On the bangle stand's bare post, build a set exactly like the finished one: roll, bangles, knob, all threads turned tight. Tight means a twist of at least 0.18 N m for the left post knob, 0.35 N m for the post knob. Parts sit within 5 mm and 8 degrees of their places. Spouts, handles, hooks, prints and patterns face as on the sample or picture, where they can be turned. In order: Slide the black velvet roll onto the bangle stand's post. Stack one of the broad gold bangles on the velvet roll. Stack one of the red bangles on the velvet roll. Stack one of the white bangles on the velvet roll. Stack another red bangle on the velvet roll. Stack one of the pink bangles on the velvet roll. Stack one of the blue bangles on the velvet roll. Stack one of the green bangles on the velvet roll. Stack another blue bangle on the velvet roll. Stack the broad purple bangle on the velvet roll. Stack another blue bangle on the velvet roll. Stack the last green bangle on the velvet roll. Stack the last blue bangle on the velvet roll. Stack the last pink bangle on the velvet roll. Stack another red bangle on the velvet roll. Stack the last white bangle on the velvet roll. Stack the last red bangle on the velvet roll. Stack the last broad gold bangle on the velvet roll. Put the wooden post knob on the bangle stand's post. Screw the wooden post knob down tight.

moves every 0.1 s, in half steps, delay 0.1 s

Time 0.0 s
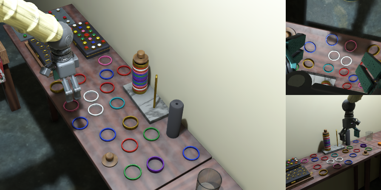C547 R441743482500600500452500588112e393599413

hold
R506500500500506502500
R516498497498514504500
R522498497496522506500
R520498499496530508500
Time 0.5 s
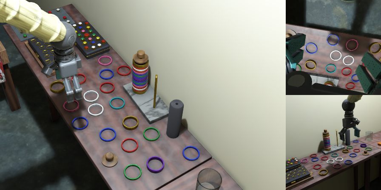C547 R443742482498600499459500591112e394600413

R516498499497534510500
R516498499497536512500
R514498499497536512500
R514498499499534512500
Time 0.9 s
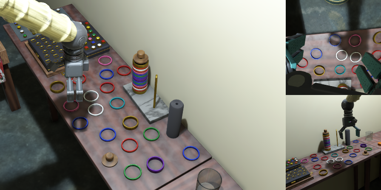C547 R447742481491600498480500598112e397602415

R514498499499534510500
R514498499501534510500
R514498499501536512500
R516498497503536512500
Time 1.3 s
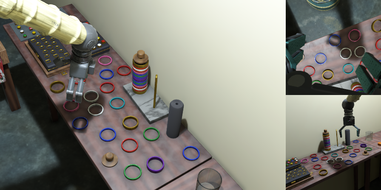C547 R450742481481598502510500599112e400604416

R514498499503534512500
R512498499503534512500
R514498499504536510500
R516498501504534510500
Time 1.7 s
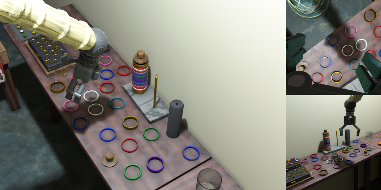C547 R453741481474596510537500593112e403606414

R514498499504534510500e521506475
R514498499506536510500e519504473
R514498499508536510500e515504475
R516498501508534508500e513504473
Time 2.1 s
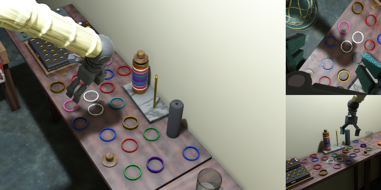C547 R457741481471593522560500580112e407607409

R516498501508534508500
R514498499508536508500
R514498499508536508500
R514498499508534506500
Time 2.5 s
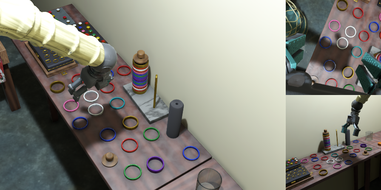C547 R460741481473590535580500561112e410607403

R516496501510534505500
R516496501510536505500
R516498499510536503500
R516498499512534503500
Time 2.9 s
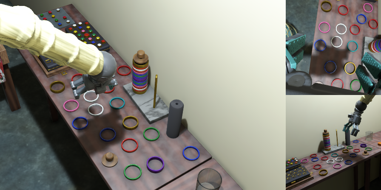C547 R464740481480586548593501537112e411607397

R514496499512534503500
R516496499512536501500
R516498499510536501500
R516498499510534499500
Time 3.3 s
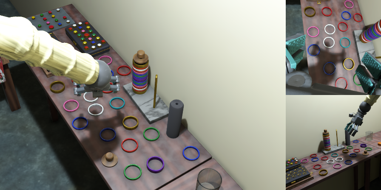C547 R467740481493581559599500511112e413607388

R516498499512534499500
R516496499512536499500
R516496497512536497500
R516496499512536495500
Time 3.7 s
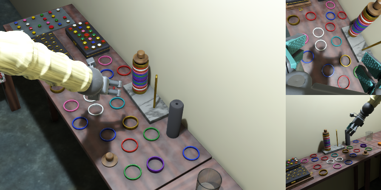C547 R471739481507576565599501488112e415609377

R516498499512534495500
R518500499512534497500
R518498499510534496500
R516496499510534494500e558588417
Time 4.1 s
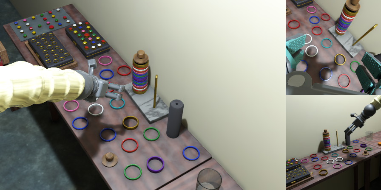C547 R475739481530569566591500459112e425620358

R516496499512536493500e553586433
R518498497512536493500e546576458
R518496497510536492500e537560480
R516496499510534492500
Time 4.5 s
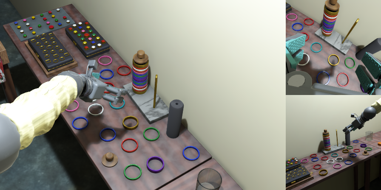C547 R478738480547563561579500438112e436637345

R516498499508534492500
R518498499507536490500
R520498499505530490500
R522496499504522492500
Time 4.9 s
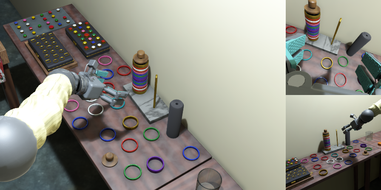C547 R482738479566556549560500420112e442644347

R516496497502514496500
R506500500502506498500
hold
hold
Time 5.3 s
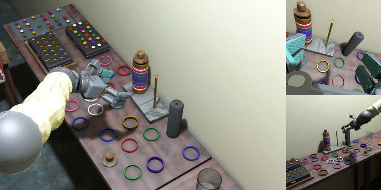C547 R486737479573553543550500413112e443645351

R504500500500500500460
R522508495500500500460
R541518488500500500460
R563530481500500500468
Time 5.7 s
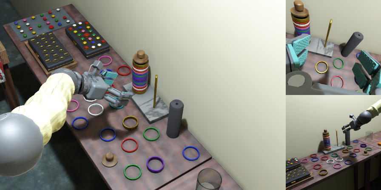C547 R489739478574553543550500413089e444646351

R579538476
R585540474500498500500
R587538476
R585538476
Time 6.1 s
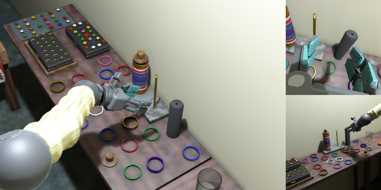C547 R506747473573553543551500414069e447653347

R583536478
R567526487
R548516494
R524506499
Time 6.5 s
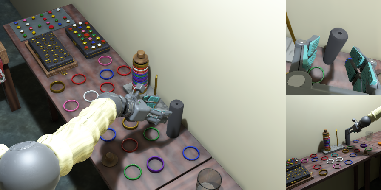C547 R522753469573553543551500414069e450661346

hold
hold
hold
hold
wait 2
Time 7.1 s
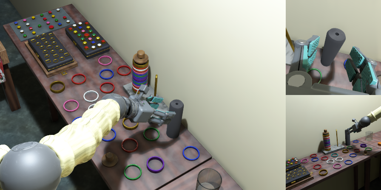C547 R525754469573553543551500414069e450662346

R498498502
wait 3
R517520511
R535540522e520520539
R552554531e525530553
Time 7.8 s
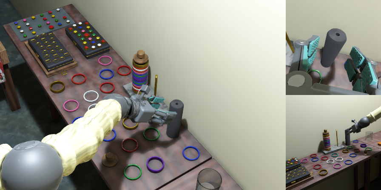C547 R526755470573553543551500414069e451663348

R558550535498500500500e525536553
R548536530e520532545
R533518520e511516529
R516504509e505506514
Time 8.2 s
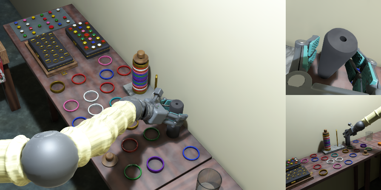C547 R537766476573554543551500414069e456669359

hold
R500498500
hold
R500500502500500500475
hold
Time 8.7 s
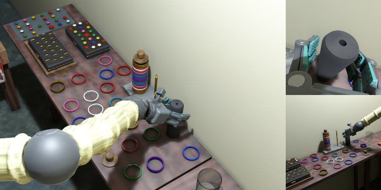C547 R540767478573553543551500414069e457670361

R498498500
hold
hold
hold
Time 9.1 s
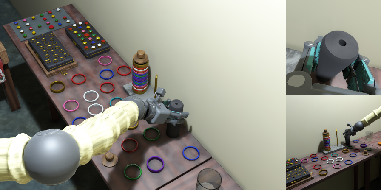C547 R540767478573553543551500414049e457670361

R500494500
R498472502
R496444504
R492418508
R491400512
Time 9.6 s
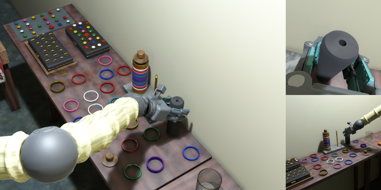C547 R540761478573553543551500414049e456666361

R487394519e465418516
R485396523e461418522
R481398529500500500500e461422526
R478400537e459426530
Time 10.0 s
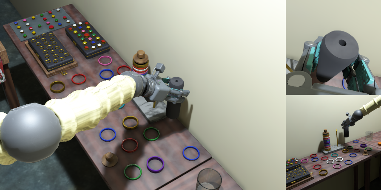C547 R537739482573553543551500414049e448650363

R470408546e460430538
R465418556
R457436568
R452456575
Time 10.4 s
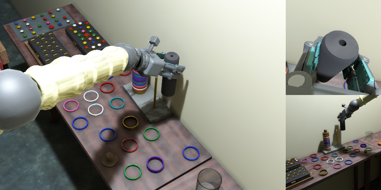C547 R532721489573553543551500414049e440635371

R457482566
R468498550
R483504527
hold
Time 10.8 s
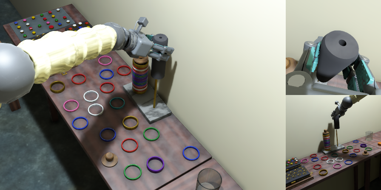C547 R522714505573553543551500414049e437630382

hold
hold
hold
R500504502
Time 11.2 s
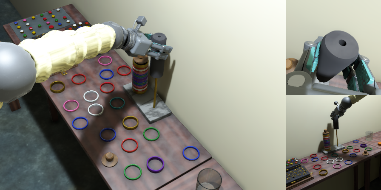C547 R522714506573553543551500414049e437630382

R500508502
R500512502
R500512500
R500510500
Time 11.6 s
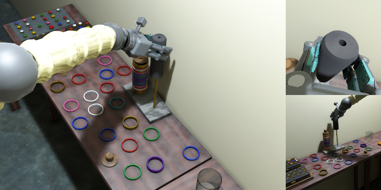C547 R522715506573553543551500414049e438631383

R500508500
hold
hold
hold
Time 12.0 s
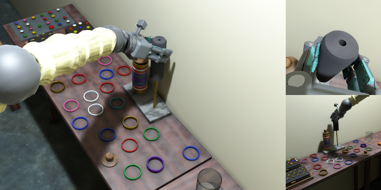C547 R522718506573553543551500414049e439632383

R498514500
R498534500
R500560500
R500578502e530544508
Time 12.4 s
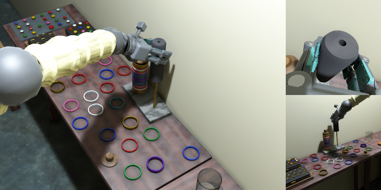C547 R522721506573553543551499414049e440634383

R500588502
R498590502
R498594500
R498592500
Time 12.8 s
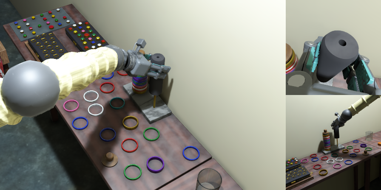C547 R522740506573553543551500414049e447646385

R498584500
R498568500
R498546500
R498528500
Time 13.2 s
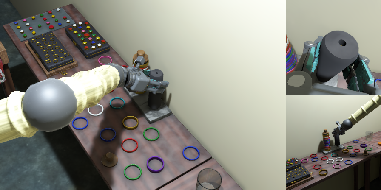C547 R522756506573553543551500414049e454659386

R498512500
hold
hold
R500500500
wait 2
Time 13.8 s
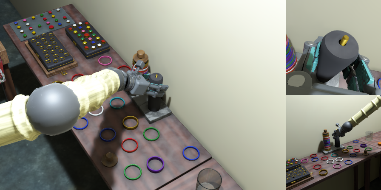C547 R522761506573553543551500414049e455661386

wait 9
R500500500500500500524
hold
hold
hold
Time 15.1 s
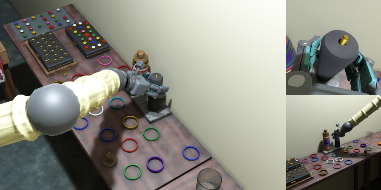C547 R522761506573553543551500414073e455661386

R496498500
R477500489
R455504478
R430504469
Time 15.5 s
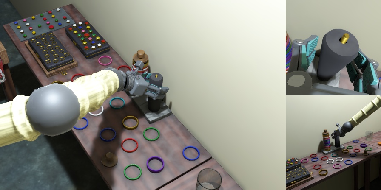C547 R520761505573553543551500414073e455661385

R412502466
R402502471e493484474
R399504479
R397506487
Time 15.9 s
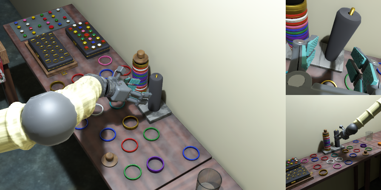C547 R505762499573553543551500414073e454659378

R398510493
R398512501
R396514509e498494542
R397514519
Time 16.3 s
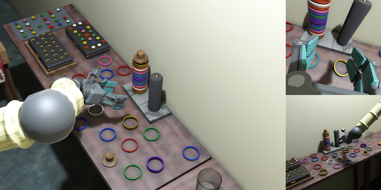C547 R480764496573553543551500414073e454658379

R399516525
R401518529
R404518535
R408520541
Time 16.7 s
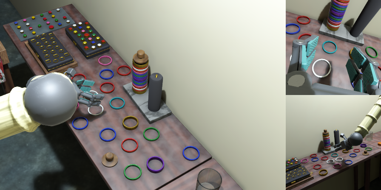C547 R458767501573553543551500414073e453659393

R408520545e487514597
R412522548
R417520554
R419524558
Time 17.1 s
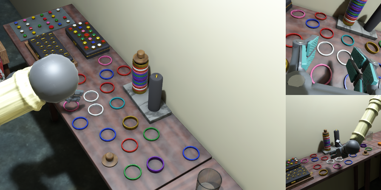C547 R438771511573553543551500414073e451662414

R423526564e473530601
R429530570e469534600
R442530573e468536590
R467528564
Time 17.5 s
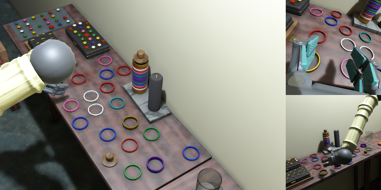C547 R421777524573553543551500414073e445669436

R492524548
R503514526
hold
hold
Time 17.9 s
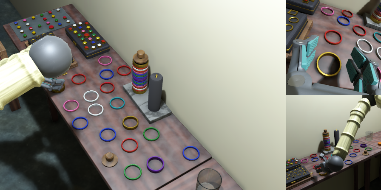C547 R418782535573553543551500414073e442675446

hold
hold
hold
hold
R502500498
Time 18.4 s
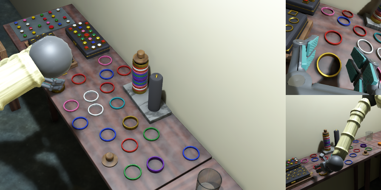C547 R418782535573553543551500414073e442675446

hold
hold
hold
R500514502
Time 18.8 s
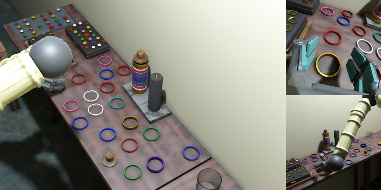C547 R418782535573553543551500414073e442675445

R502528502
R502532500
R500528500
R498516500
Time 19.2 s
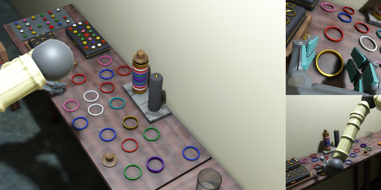C547 R418788535573553543551500414073e442679447

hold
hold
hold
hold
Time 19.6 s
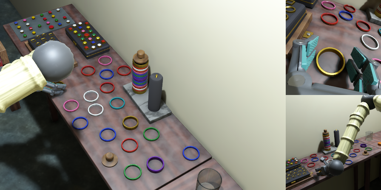C547 R418789535573553543551500414073e442681447

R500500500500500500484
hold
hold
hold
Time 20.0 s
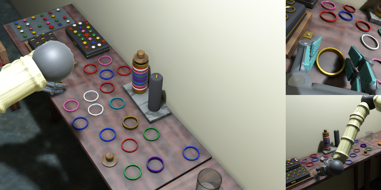C547 R418789535573553543551500414062e442681447

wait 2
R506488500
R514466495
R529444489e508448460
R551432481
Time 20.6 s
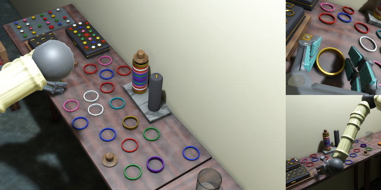C547 R419787535573553543551500414062e443678445

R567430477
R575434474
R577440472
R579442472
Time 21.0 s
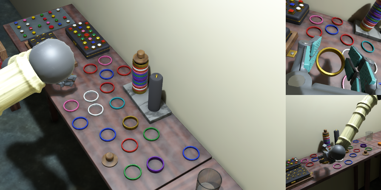C547 R431773531573553543551500414062e447666430

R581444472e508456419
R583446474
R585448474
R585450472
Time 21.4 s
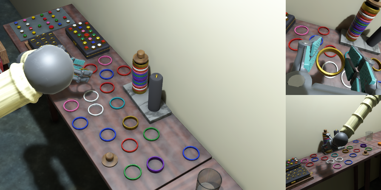C547 R451759524573553543551500414062e449657412

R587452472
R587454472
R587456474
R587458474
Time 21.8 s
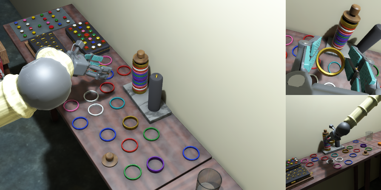C547 R470749518573553543551500414062e450652395

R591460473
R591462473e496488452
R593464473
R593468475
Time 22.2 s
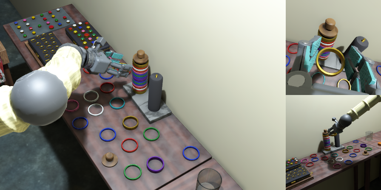C547 R490740512573553543551500414062e449649383

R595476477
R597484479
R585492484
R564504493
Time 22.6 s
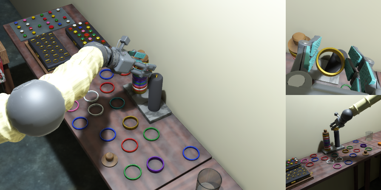C547 R511735507573553543551500414062e450650376

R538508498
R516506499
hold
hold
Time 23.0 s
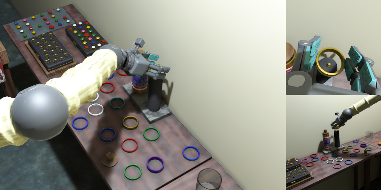C547 R521736505573553543551500414062e451653376

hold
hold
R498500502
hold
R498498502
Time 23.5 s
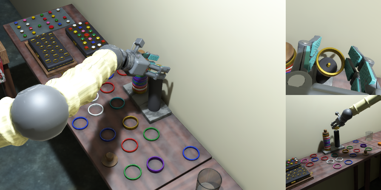C547 R521736505573553543551500414062e451653376

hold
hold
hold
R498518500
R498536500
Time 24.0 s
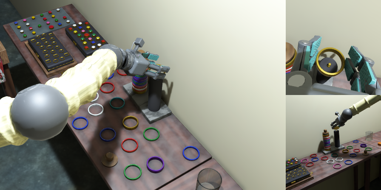C547 R521736506573553543551500414062e451652376

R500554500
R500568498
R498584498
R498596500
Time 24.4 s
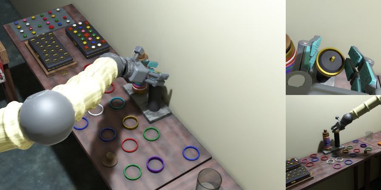C547 R520747505573553543551500414062e454659378

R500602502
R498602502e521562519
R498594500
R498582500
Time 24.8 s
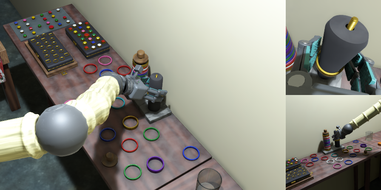C547 R521766506573553543551500414062e460674381

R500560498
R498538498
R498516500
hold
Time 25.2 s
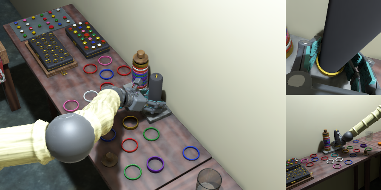C547 R520783505573553543551500414062e462683383

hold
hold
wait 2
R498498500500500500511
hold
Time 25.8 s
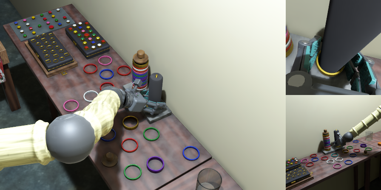C547 R520783505573553543551500414062e462684383

hold
R500500500
R488500495
R463498484
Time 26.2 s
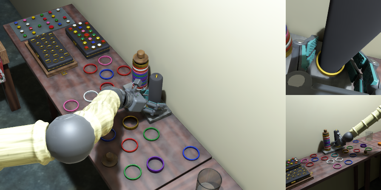C547 R520783505573553543551500414073e462684383

R437494481
R413490488
R402490509
R404490533
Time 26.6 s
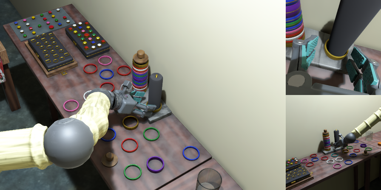C547 R508782502573553543551500414073e462682379

R413492556
R424492574e492488584
R440492585
R451492593
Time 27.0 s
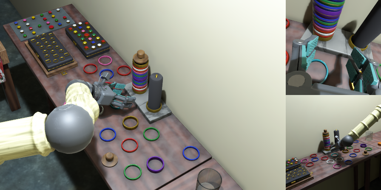C547 R489780513573553543551500414073e461680391

R461496598
R471496602
R483498603
R493504602
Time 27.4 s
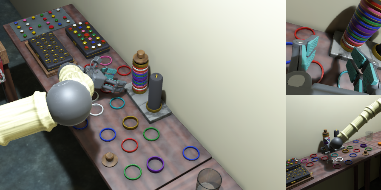C547 R481779531573553543551500414073e458681412

R509508600
R525516597
R536518580
R539518554
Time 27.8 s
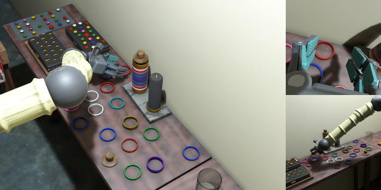C547 R481781554573553543551500414073e453688430

R531512526
R514504509
R504500500
hold
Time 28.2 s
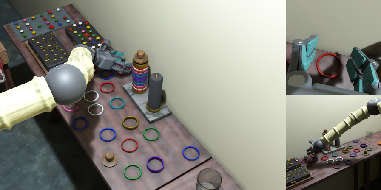C547 R488784564573553543551500414073e451692436

hold
hold
hold
R502500498
hold
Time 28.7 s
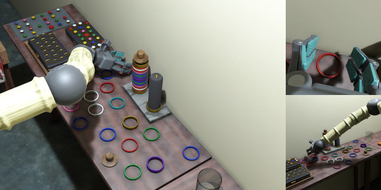C547 R488784564573553543551500414073e451692436

hold
hold
R500510500e498502504
R502520500e498508506
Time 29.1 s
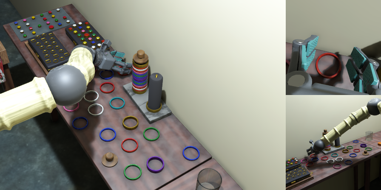C547 R488784564573553543551500414073e451692436

R502526500
R502522500
R500512500
hold
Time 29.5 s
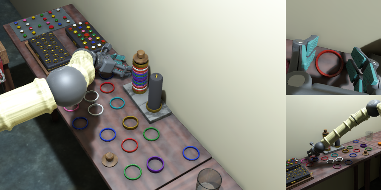C547 R489789564573553543551500414073e451695437

hold
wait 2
R498500500500500500484
hold
hold
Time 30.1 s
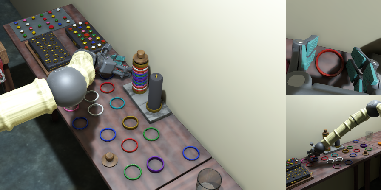C547 R489789564573553543551500414073e451695437

R500502500
hold
hold
R496490496
R485470487
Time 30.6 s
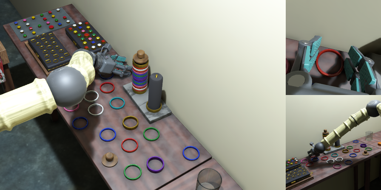C547 R489789564573553543551500414061e451695437

R475444473
R468424462
R472420451
R479420443
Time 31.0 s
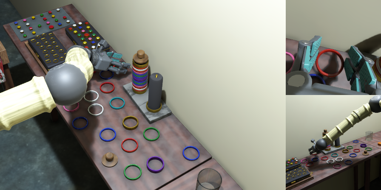C547 R484779558573553544551500414061e452686431

R485422437
R492424430
R500428426e502438422
R508432423e498440420
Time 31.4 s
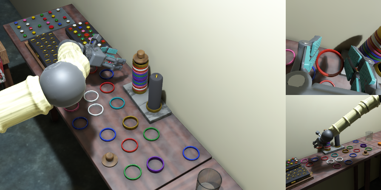C547 R480762545573553544551500414061e454673416

R514434421
R520438421
R530442420
R538446422
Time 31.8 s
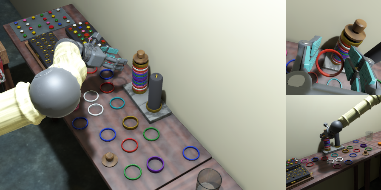C547 R482749530573553544551500414061e454661397

R546452424
R554456425
R567464435
R579474446
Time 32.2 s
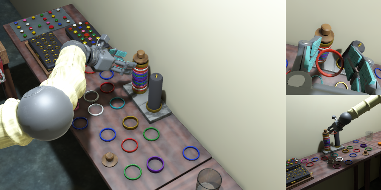C547 R493737511573553543551500414061e453656377

R588486468
R594500489
R582508508
R561512519
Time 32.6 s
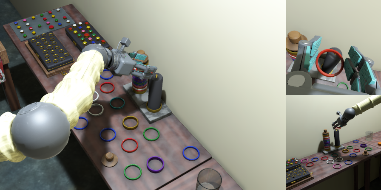C547 R512734503573553543551500414061e453657368

R535508518
R512504509
R502500502
hold
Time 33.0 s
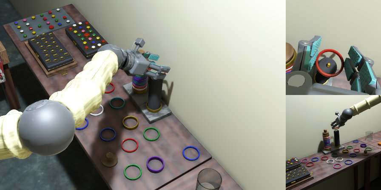C547 R521736505573553543551500414061e454660372

hold
hold
R498498502
R496498504
hold
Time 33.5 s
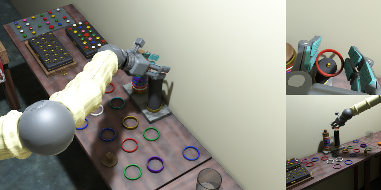C547 R521736505573553543551500414061e454660372

hold
hold
R498516500
R498534498
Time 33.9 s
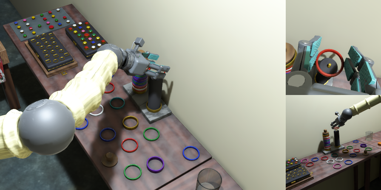C547 R521735506573553543551500414061e454660372

R498548498
R500558500
R500576500
R498592500
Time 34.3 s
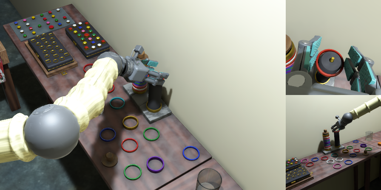C547 R520743505573553543551500414061e457665373

R498598500
R500596500
R498588500
R498576500
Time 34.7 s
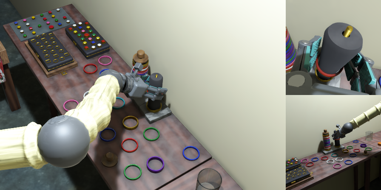C547 R520763506573553543551500414061e461678376

R498554500
R498534500
R498514500
hold
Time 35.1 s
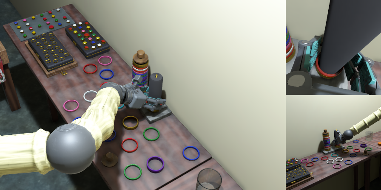C547 R520779505573553543551500414061e463687378

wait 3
R500500500
hold
hold
R500498500500500500511
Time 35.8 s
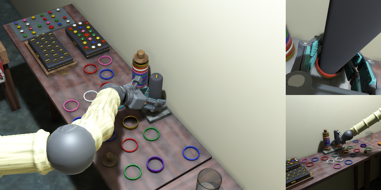C547 R520779505573553543551500414061e463687378

hold
hold
hold
R486498495
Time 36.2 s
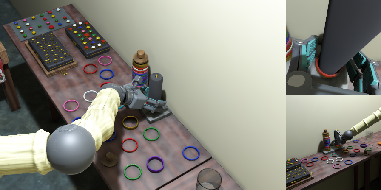C547 R520779505573553543551500414073e463687378

R461498486
R433496483500498500500e497488482
R409496487500496500500
R395498491500494500500
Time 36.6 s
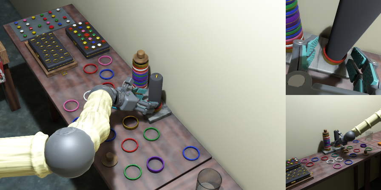C547 R510779503572553544552500415073e463686375

R390502496500488500500
R392504501500484500500
R392506505500484500500
R390510510498486500500
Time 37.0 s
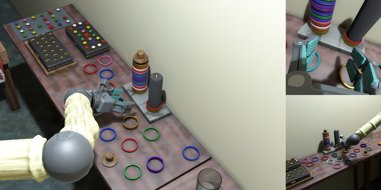C547 R489779502569553550558500419073e462685372

R392512511498484500500
R408516511500486500500
R430522508
R458518506500496500500
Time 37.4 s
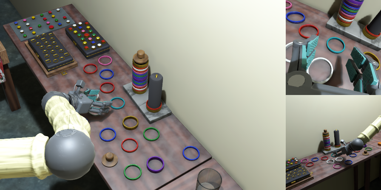C547 R465782504563553557567500426073e463687375

hold
R498502502
hold
hold
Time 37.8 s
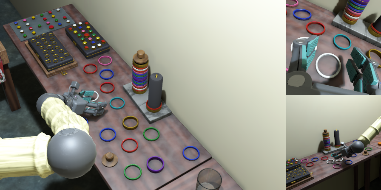C547 R461784504562553557568500427073e463689377

hold
R500510500
R500520500
R502524500
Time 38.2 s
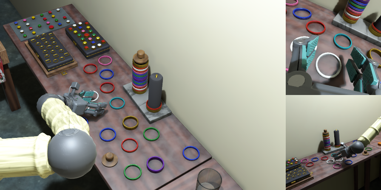C547 R461785504562553557568500427073e463690377

R500522500
R498514500e500508508
Re500498504
hold
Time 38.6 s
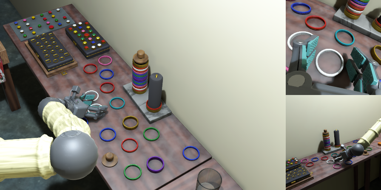C547 R462790504562553557568499427073e464693378

hold
R500500500500500500484
hold
hold
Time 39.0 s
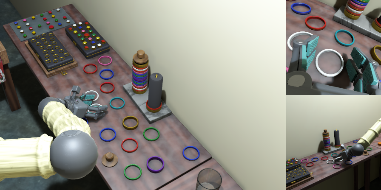C547 R462789504562553558568500427068e464693379

hold
R500494500
R506472502
R514444501
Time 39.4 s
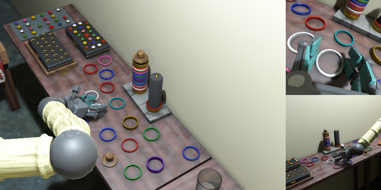C547 R462788504562553557568500427062e464692378

R528422501500504502500
R546410500500508500500
R558408501500508500500
R564410503500510500500
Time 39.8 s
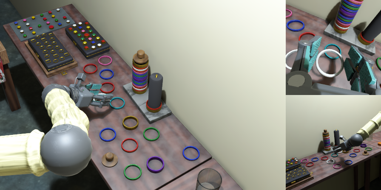C547 R468774504564553556566500425062e462682374

R568412503500510500500
R572416500500510500500e479442487
R576422500500510500500
R580424502500510500500
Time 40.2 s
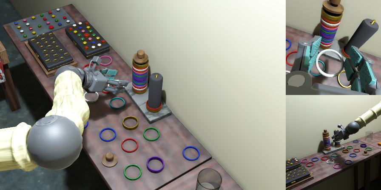C547 R485752505568553551560500420062e458669369

R584430502500510498500
R588436502500510498500
R594448501500510500500
R596464503500508500500
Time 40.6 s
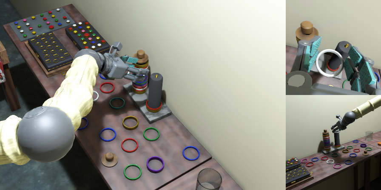C547 R504738505571553546554500416062e454661368

R582488502
R560506501500502498500
R530508498
R508504500
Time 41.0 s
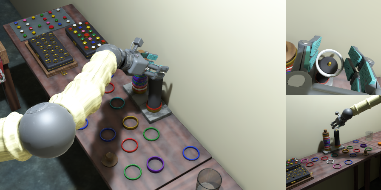C547 R520735505573553543551500414062e455661371

R498500500
hold
hold
hold
R498514500
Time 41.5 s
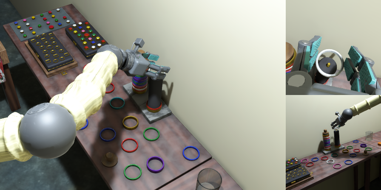C547 R521736505573553543551500414062e455661371

R498532502
R498548502
R500556502
R500570500
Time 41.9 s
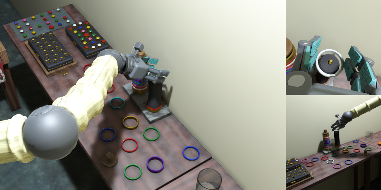C547 R520740505573553543551500414062e456665372

R498586500
R498594500
R500592500
R498584500
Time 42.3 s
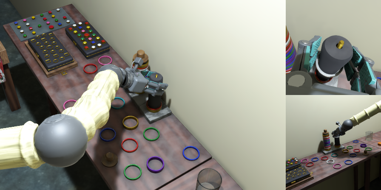C547 R521760505573553543551500414062e460675375

R498574500
R498552500
R498532500
R498512500
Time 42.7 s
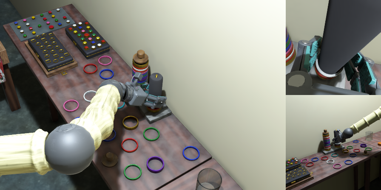C547 R521776505573553543551500414062e463686377

hold
hold
hold
R500500502500500502511
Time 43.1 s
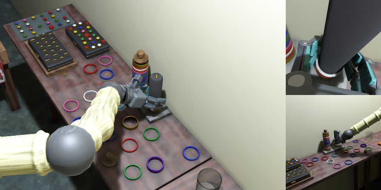C547 R520777505573553543551500414062e463687377

hold
hold
hold
R494498498
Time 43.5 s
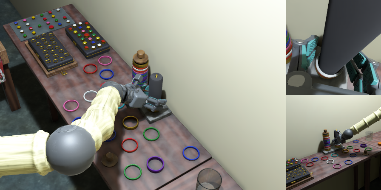C547 R521777505573554543551500414073e463687377

R476498491
R453498484
R429498488
R412498498
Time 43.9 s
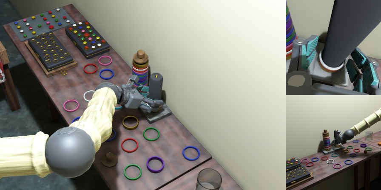C547 R517777504573554543551500414073e463687375

R407500521
R408502541
R417506556
R423508566
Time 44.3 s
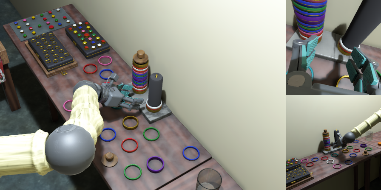C547 R496777507573553543551501414073e463686379

R431508572e495504590
R436510575
R440514579
R446518577
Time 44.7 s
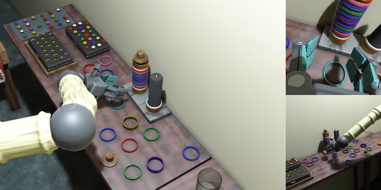C547 R480779522573553543551500414073e462687397

R459518562
R474518541
R487512521
hold
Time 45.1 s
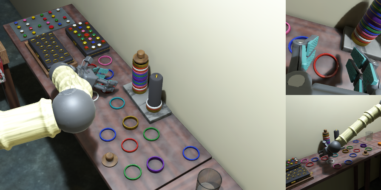C547 R471783536573554543551500414073e460692412

hold
hold
R502510498
R504522498
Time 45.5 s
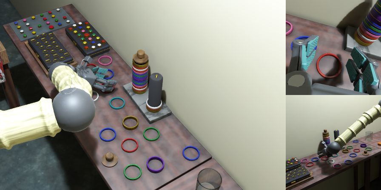C547 R471784537573553543551500414073e460692413

R502526498
R500522500500500498500
R500512502
hold
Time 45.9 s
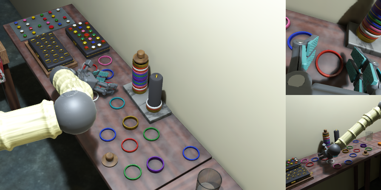C547 R471789536573553543551500414073e460695414

hold
hold
R498498500500500500484
hold
R500500500
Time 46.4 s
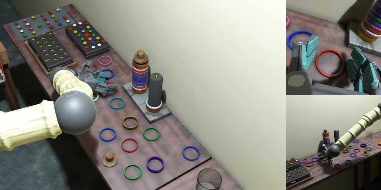C547 R471789536573553543551500414073e460696414

hold
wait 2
R502488496
R506464492
R511438483
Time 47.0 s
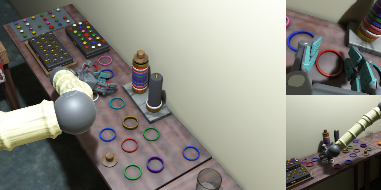C547 R472788536573553543551500414062e460695413

R521422471
R530416460
R536418454
R540420452
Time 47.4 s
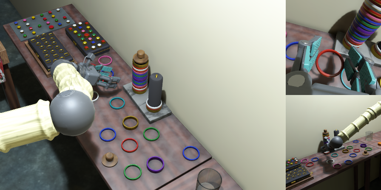C547 R476773530573553543551500414062e460685403

R542422450
R546426450e490446430
R550428449e489452430
R554430451
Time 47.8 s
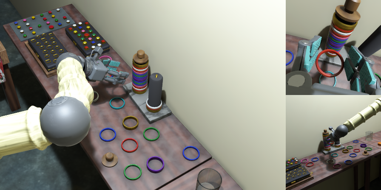C547 R485756519573553543551500414062e459673387

R558434451
R564438453
R570444458
R578456468
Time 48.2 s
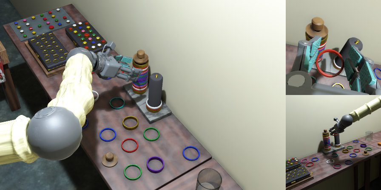C547 R498741508573553543551500414062e457666372

R587470482
R582486496
R563502509
R537510514
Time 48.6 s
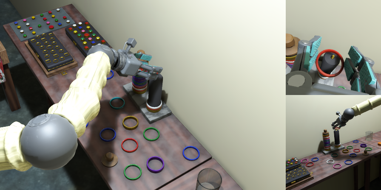C547 R514734503573553543551500414062e456664367

hold
hold
R498498498
hold
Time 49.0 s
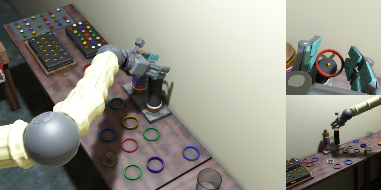C547 R521736505573553543551500414062e456666369

R500510502
R498528502
R496548500
R498566500
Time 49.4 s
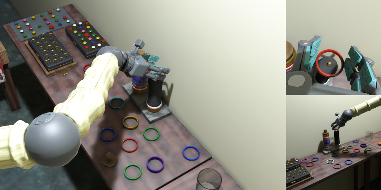C547 R521738505573553543551500414062e457667370

R500584500
R500598502
R498602502
R498598500
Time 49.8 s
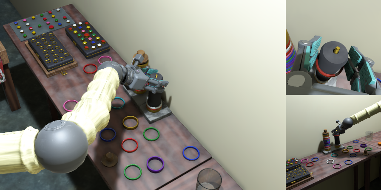C547 R521756505573553543551500414062e460677372

R498580500
R498554500
R498528500
hold
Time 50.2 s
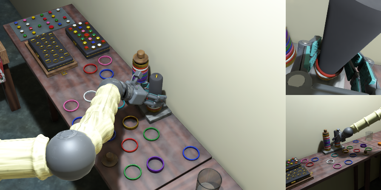C547 R521774505573553543551500414062e463689375

hold
hold
hold
R500500500500500500511
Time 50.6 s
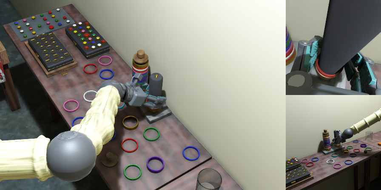C547 R520775505573553543551500414062e463689375

hold
hold
R498498502
R484498497
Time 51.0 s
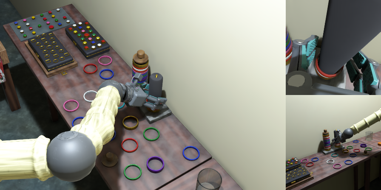C547 R521775505573553543551500414073e463690375

R459498486
R431498479
R405498483
R391502489
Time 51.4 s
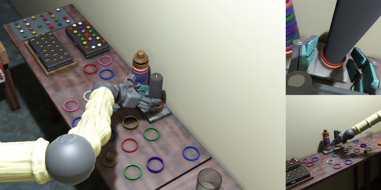C547 R512775503573553543551500414073e463689372

R390504498
R388508504
R386508508
R388510512
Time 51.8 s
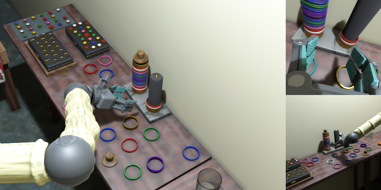C547 R488776502573553543551500414073e463689372

R391510514
R389512516
R389512518
R391514519
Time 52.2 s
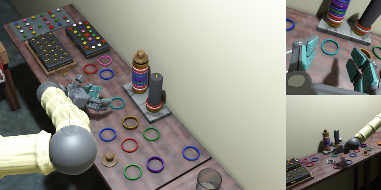C547 R464778504573553543551500414073e464691382

R393516521
R407520521
R429524516
R458518510
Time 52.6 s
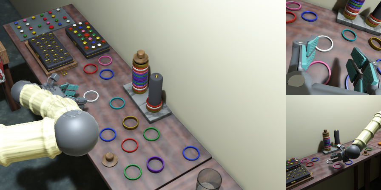C547 R441781508573553543551500414073e463696398

R482508505
hold
R500500500
hold
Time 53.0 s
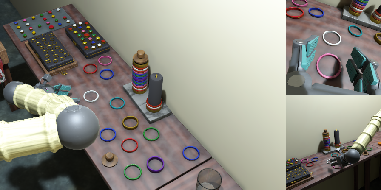C547 R436784510573553543551500414073e463698403

hold
R500510500
R502522498
R502526500
R500522500
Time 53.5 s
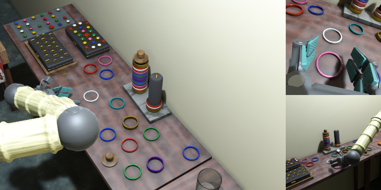C547 R436786509573553543551500414073e463700403

R500512500
R500504500
hold
hold
R498500500500500500484
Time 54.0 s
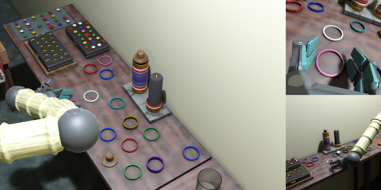C547 R436789509573553543551500414073e463702404

hold
hold
hold
R502494502e500490500
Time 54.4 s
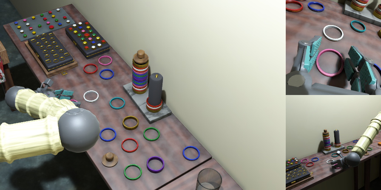C547 R436789509573553543551500414062e463702404

R510474501e500472492
R520450499
R538432496
R558422497
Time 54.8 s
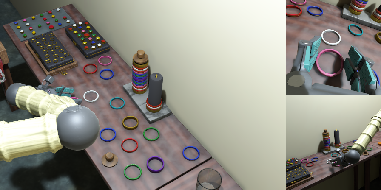C547 R438784509573553543551500414062e463697402

R570422496
R576424496
R578428496
R582432496
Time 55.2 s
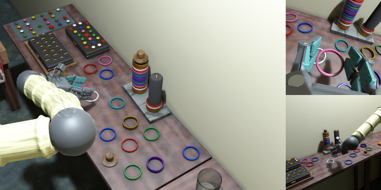C547 R453767509573553543551500414062e462685389

R584436496
R586438496
R588442496
R588444498
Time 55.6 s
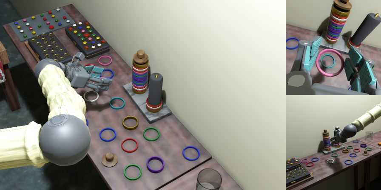C547 R471753508573553543551500414062e461677376

R590446497
R592448495
R594456493
R598460495
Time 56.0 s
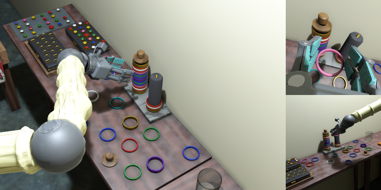C547 R491741507573553543551500414062e459672369

R600470497
R596480495
R580496496
R556508495
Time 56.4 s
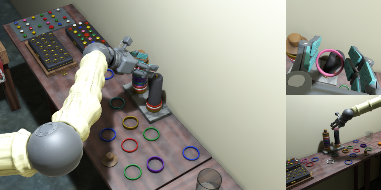C547 R510735506573553543551500414062e458671366

R528510499
hold
R498500500
hold
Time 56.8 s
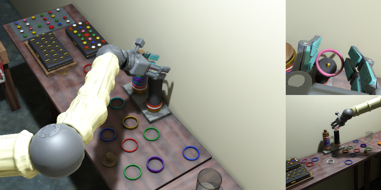C547 R521736505573553543551500414062e459672367

R498502500
R498518500
R496536500
R496554502
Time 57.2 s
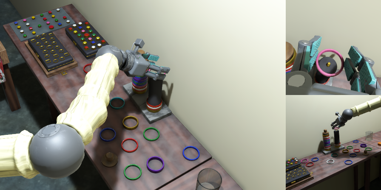C547 R521737505573553543551500414062e459673367

R498570502
R498586500
R498598500
R498598500
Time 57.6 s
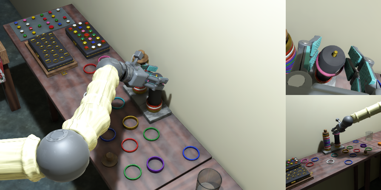C547 R520750505573553543551500414062e461681369

R500588500
R498564500
R498538500
R498516500
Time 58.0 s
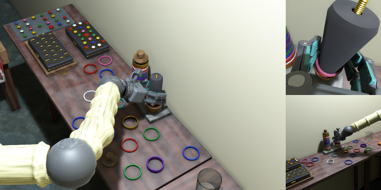C547 R520771505573553543551500414062e464692371

hold
hold
R500498500500500500511
hold
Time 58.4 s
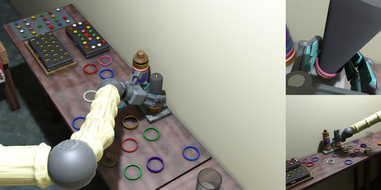C547 R520773505573553543551500414062e464693372

hold
hold
R484500495
R459498484
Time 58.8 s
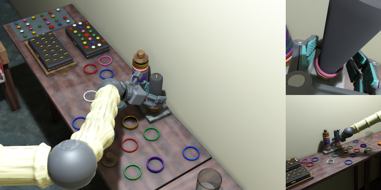C547 R520773505573553543551500414073e464693372

R431498483
R408498495
R399504517
R404506545
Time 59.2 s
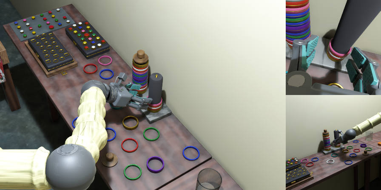C547 R504773503573553543551500414073e463693368

R413510566
R424510580
R432512590
R441514595
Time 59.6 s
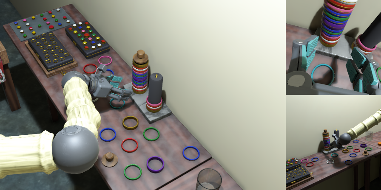C547 R486775518573553543551500414073e464694383

R449514599
R455516598
R459516600
R463518602
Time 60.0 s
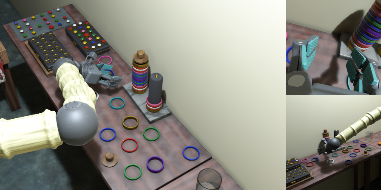C547 R475779539573553543551500414073e462698406

R468522590
R479524567
R488516541
hold
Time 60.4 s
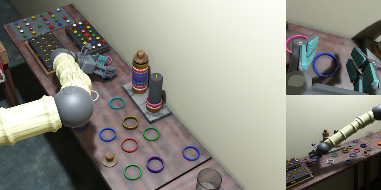C547 R469783557573553543551500414073e457703425

R500500502
hold
hold
R502510498
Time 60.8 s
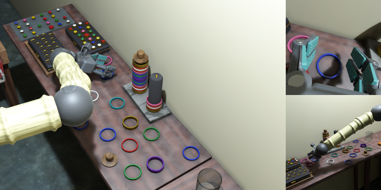C547 R469784558573553543551500414073e456704427

R504520498
R502526498
R500524500
R498514500500500502500
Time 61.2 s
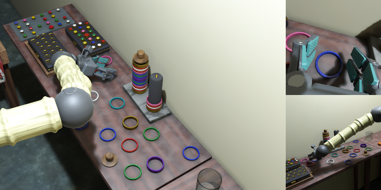C547 R469788558573553543551500414073e456707428

hold
hold
hold
R500500500500500500484
hold
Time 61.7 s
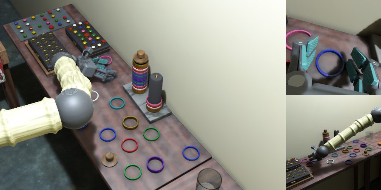C547 R469789558573553543551500414073e456708428

hold
hold
R496488494
R489468483
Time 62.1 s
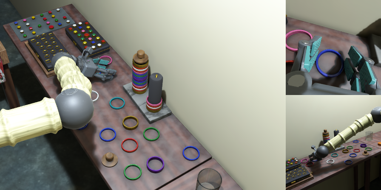C547 R469789557573553543551500414062e456708428

R492444466
R501428448
R515422437
R525422433
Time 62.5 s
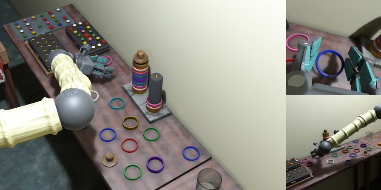C547 R468781552573553543551501414062e459700420

R533426434
R539430434
R543432432
R547434434
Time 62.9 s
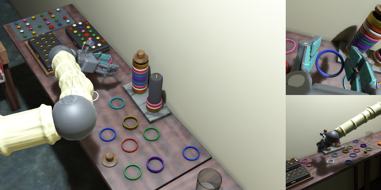C547 R475763536573553543551501414062e461689402

R551438435
R555440435
R561442437
R565446439
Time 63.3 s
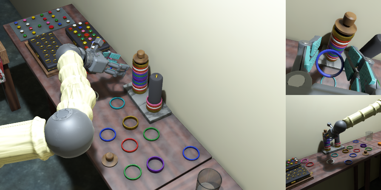C547 R486749521573553543551501414062e462681383

R569450442
R575454446500500498500
R582462456
R591474469
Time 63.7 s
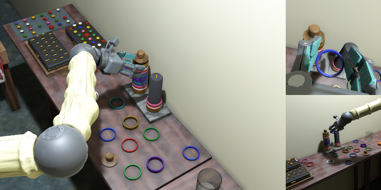C547 R499739510573553543551501414062e460676367

R583490488
R564504505
R539510510
R514506507
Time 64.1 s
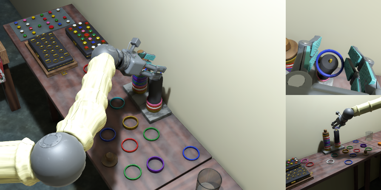C547 R519735505573553543551500414062e459676364

hold
hold
hold
hold
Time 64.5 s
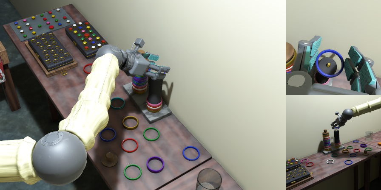C547 R521736505573553543551500414062e460677365

R498516502
R498534502
R500552502
R500566500e510540505
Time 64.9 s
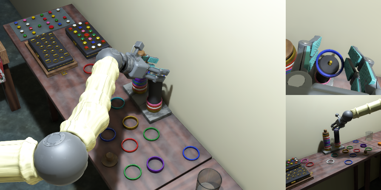C547 R521741506573553543551500414062e460679366

R498582500e512554507
R498594500
R500594500
R498584500
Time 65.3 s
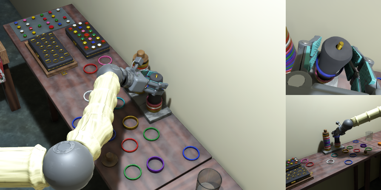C547 R521759506573553543551500414062e463689368

R498560500
R498534500
R498514500
hold
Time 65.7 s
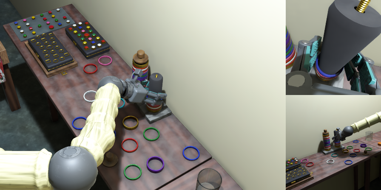C547 R520771506573553543551500414062e464697369

R500500500
hold
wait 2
R498498500500500500511
hold
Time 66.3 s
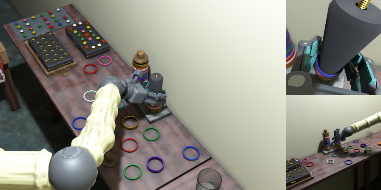C547 R521771506573553543551500414062e464697370

hold
hold
R490498493
R473498475
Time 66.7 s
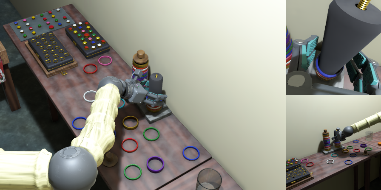C547 R520771505573553543551500414073e464697369

R457500450
R450502426
R454506412
R461510406
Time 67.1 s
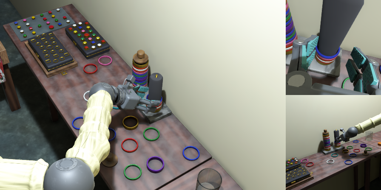C547 R512771495573553543551500414073e463697359

R467512404
R473512401
R479514399
R483516399
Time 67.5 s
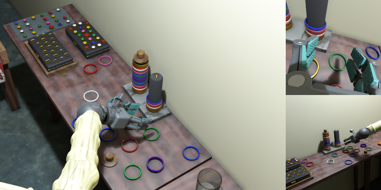C547 R505773474573553544551500414073e457698338

R485518399
R487518399
R491520400
R493524402
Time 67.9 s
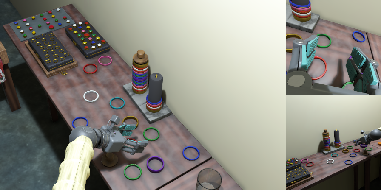C547 R502777455573553543551500414073e448702316

R494526416
R497524436
R496518464
R499508486
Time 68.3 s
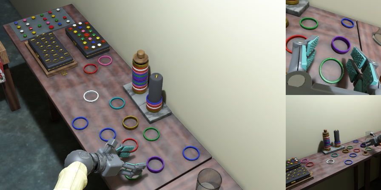C547 R500783433573553544551500414073e437706300

R500502498
hold
hold
R500510502
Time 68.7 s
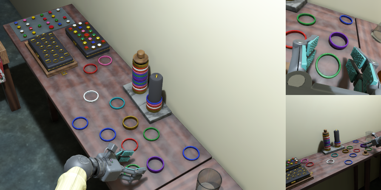C547 R500784431573553543551500414073e436707298

R500520502
R498524502
R498522502
R500512500
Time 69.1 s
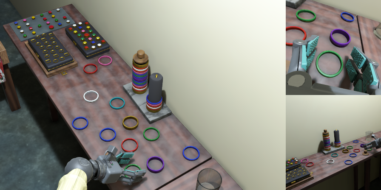C547 R500788432573553543551500414073e437708299

hold
hold
hold
R498500502498502500484
hold
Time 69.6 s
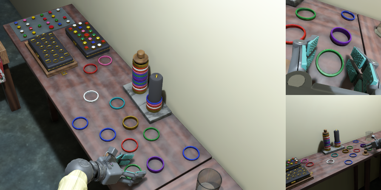C547 R500789432573553543551500414073e437708299

R500498502500500500500
R500498500
R500484504
R503458514
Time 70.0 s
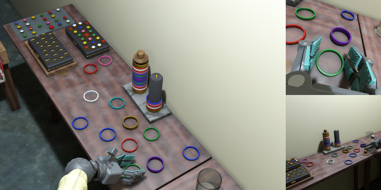C547 R500789432573553543551500414062e437708300

R507434530
R510420550
R515414565e528466543
R520416573e533464552
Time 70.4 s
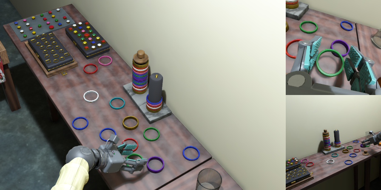C547 R502779436573553543551500414062e439703303

R522422577e535454560
R520424581e535452568
R520426583
R522430585
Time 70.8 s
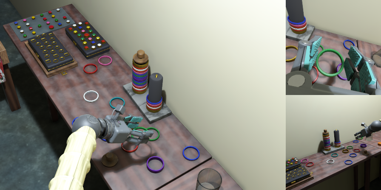C547 R506761452573553543551500414062e447693316

R524436589
R525438591
R525442593
R523448593
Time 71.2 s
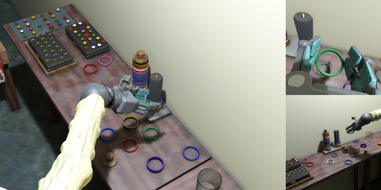C547 R512745474573554543551500414062e453683334

R525456599
R527466601
R525482591
R518500573
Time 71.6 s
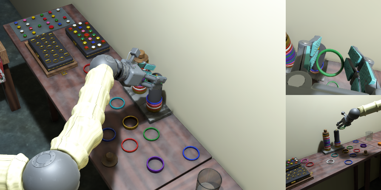C547 R517736492573554543550500414062e458676355

R510508546
R505508518
hold
hold
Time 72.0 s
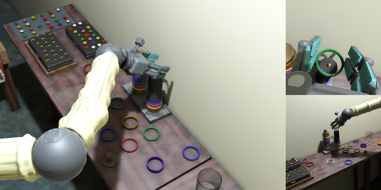C547 R521736506573553542550500414062e460676366

hold
R496516498
R496532498
R498548498
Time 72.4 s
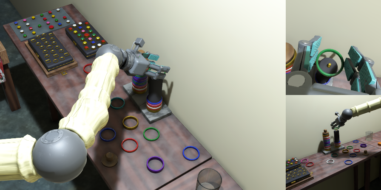C547 R520737506573553543551500414062e460677366

R500560500
R498578500
R498588500e512556507
R500590500
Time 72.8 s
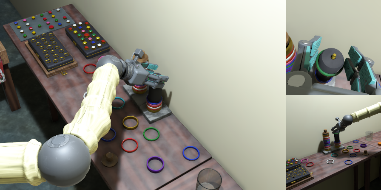C547 R520750505573553543551500414062e462684367

R502580498
R498556500
R496532500
R498512500
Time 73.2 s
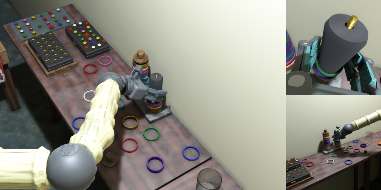C547 R520767505573553543551500414062e464694369

hold
hold
R500500500
R498500500500500500511
hold
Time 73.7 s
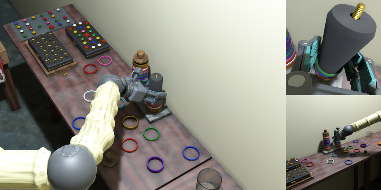C547 R520769505573553543551500414062e464695369

hold
hold
R496500498
R478500491
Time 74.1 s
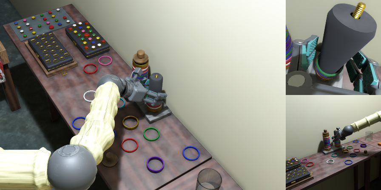C547 R520769505573553543551500414073e464695369

R453500484
R429504478
R413510476
R407512475
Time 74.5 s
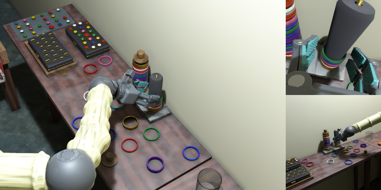C547 R511770502573553543551500414073e463695365

R405514477
R403516477
R403518477
R403518477
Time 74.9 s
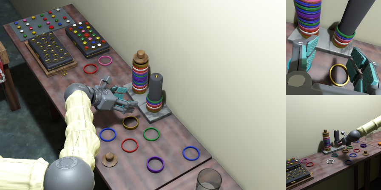C547 R490773496573553543551500414073e463697362

R405520479
R405520479
R405522479
R405524479
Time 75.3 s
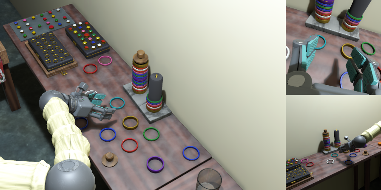C547 R469777491573553543551500414073e463700362

R411526480e505532524
R431526487
R451526490
R476514495
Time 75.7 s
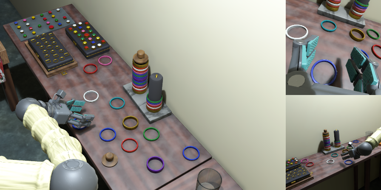C547 R452782487573553543551500414073e464706366

R492504500
hold
hold
R502510500
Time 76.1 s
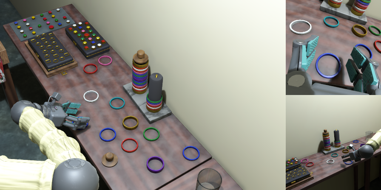C547 R448784486573553543551500414073e465707368

R502522502
R500526502500498500500
R500522502
R500512500
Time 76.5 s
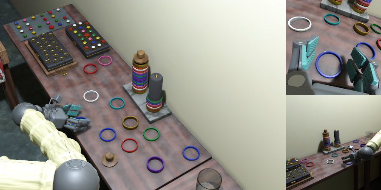C547 R448788487573553543551500414073e465709369

hold
hold
R500500500500500498484
hold
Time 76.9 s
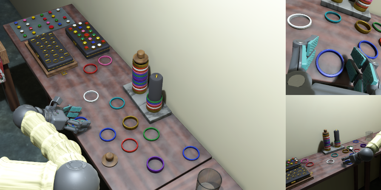C547 R448790487573553543551500414073e465711369

R500500500500500500500
hold
R502496500
R508474504
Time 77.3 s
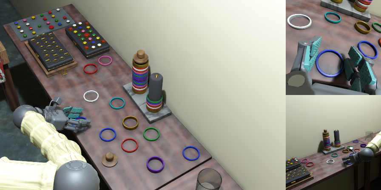C547 R448789486573553544551500414062e465711369

R518446507
R535424510
R553414513
R565414517
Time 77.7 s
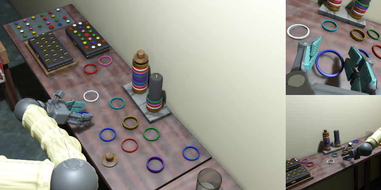C547 R452779488573553543551500414062e464703365

R571420518
R575424520
R579424522
R581428522
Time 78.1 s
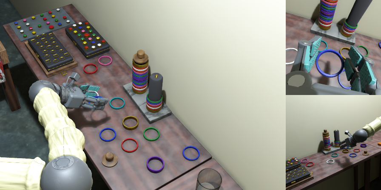C547 R468761492573553543551500414062e462691359

R583432524
R583436524
R587440524
R591446523
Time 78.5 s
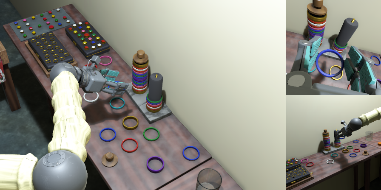C547 R486746497573553543551500414062e460683357

R593452523
R597460525e501494518
R597472525
R581494522
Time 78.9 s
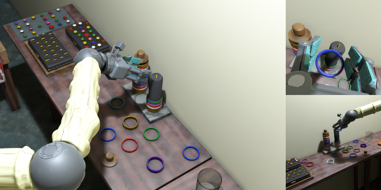C547 R507736502573553543551500414062e459679360

R557508517
R528510509
hold
hold
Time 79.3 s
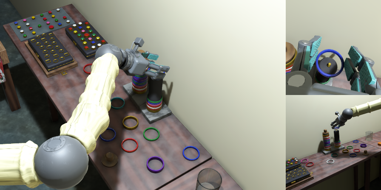C547 R521735506573553543551500414062e460680364

hold
hold
hold
R500516500
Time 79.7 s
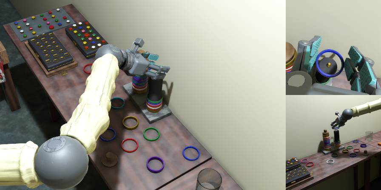C547 R520736505573553543551500414062e460680364

R500532502
R500548502
R500558502
R498572500
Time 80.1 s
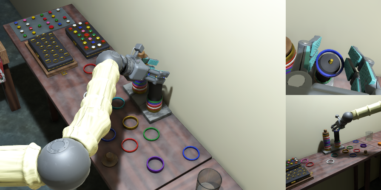C547 R521742506573553543551500414062e461683365

R498584500
R498586500
R498574502
R498552500
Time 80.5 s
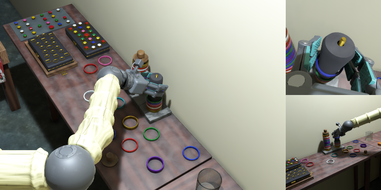C547 R521761505573553543551500414062e463692367

R498530500
R498514500
hold
hold
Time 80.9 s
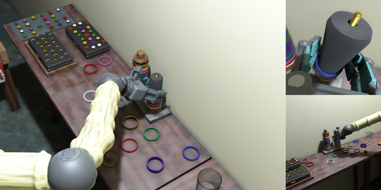C547 R520767506573553543551500414062e464697368

hold
R500498500500502500511
hold
R500500500500500500500
hold
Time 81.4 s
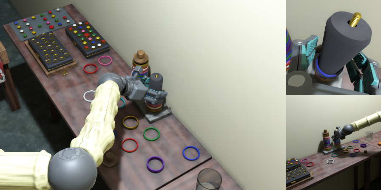C547 R521767506573553543551500414073e464697369

R488498491
R467498474
R453500448
R452504420e488508417
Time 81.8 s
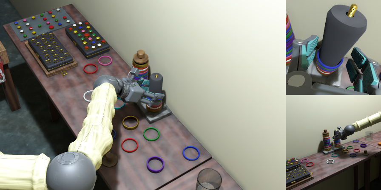C547 R516767502573553543551500414073e464697365

R463510402
R479516393
R497518392
R509520393
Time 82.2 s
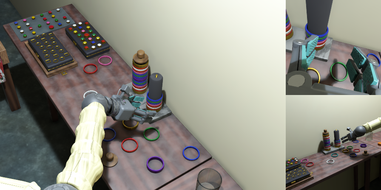C547 R509769483573553543551500414073e460698345

R519522395
R525524395
R531526398
R533530402
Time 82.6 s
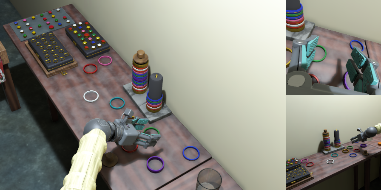C547 R514775457573553543551500414073e452701324

R532530416
R525530437
R516524463
R507510486
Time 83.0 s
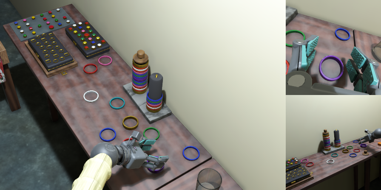C547 R520782440573553543551500414073e445705310

hold
hold
hold
hold
hold
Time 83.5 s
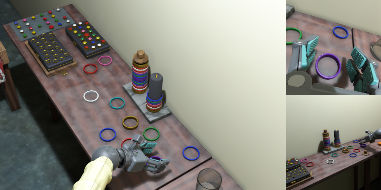C547 R521782439573553543551500414073e444705309

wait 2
R500514502
R500528502
R500534500
R498530500
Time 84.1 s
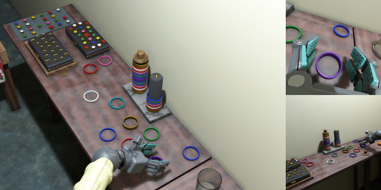C547 R521785439573553543551500414073e444707310

R498516500
hold
hold
hold
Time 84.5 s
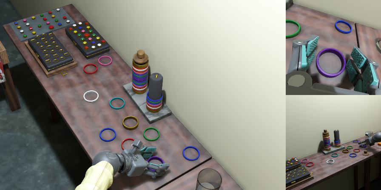C547 R521789439573553543551500414073e445708311

hold
hold
R498500500
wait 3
R500500500500500500484
hold
hold
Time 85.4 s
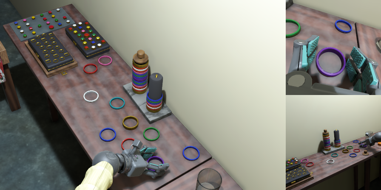C547 R521789439573553543551500414064e445708310

hold
R498486506
R499462510
R499436524
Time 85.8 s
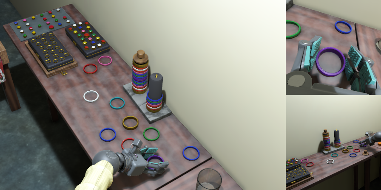C547 R521788439573553543551500414061e445708310

R500418540e509468518
R499414554e515466529
R499418560
R499418568
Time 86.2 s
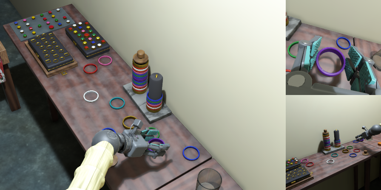C547 R521773447573553543551500414061e447701314

R500424570
R500426574
R500428576
R498432580
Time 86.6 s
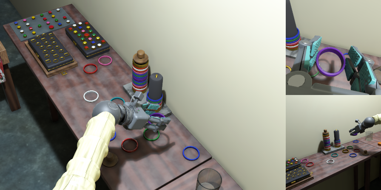C547 R521754464573553543551500414061e452692325

R498436582
R500442584
R498446588
R499454592
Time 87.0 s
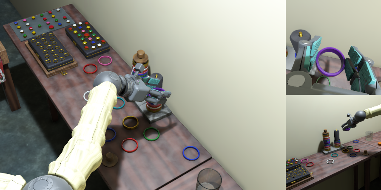C547 R521740482573553543551500414061e456683341

R499464596
R498482586
R497502568
R500508540
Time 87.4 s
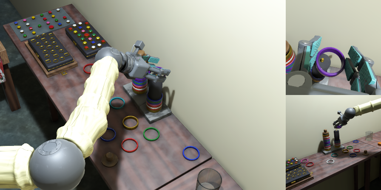C547 R521734502573553543551500414061e459677360

R499504516
hold
R498500500
hold
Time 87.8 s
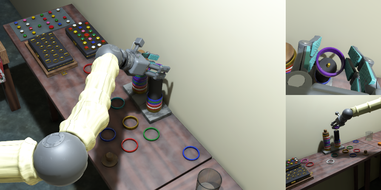C547 R521735505573553543551500414061e460678365

hold
R498514500
R498530500
R498542500e506530500
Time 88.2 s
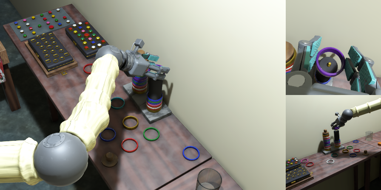C547 R521737505573553543551500414061e460678365

R500550500
R500568500
R500578500
R498580500
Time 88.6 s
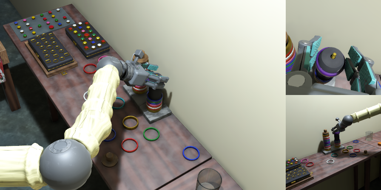C547 R521751505573553543551500414061e462685366

R498568500
R498548500
R498530500
R498512500
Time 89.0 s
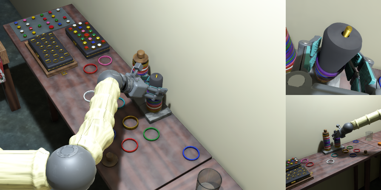C547 R521764505573553543551500414061e463694368

R498502500500500502500
hold
hold
R500500500500500500511
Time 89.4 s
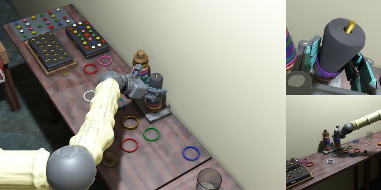C547 R520765505573553543551500414061e464694368

hold
hold
hold
R496500498
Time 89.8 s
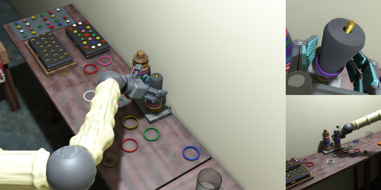C547 R521765505573553543551500414073e464694368

R477502485
R454504470
R436512455
R423520446
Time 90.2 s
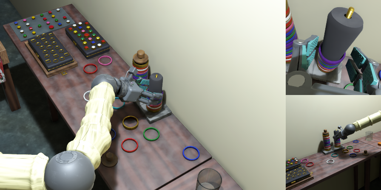C547 R514766501573553543551500414073e463694364

R417526442
R417530442
R419534440
R419536440
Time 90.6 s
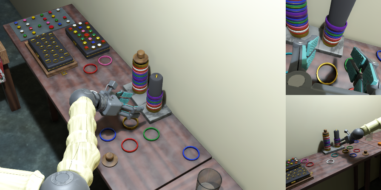C547 R496772488573553543551501414073e462697353

R421538442
R425540446e490534462
R442540459e493536472
R461534472e497526484
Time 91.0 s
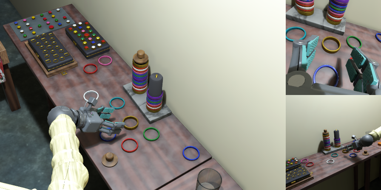C547 R481779477573553543551500414073e459703342

R481520487
hold
R498504500
hold
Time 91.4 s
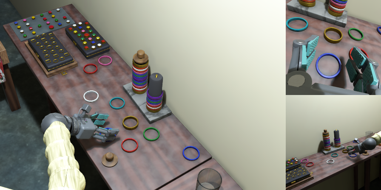C547 R476784473573553543551500414073e459707340

R500500500
R500510502500500498500
R500520502
R502524502
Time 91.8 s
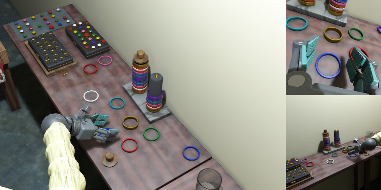C547 R476786473573553543551500414073e459707341

R502522500
hold
R498504500
hold
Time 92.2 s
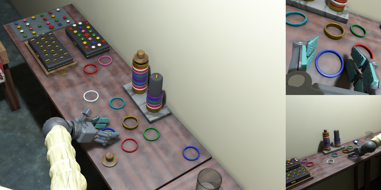C547 R476789473573553543551500414073e459709342

hold
R500498500500500500484
hold
hold
hold
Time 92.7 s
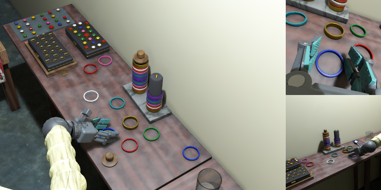C547 R476789473573553543551500414062e459710341

R500496502
R504472504
R510446509
R521424517
R531410524
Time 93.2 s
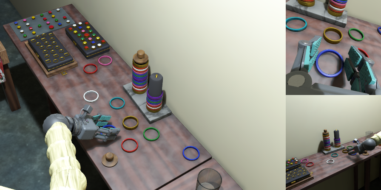C547 R477785473573553543551500414062e459706341

R542406532
R546408536
R552412537
R552418541
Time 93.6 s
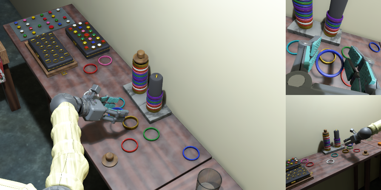C547 R486764480573553543551500414062e459694343

R556420543
R560424545
R563430549
R567434551e504474540
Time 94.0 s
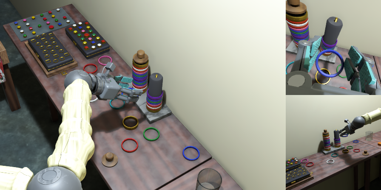C547 R498746489573553543551500414062e459684349

R571448555
R575464554
R562486547
R546504534
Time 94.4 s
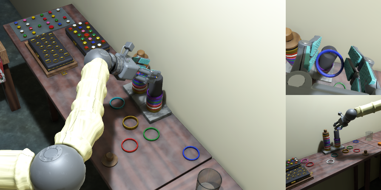C547 R514735501573553543551500414062e460679359

R523510517
R506506504
hold
hold
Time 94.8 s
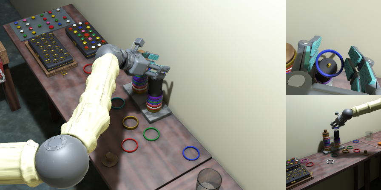C547 R521736506573553543551500414062e461680365

hold
hold
R500516500
R500536502
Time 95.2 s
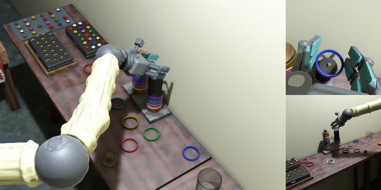C547 R521736505573553543551500414062e461680364

R500556502
R500566500
R498576500
R498580500
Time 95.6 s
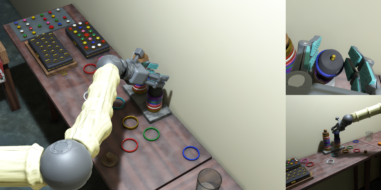C547 R521749506573553543551500414062e462685366

R498564500
R498538502
R498514500
hold
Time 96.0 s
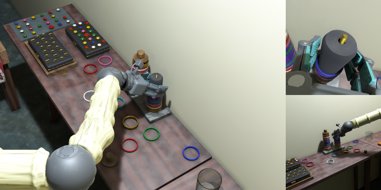C547 R521761506573553543551500414062e463693367

R498500500
hold
R498500502500500500511
hold
hold
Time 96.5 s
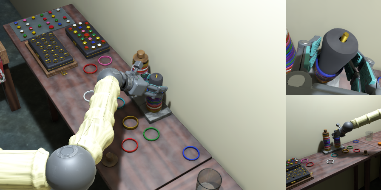C547 R520761506573553543551500414068e464693368

R500498500
R498498498
R479500485
R462504468
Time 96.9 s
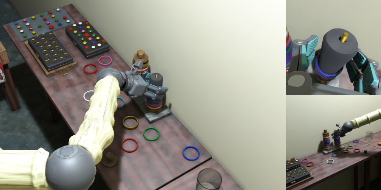C547 R520761505573553543551500414073e464693367

R457514444500496500500e493514436
R464530426500492500500
R484548419500488502500
R504558420500482502500
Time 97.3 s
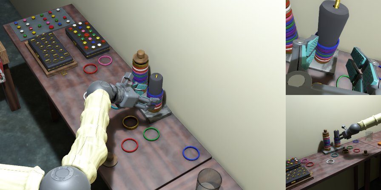C547 R512764494572553545553500415073e462695355

R518564429500478500500
R527564437500478500500
R526558453498484500500
R517544473500492500500
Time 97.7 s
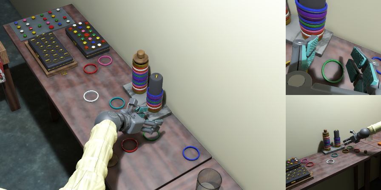C547 R516780477563553556566500425073e458702337

R507524490
hold
hold
hold
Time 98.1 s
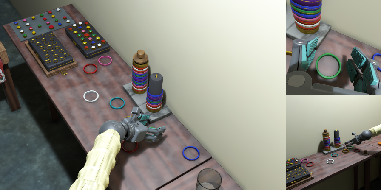C547 R518784475562553558568500427073e457705334

R500510500
R500520500
R498524500
R498522502
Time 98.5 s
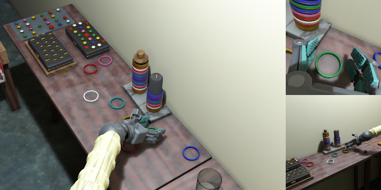C547 R518787474562553557568500426073e457706335

R500512502
hold
hold
R498500500
R498500500500500500484
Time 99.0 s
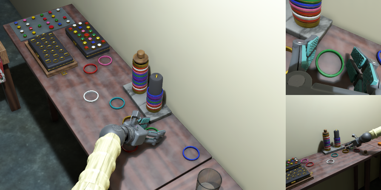C547 R518789475562553557568500426073e457708335

hold
hold
hold
R500494502
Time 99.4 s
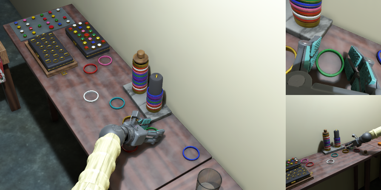C547 R518789475562553558568500426062e457708335

R500472502
R500444504
R498414506498504500500
R499398512498508500500
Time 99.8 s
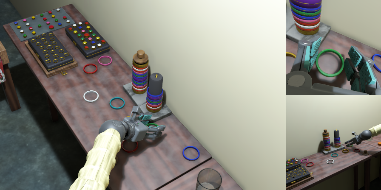C547 R518781475562553557567500426062e457705334

R501394518500510500500
R501394522500510500500
R502394530498512500500
R502398536498512500500
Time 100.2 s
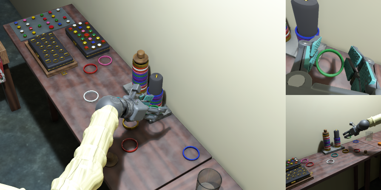C547 R518758479566553553562500421062e456691336

R504402548500512498500e504452546
R505414558500512500500e507458560
R506436578500512500500
R507458590500510498500
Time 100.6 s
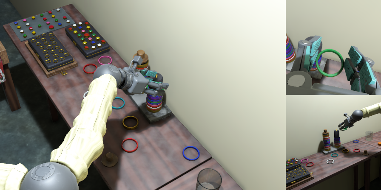C547 R519738490571553546554500416062e457680347

R506486580500506498500
R505504558
R503508528
hold
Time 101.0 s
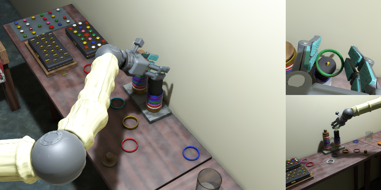C547 R520735505573553543551500414062e460676364

R498498502500500500500
hold
R498502500
R498518498
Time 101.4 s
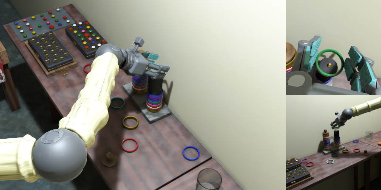C547 R520735506573553543551500414062e460676366

R498534498
R500550500
R500560502
R498568500
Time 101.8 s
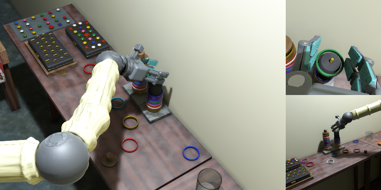C547 R520744506573553543551500414062e461679366

R498574500
R500556500
R500536500
R498514500
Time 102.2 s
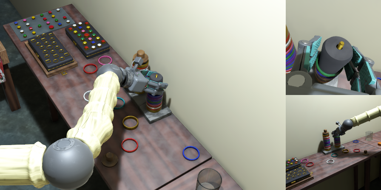C547 R520757506573553543551500414062e463687368

hold
R498498500
hold
R500500500500500500511
hold
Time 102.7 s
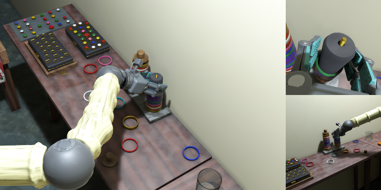C547 R520759506573553543551500414062e463688368

hold
hold
R494498498
R477498483
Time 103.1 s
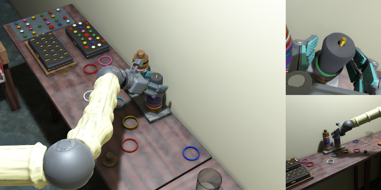C547 R520759506573553543551500414073e463688368

R460500464
R457508438
R466516418
R495524408
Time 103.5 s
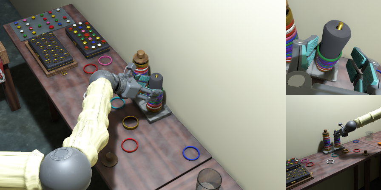C547 R513759498573553543551500414073e462688360

R527530409
R552536417
R564538425
R575534432
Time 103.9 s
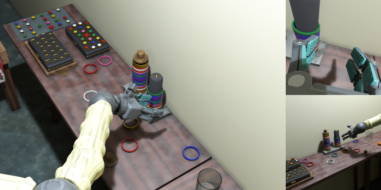C547 R516765480573553543551500414073e458692343

R577534438
R579534442
R581536446
R584538450500502500500
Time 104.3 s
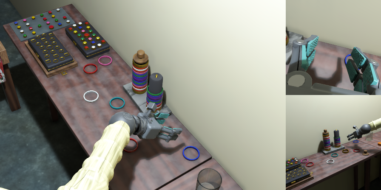C547 R534774464573553543551500414073e456696335

R580538454
R562534465
R543528478
R522516491
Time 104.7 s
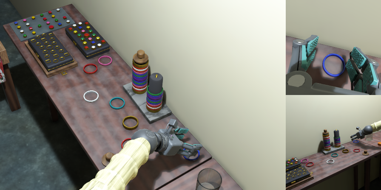C547 R551782454573553543551500414073e456700334

hold
R498498500
hold
R498500500
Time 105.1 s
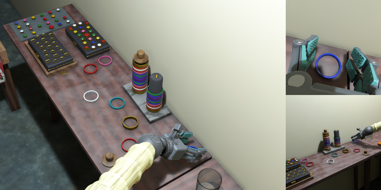C547 R554784453573553543551500414073e457702335

R498510502
R500518502
R500522500
R498520500
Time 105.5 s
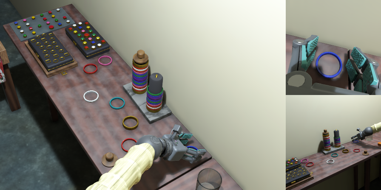C547 R554786453573553543551500414073e457703335

hold
R498504502
hold
hold
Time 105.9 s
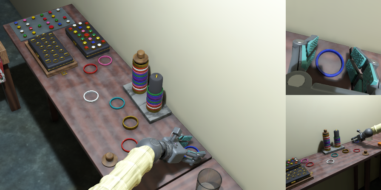C547 R554789453573553543551500414073e457705336

R500498500502500500484
hold
R498498500
hold
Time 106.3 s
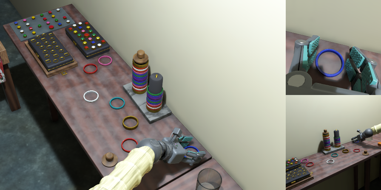C547 R554789453573553543550500414061e457705335

R498496502
R496474504
R495448510
R487426521
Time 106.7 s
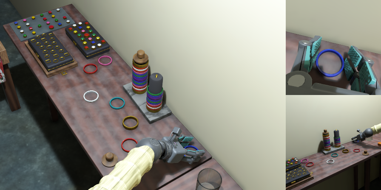C547 R554787453573553543551501414061e457704335

R480412533498500500500
R472408541e499452510
R470412546e499456512
R468418550e499454518
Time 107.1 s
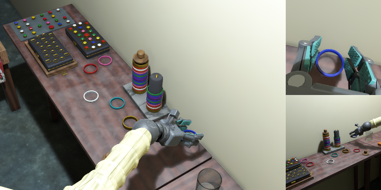C547 R550769459573553543551500414061e456694336

R465420556
R461424560
R461426562
R459432564
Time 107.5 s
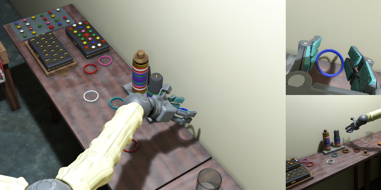C547 R543754469573553543551500414061e456684341

R455438568
R452448575
R450454579
R448470581
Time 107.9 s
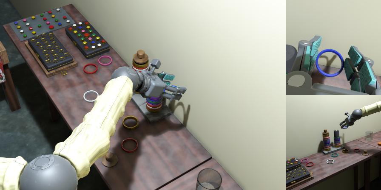C547 R534740484573553543551500414061e457675351

R450484579
R457500566
R468508548
R485508523
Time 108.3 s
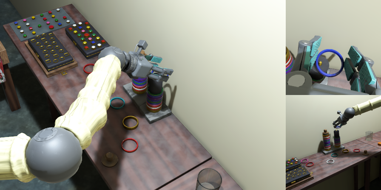C547 R522735502573553543550500414061e458671364

R496502506
R500500500502498500500
hold
hold
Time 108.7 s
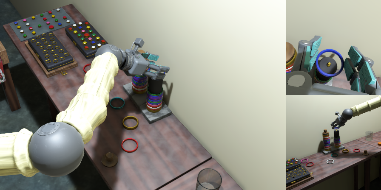C547 R520736505573553543551500414061e459671367

R498514500
R498530500
R500546502
R502554502
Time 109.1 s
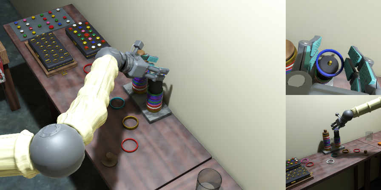C547 R520739505573553544551501414061e459673367

R500564500
R498564500
R498552500498500498500
R500532500
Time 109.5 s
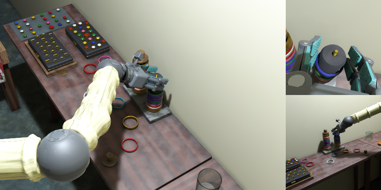C547 R520752505573553544551501414061e461681369

R498514500
hold
hold
hold
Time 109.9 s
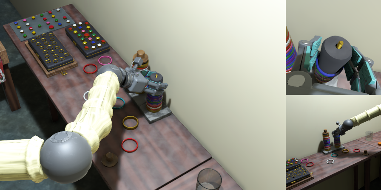C547 R520757505573553543551499414061e462683370

R500500502500500500511
hold
hold
hold
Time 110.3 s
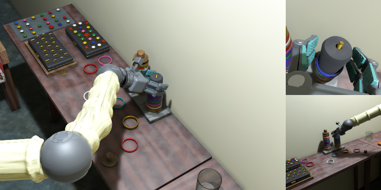C547 R520757505573553543551500414072e462683370

R494498498
R471500489
R445500483
R418504492500498500500
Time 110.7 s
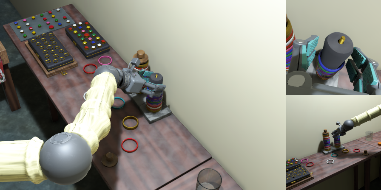C547 R516757504573553543551500414072e462683369

R402510509502492500500
R400518535502482500500
R407522555502474498500
R416526572502468498500
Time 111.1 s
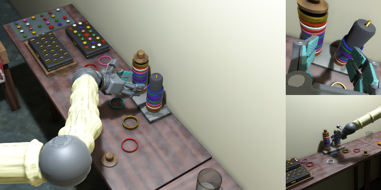C547 R496759508569552550559500419072e462683367

R424528582504466500500
R432528588504466500500
R438530591504466498500
R445530595504466498500
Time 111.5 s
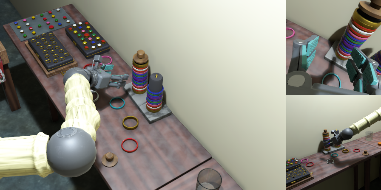C547 R480766526555550567577501436072e463688377

R449530597504464498500
R457528600504464498500
R461530600504466498500
R465530602504466498500
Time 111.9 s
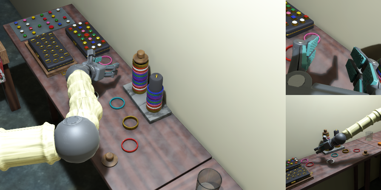C547 R469772547537547580591501458072e464695391

R469534604504466498500
R479534603504468498500
R489534599504472500500
R502530582504480500500
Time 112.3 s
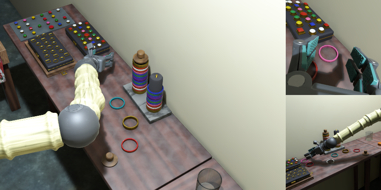C547 R464780570517545588598500481072e462702408

R513522557
R513512527
R506502508
hold
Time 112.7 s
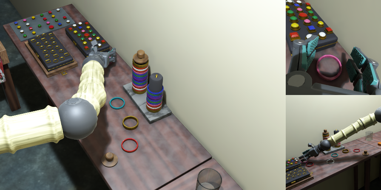C547 R465784580512544589599500487072e459709419

hold
R502510500
R502522500
R502526500
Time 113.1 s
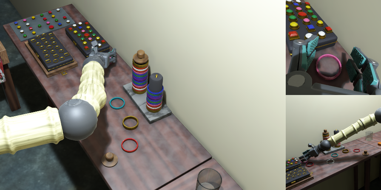C547 R465785580512544589599500487072e459710419

R500522500500498500500
R500512500
hold
hold
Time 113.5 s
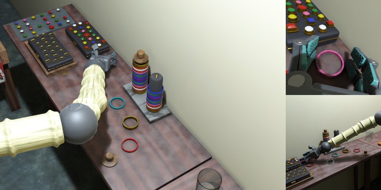C547 R466789580511544589599500488072e459714419

hold
R498500500500500500485
hold
hold
hold
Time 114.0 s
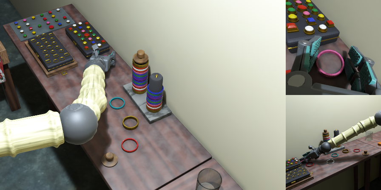C547 R466789580511544589599500488062e459714419

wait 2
R494488490
R479472475
R474452455500504500500
R481436435500512500500
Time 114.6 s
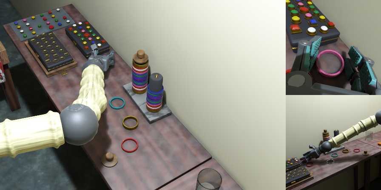C547 R464787577511544589599500487062e460712416

R494430422500518500500e513432433
R508430418500524500500e510434427
R522432417498526500500
R532436416498528500500
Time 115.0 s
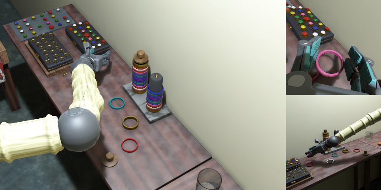C547 R462774564521543588597500477062e463700402

R540438416500528500500
R544440418500528500500
R550440419500530500500
R552444421498530500500
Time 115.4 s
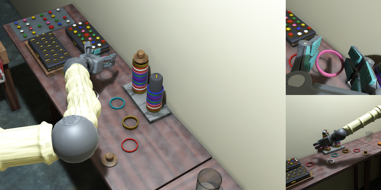C547 R469760545538543582591500458062e463689386

R558446421498530500500
R562446423500530500500
R568448424500530500500
R570454428498528500500
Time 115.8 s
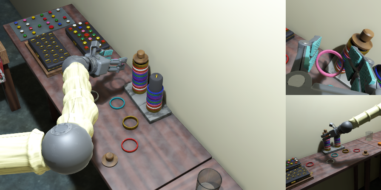C547 R482747525557544570577500437062e462681373

R577456432498530500500
R583460436500530500500
R589468443500528500500
R598476455500526498500
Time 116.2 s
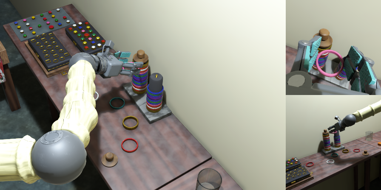C547 R499737510570544556562500422062e459675364

R591490475500520500500
R572504498
R544510508
R518506505500500498500
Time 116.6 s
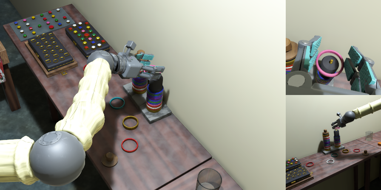C547 R518735504577544546551501414062e459675364

hold
hold
hold
hold
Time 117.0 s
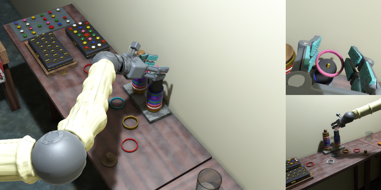C547 R520736505577544546551500414062e460676365

R498514502
R498530502
R498542502
R500550500
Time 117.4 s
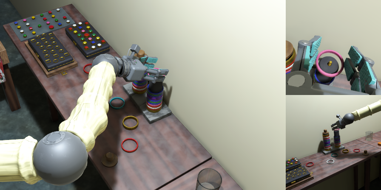C547 R520739505577544546551500414062e460677365

R500556500
R498558500
R498546500
R498530500
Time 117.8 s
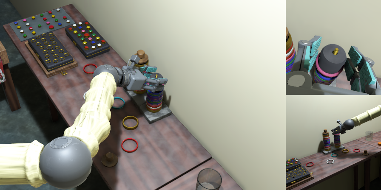C547 R520752505577544546551500414062e462684367

hold
R500502500
hold
hold
R498500502500500500511
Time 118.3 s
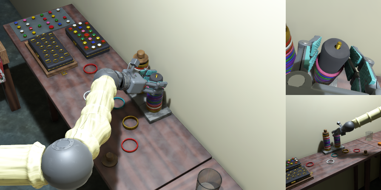C547 R520755505577544546551500414062e462686367

hold
hold
R500498500
R496500496
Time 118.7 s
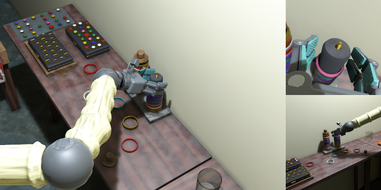C547 R520755505577544546551500414073e462686367

R479502481
R462506464
R451518442498502500500
R448534425498506502500
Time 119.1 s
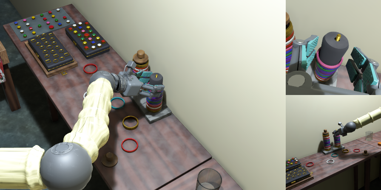C547 R516755501577544546551500414073e462686363

R452544418498510506500
R456550416496514506500
R462556416496516506500
R466560416496516508500
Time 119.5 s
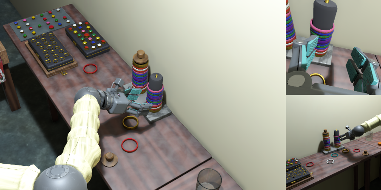C547 R505764484579547540545500411073e460690350

R470562417496516508500
R474562423496516506500
R481558441496512506500
R488544463
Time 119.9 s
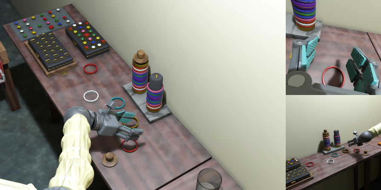C547 R498778466580552530534500406073e458696341

R493526482
R496508494500502500500
hold
hold
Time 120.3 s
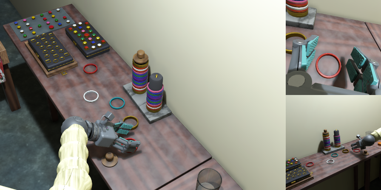C547 R497784461580553527532500405073e458699338

R500510502
R502522502
R502526502
R500522502
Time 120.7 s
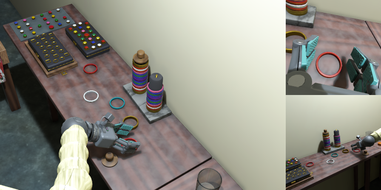C547 R497785461580553527532500405073e458700339

R498512500
hold
hold
R500500500498500500484
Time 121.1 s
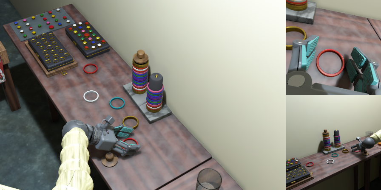C547 R497789461580553527532500405073e459702340

hold
hold
hold
R500486504
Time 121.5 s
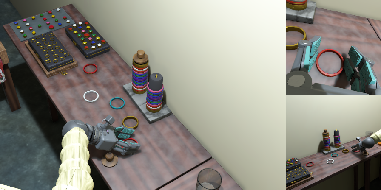C547 R497789461580553526532499405062e459702340

R502460508
R507434516500498500500
R511416527500494500500
R518408537500492500500
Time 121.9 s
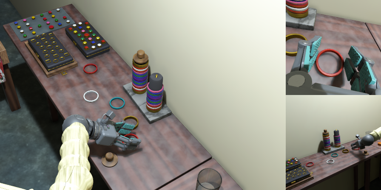C547 R498781462580553527532500405062e458697339

R522410545500492500500
R525412551500492500500
R527414553500490500500
R529416557500490500500
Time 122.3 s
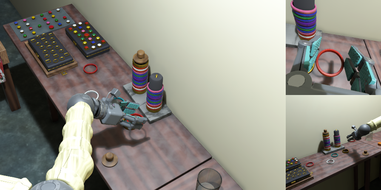C547 R503762472578553532538500407062e457687342

R531420561500490500500
R533426564500490500500
R533432568502490500500
R536440574502490498500
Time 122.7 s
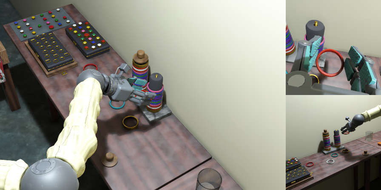C547 R510745485576554537545499411062e457677349

R540452578500490498500
R538476572
R531498559500496500500
R518510537
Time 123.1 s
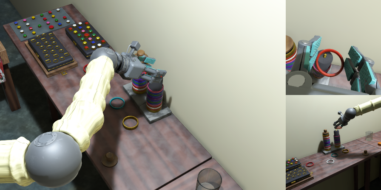C547 R518734501573554542550499413062e458671362

R507508514
hold
hold
hold
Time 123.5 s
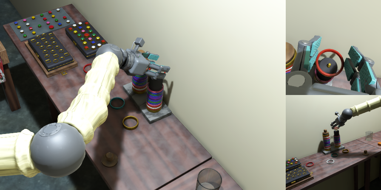C547 R521736506573553543551500414062e459672367

R498514500
R498528498
R498538498
R500544500
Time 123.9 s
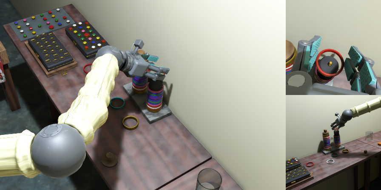C547 R520738506573553543551499414062e460674367

R500550500
R498550500
R498540500
R498524500
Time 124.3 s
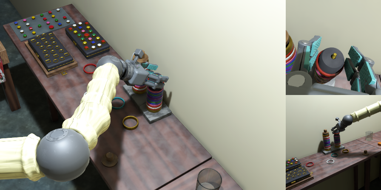C547 R520749505573553543551499414062e461679368

R498512500
hold
hold
hold
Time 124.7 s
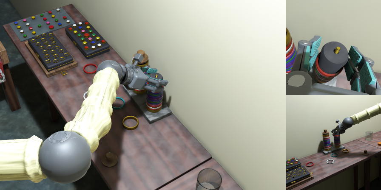C547 R520753505573553543551500414062e462681369

R500498500502500500510
hold
hold
hold
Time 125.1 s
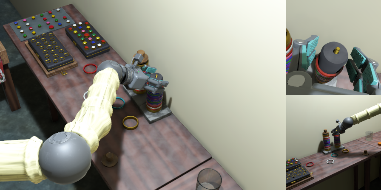C547 R520753505573553544551500414072e462682368

R486500497
R463500488
R439504487
R418512492
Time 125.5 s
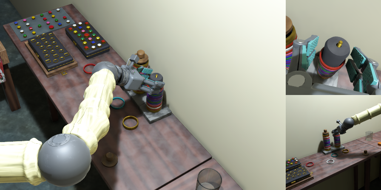C547 R517753504573553544551500414072e461682367

R404522505
R403530517
R405534525
R409536529
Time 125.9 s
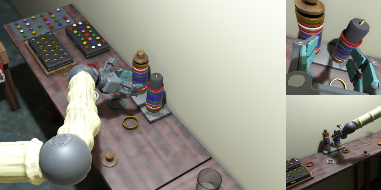C547 R495758505573553544551500414072e462683368

R412540532
R414540536
R416542540
R418546540
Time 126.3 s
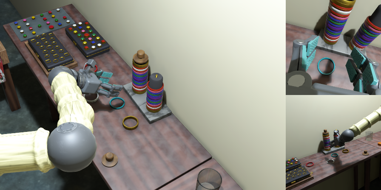C547 R475767512573553543551500414072e463687380

R422550542
R428554542
R440554533
R461548522
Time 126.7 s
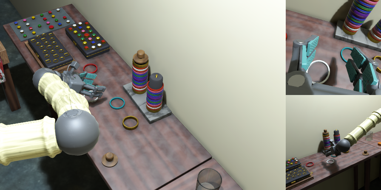C547 R459778521573553543551500414072e463695396

R481534511
R492514504
R498502502500500500500
hold
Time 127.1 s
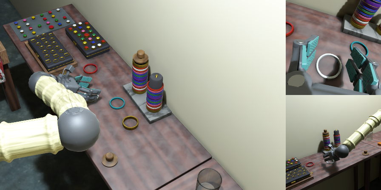C547 R455784524573553543551500414072e463700403

hold
R502510498
R502520498
R502524498
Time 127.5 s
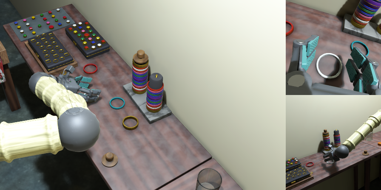C547 R455785523573553543551500414072e463701403

R500522500
R498514500
hold
hold
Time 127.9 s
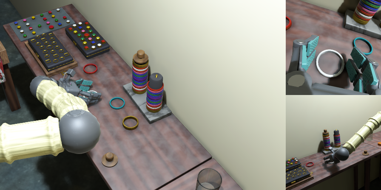C547 R455789523573553543551500414072e463704404

R500500500500500500485
R500500500
hold
hold
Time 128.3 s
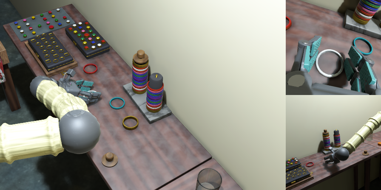C547 R455789523573553543551500414062e463704404

R500496500
R506474498
R514448495
R529428489
R545418482
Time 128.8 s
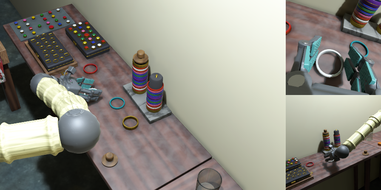C547 R456785523573553543551500414062e463700402

R557414479
R563418477
R567422477
R569426477
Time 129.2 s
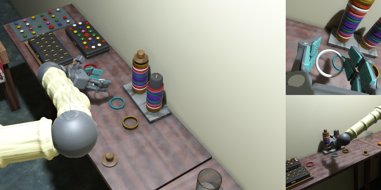C547 R468766518573553543551500414062e463688389

R573428476
R575432476
R579434476
R581438476
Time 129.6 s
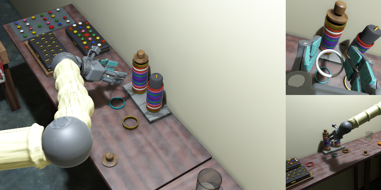C547 R482752514573553543551500414062e462679377

R583444476
R587450478
R591460481
R591472483
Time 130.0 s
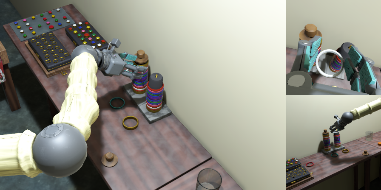C547 R503738508573553543551500414062e460674367

R576492490
R554506497
R526508501
R506504502
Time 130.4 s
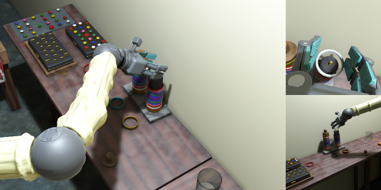C547 R520735505573553543551500414062e459674366

hold
hold
R500516500
R500536500
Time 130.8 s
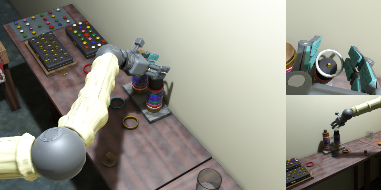C547 R521736505573553543551500414062e460675366

R498552500
R498558502e510540505
R498550502e508534506
R500534500
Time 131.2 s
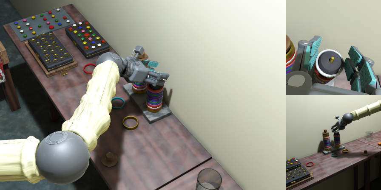C547 R521746506573553543551500414062e461680367

R498514500
R498504500
hold
hold
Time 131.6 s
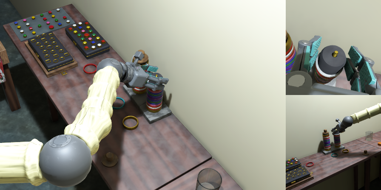C547 R521750506573553543551500414062e462683367

R500500500500500500511
hold
hold
hold
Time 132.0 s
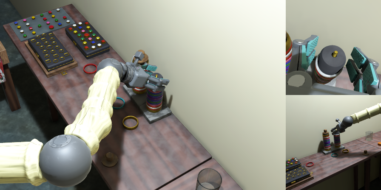C547 R521750506573553543551500414073e462683367

R484498497
R459492488
R436492493
R412498510498498500500
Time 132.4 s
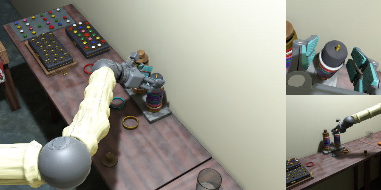C547 R517750504573553543551500414073e461683366

R403510531498494500500
R406518549500490500500
R413524560500486500500
R419528566500484500500
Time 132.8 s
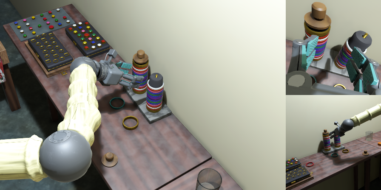C547 R495752511571553547556500417073e462682370

R421532570500484500500
R426532574500484500500
R432534576500484500500
R434538577500484500500
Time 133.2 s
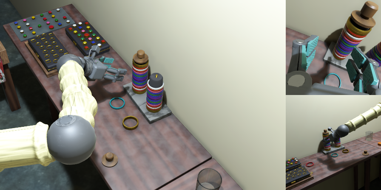C547 R480758525565553554564500423073e463685383

R436538579500484500500
R438538579500484500500
R442540577500486500500
R442544579500484502500
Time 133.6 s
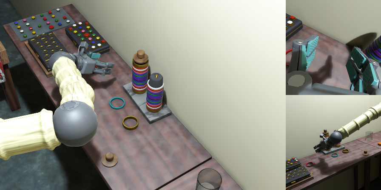C547 R465768544558553562573499432073e462690400

R446548579502484500500
R450550577502486500500
R457550564500488500500
R470546546
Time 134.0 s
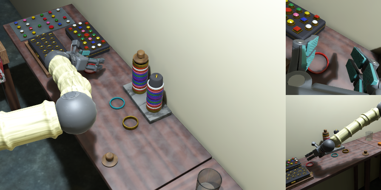C547 R453779561551553568580500440073e460699416

R483530525
R492514508
hold
hold
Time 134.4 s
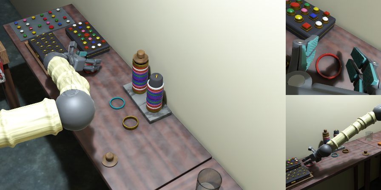C547 R450784566550553568581499441073e458704423

hold
R500510500500498500500
R502520500
R502524498
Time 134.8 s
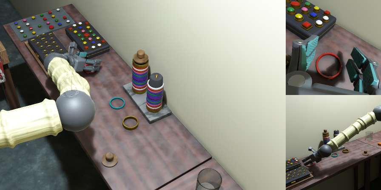C547 R450786566549553569582500442073e458705423

R500522498
hold
hold
R500500500
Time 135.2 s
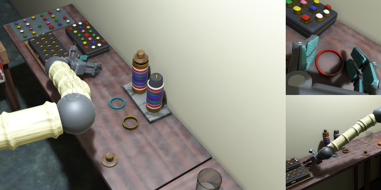C547 R450789566549553569582500442073e458708423

hold
hold
hold
R500498500500500500484
hold
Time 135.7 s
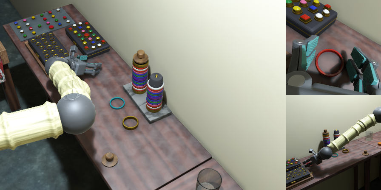C547 R450789566549553569582500442073e458708423

hold
hold
R502488496
R507464490
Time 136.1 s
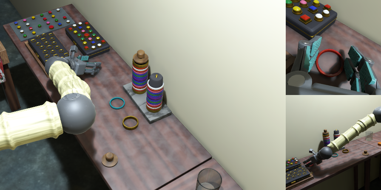C547 R451789566549553569582500442061e458708423

R519442473500502500500
R530430454500504500500
R541428444500508500500
R547432438500512502500
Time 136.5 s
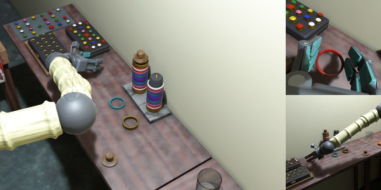C547 R454778560550553568581500441061e460700416

R549434435500514502500
R551438433500514500500
R555440433500514498500
R557442433500512500500
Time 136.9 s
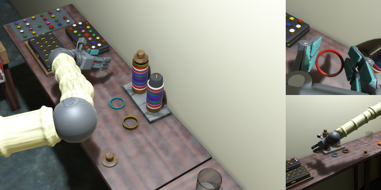C547 R464766548555553564576501435061e462689401

R557446433500512500500
R559448431498514500500
R561450433498514500500
R563450437500514500500
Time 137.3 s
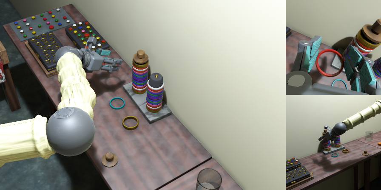C547 R478752530562553558568500427061e462681386

R567452435500514500500
R569456436500514500500
R573458440500514500500
R577464444500514500500
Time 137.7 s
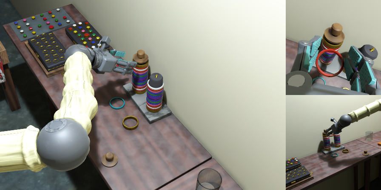C547 R492741516567553551560501420061e460676372

R586470450498512498500
R590480461500512498500
R583492482500508500500
R564506501500504500500
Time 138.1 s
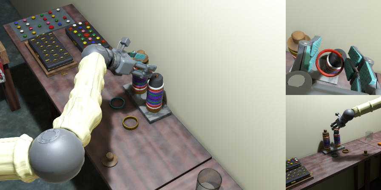C547 R511735505572553545553500415061e459673364

R538510508
R514506507
hold
hold
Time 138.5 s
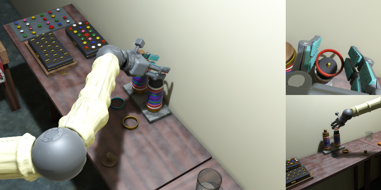C547 R521736505573553543551500414061e460675366

hold
R498516500
R498532500
R498544500
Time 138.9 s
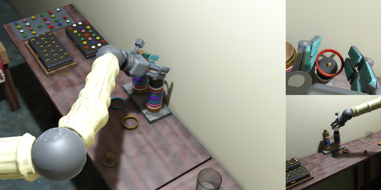C547 R521737505573553543551500414061e460675366

R498546500
R498540500
R500526500
R500514500
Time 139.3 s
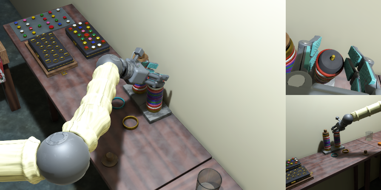C547 R520747505573553543551500414061e461680367

hold
hold
hold
R498500500500500500511
hold
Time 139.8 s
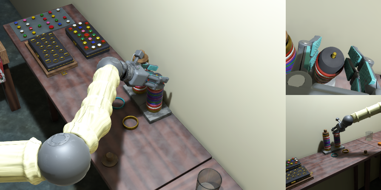C547 R521749505573553543551500414061e461681367

hold
hold
R490504495
R471514481
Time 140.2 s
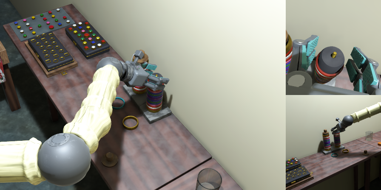C547 R520749505573553543551500414073e461681367

R454532468
R446552461
R444568459
R446578461
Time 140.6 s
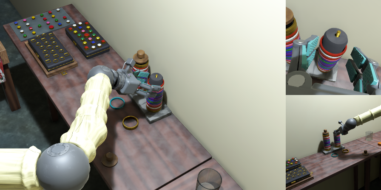C547 R513754500573553543551500414073e461685361

R450582462
R454582464
R462574470
R475560479
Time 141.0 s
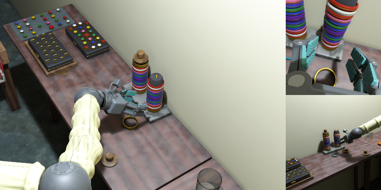C547 R501773491573553543551500414073e462694356

R486540491
R494516496
R498504500
hold
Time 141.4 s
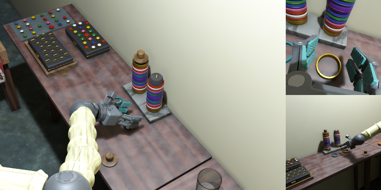C547 R497782488573553544551500414073e462700354

hold
R500512500
R500526500
R500532500
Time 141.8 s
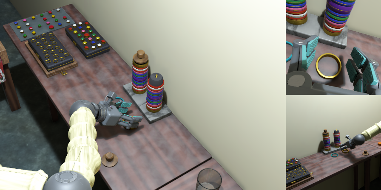C547 R497783487573553543551500414073e462700355

R500528500
R498516500
hold
hold
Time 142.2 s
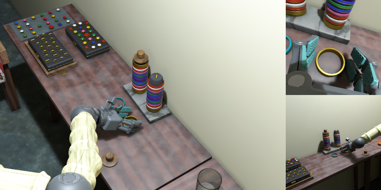C547 R497789487573553543551500414073e463704356

R500500502500500500484
hold
R500498500
hold
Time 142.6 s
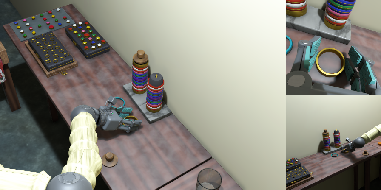C547 R497789488573553543551500414062e463704356

R500494500
R500472502
R500444502
R502418504e493458486
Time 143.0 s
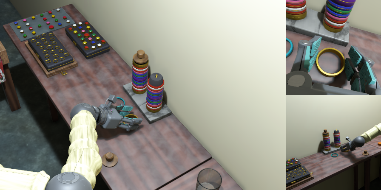C547 R498785488573553544551500414062e463702355

R504402506e491450486
R510394509e490440493
R515394511e490442493
R519394515
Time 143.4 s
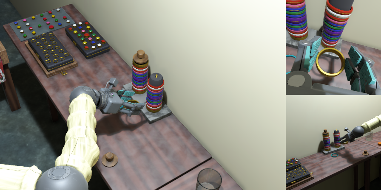C547 R499764489573553544551500414062e461691352

R525398519
R533402528
R542412536
R556434547498502498500
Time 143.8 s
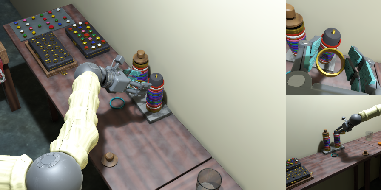C547 R506742494573553544551500414062e459679353

R567458553
R561486549
R546504536
R523508517
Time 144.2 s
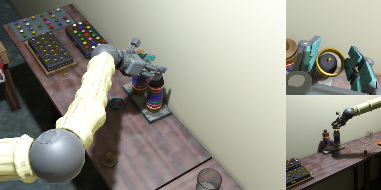C547 R519735504573554542550499414062e459674364

hold
hold
hold
R500516500
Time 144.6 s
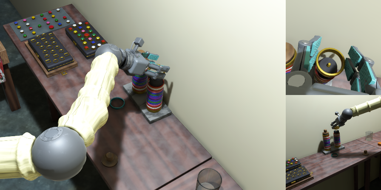C547 R520735505573553542550499414062e460675366

R500532500
R500540500502500500500
R500540500
R500534500
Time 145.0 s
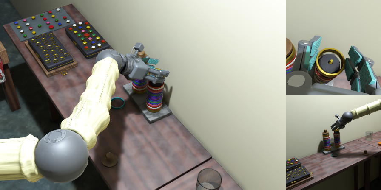C547 R521742506573553543550500414062e461678367

R498522502
R498512500
hold
hold
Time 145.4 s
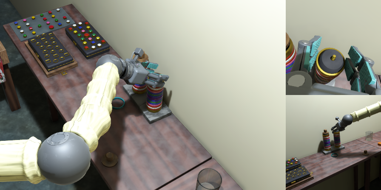C547 R521747506573553543550500414062e461681367

hold
R500500502500498500511
hold
hold
R498498500
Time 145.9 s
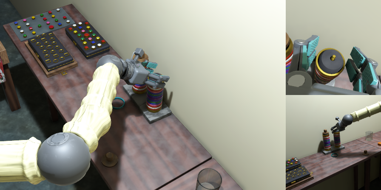C547 R521747506573553543551500414071e461681367

R488502491
R473506471
R457514450
R446524431
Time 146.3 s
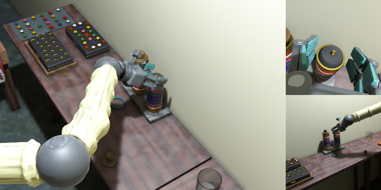C547 R518747503573553544551500414073e461681364

R442532423e490526422
R442536419
R444538419
R444538419
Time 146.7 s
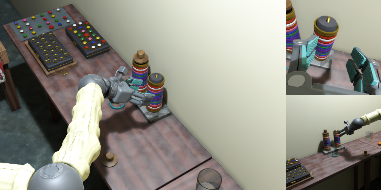C547 R506754486573553544551500414073e459685347

R444540419
R446542419
R448542419
R448544419
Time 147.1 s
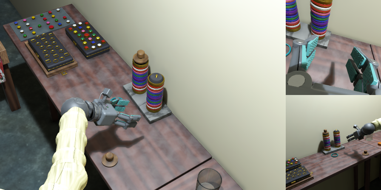C547 R495761471573552544551500414073e454691330

R448546421
R450546422
R457546432
R468540452
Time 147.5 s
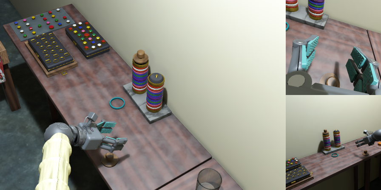C547 R482772451573553544551500414073e446699314

R483528473
R494512490
R498502498
hold
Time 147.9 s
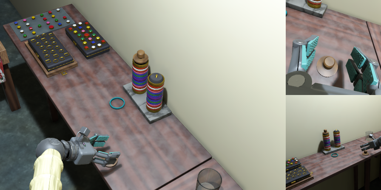C547 R478779443573553544551500414073e443703307

hold
R504512504498500500474
R508526506
R506532504
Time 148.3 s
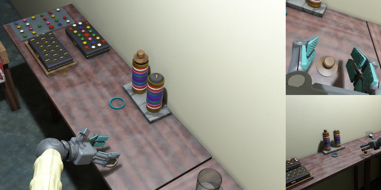C547 R478780443573553543551500414072e443703308

R500528502
R498516500
hold
hold
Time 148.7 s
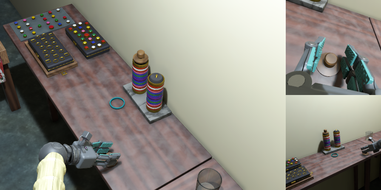C547 R479785444573553543551500414047e444705310

hold
R498498502500500500475
hold
hold
R500500500
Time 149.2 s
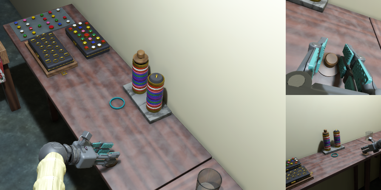C547 R479785444573553543551500414028e445705310

hold
hold
R502486504
R504460510
R513432521
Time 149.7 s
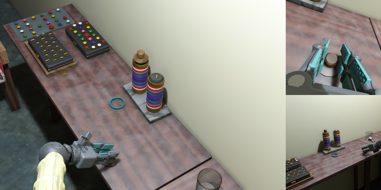C547 R479784444573553543551500414027e444705310

R522416537
R533412550
R539414558500502500500e520458543
R541418562
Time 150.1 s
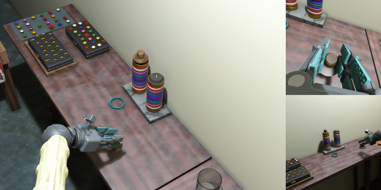C547 R483770450573553543551500414027e446696314

R541422564
R543426568
R546432572
R550436574
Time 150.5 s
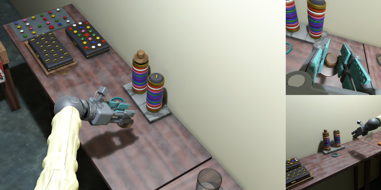C547 R493751465573553543551500414027e451686326

R552440575
R552446577
R552450581
R554460585
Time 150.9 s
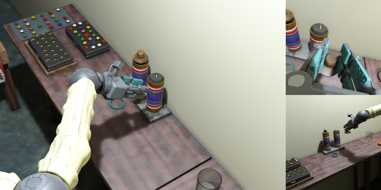C547 R505738482573553543551500414027e455677341

R556474587
R552488577
R541500562
R526504537
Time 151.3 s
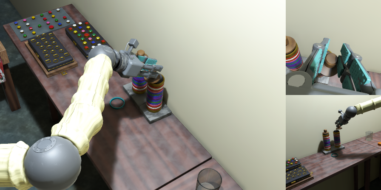C547 R517731500573554543551500414027e458672360

R511502513
hold
hold
hold
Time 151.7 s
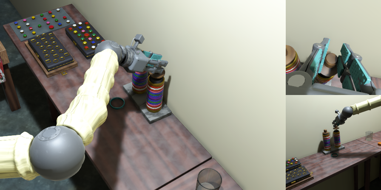C547 R520732505573553543551500414027e459673365

hold
R498502500
hold
hold
hold
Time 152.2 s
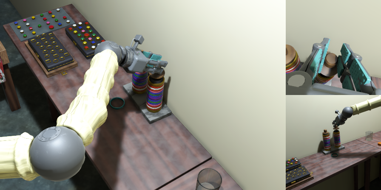C547 R520732505573553543551500414027e459673365

R500502500
R500504500
R500506500
R498508500
R498508500
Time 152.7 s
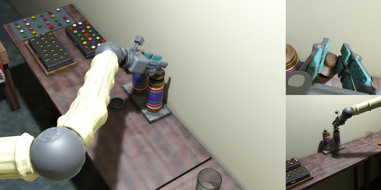C547 R520733505573553543551500414027e459674365

R500506500
R500506502
R498508500
R498508500500500500500
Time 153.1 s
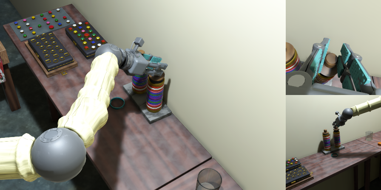C547 R520735505573553543551500414027e459674365

R500500500
hold
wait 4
R500500500500500500523
hold
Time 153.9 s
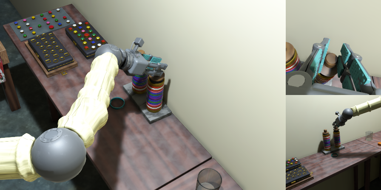C547 R520735505573553543551500414027e460675365

hold
hold
R498498502
hold
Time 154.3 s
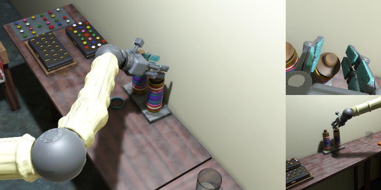C547 R520735505573553543551500414050e460675365

R498498500498496504500
R498494500493486512500
R500492500487478519500
R498494502485474523500
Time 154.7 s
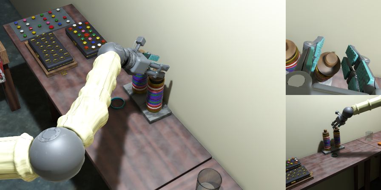C547 R520735505569557545555500416050e459673365

R498498504483474523500
R498500502483476521500
R498500502481476519500
R498500500481474517500
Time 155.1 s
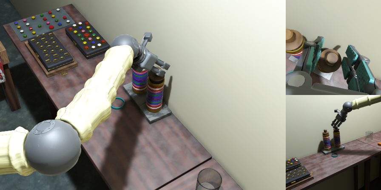C547 R520734505547574548571500429051e457668365

R498502502481474517500
R498502500479474517500
R498502502477474515500
R498504502477476515500
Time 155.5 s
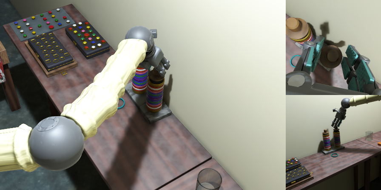C547 R520734505528586543583500444051e458670369

R498504502477476513500
R498504500477474511500
R500504500476476509500
R500502500474476509500
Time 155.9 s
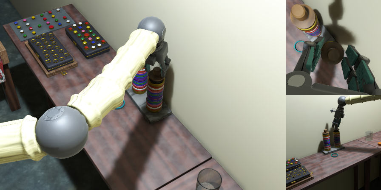C547 R520736505512594531592500461050e460672379

R498502500474476507500
R498504500474476507500
R500506500474476505500
R502506500472474503500
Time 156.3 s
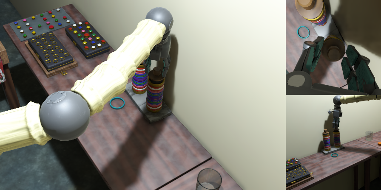C547 R520736505502599514598501479050e459673391

R500504500476478503500
hold
hold
hold
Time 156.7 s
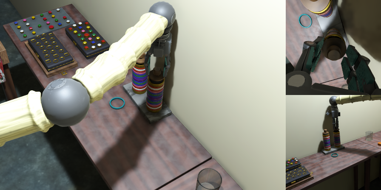C547 R520737505499600501600501491051e458673402

hold
hold
hold
hold
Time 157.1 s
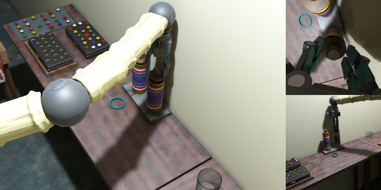C547 R520737505499600501600501491050e458673402

R500498502
hold
hold
hold
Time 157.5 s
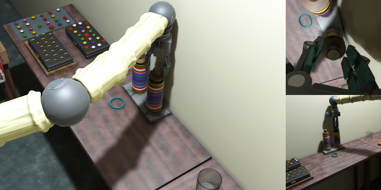C547 R520737505499600501600501491051e458673402

R498500500500458500494
R498500500500418500500
R500500500500404500500
R500500500500404498500
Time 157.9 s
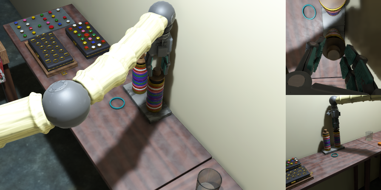C547 R520737505499600501595500530045e458674402

R500500500500404500500
R498500500500404500500
R500500500502404500500
R500500500502402500500
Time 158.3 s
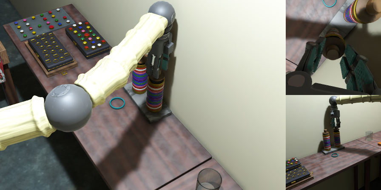C547 R520737505500600500551500586044e459677401

R500500498500402500500
R498500500500404500500
R498500502502404500500
R500500500502404500500
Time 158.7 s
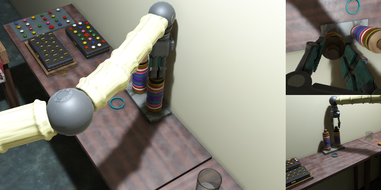C547 R520737505499600500480499598044e460680401

R500502498500404498500
R498500500500410498500
R498498502500444500500
hold
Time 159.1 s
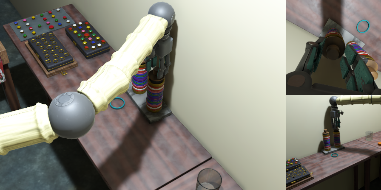C547 R520737505500600500423500564044e461682400

R500500502500498500500
hold
R500500500500500500477
R500502498
hold
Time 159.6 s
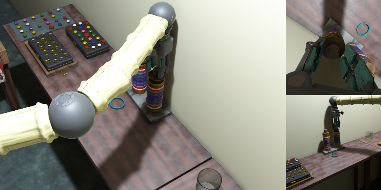C547 R520737505500600500421499561044e461683400

R500502498
R500502498500508500500
R500502498500542500500
R498502500498576500500
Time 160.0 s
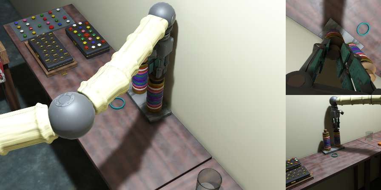C547 R520738505500600501423499563026e461683400

R498502500498592500500
R498502500498598500500
R500502500498598500500
R500502500498596500500
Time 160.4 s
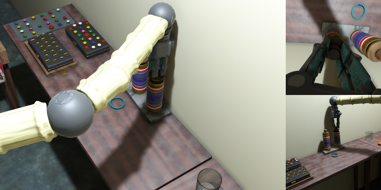C547 R520738505500600501476499597026e460681400

R500502500498596502500
R498502500498598502500
R498502500498598500500
R498502500498596500500
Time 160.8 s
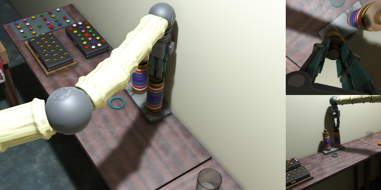C547 R520738505500600501548499588026e460678400

R498502500498596502500
R498502500498596502500
R498502500498596502500
R498502502498590502500
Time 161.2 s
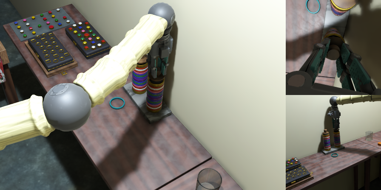C547 R520738505500600501591499542026e459675401

R500502502498556502500
hold
hold
R500502500500500502500
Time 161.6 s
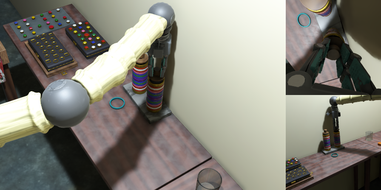C547 R520738505501600501600499491026e458673402

hold
R498502500500500502512
hold
hold
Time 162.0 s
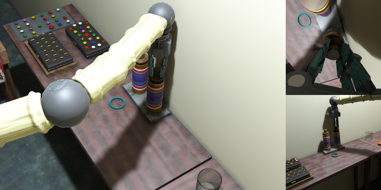C547 R520738505501600501600500490026e458673401

hold
R500498502500492500500
R500498502500458500500
R500498500500422500500
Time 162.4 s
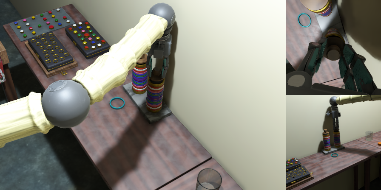C547 R520738505500600501600500493038e458674402

R500500500500406500500
R500500500500404500500
R498498500500404500500
R500498500502402500500
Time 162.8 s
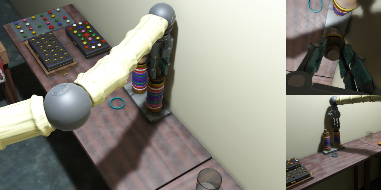C547 R520738505499600500584500554038e459677401

R500500500502404500500
R500500498500404500500
R500500500500404500500
R498498500502402500500
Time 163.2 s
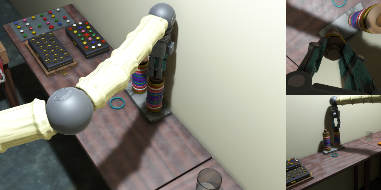C547 R520738505499600500526500597038e460679401

R498498500502404500500
R500500500500404498500
R500502502500404498500
R498500502500408500500
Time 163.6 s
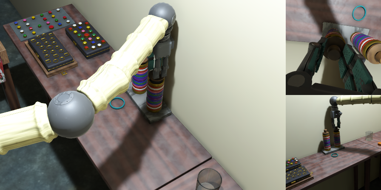C547 R520738504500600500455500589038e461682400

R498498500500442500500
hold
hold
hold
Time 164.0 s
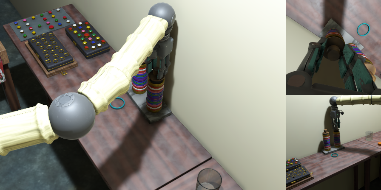C547 R520738505500600500421500561038e461683400

R500498500500500500484
hold
hold
hold
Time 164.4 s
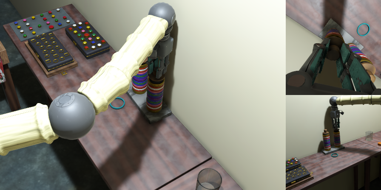C547 R520738505500600500421500561026e461683400

R500500500500522500500
R500500500500562500500
R500500500500588500500
R500500502500596500500
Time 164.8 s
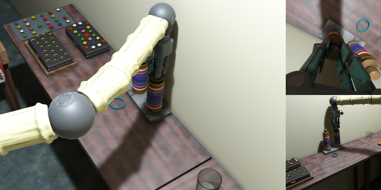C547 R520738505500600500436499577026e461682400

R500500502498598500500
R500500500498598500500
R500500500498596500500
R500500500498596500500
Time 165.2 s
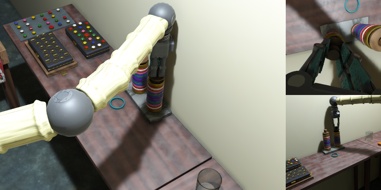C547 R520738505500600501504499600026e460680400

R500500500498598500500
R500500500498598500500
R498500500498596502500
R498500500498596502500
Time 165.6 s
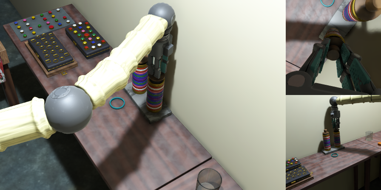C547 R520738505500600501570499572026e460677401

R498500500498598502500
R498500500498596502500
R498500500498576502500
R498500500498536502500
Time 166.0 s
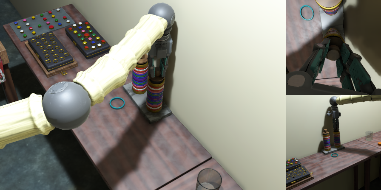C547 R520738505500600501599499515026e459674401

hold
hold
R498500500500500502512
hold
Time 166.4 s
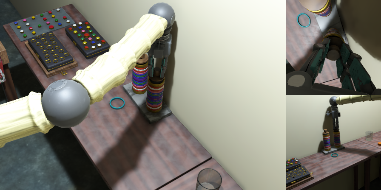C547 R520738505500600500600500490026e458674402

hold
hold
R500498502500492500500
R500498502500458500500
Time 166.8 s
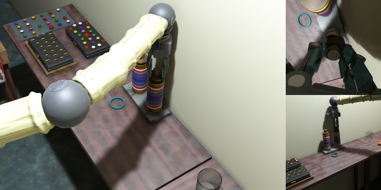C547 R520738505500600501600500490038e458674402

R498500500500422500500
R500500500500406500500
R500500498500406500500
R500498500502404500500
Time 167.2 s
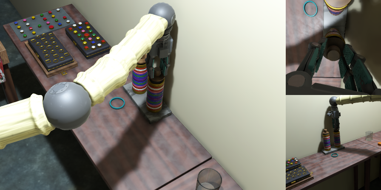C547 R520738505500600500592500538038e459676402

R500500500502402500500
R500500500500402500500
R498500500500404500500
R498498500502404500500
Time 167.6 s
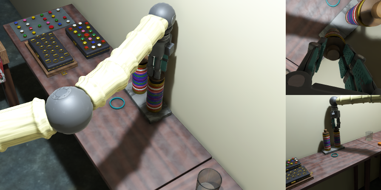C547 R520738505499600500543500591038e460679401

R500498498502402500500
R500500500500402498500
R500502502500404498500
R498500502500404500500
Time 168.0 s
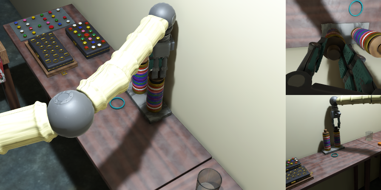C547 R520738505500600500471500596038e461681400

R498498500500410500500
R498498500500444500500
R500500500500480500500
hold
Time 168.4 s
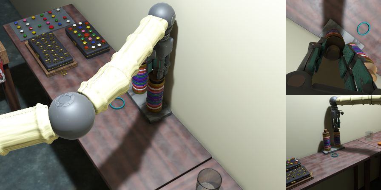C547 R520738505500600500422500562038e461683400

hold
R498498500500502500484
hold
hold
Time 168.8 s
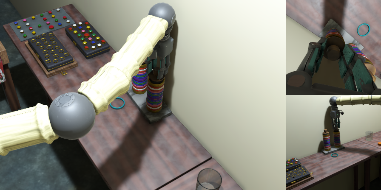C547 R520738505500600500421500561038e461683400

hold
R498500500500506500500
R498500502500540500500
R498500502500578500500
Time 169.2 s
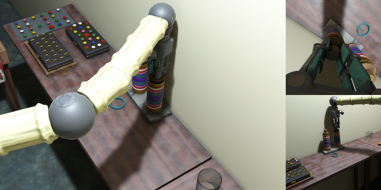C547 R520738505500600500421500562026e461683400

R498500502500594500500
R500500500500596500500
R500500500500596500500
R500500500498598500500
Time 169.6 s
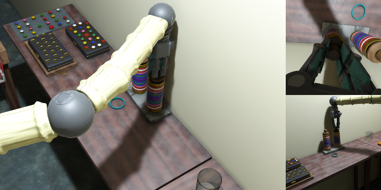C547 R520738505500600501475499597026e461681400

R500500502498598500500
R498500502498598500500
R498500500498598500500
R498500500498596502500
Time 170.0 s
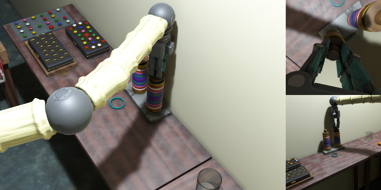C547 R520738505500600501539499592026e460678400

R498500500498596502500
R498500500498598502500
R498500500498598502500
R498500500498590502500
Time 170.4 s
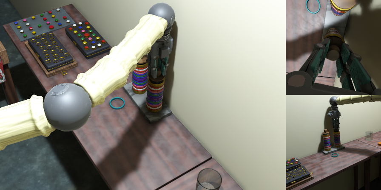C547 R520738505500600501594499533026e459676401

R498500500498554502500
R498500500500520502500
R498500500500504502500
hold
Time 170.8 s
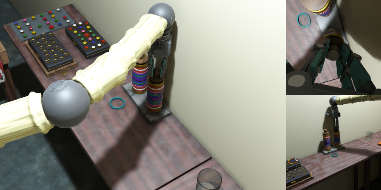C547 R520738505500600501600500490026e458674401

R498500500500498502512
hold
hold
hold
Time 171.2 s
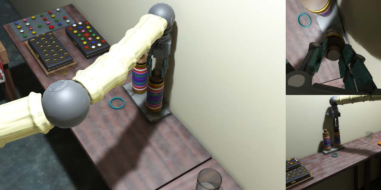C547 R520738505500600501600500491038e458674402

R500498502500494500500
R500498502500460500500
R500500500500422500500
R500500500500406500500
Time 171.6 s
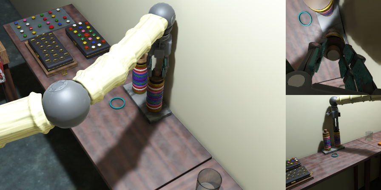C547 R520738505499600500600501503038e459675402

R500500498500404500500
R498498500502402500500
R500500500502404500500
R500500500502404500500
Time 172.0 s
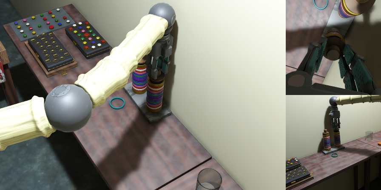C547 R520738505499600500572500569038e460678401

R500500500500402498500
R500498500500404498500
R498498500500404500500
R498500500500402500500
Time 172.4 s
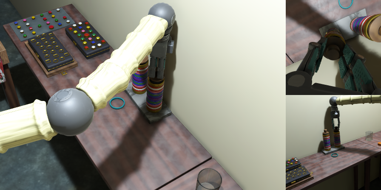C547 R520738505500600500507500600038e460680400

R500500500502404500500
R500500500502404500500
R500498500500410500500
R498500500500442500500
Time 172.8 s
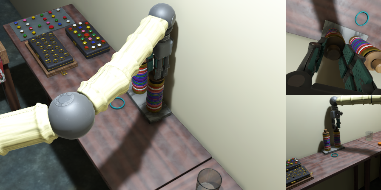C547 R520738505500600501439499579038e461683400

R498500502
hold
hold
R498498500500500500484
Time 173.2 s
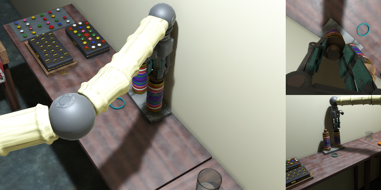C547 R520738505499600501421499561038e461683400

hold
hold
hold
R500500500500508500500
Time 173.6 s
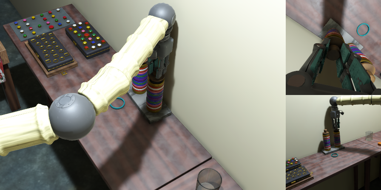C547 R520738505499600501420499561026e461683400

R500500502498542500500
R500500502498576500500
R500500502498594500500
R500500500498596500500
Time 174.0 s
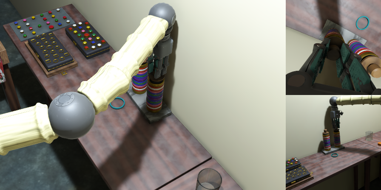C547 R520738505499600501442499582026e461682400

R500500500498596500500
R500500500498598500500
R500500500498598500500
R500500502498596500500
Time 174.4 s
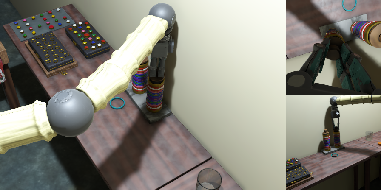C547 R520738505499600501513499599026e460680400

R500500502498596500500
R500500502498596500500
R498500500496598502500
R498500500498598502500
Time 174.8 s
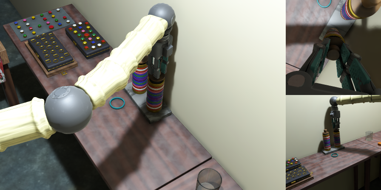C547 R520738505500600501569499572026e460677400

R498500500498596502500
R498500500498590502500
R498500502498556502500
hold
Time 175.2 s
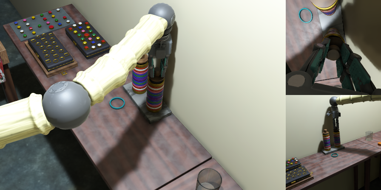C547 R520738505500600501600500499026e459674401

hold
hold
R498500500500500500512
hold
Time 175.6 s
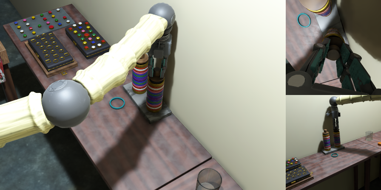C547 R520738505500600500600500491026e458674402

hold
hold
R500498500500478502500
R500498500500438500500
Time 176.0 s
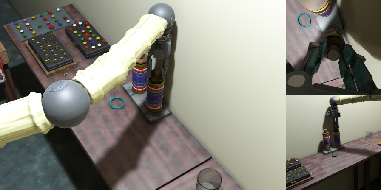C547 R520738505500600500600500493038e458674402

R500500500500412500500
R500500500500406500500
R500500500502404500500
R500498500502402500500
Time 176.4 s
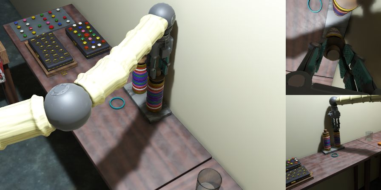C547 R520738505500600500584500554038e459677401

R500498500500402500500
R500500500500404500500
R498500500500404500500
R498498498502404500500
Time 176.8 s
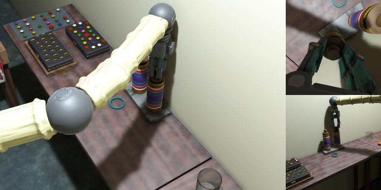C547 R520738505499600500525500597038e460679401

R500500500502404500500
R500500500500404498500
R498500502500404498500
R498498500500402500500
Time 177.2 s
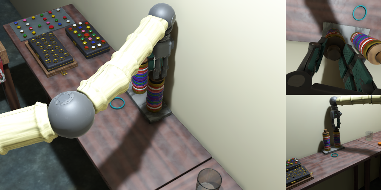C547 R520738505500600500454500589038e461682400

R500500500500424500500
R500500500500466500500
R498500502500492500500
hold
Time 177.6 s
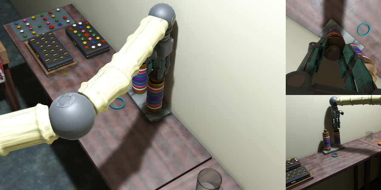C547 R520738505500600500421500561038e461683400

hold
R500498500500500500484
hold
hold
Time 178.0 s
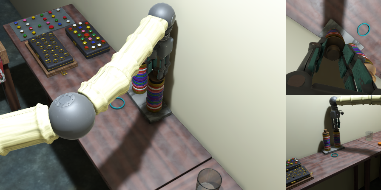C547 R520738505500600500421500561037e461683400

hold
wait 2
R498500500500522500500
R498500500500562500500
R498500500500588500500
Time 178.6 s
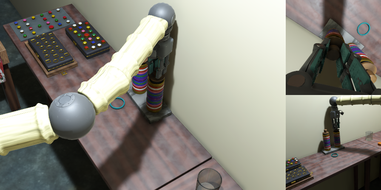C547 R520738505500600500425500566026e461683400

R498500500500596500500
R498500500500596500500
R498500500498598502500
R498500500498596502500
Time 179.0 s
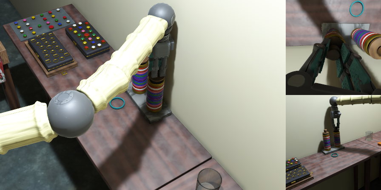C547 R520738505500600501485499599026e460681400

R500500500498596500500
R500500500498598500500
R500500500498598500500
R500500500498596500500
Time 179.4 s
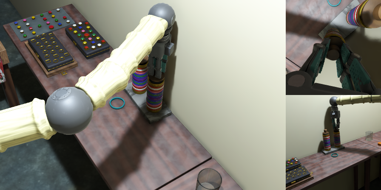C547 R520738505500600501555499583026e460678400

R500500500498596502500
R500500500498598502500
R498500502498598502500
R498500502498574502500
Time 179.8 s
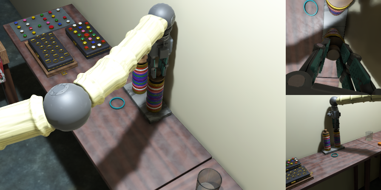C547 R520738505500600501597500524026e459675401

R498500502498536502500
hold
hold
R498500500500500502512
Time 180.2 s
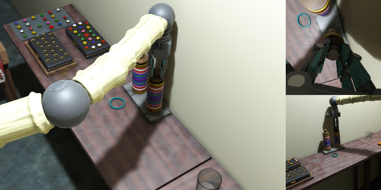C547 R520738505500600500600500490026e458674402

hold
hold
hold
R500498500500492500500
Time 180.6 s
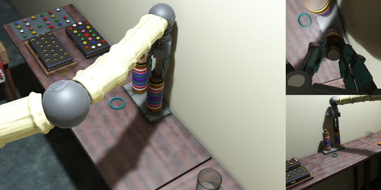C547 R520738505500600500600501490038e458674402

R500498500500458500500
R500500500500424500500
R500500500500406500500
R500500500502404500500
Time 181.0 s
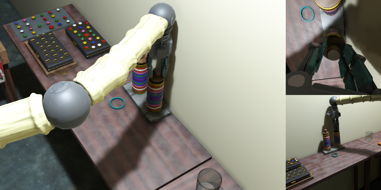C547 R520738505499600500598501521038e459675402

R500498500502404500500
R500500500500404498500
R498500500500402498500
R498500500500402500500
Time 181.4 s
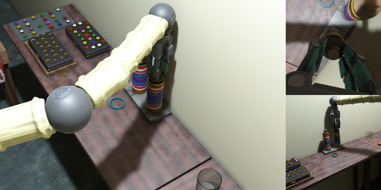C547 R520738505500600500559500581038e460678401

R500498500502404500500
R500500500502404500500
R500500500500402500500
R498500500500402500500
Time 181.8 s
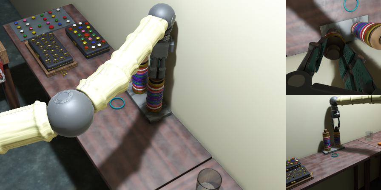C547 R520738505500600501490499599038e461681400

R498500502500404500500
R498498500500410500500
R500498500500442500500
hold
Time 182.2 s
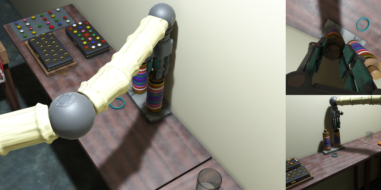C547 R520738505499600500426499568038e461683400

hold
hold
R498500500500500500484
hold
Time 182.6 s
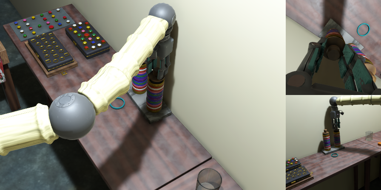C547 R520738505499600500421499561038e461683400

hold
hold
R500498502500522500500
R500498502500562500500
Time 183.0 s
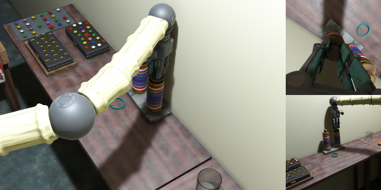C547 R520738505499600500422499563026e461683400

R498498502500588500500
R498498500498596500500
R498498500498596500500
R498498500498598500500
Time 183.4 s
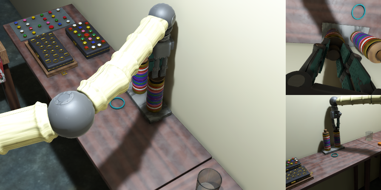C547 R520739505499600501476499597026e461682400

R498498500498598500500
R498498500498596500500
R498498500498596500500
R500498500498596500500
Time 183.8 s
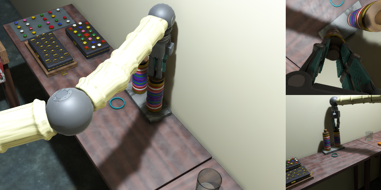C547 R520739505500600501547499588026e460679400

R500498500498598502500
R498498500498596502500
R498498500498598502500
R498498500498598502500
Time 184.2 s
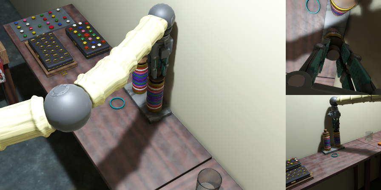C547 R520739505500600501594499534026e459676401

R498498500498576502500
R498498500498534502500
R498498500498508502500
hold
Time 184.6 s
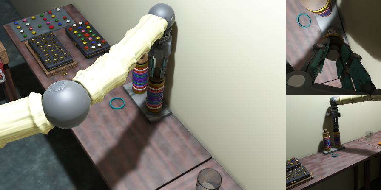C547 R520739505500600501600500491026e458674401

hold
hold
R498498500500500502512
hold
hold
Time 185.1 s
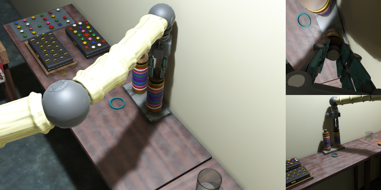C547 R520739505500600501600500490031e458674402

hold
R500500502500494500500
R500500500500460500500
R498500500500422500500
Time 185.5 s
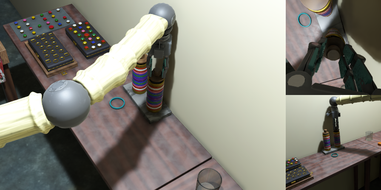C547 R520738505499600500600501496038e458674402

R500500500500406500500
R500500500502404500500
R500498500502402500500
R500498498500404498500
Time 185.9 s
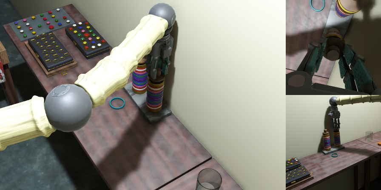C547 R520739505499600501579500562038e459677401

R498500500500404498500
R498500500500402500500
R500498500500404500500
R500498500502404500500
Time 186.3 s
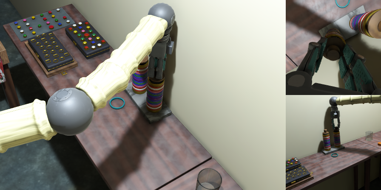C547 R520738505500600500517500599038e460680401

R498500500502402500500
R498500500500402500500
R500500500500404500500
R500500502500412500500
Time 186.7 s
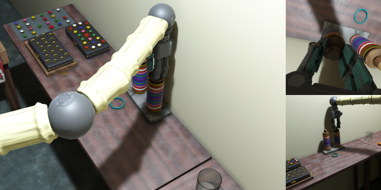C547 R520738505500600500446499584038e461682400

R500498500500444500500
R498498500500480500500
hold
hold
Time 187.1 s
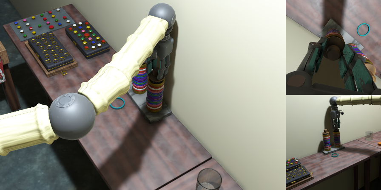C547 R520738505499600500421499561038e461683400

R500500502500500500483
hold
hold
hold
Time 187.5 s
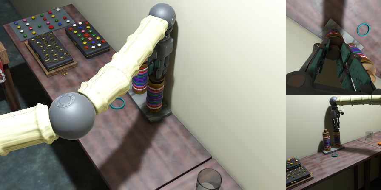C547 R520738505499600500421499561026e461683400

R498500500500508500500
R498500500500542500500
R498500500500576500500
R498500500498594500500
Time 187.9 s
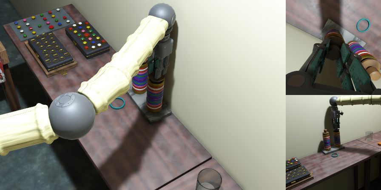C547 R520738505499600500430499571026e461683400

R498500500498596500500
R500500502498596500500
R500500502498596500500
R500500500498598500500
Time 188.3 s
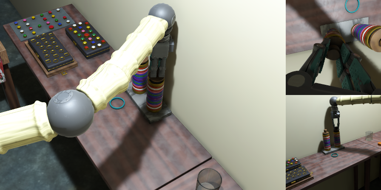C547 R520739505500600501503499600026e460681400

R498500500498596500500
R498500500498596502500
R498500500498596502500
R498500502498596502500
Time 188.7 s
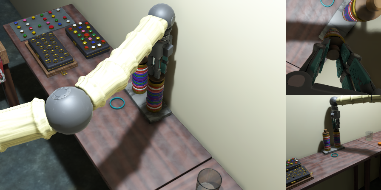C547 R520739505500600501569499572026e460678400

R498500502498598502500
R500500502498598502500
R500500500498590502500
R500500500498556502500
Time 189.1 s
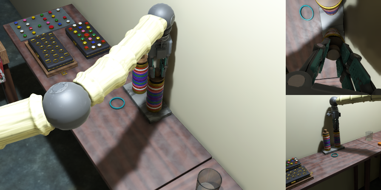C547 R520739505501600501600499507026e459675401

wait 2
R498500500500500502500
hold
R498500500500500502512
hold
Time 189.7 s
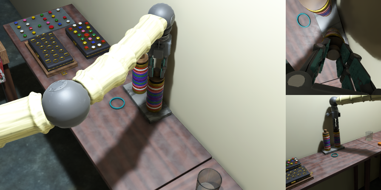C547 R520739505500600500600500491026e458674402

hold
hold
R500498502500494500500
R500498502500460500500
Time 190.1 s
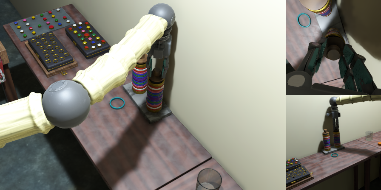C547 R520739505500600500600500491038e458674402

R500500500500422500500
R500500500500406500500
R500500498500404500500
R498498500502404500500
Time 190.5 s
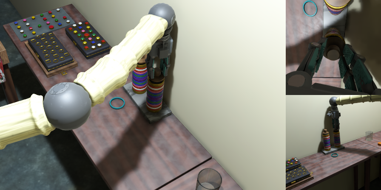C547 R520739505500600500592500538038e459676402

R498498500502404500500
R500500500500404500500
R500502500500404500500
R500500500500404500500
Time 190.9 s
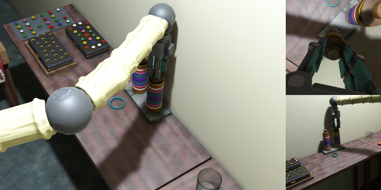C547 R520739505500600500543500590038e460679401

R500498498502402500500
R498498500502402500500
R498500500500402500500
R498500502500404498500
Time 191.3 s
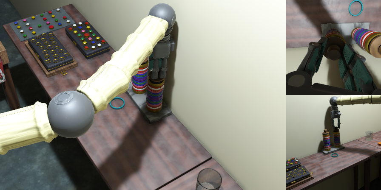C547 R520738505499600501471499596038e461682400

R500498502502410498500
R500498500500444500500
hold
R498500502500498500500
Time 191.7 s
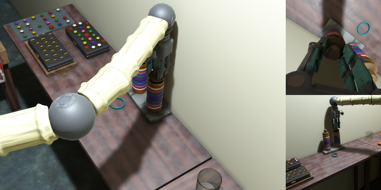C547 R520738505500600501423499564038e461683400

hold
R498498498500500500484
hold
hold
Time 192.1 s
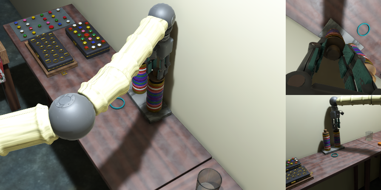C547 R520739505500600500421499561038e461683400

hold
R500500502500508500500
R500500502500542500500
R500500502500578500500
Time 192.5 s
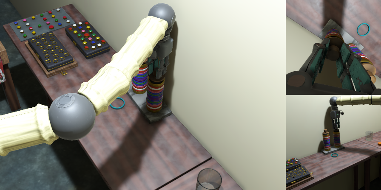C547 R520738505499600500422499563026e461683400

R500500502500594500500
R500500500498596500500
R500500500498596500500
R500500500498598500500
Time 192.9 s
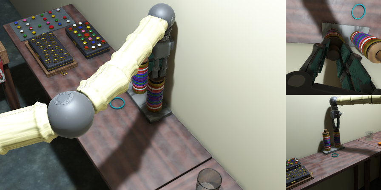C547 R520739505500600501476499597026e461681400

R500500500498596500500
R500500500498596500500
R500500500498596500500
R500500498498598502500
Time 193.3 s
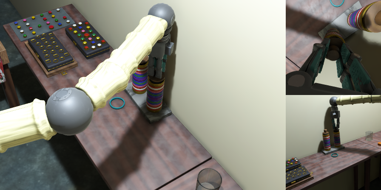C547 R520739505500600501547499588026e460679400

R500500498498598502500
R500500498498596502500
R500500498498596502500
R498500500498590502500
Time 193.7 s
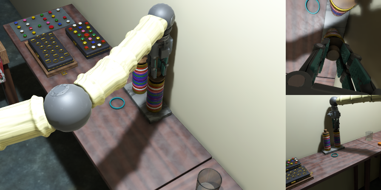C547 R520739505500600501591499542026e459676401

R498500500498556502500
R498500500498520502500
hold
hold
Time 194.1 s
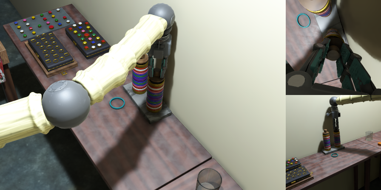C547 R520739505501600501600500491026e458674401

R498500498500500502511
hold
hold
hold
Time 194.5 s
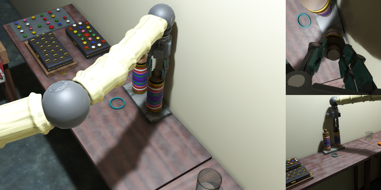C547 R520739505500600501600500490037e458674401

R500500502500478500500
R500500502500438500500
R498500500500412500500
R500500500500406500500
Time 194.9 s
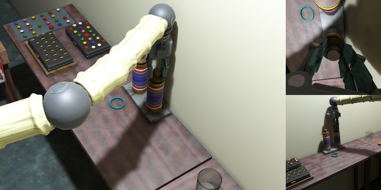C547 R520739505500600501598500521037e459675402

R500498500500404500500
R500498500500404500500
R498500500502402500500
R498500498502402500500
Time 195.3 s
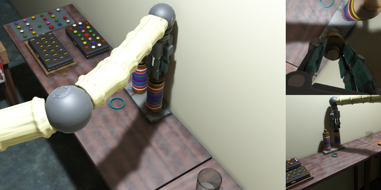C547 R520739505499600500559500581037e460678401

R500500498500404500500
R500498500500404500500
R498500502502402500500
R498500500502404498500
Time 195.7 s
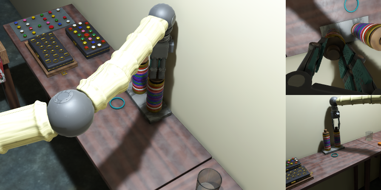C547 R520739505499600500498500600037e460681400

R500500500500404498500
R500498500500402500500
R498498502500424500500
R498500500500464500500
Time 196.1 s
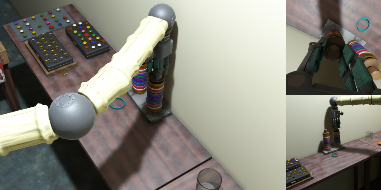C547 R520739505500600500426499568037e461683400

hold
R500500500500500500500
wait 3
R498498502500500500484
hold
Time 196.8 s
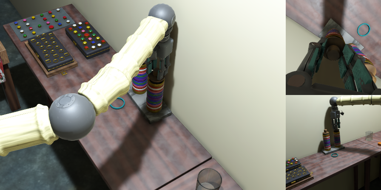C547 R520739504500600500421500561038e461684400

hold
hold
R500498500500506500500
R500498500500540500500
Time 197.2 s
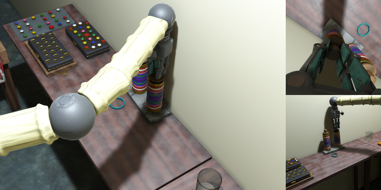C547 R520739505500600500421500561026e461683400

R500498500500578500500
R500498502500594500500
R500498502498596500500
R500498502498598500500
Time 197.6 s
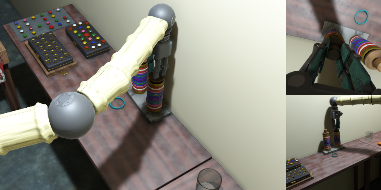C547 R520739505500600501459499591026e461682400

R498498500498598500500
R498500500498596500500
R498500500498596500500
R498500500498596500500
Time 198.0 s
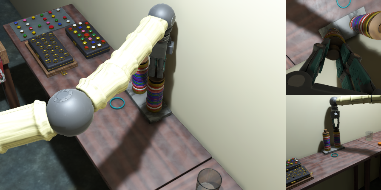C547 R520739505500600501531499595026e460680400

R498500500498598502500
R498500500498598502500
R498500500498598502500
R498500502498596502500
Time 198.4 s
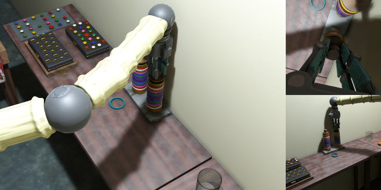C547 R520739505500600501587499550026e459677400

R498500502498590502500
R498500500498556502500
R498498500498520502500
hold
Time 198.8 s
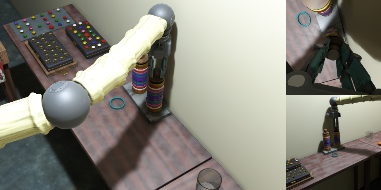C547 R520739505501600501600499494026e458674401

hold
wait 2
R498498500500500502512
hold
hold
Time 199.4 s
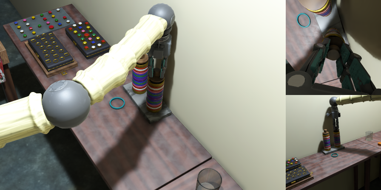C547 R520739505500600500600500490026e458674402

R500500502
R500500502500478500500
R500500500500438500500
R500500500500412500500
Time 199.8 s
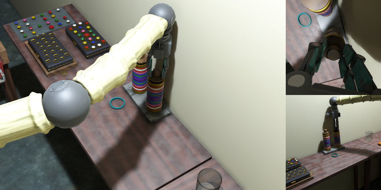C547 R520739505500600500600500497038e459675402

R500500500502404500500
R500500500502402500500
R500498498500404500500
R498498500500404500500
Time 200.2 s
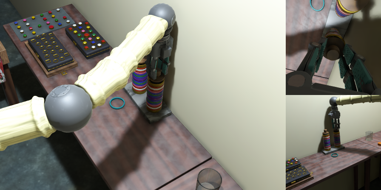C547 R520739505500600501578500562038e460678401

R498500500500404500500
R500500500502402500500
R500498500502402500500
R500500500500404498500
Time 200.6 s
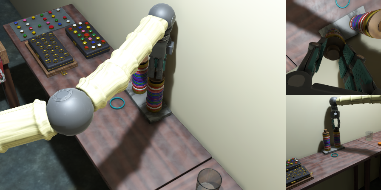C547 R520739505499600500516500599038e460680400

R498500500500404498500
R498500500500404500500
R500500500500402500500
R500500500500424500500
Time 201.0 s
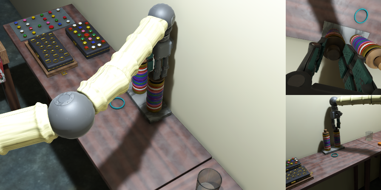C547 R520739505500600500446500584038e461683400

R498500500500464500500
hold
hold
hold
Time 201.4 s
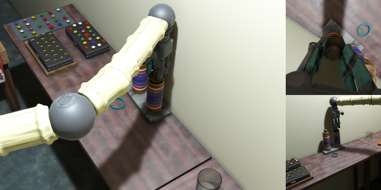C547 R520739505500600500421500561038e461684400

R500498502500500500484
hold
hold
hold
hold
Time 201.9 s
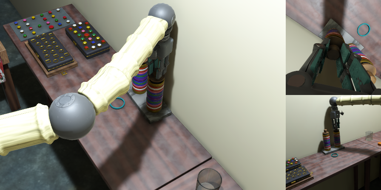C547 R520739505500600500421500561026e461684400

hold
R500500500500522500500
R500500500500562500500
R500500500500588500500
R500500500500596500500
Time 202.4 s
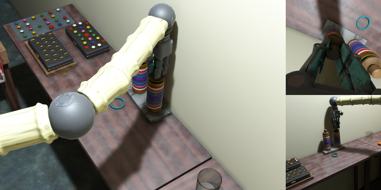C547 R520739505500600500442500582026e461683400

R500500500500598500500
R500500500498596500500
R500500500498596500500
R500500502498598500500
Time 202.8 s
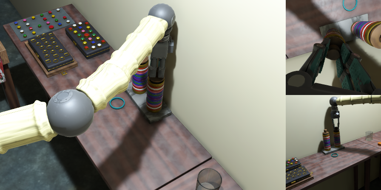C547 R520739505500600501512499599026e460681400

R500500500498598500500
R500500500498598502500
R500500500498596502500
R500500502498596500500
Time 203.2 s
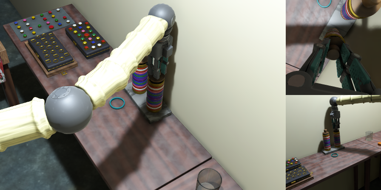C547 R520739505500600501576500565026e460678400

R500500502498598500500
R500500502498598502500
R500500502498574502500
R500500500498536502500
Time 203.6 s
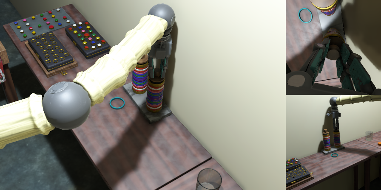C547 R520739505500600501600500499026e459675401

hold
hold
R500500502500500500512
hold
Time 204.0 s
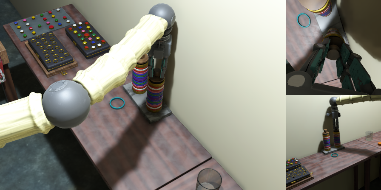C547 R520739505500600500600500490026e458674402

hold
R498500500
R498498500500492500500
R498498500500458500500
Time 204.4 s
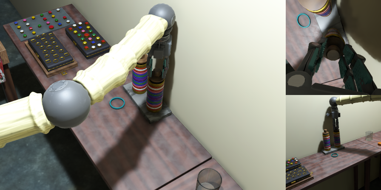C547 R520739505500600500600500490038e458674402

R498500500500422500500
R500500500500406500500
R500500500500404500500
R500498500502404500500
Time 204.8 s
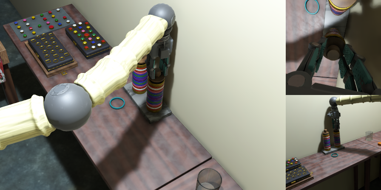C547 R520739505500600500589500546038e459676401

R500500498502402500500
R500500498500402500500
R500500500500404500500
R498498502500404500500
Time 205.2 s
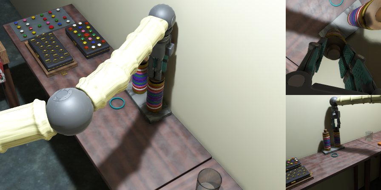C547 R520739505500600500534500594038e460679401

R498498500500404500500
R498500500502402500500
R500500500502404500500
R500500500500404500500
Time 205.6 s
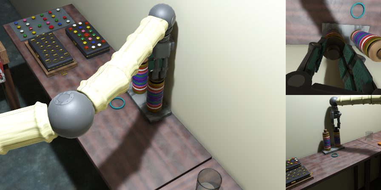C547 R520739505499600501463499593038e461682400

R498498500500408498500
R498500500500444498500
R500500500500480500500
hold
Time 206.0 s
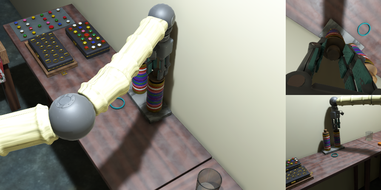C547 R520739504500600500421500561038e461684400

R498500502
R498498502500502500484
R498498500
hold
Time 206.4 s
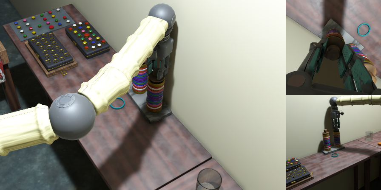C547 R520739505500600500421500561027e461684400

R498500500
R498500500500506500500
R498500500500540500500
R498500500500578500500
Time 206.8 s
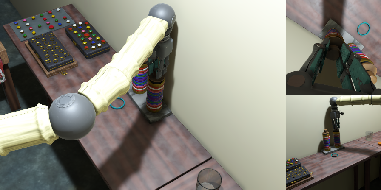C547 R520739505500600500425499566026e461684400

R498500500500594500500
R498500502498596500500
R500500502498596500500
R500500502498596500500
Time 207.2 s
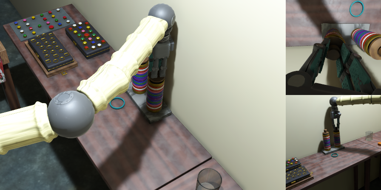C547 R520739505500600501485499599026e461682400

R500500500498598500500
R500500500498598500500
R500500500498598500500
R500500500498598500500
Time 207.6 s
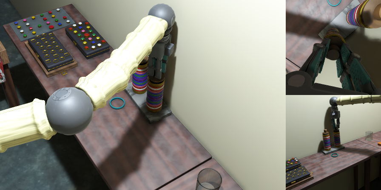C547 R520739505500600501556499583026e460679400

R500500500498596502500
R500500500498596502500
R498500500498598502500
R498500502498590502500
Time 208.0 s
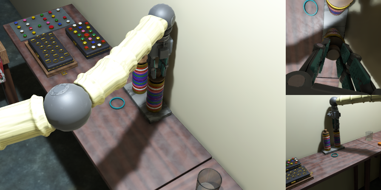C547 R520739505500600501597500524026e459676401

R498500502498556502500
hold
hold
R498500500500500500500
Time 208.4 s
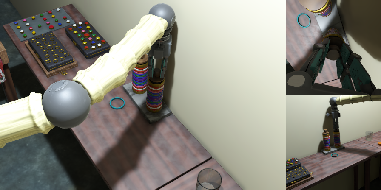C547 R520739505500600500600500490026e458674402

hold
hold
R498500500500500500512
hold
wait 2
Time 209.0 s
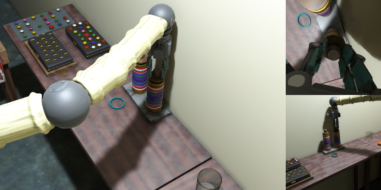C547 R520739505500600500600500490038e458674402

R500498500500492500500
R500498500500458500500
R500500500500424500500
R500500500500408500500
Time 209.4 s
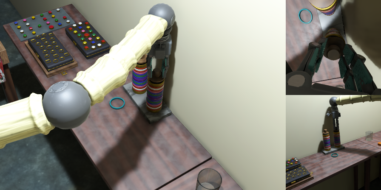C547 R520739505500600500600500504038e459675402

R500500500502404500500
R500498500502402500500
R500500500500402500500
R498500500500402500500
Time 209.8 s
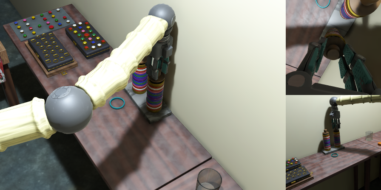C547 R520739505500600501566500575038e460678401

R498500500500404500500
R500498500500404500500
R500498500502404500500
R500500500502404500500
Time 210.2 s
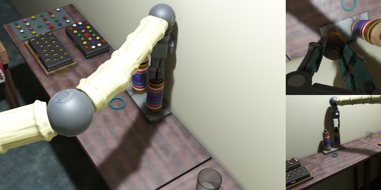C547 R520739505499600500498500600038e460681401

R500500500500404498500
R498500502500404498500
R498498502500410500500
R498498500500442500500
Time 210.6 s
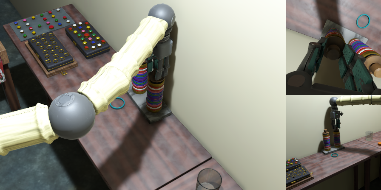C547 R520739505500600500432500574038e461683400

hold
hold
hold
R500500500500500500484
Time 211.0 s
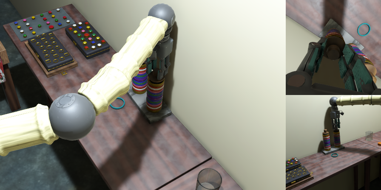C547 R520739505500600500421500561038e461684400

hold
hold
hold
R498500500500522500500
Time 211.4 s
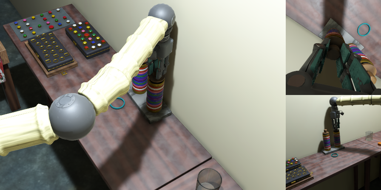C547 R520739505500600500421500561026e461684400

R498500500500562500496
R498500500500588500500
R498500500500594500500
R500500500498598502500
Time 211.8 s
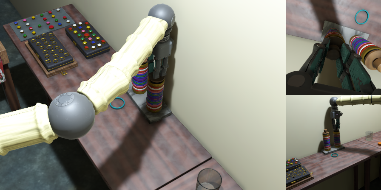C547 R520739505500600501458500591026e461682400

R500500502498598502500
R500500502498596500500
R500500500498596500500
R500500500498598500500
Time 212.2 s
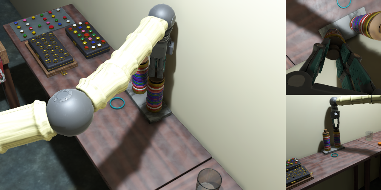C547 R520739505500600501530499595026e460680400

R500500500498596500500
R500500500498596500500
R500500502498598502500e498498506
R500500502498596502500
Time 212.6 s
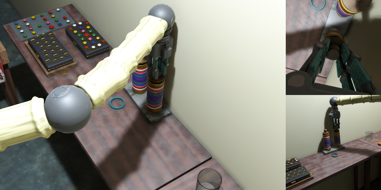C547 R520739505500600501587499550026e460677401

R500500502498598502500
R500500500500488500500
hold
hold
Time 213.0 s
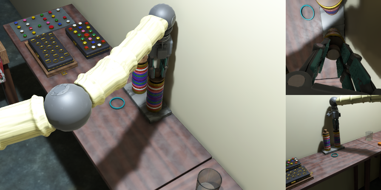C547 R520739505499600500599501516027e459677401

hold
hold
R498500502500508500490
R498500500500516500500
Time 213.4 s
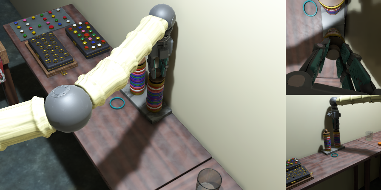C547 R520739505499600500595500530026e459678401

R500500500500522500500
R500500500500522500500
R500500500500520500500
R500500500500518500500
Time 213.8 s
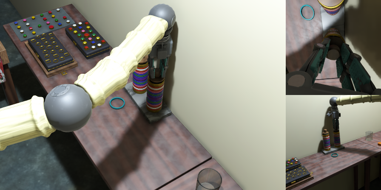C547 R520739505499600501599500517025e459677401

R500500500500514500500
hold
hold
R500500500500506500534
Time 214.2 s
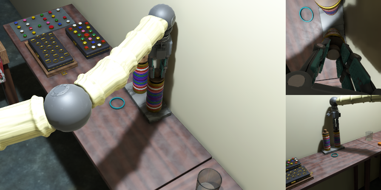C547 R520739505500600501599500510025e459677401

hold
hold
hold
R498494502
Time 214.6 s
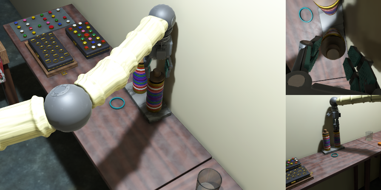C547 R520739505500600501600500508060e459677401

R498474502
R496454498
R477440487
R457440476
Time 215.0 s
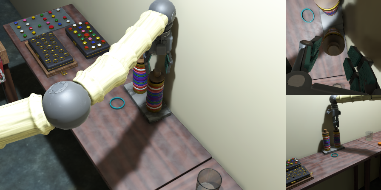C547 R519733504500600501600500508060e459674401

R436458463
R422482454
R417492450
R422494454
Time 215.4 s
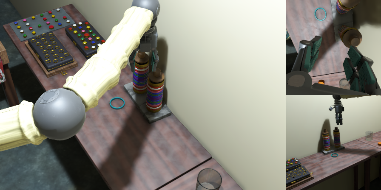C547 R505725496500600501600500508060e458666387

R434494463
R451496474
R473500487
hold
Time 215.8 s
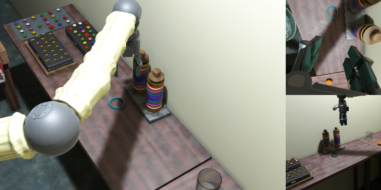C547 R492724489500600501600500508060e456663374

hold
hold
hold
hold
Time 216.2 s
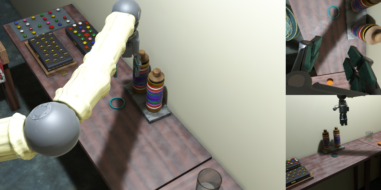C547 R492724489499600501600500508060e456663373

R500500500
hold
hold
hold
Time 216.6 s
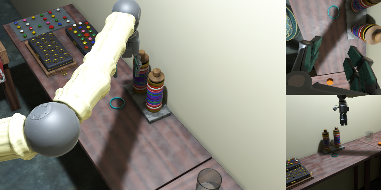C547 R492724488499600501600501508060e456663373

hold
hold
hold
hold
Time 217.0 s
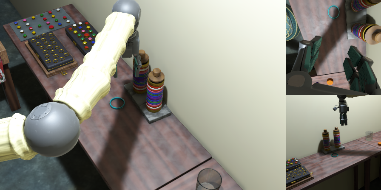C547 R492724488499600501600501508060e456663373

done
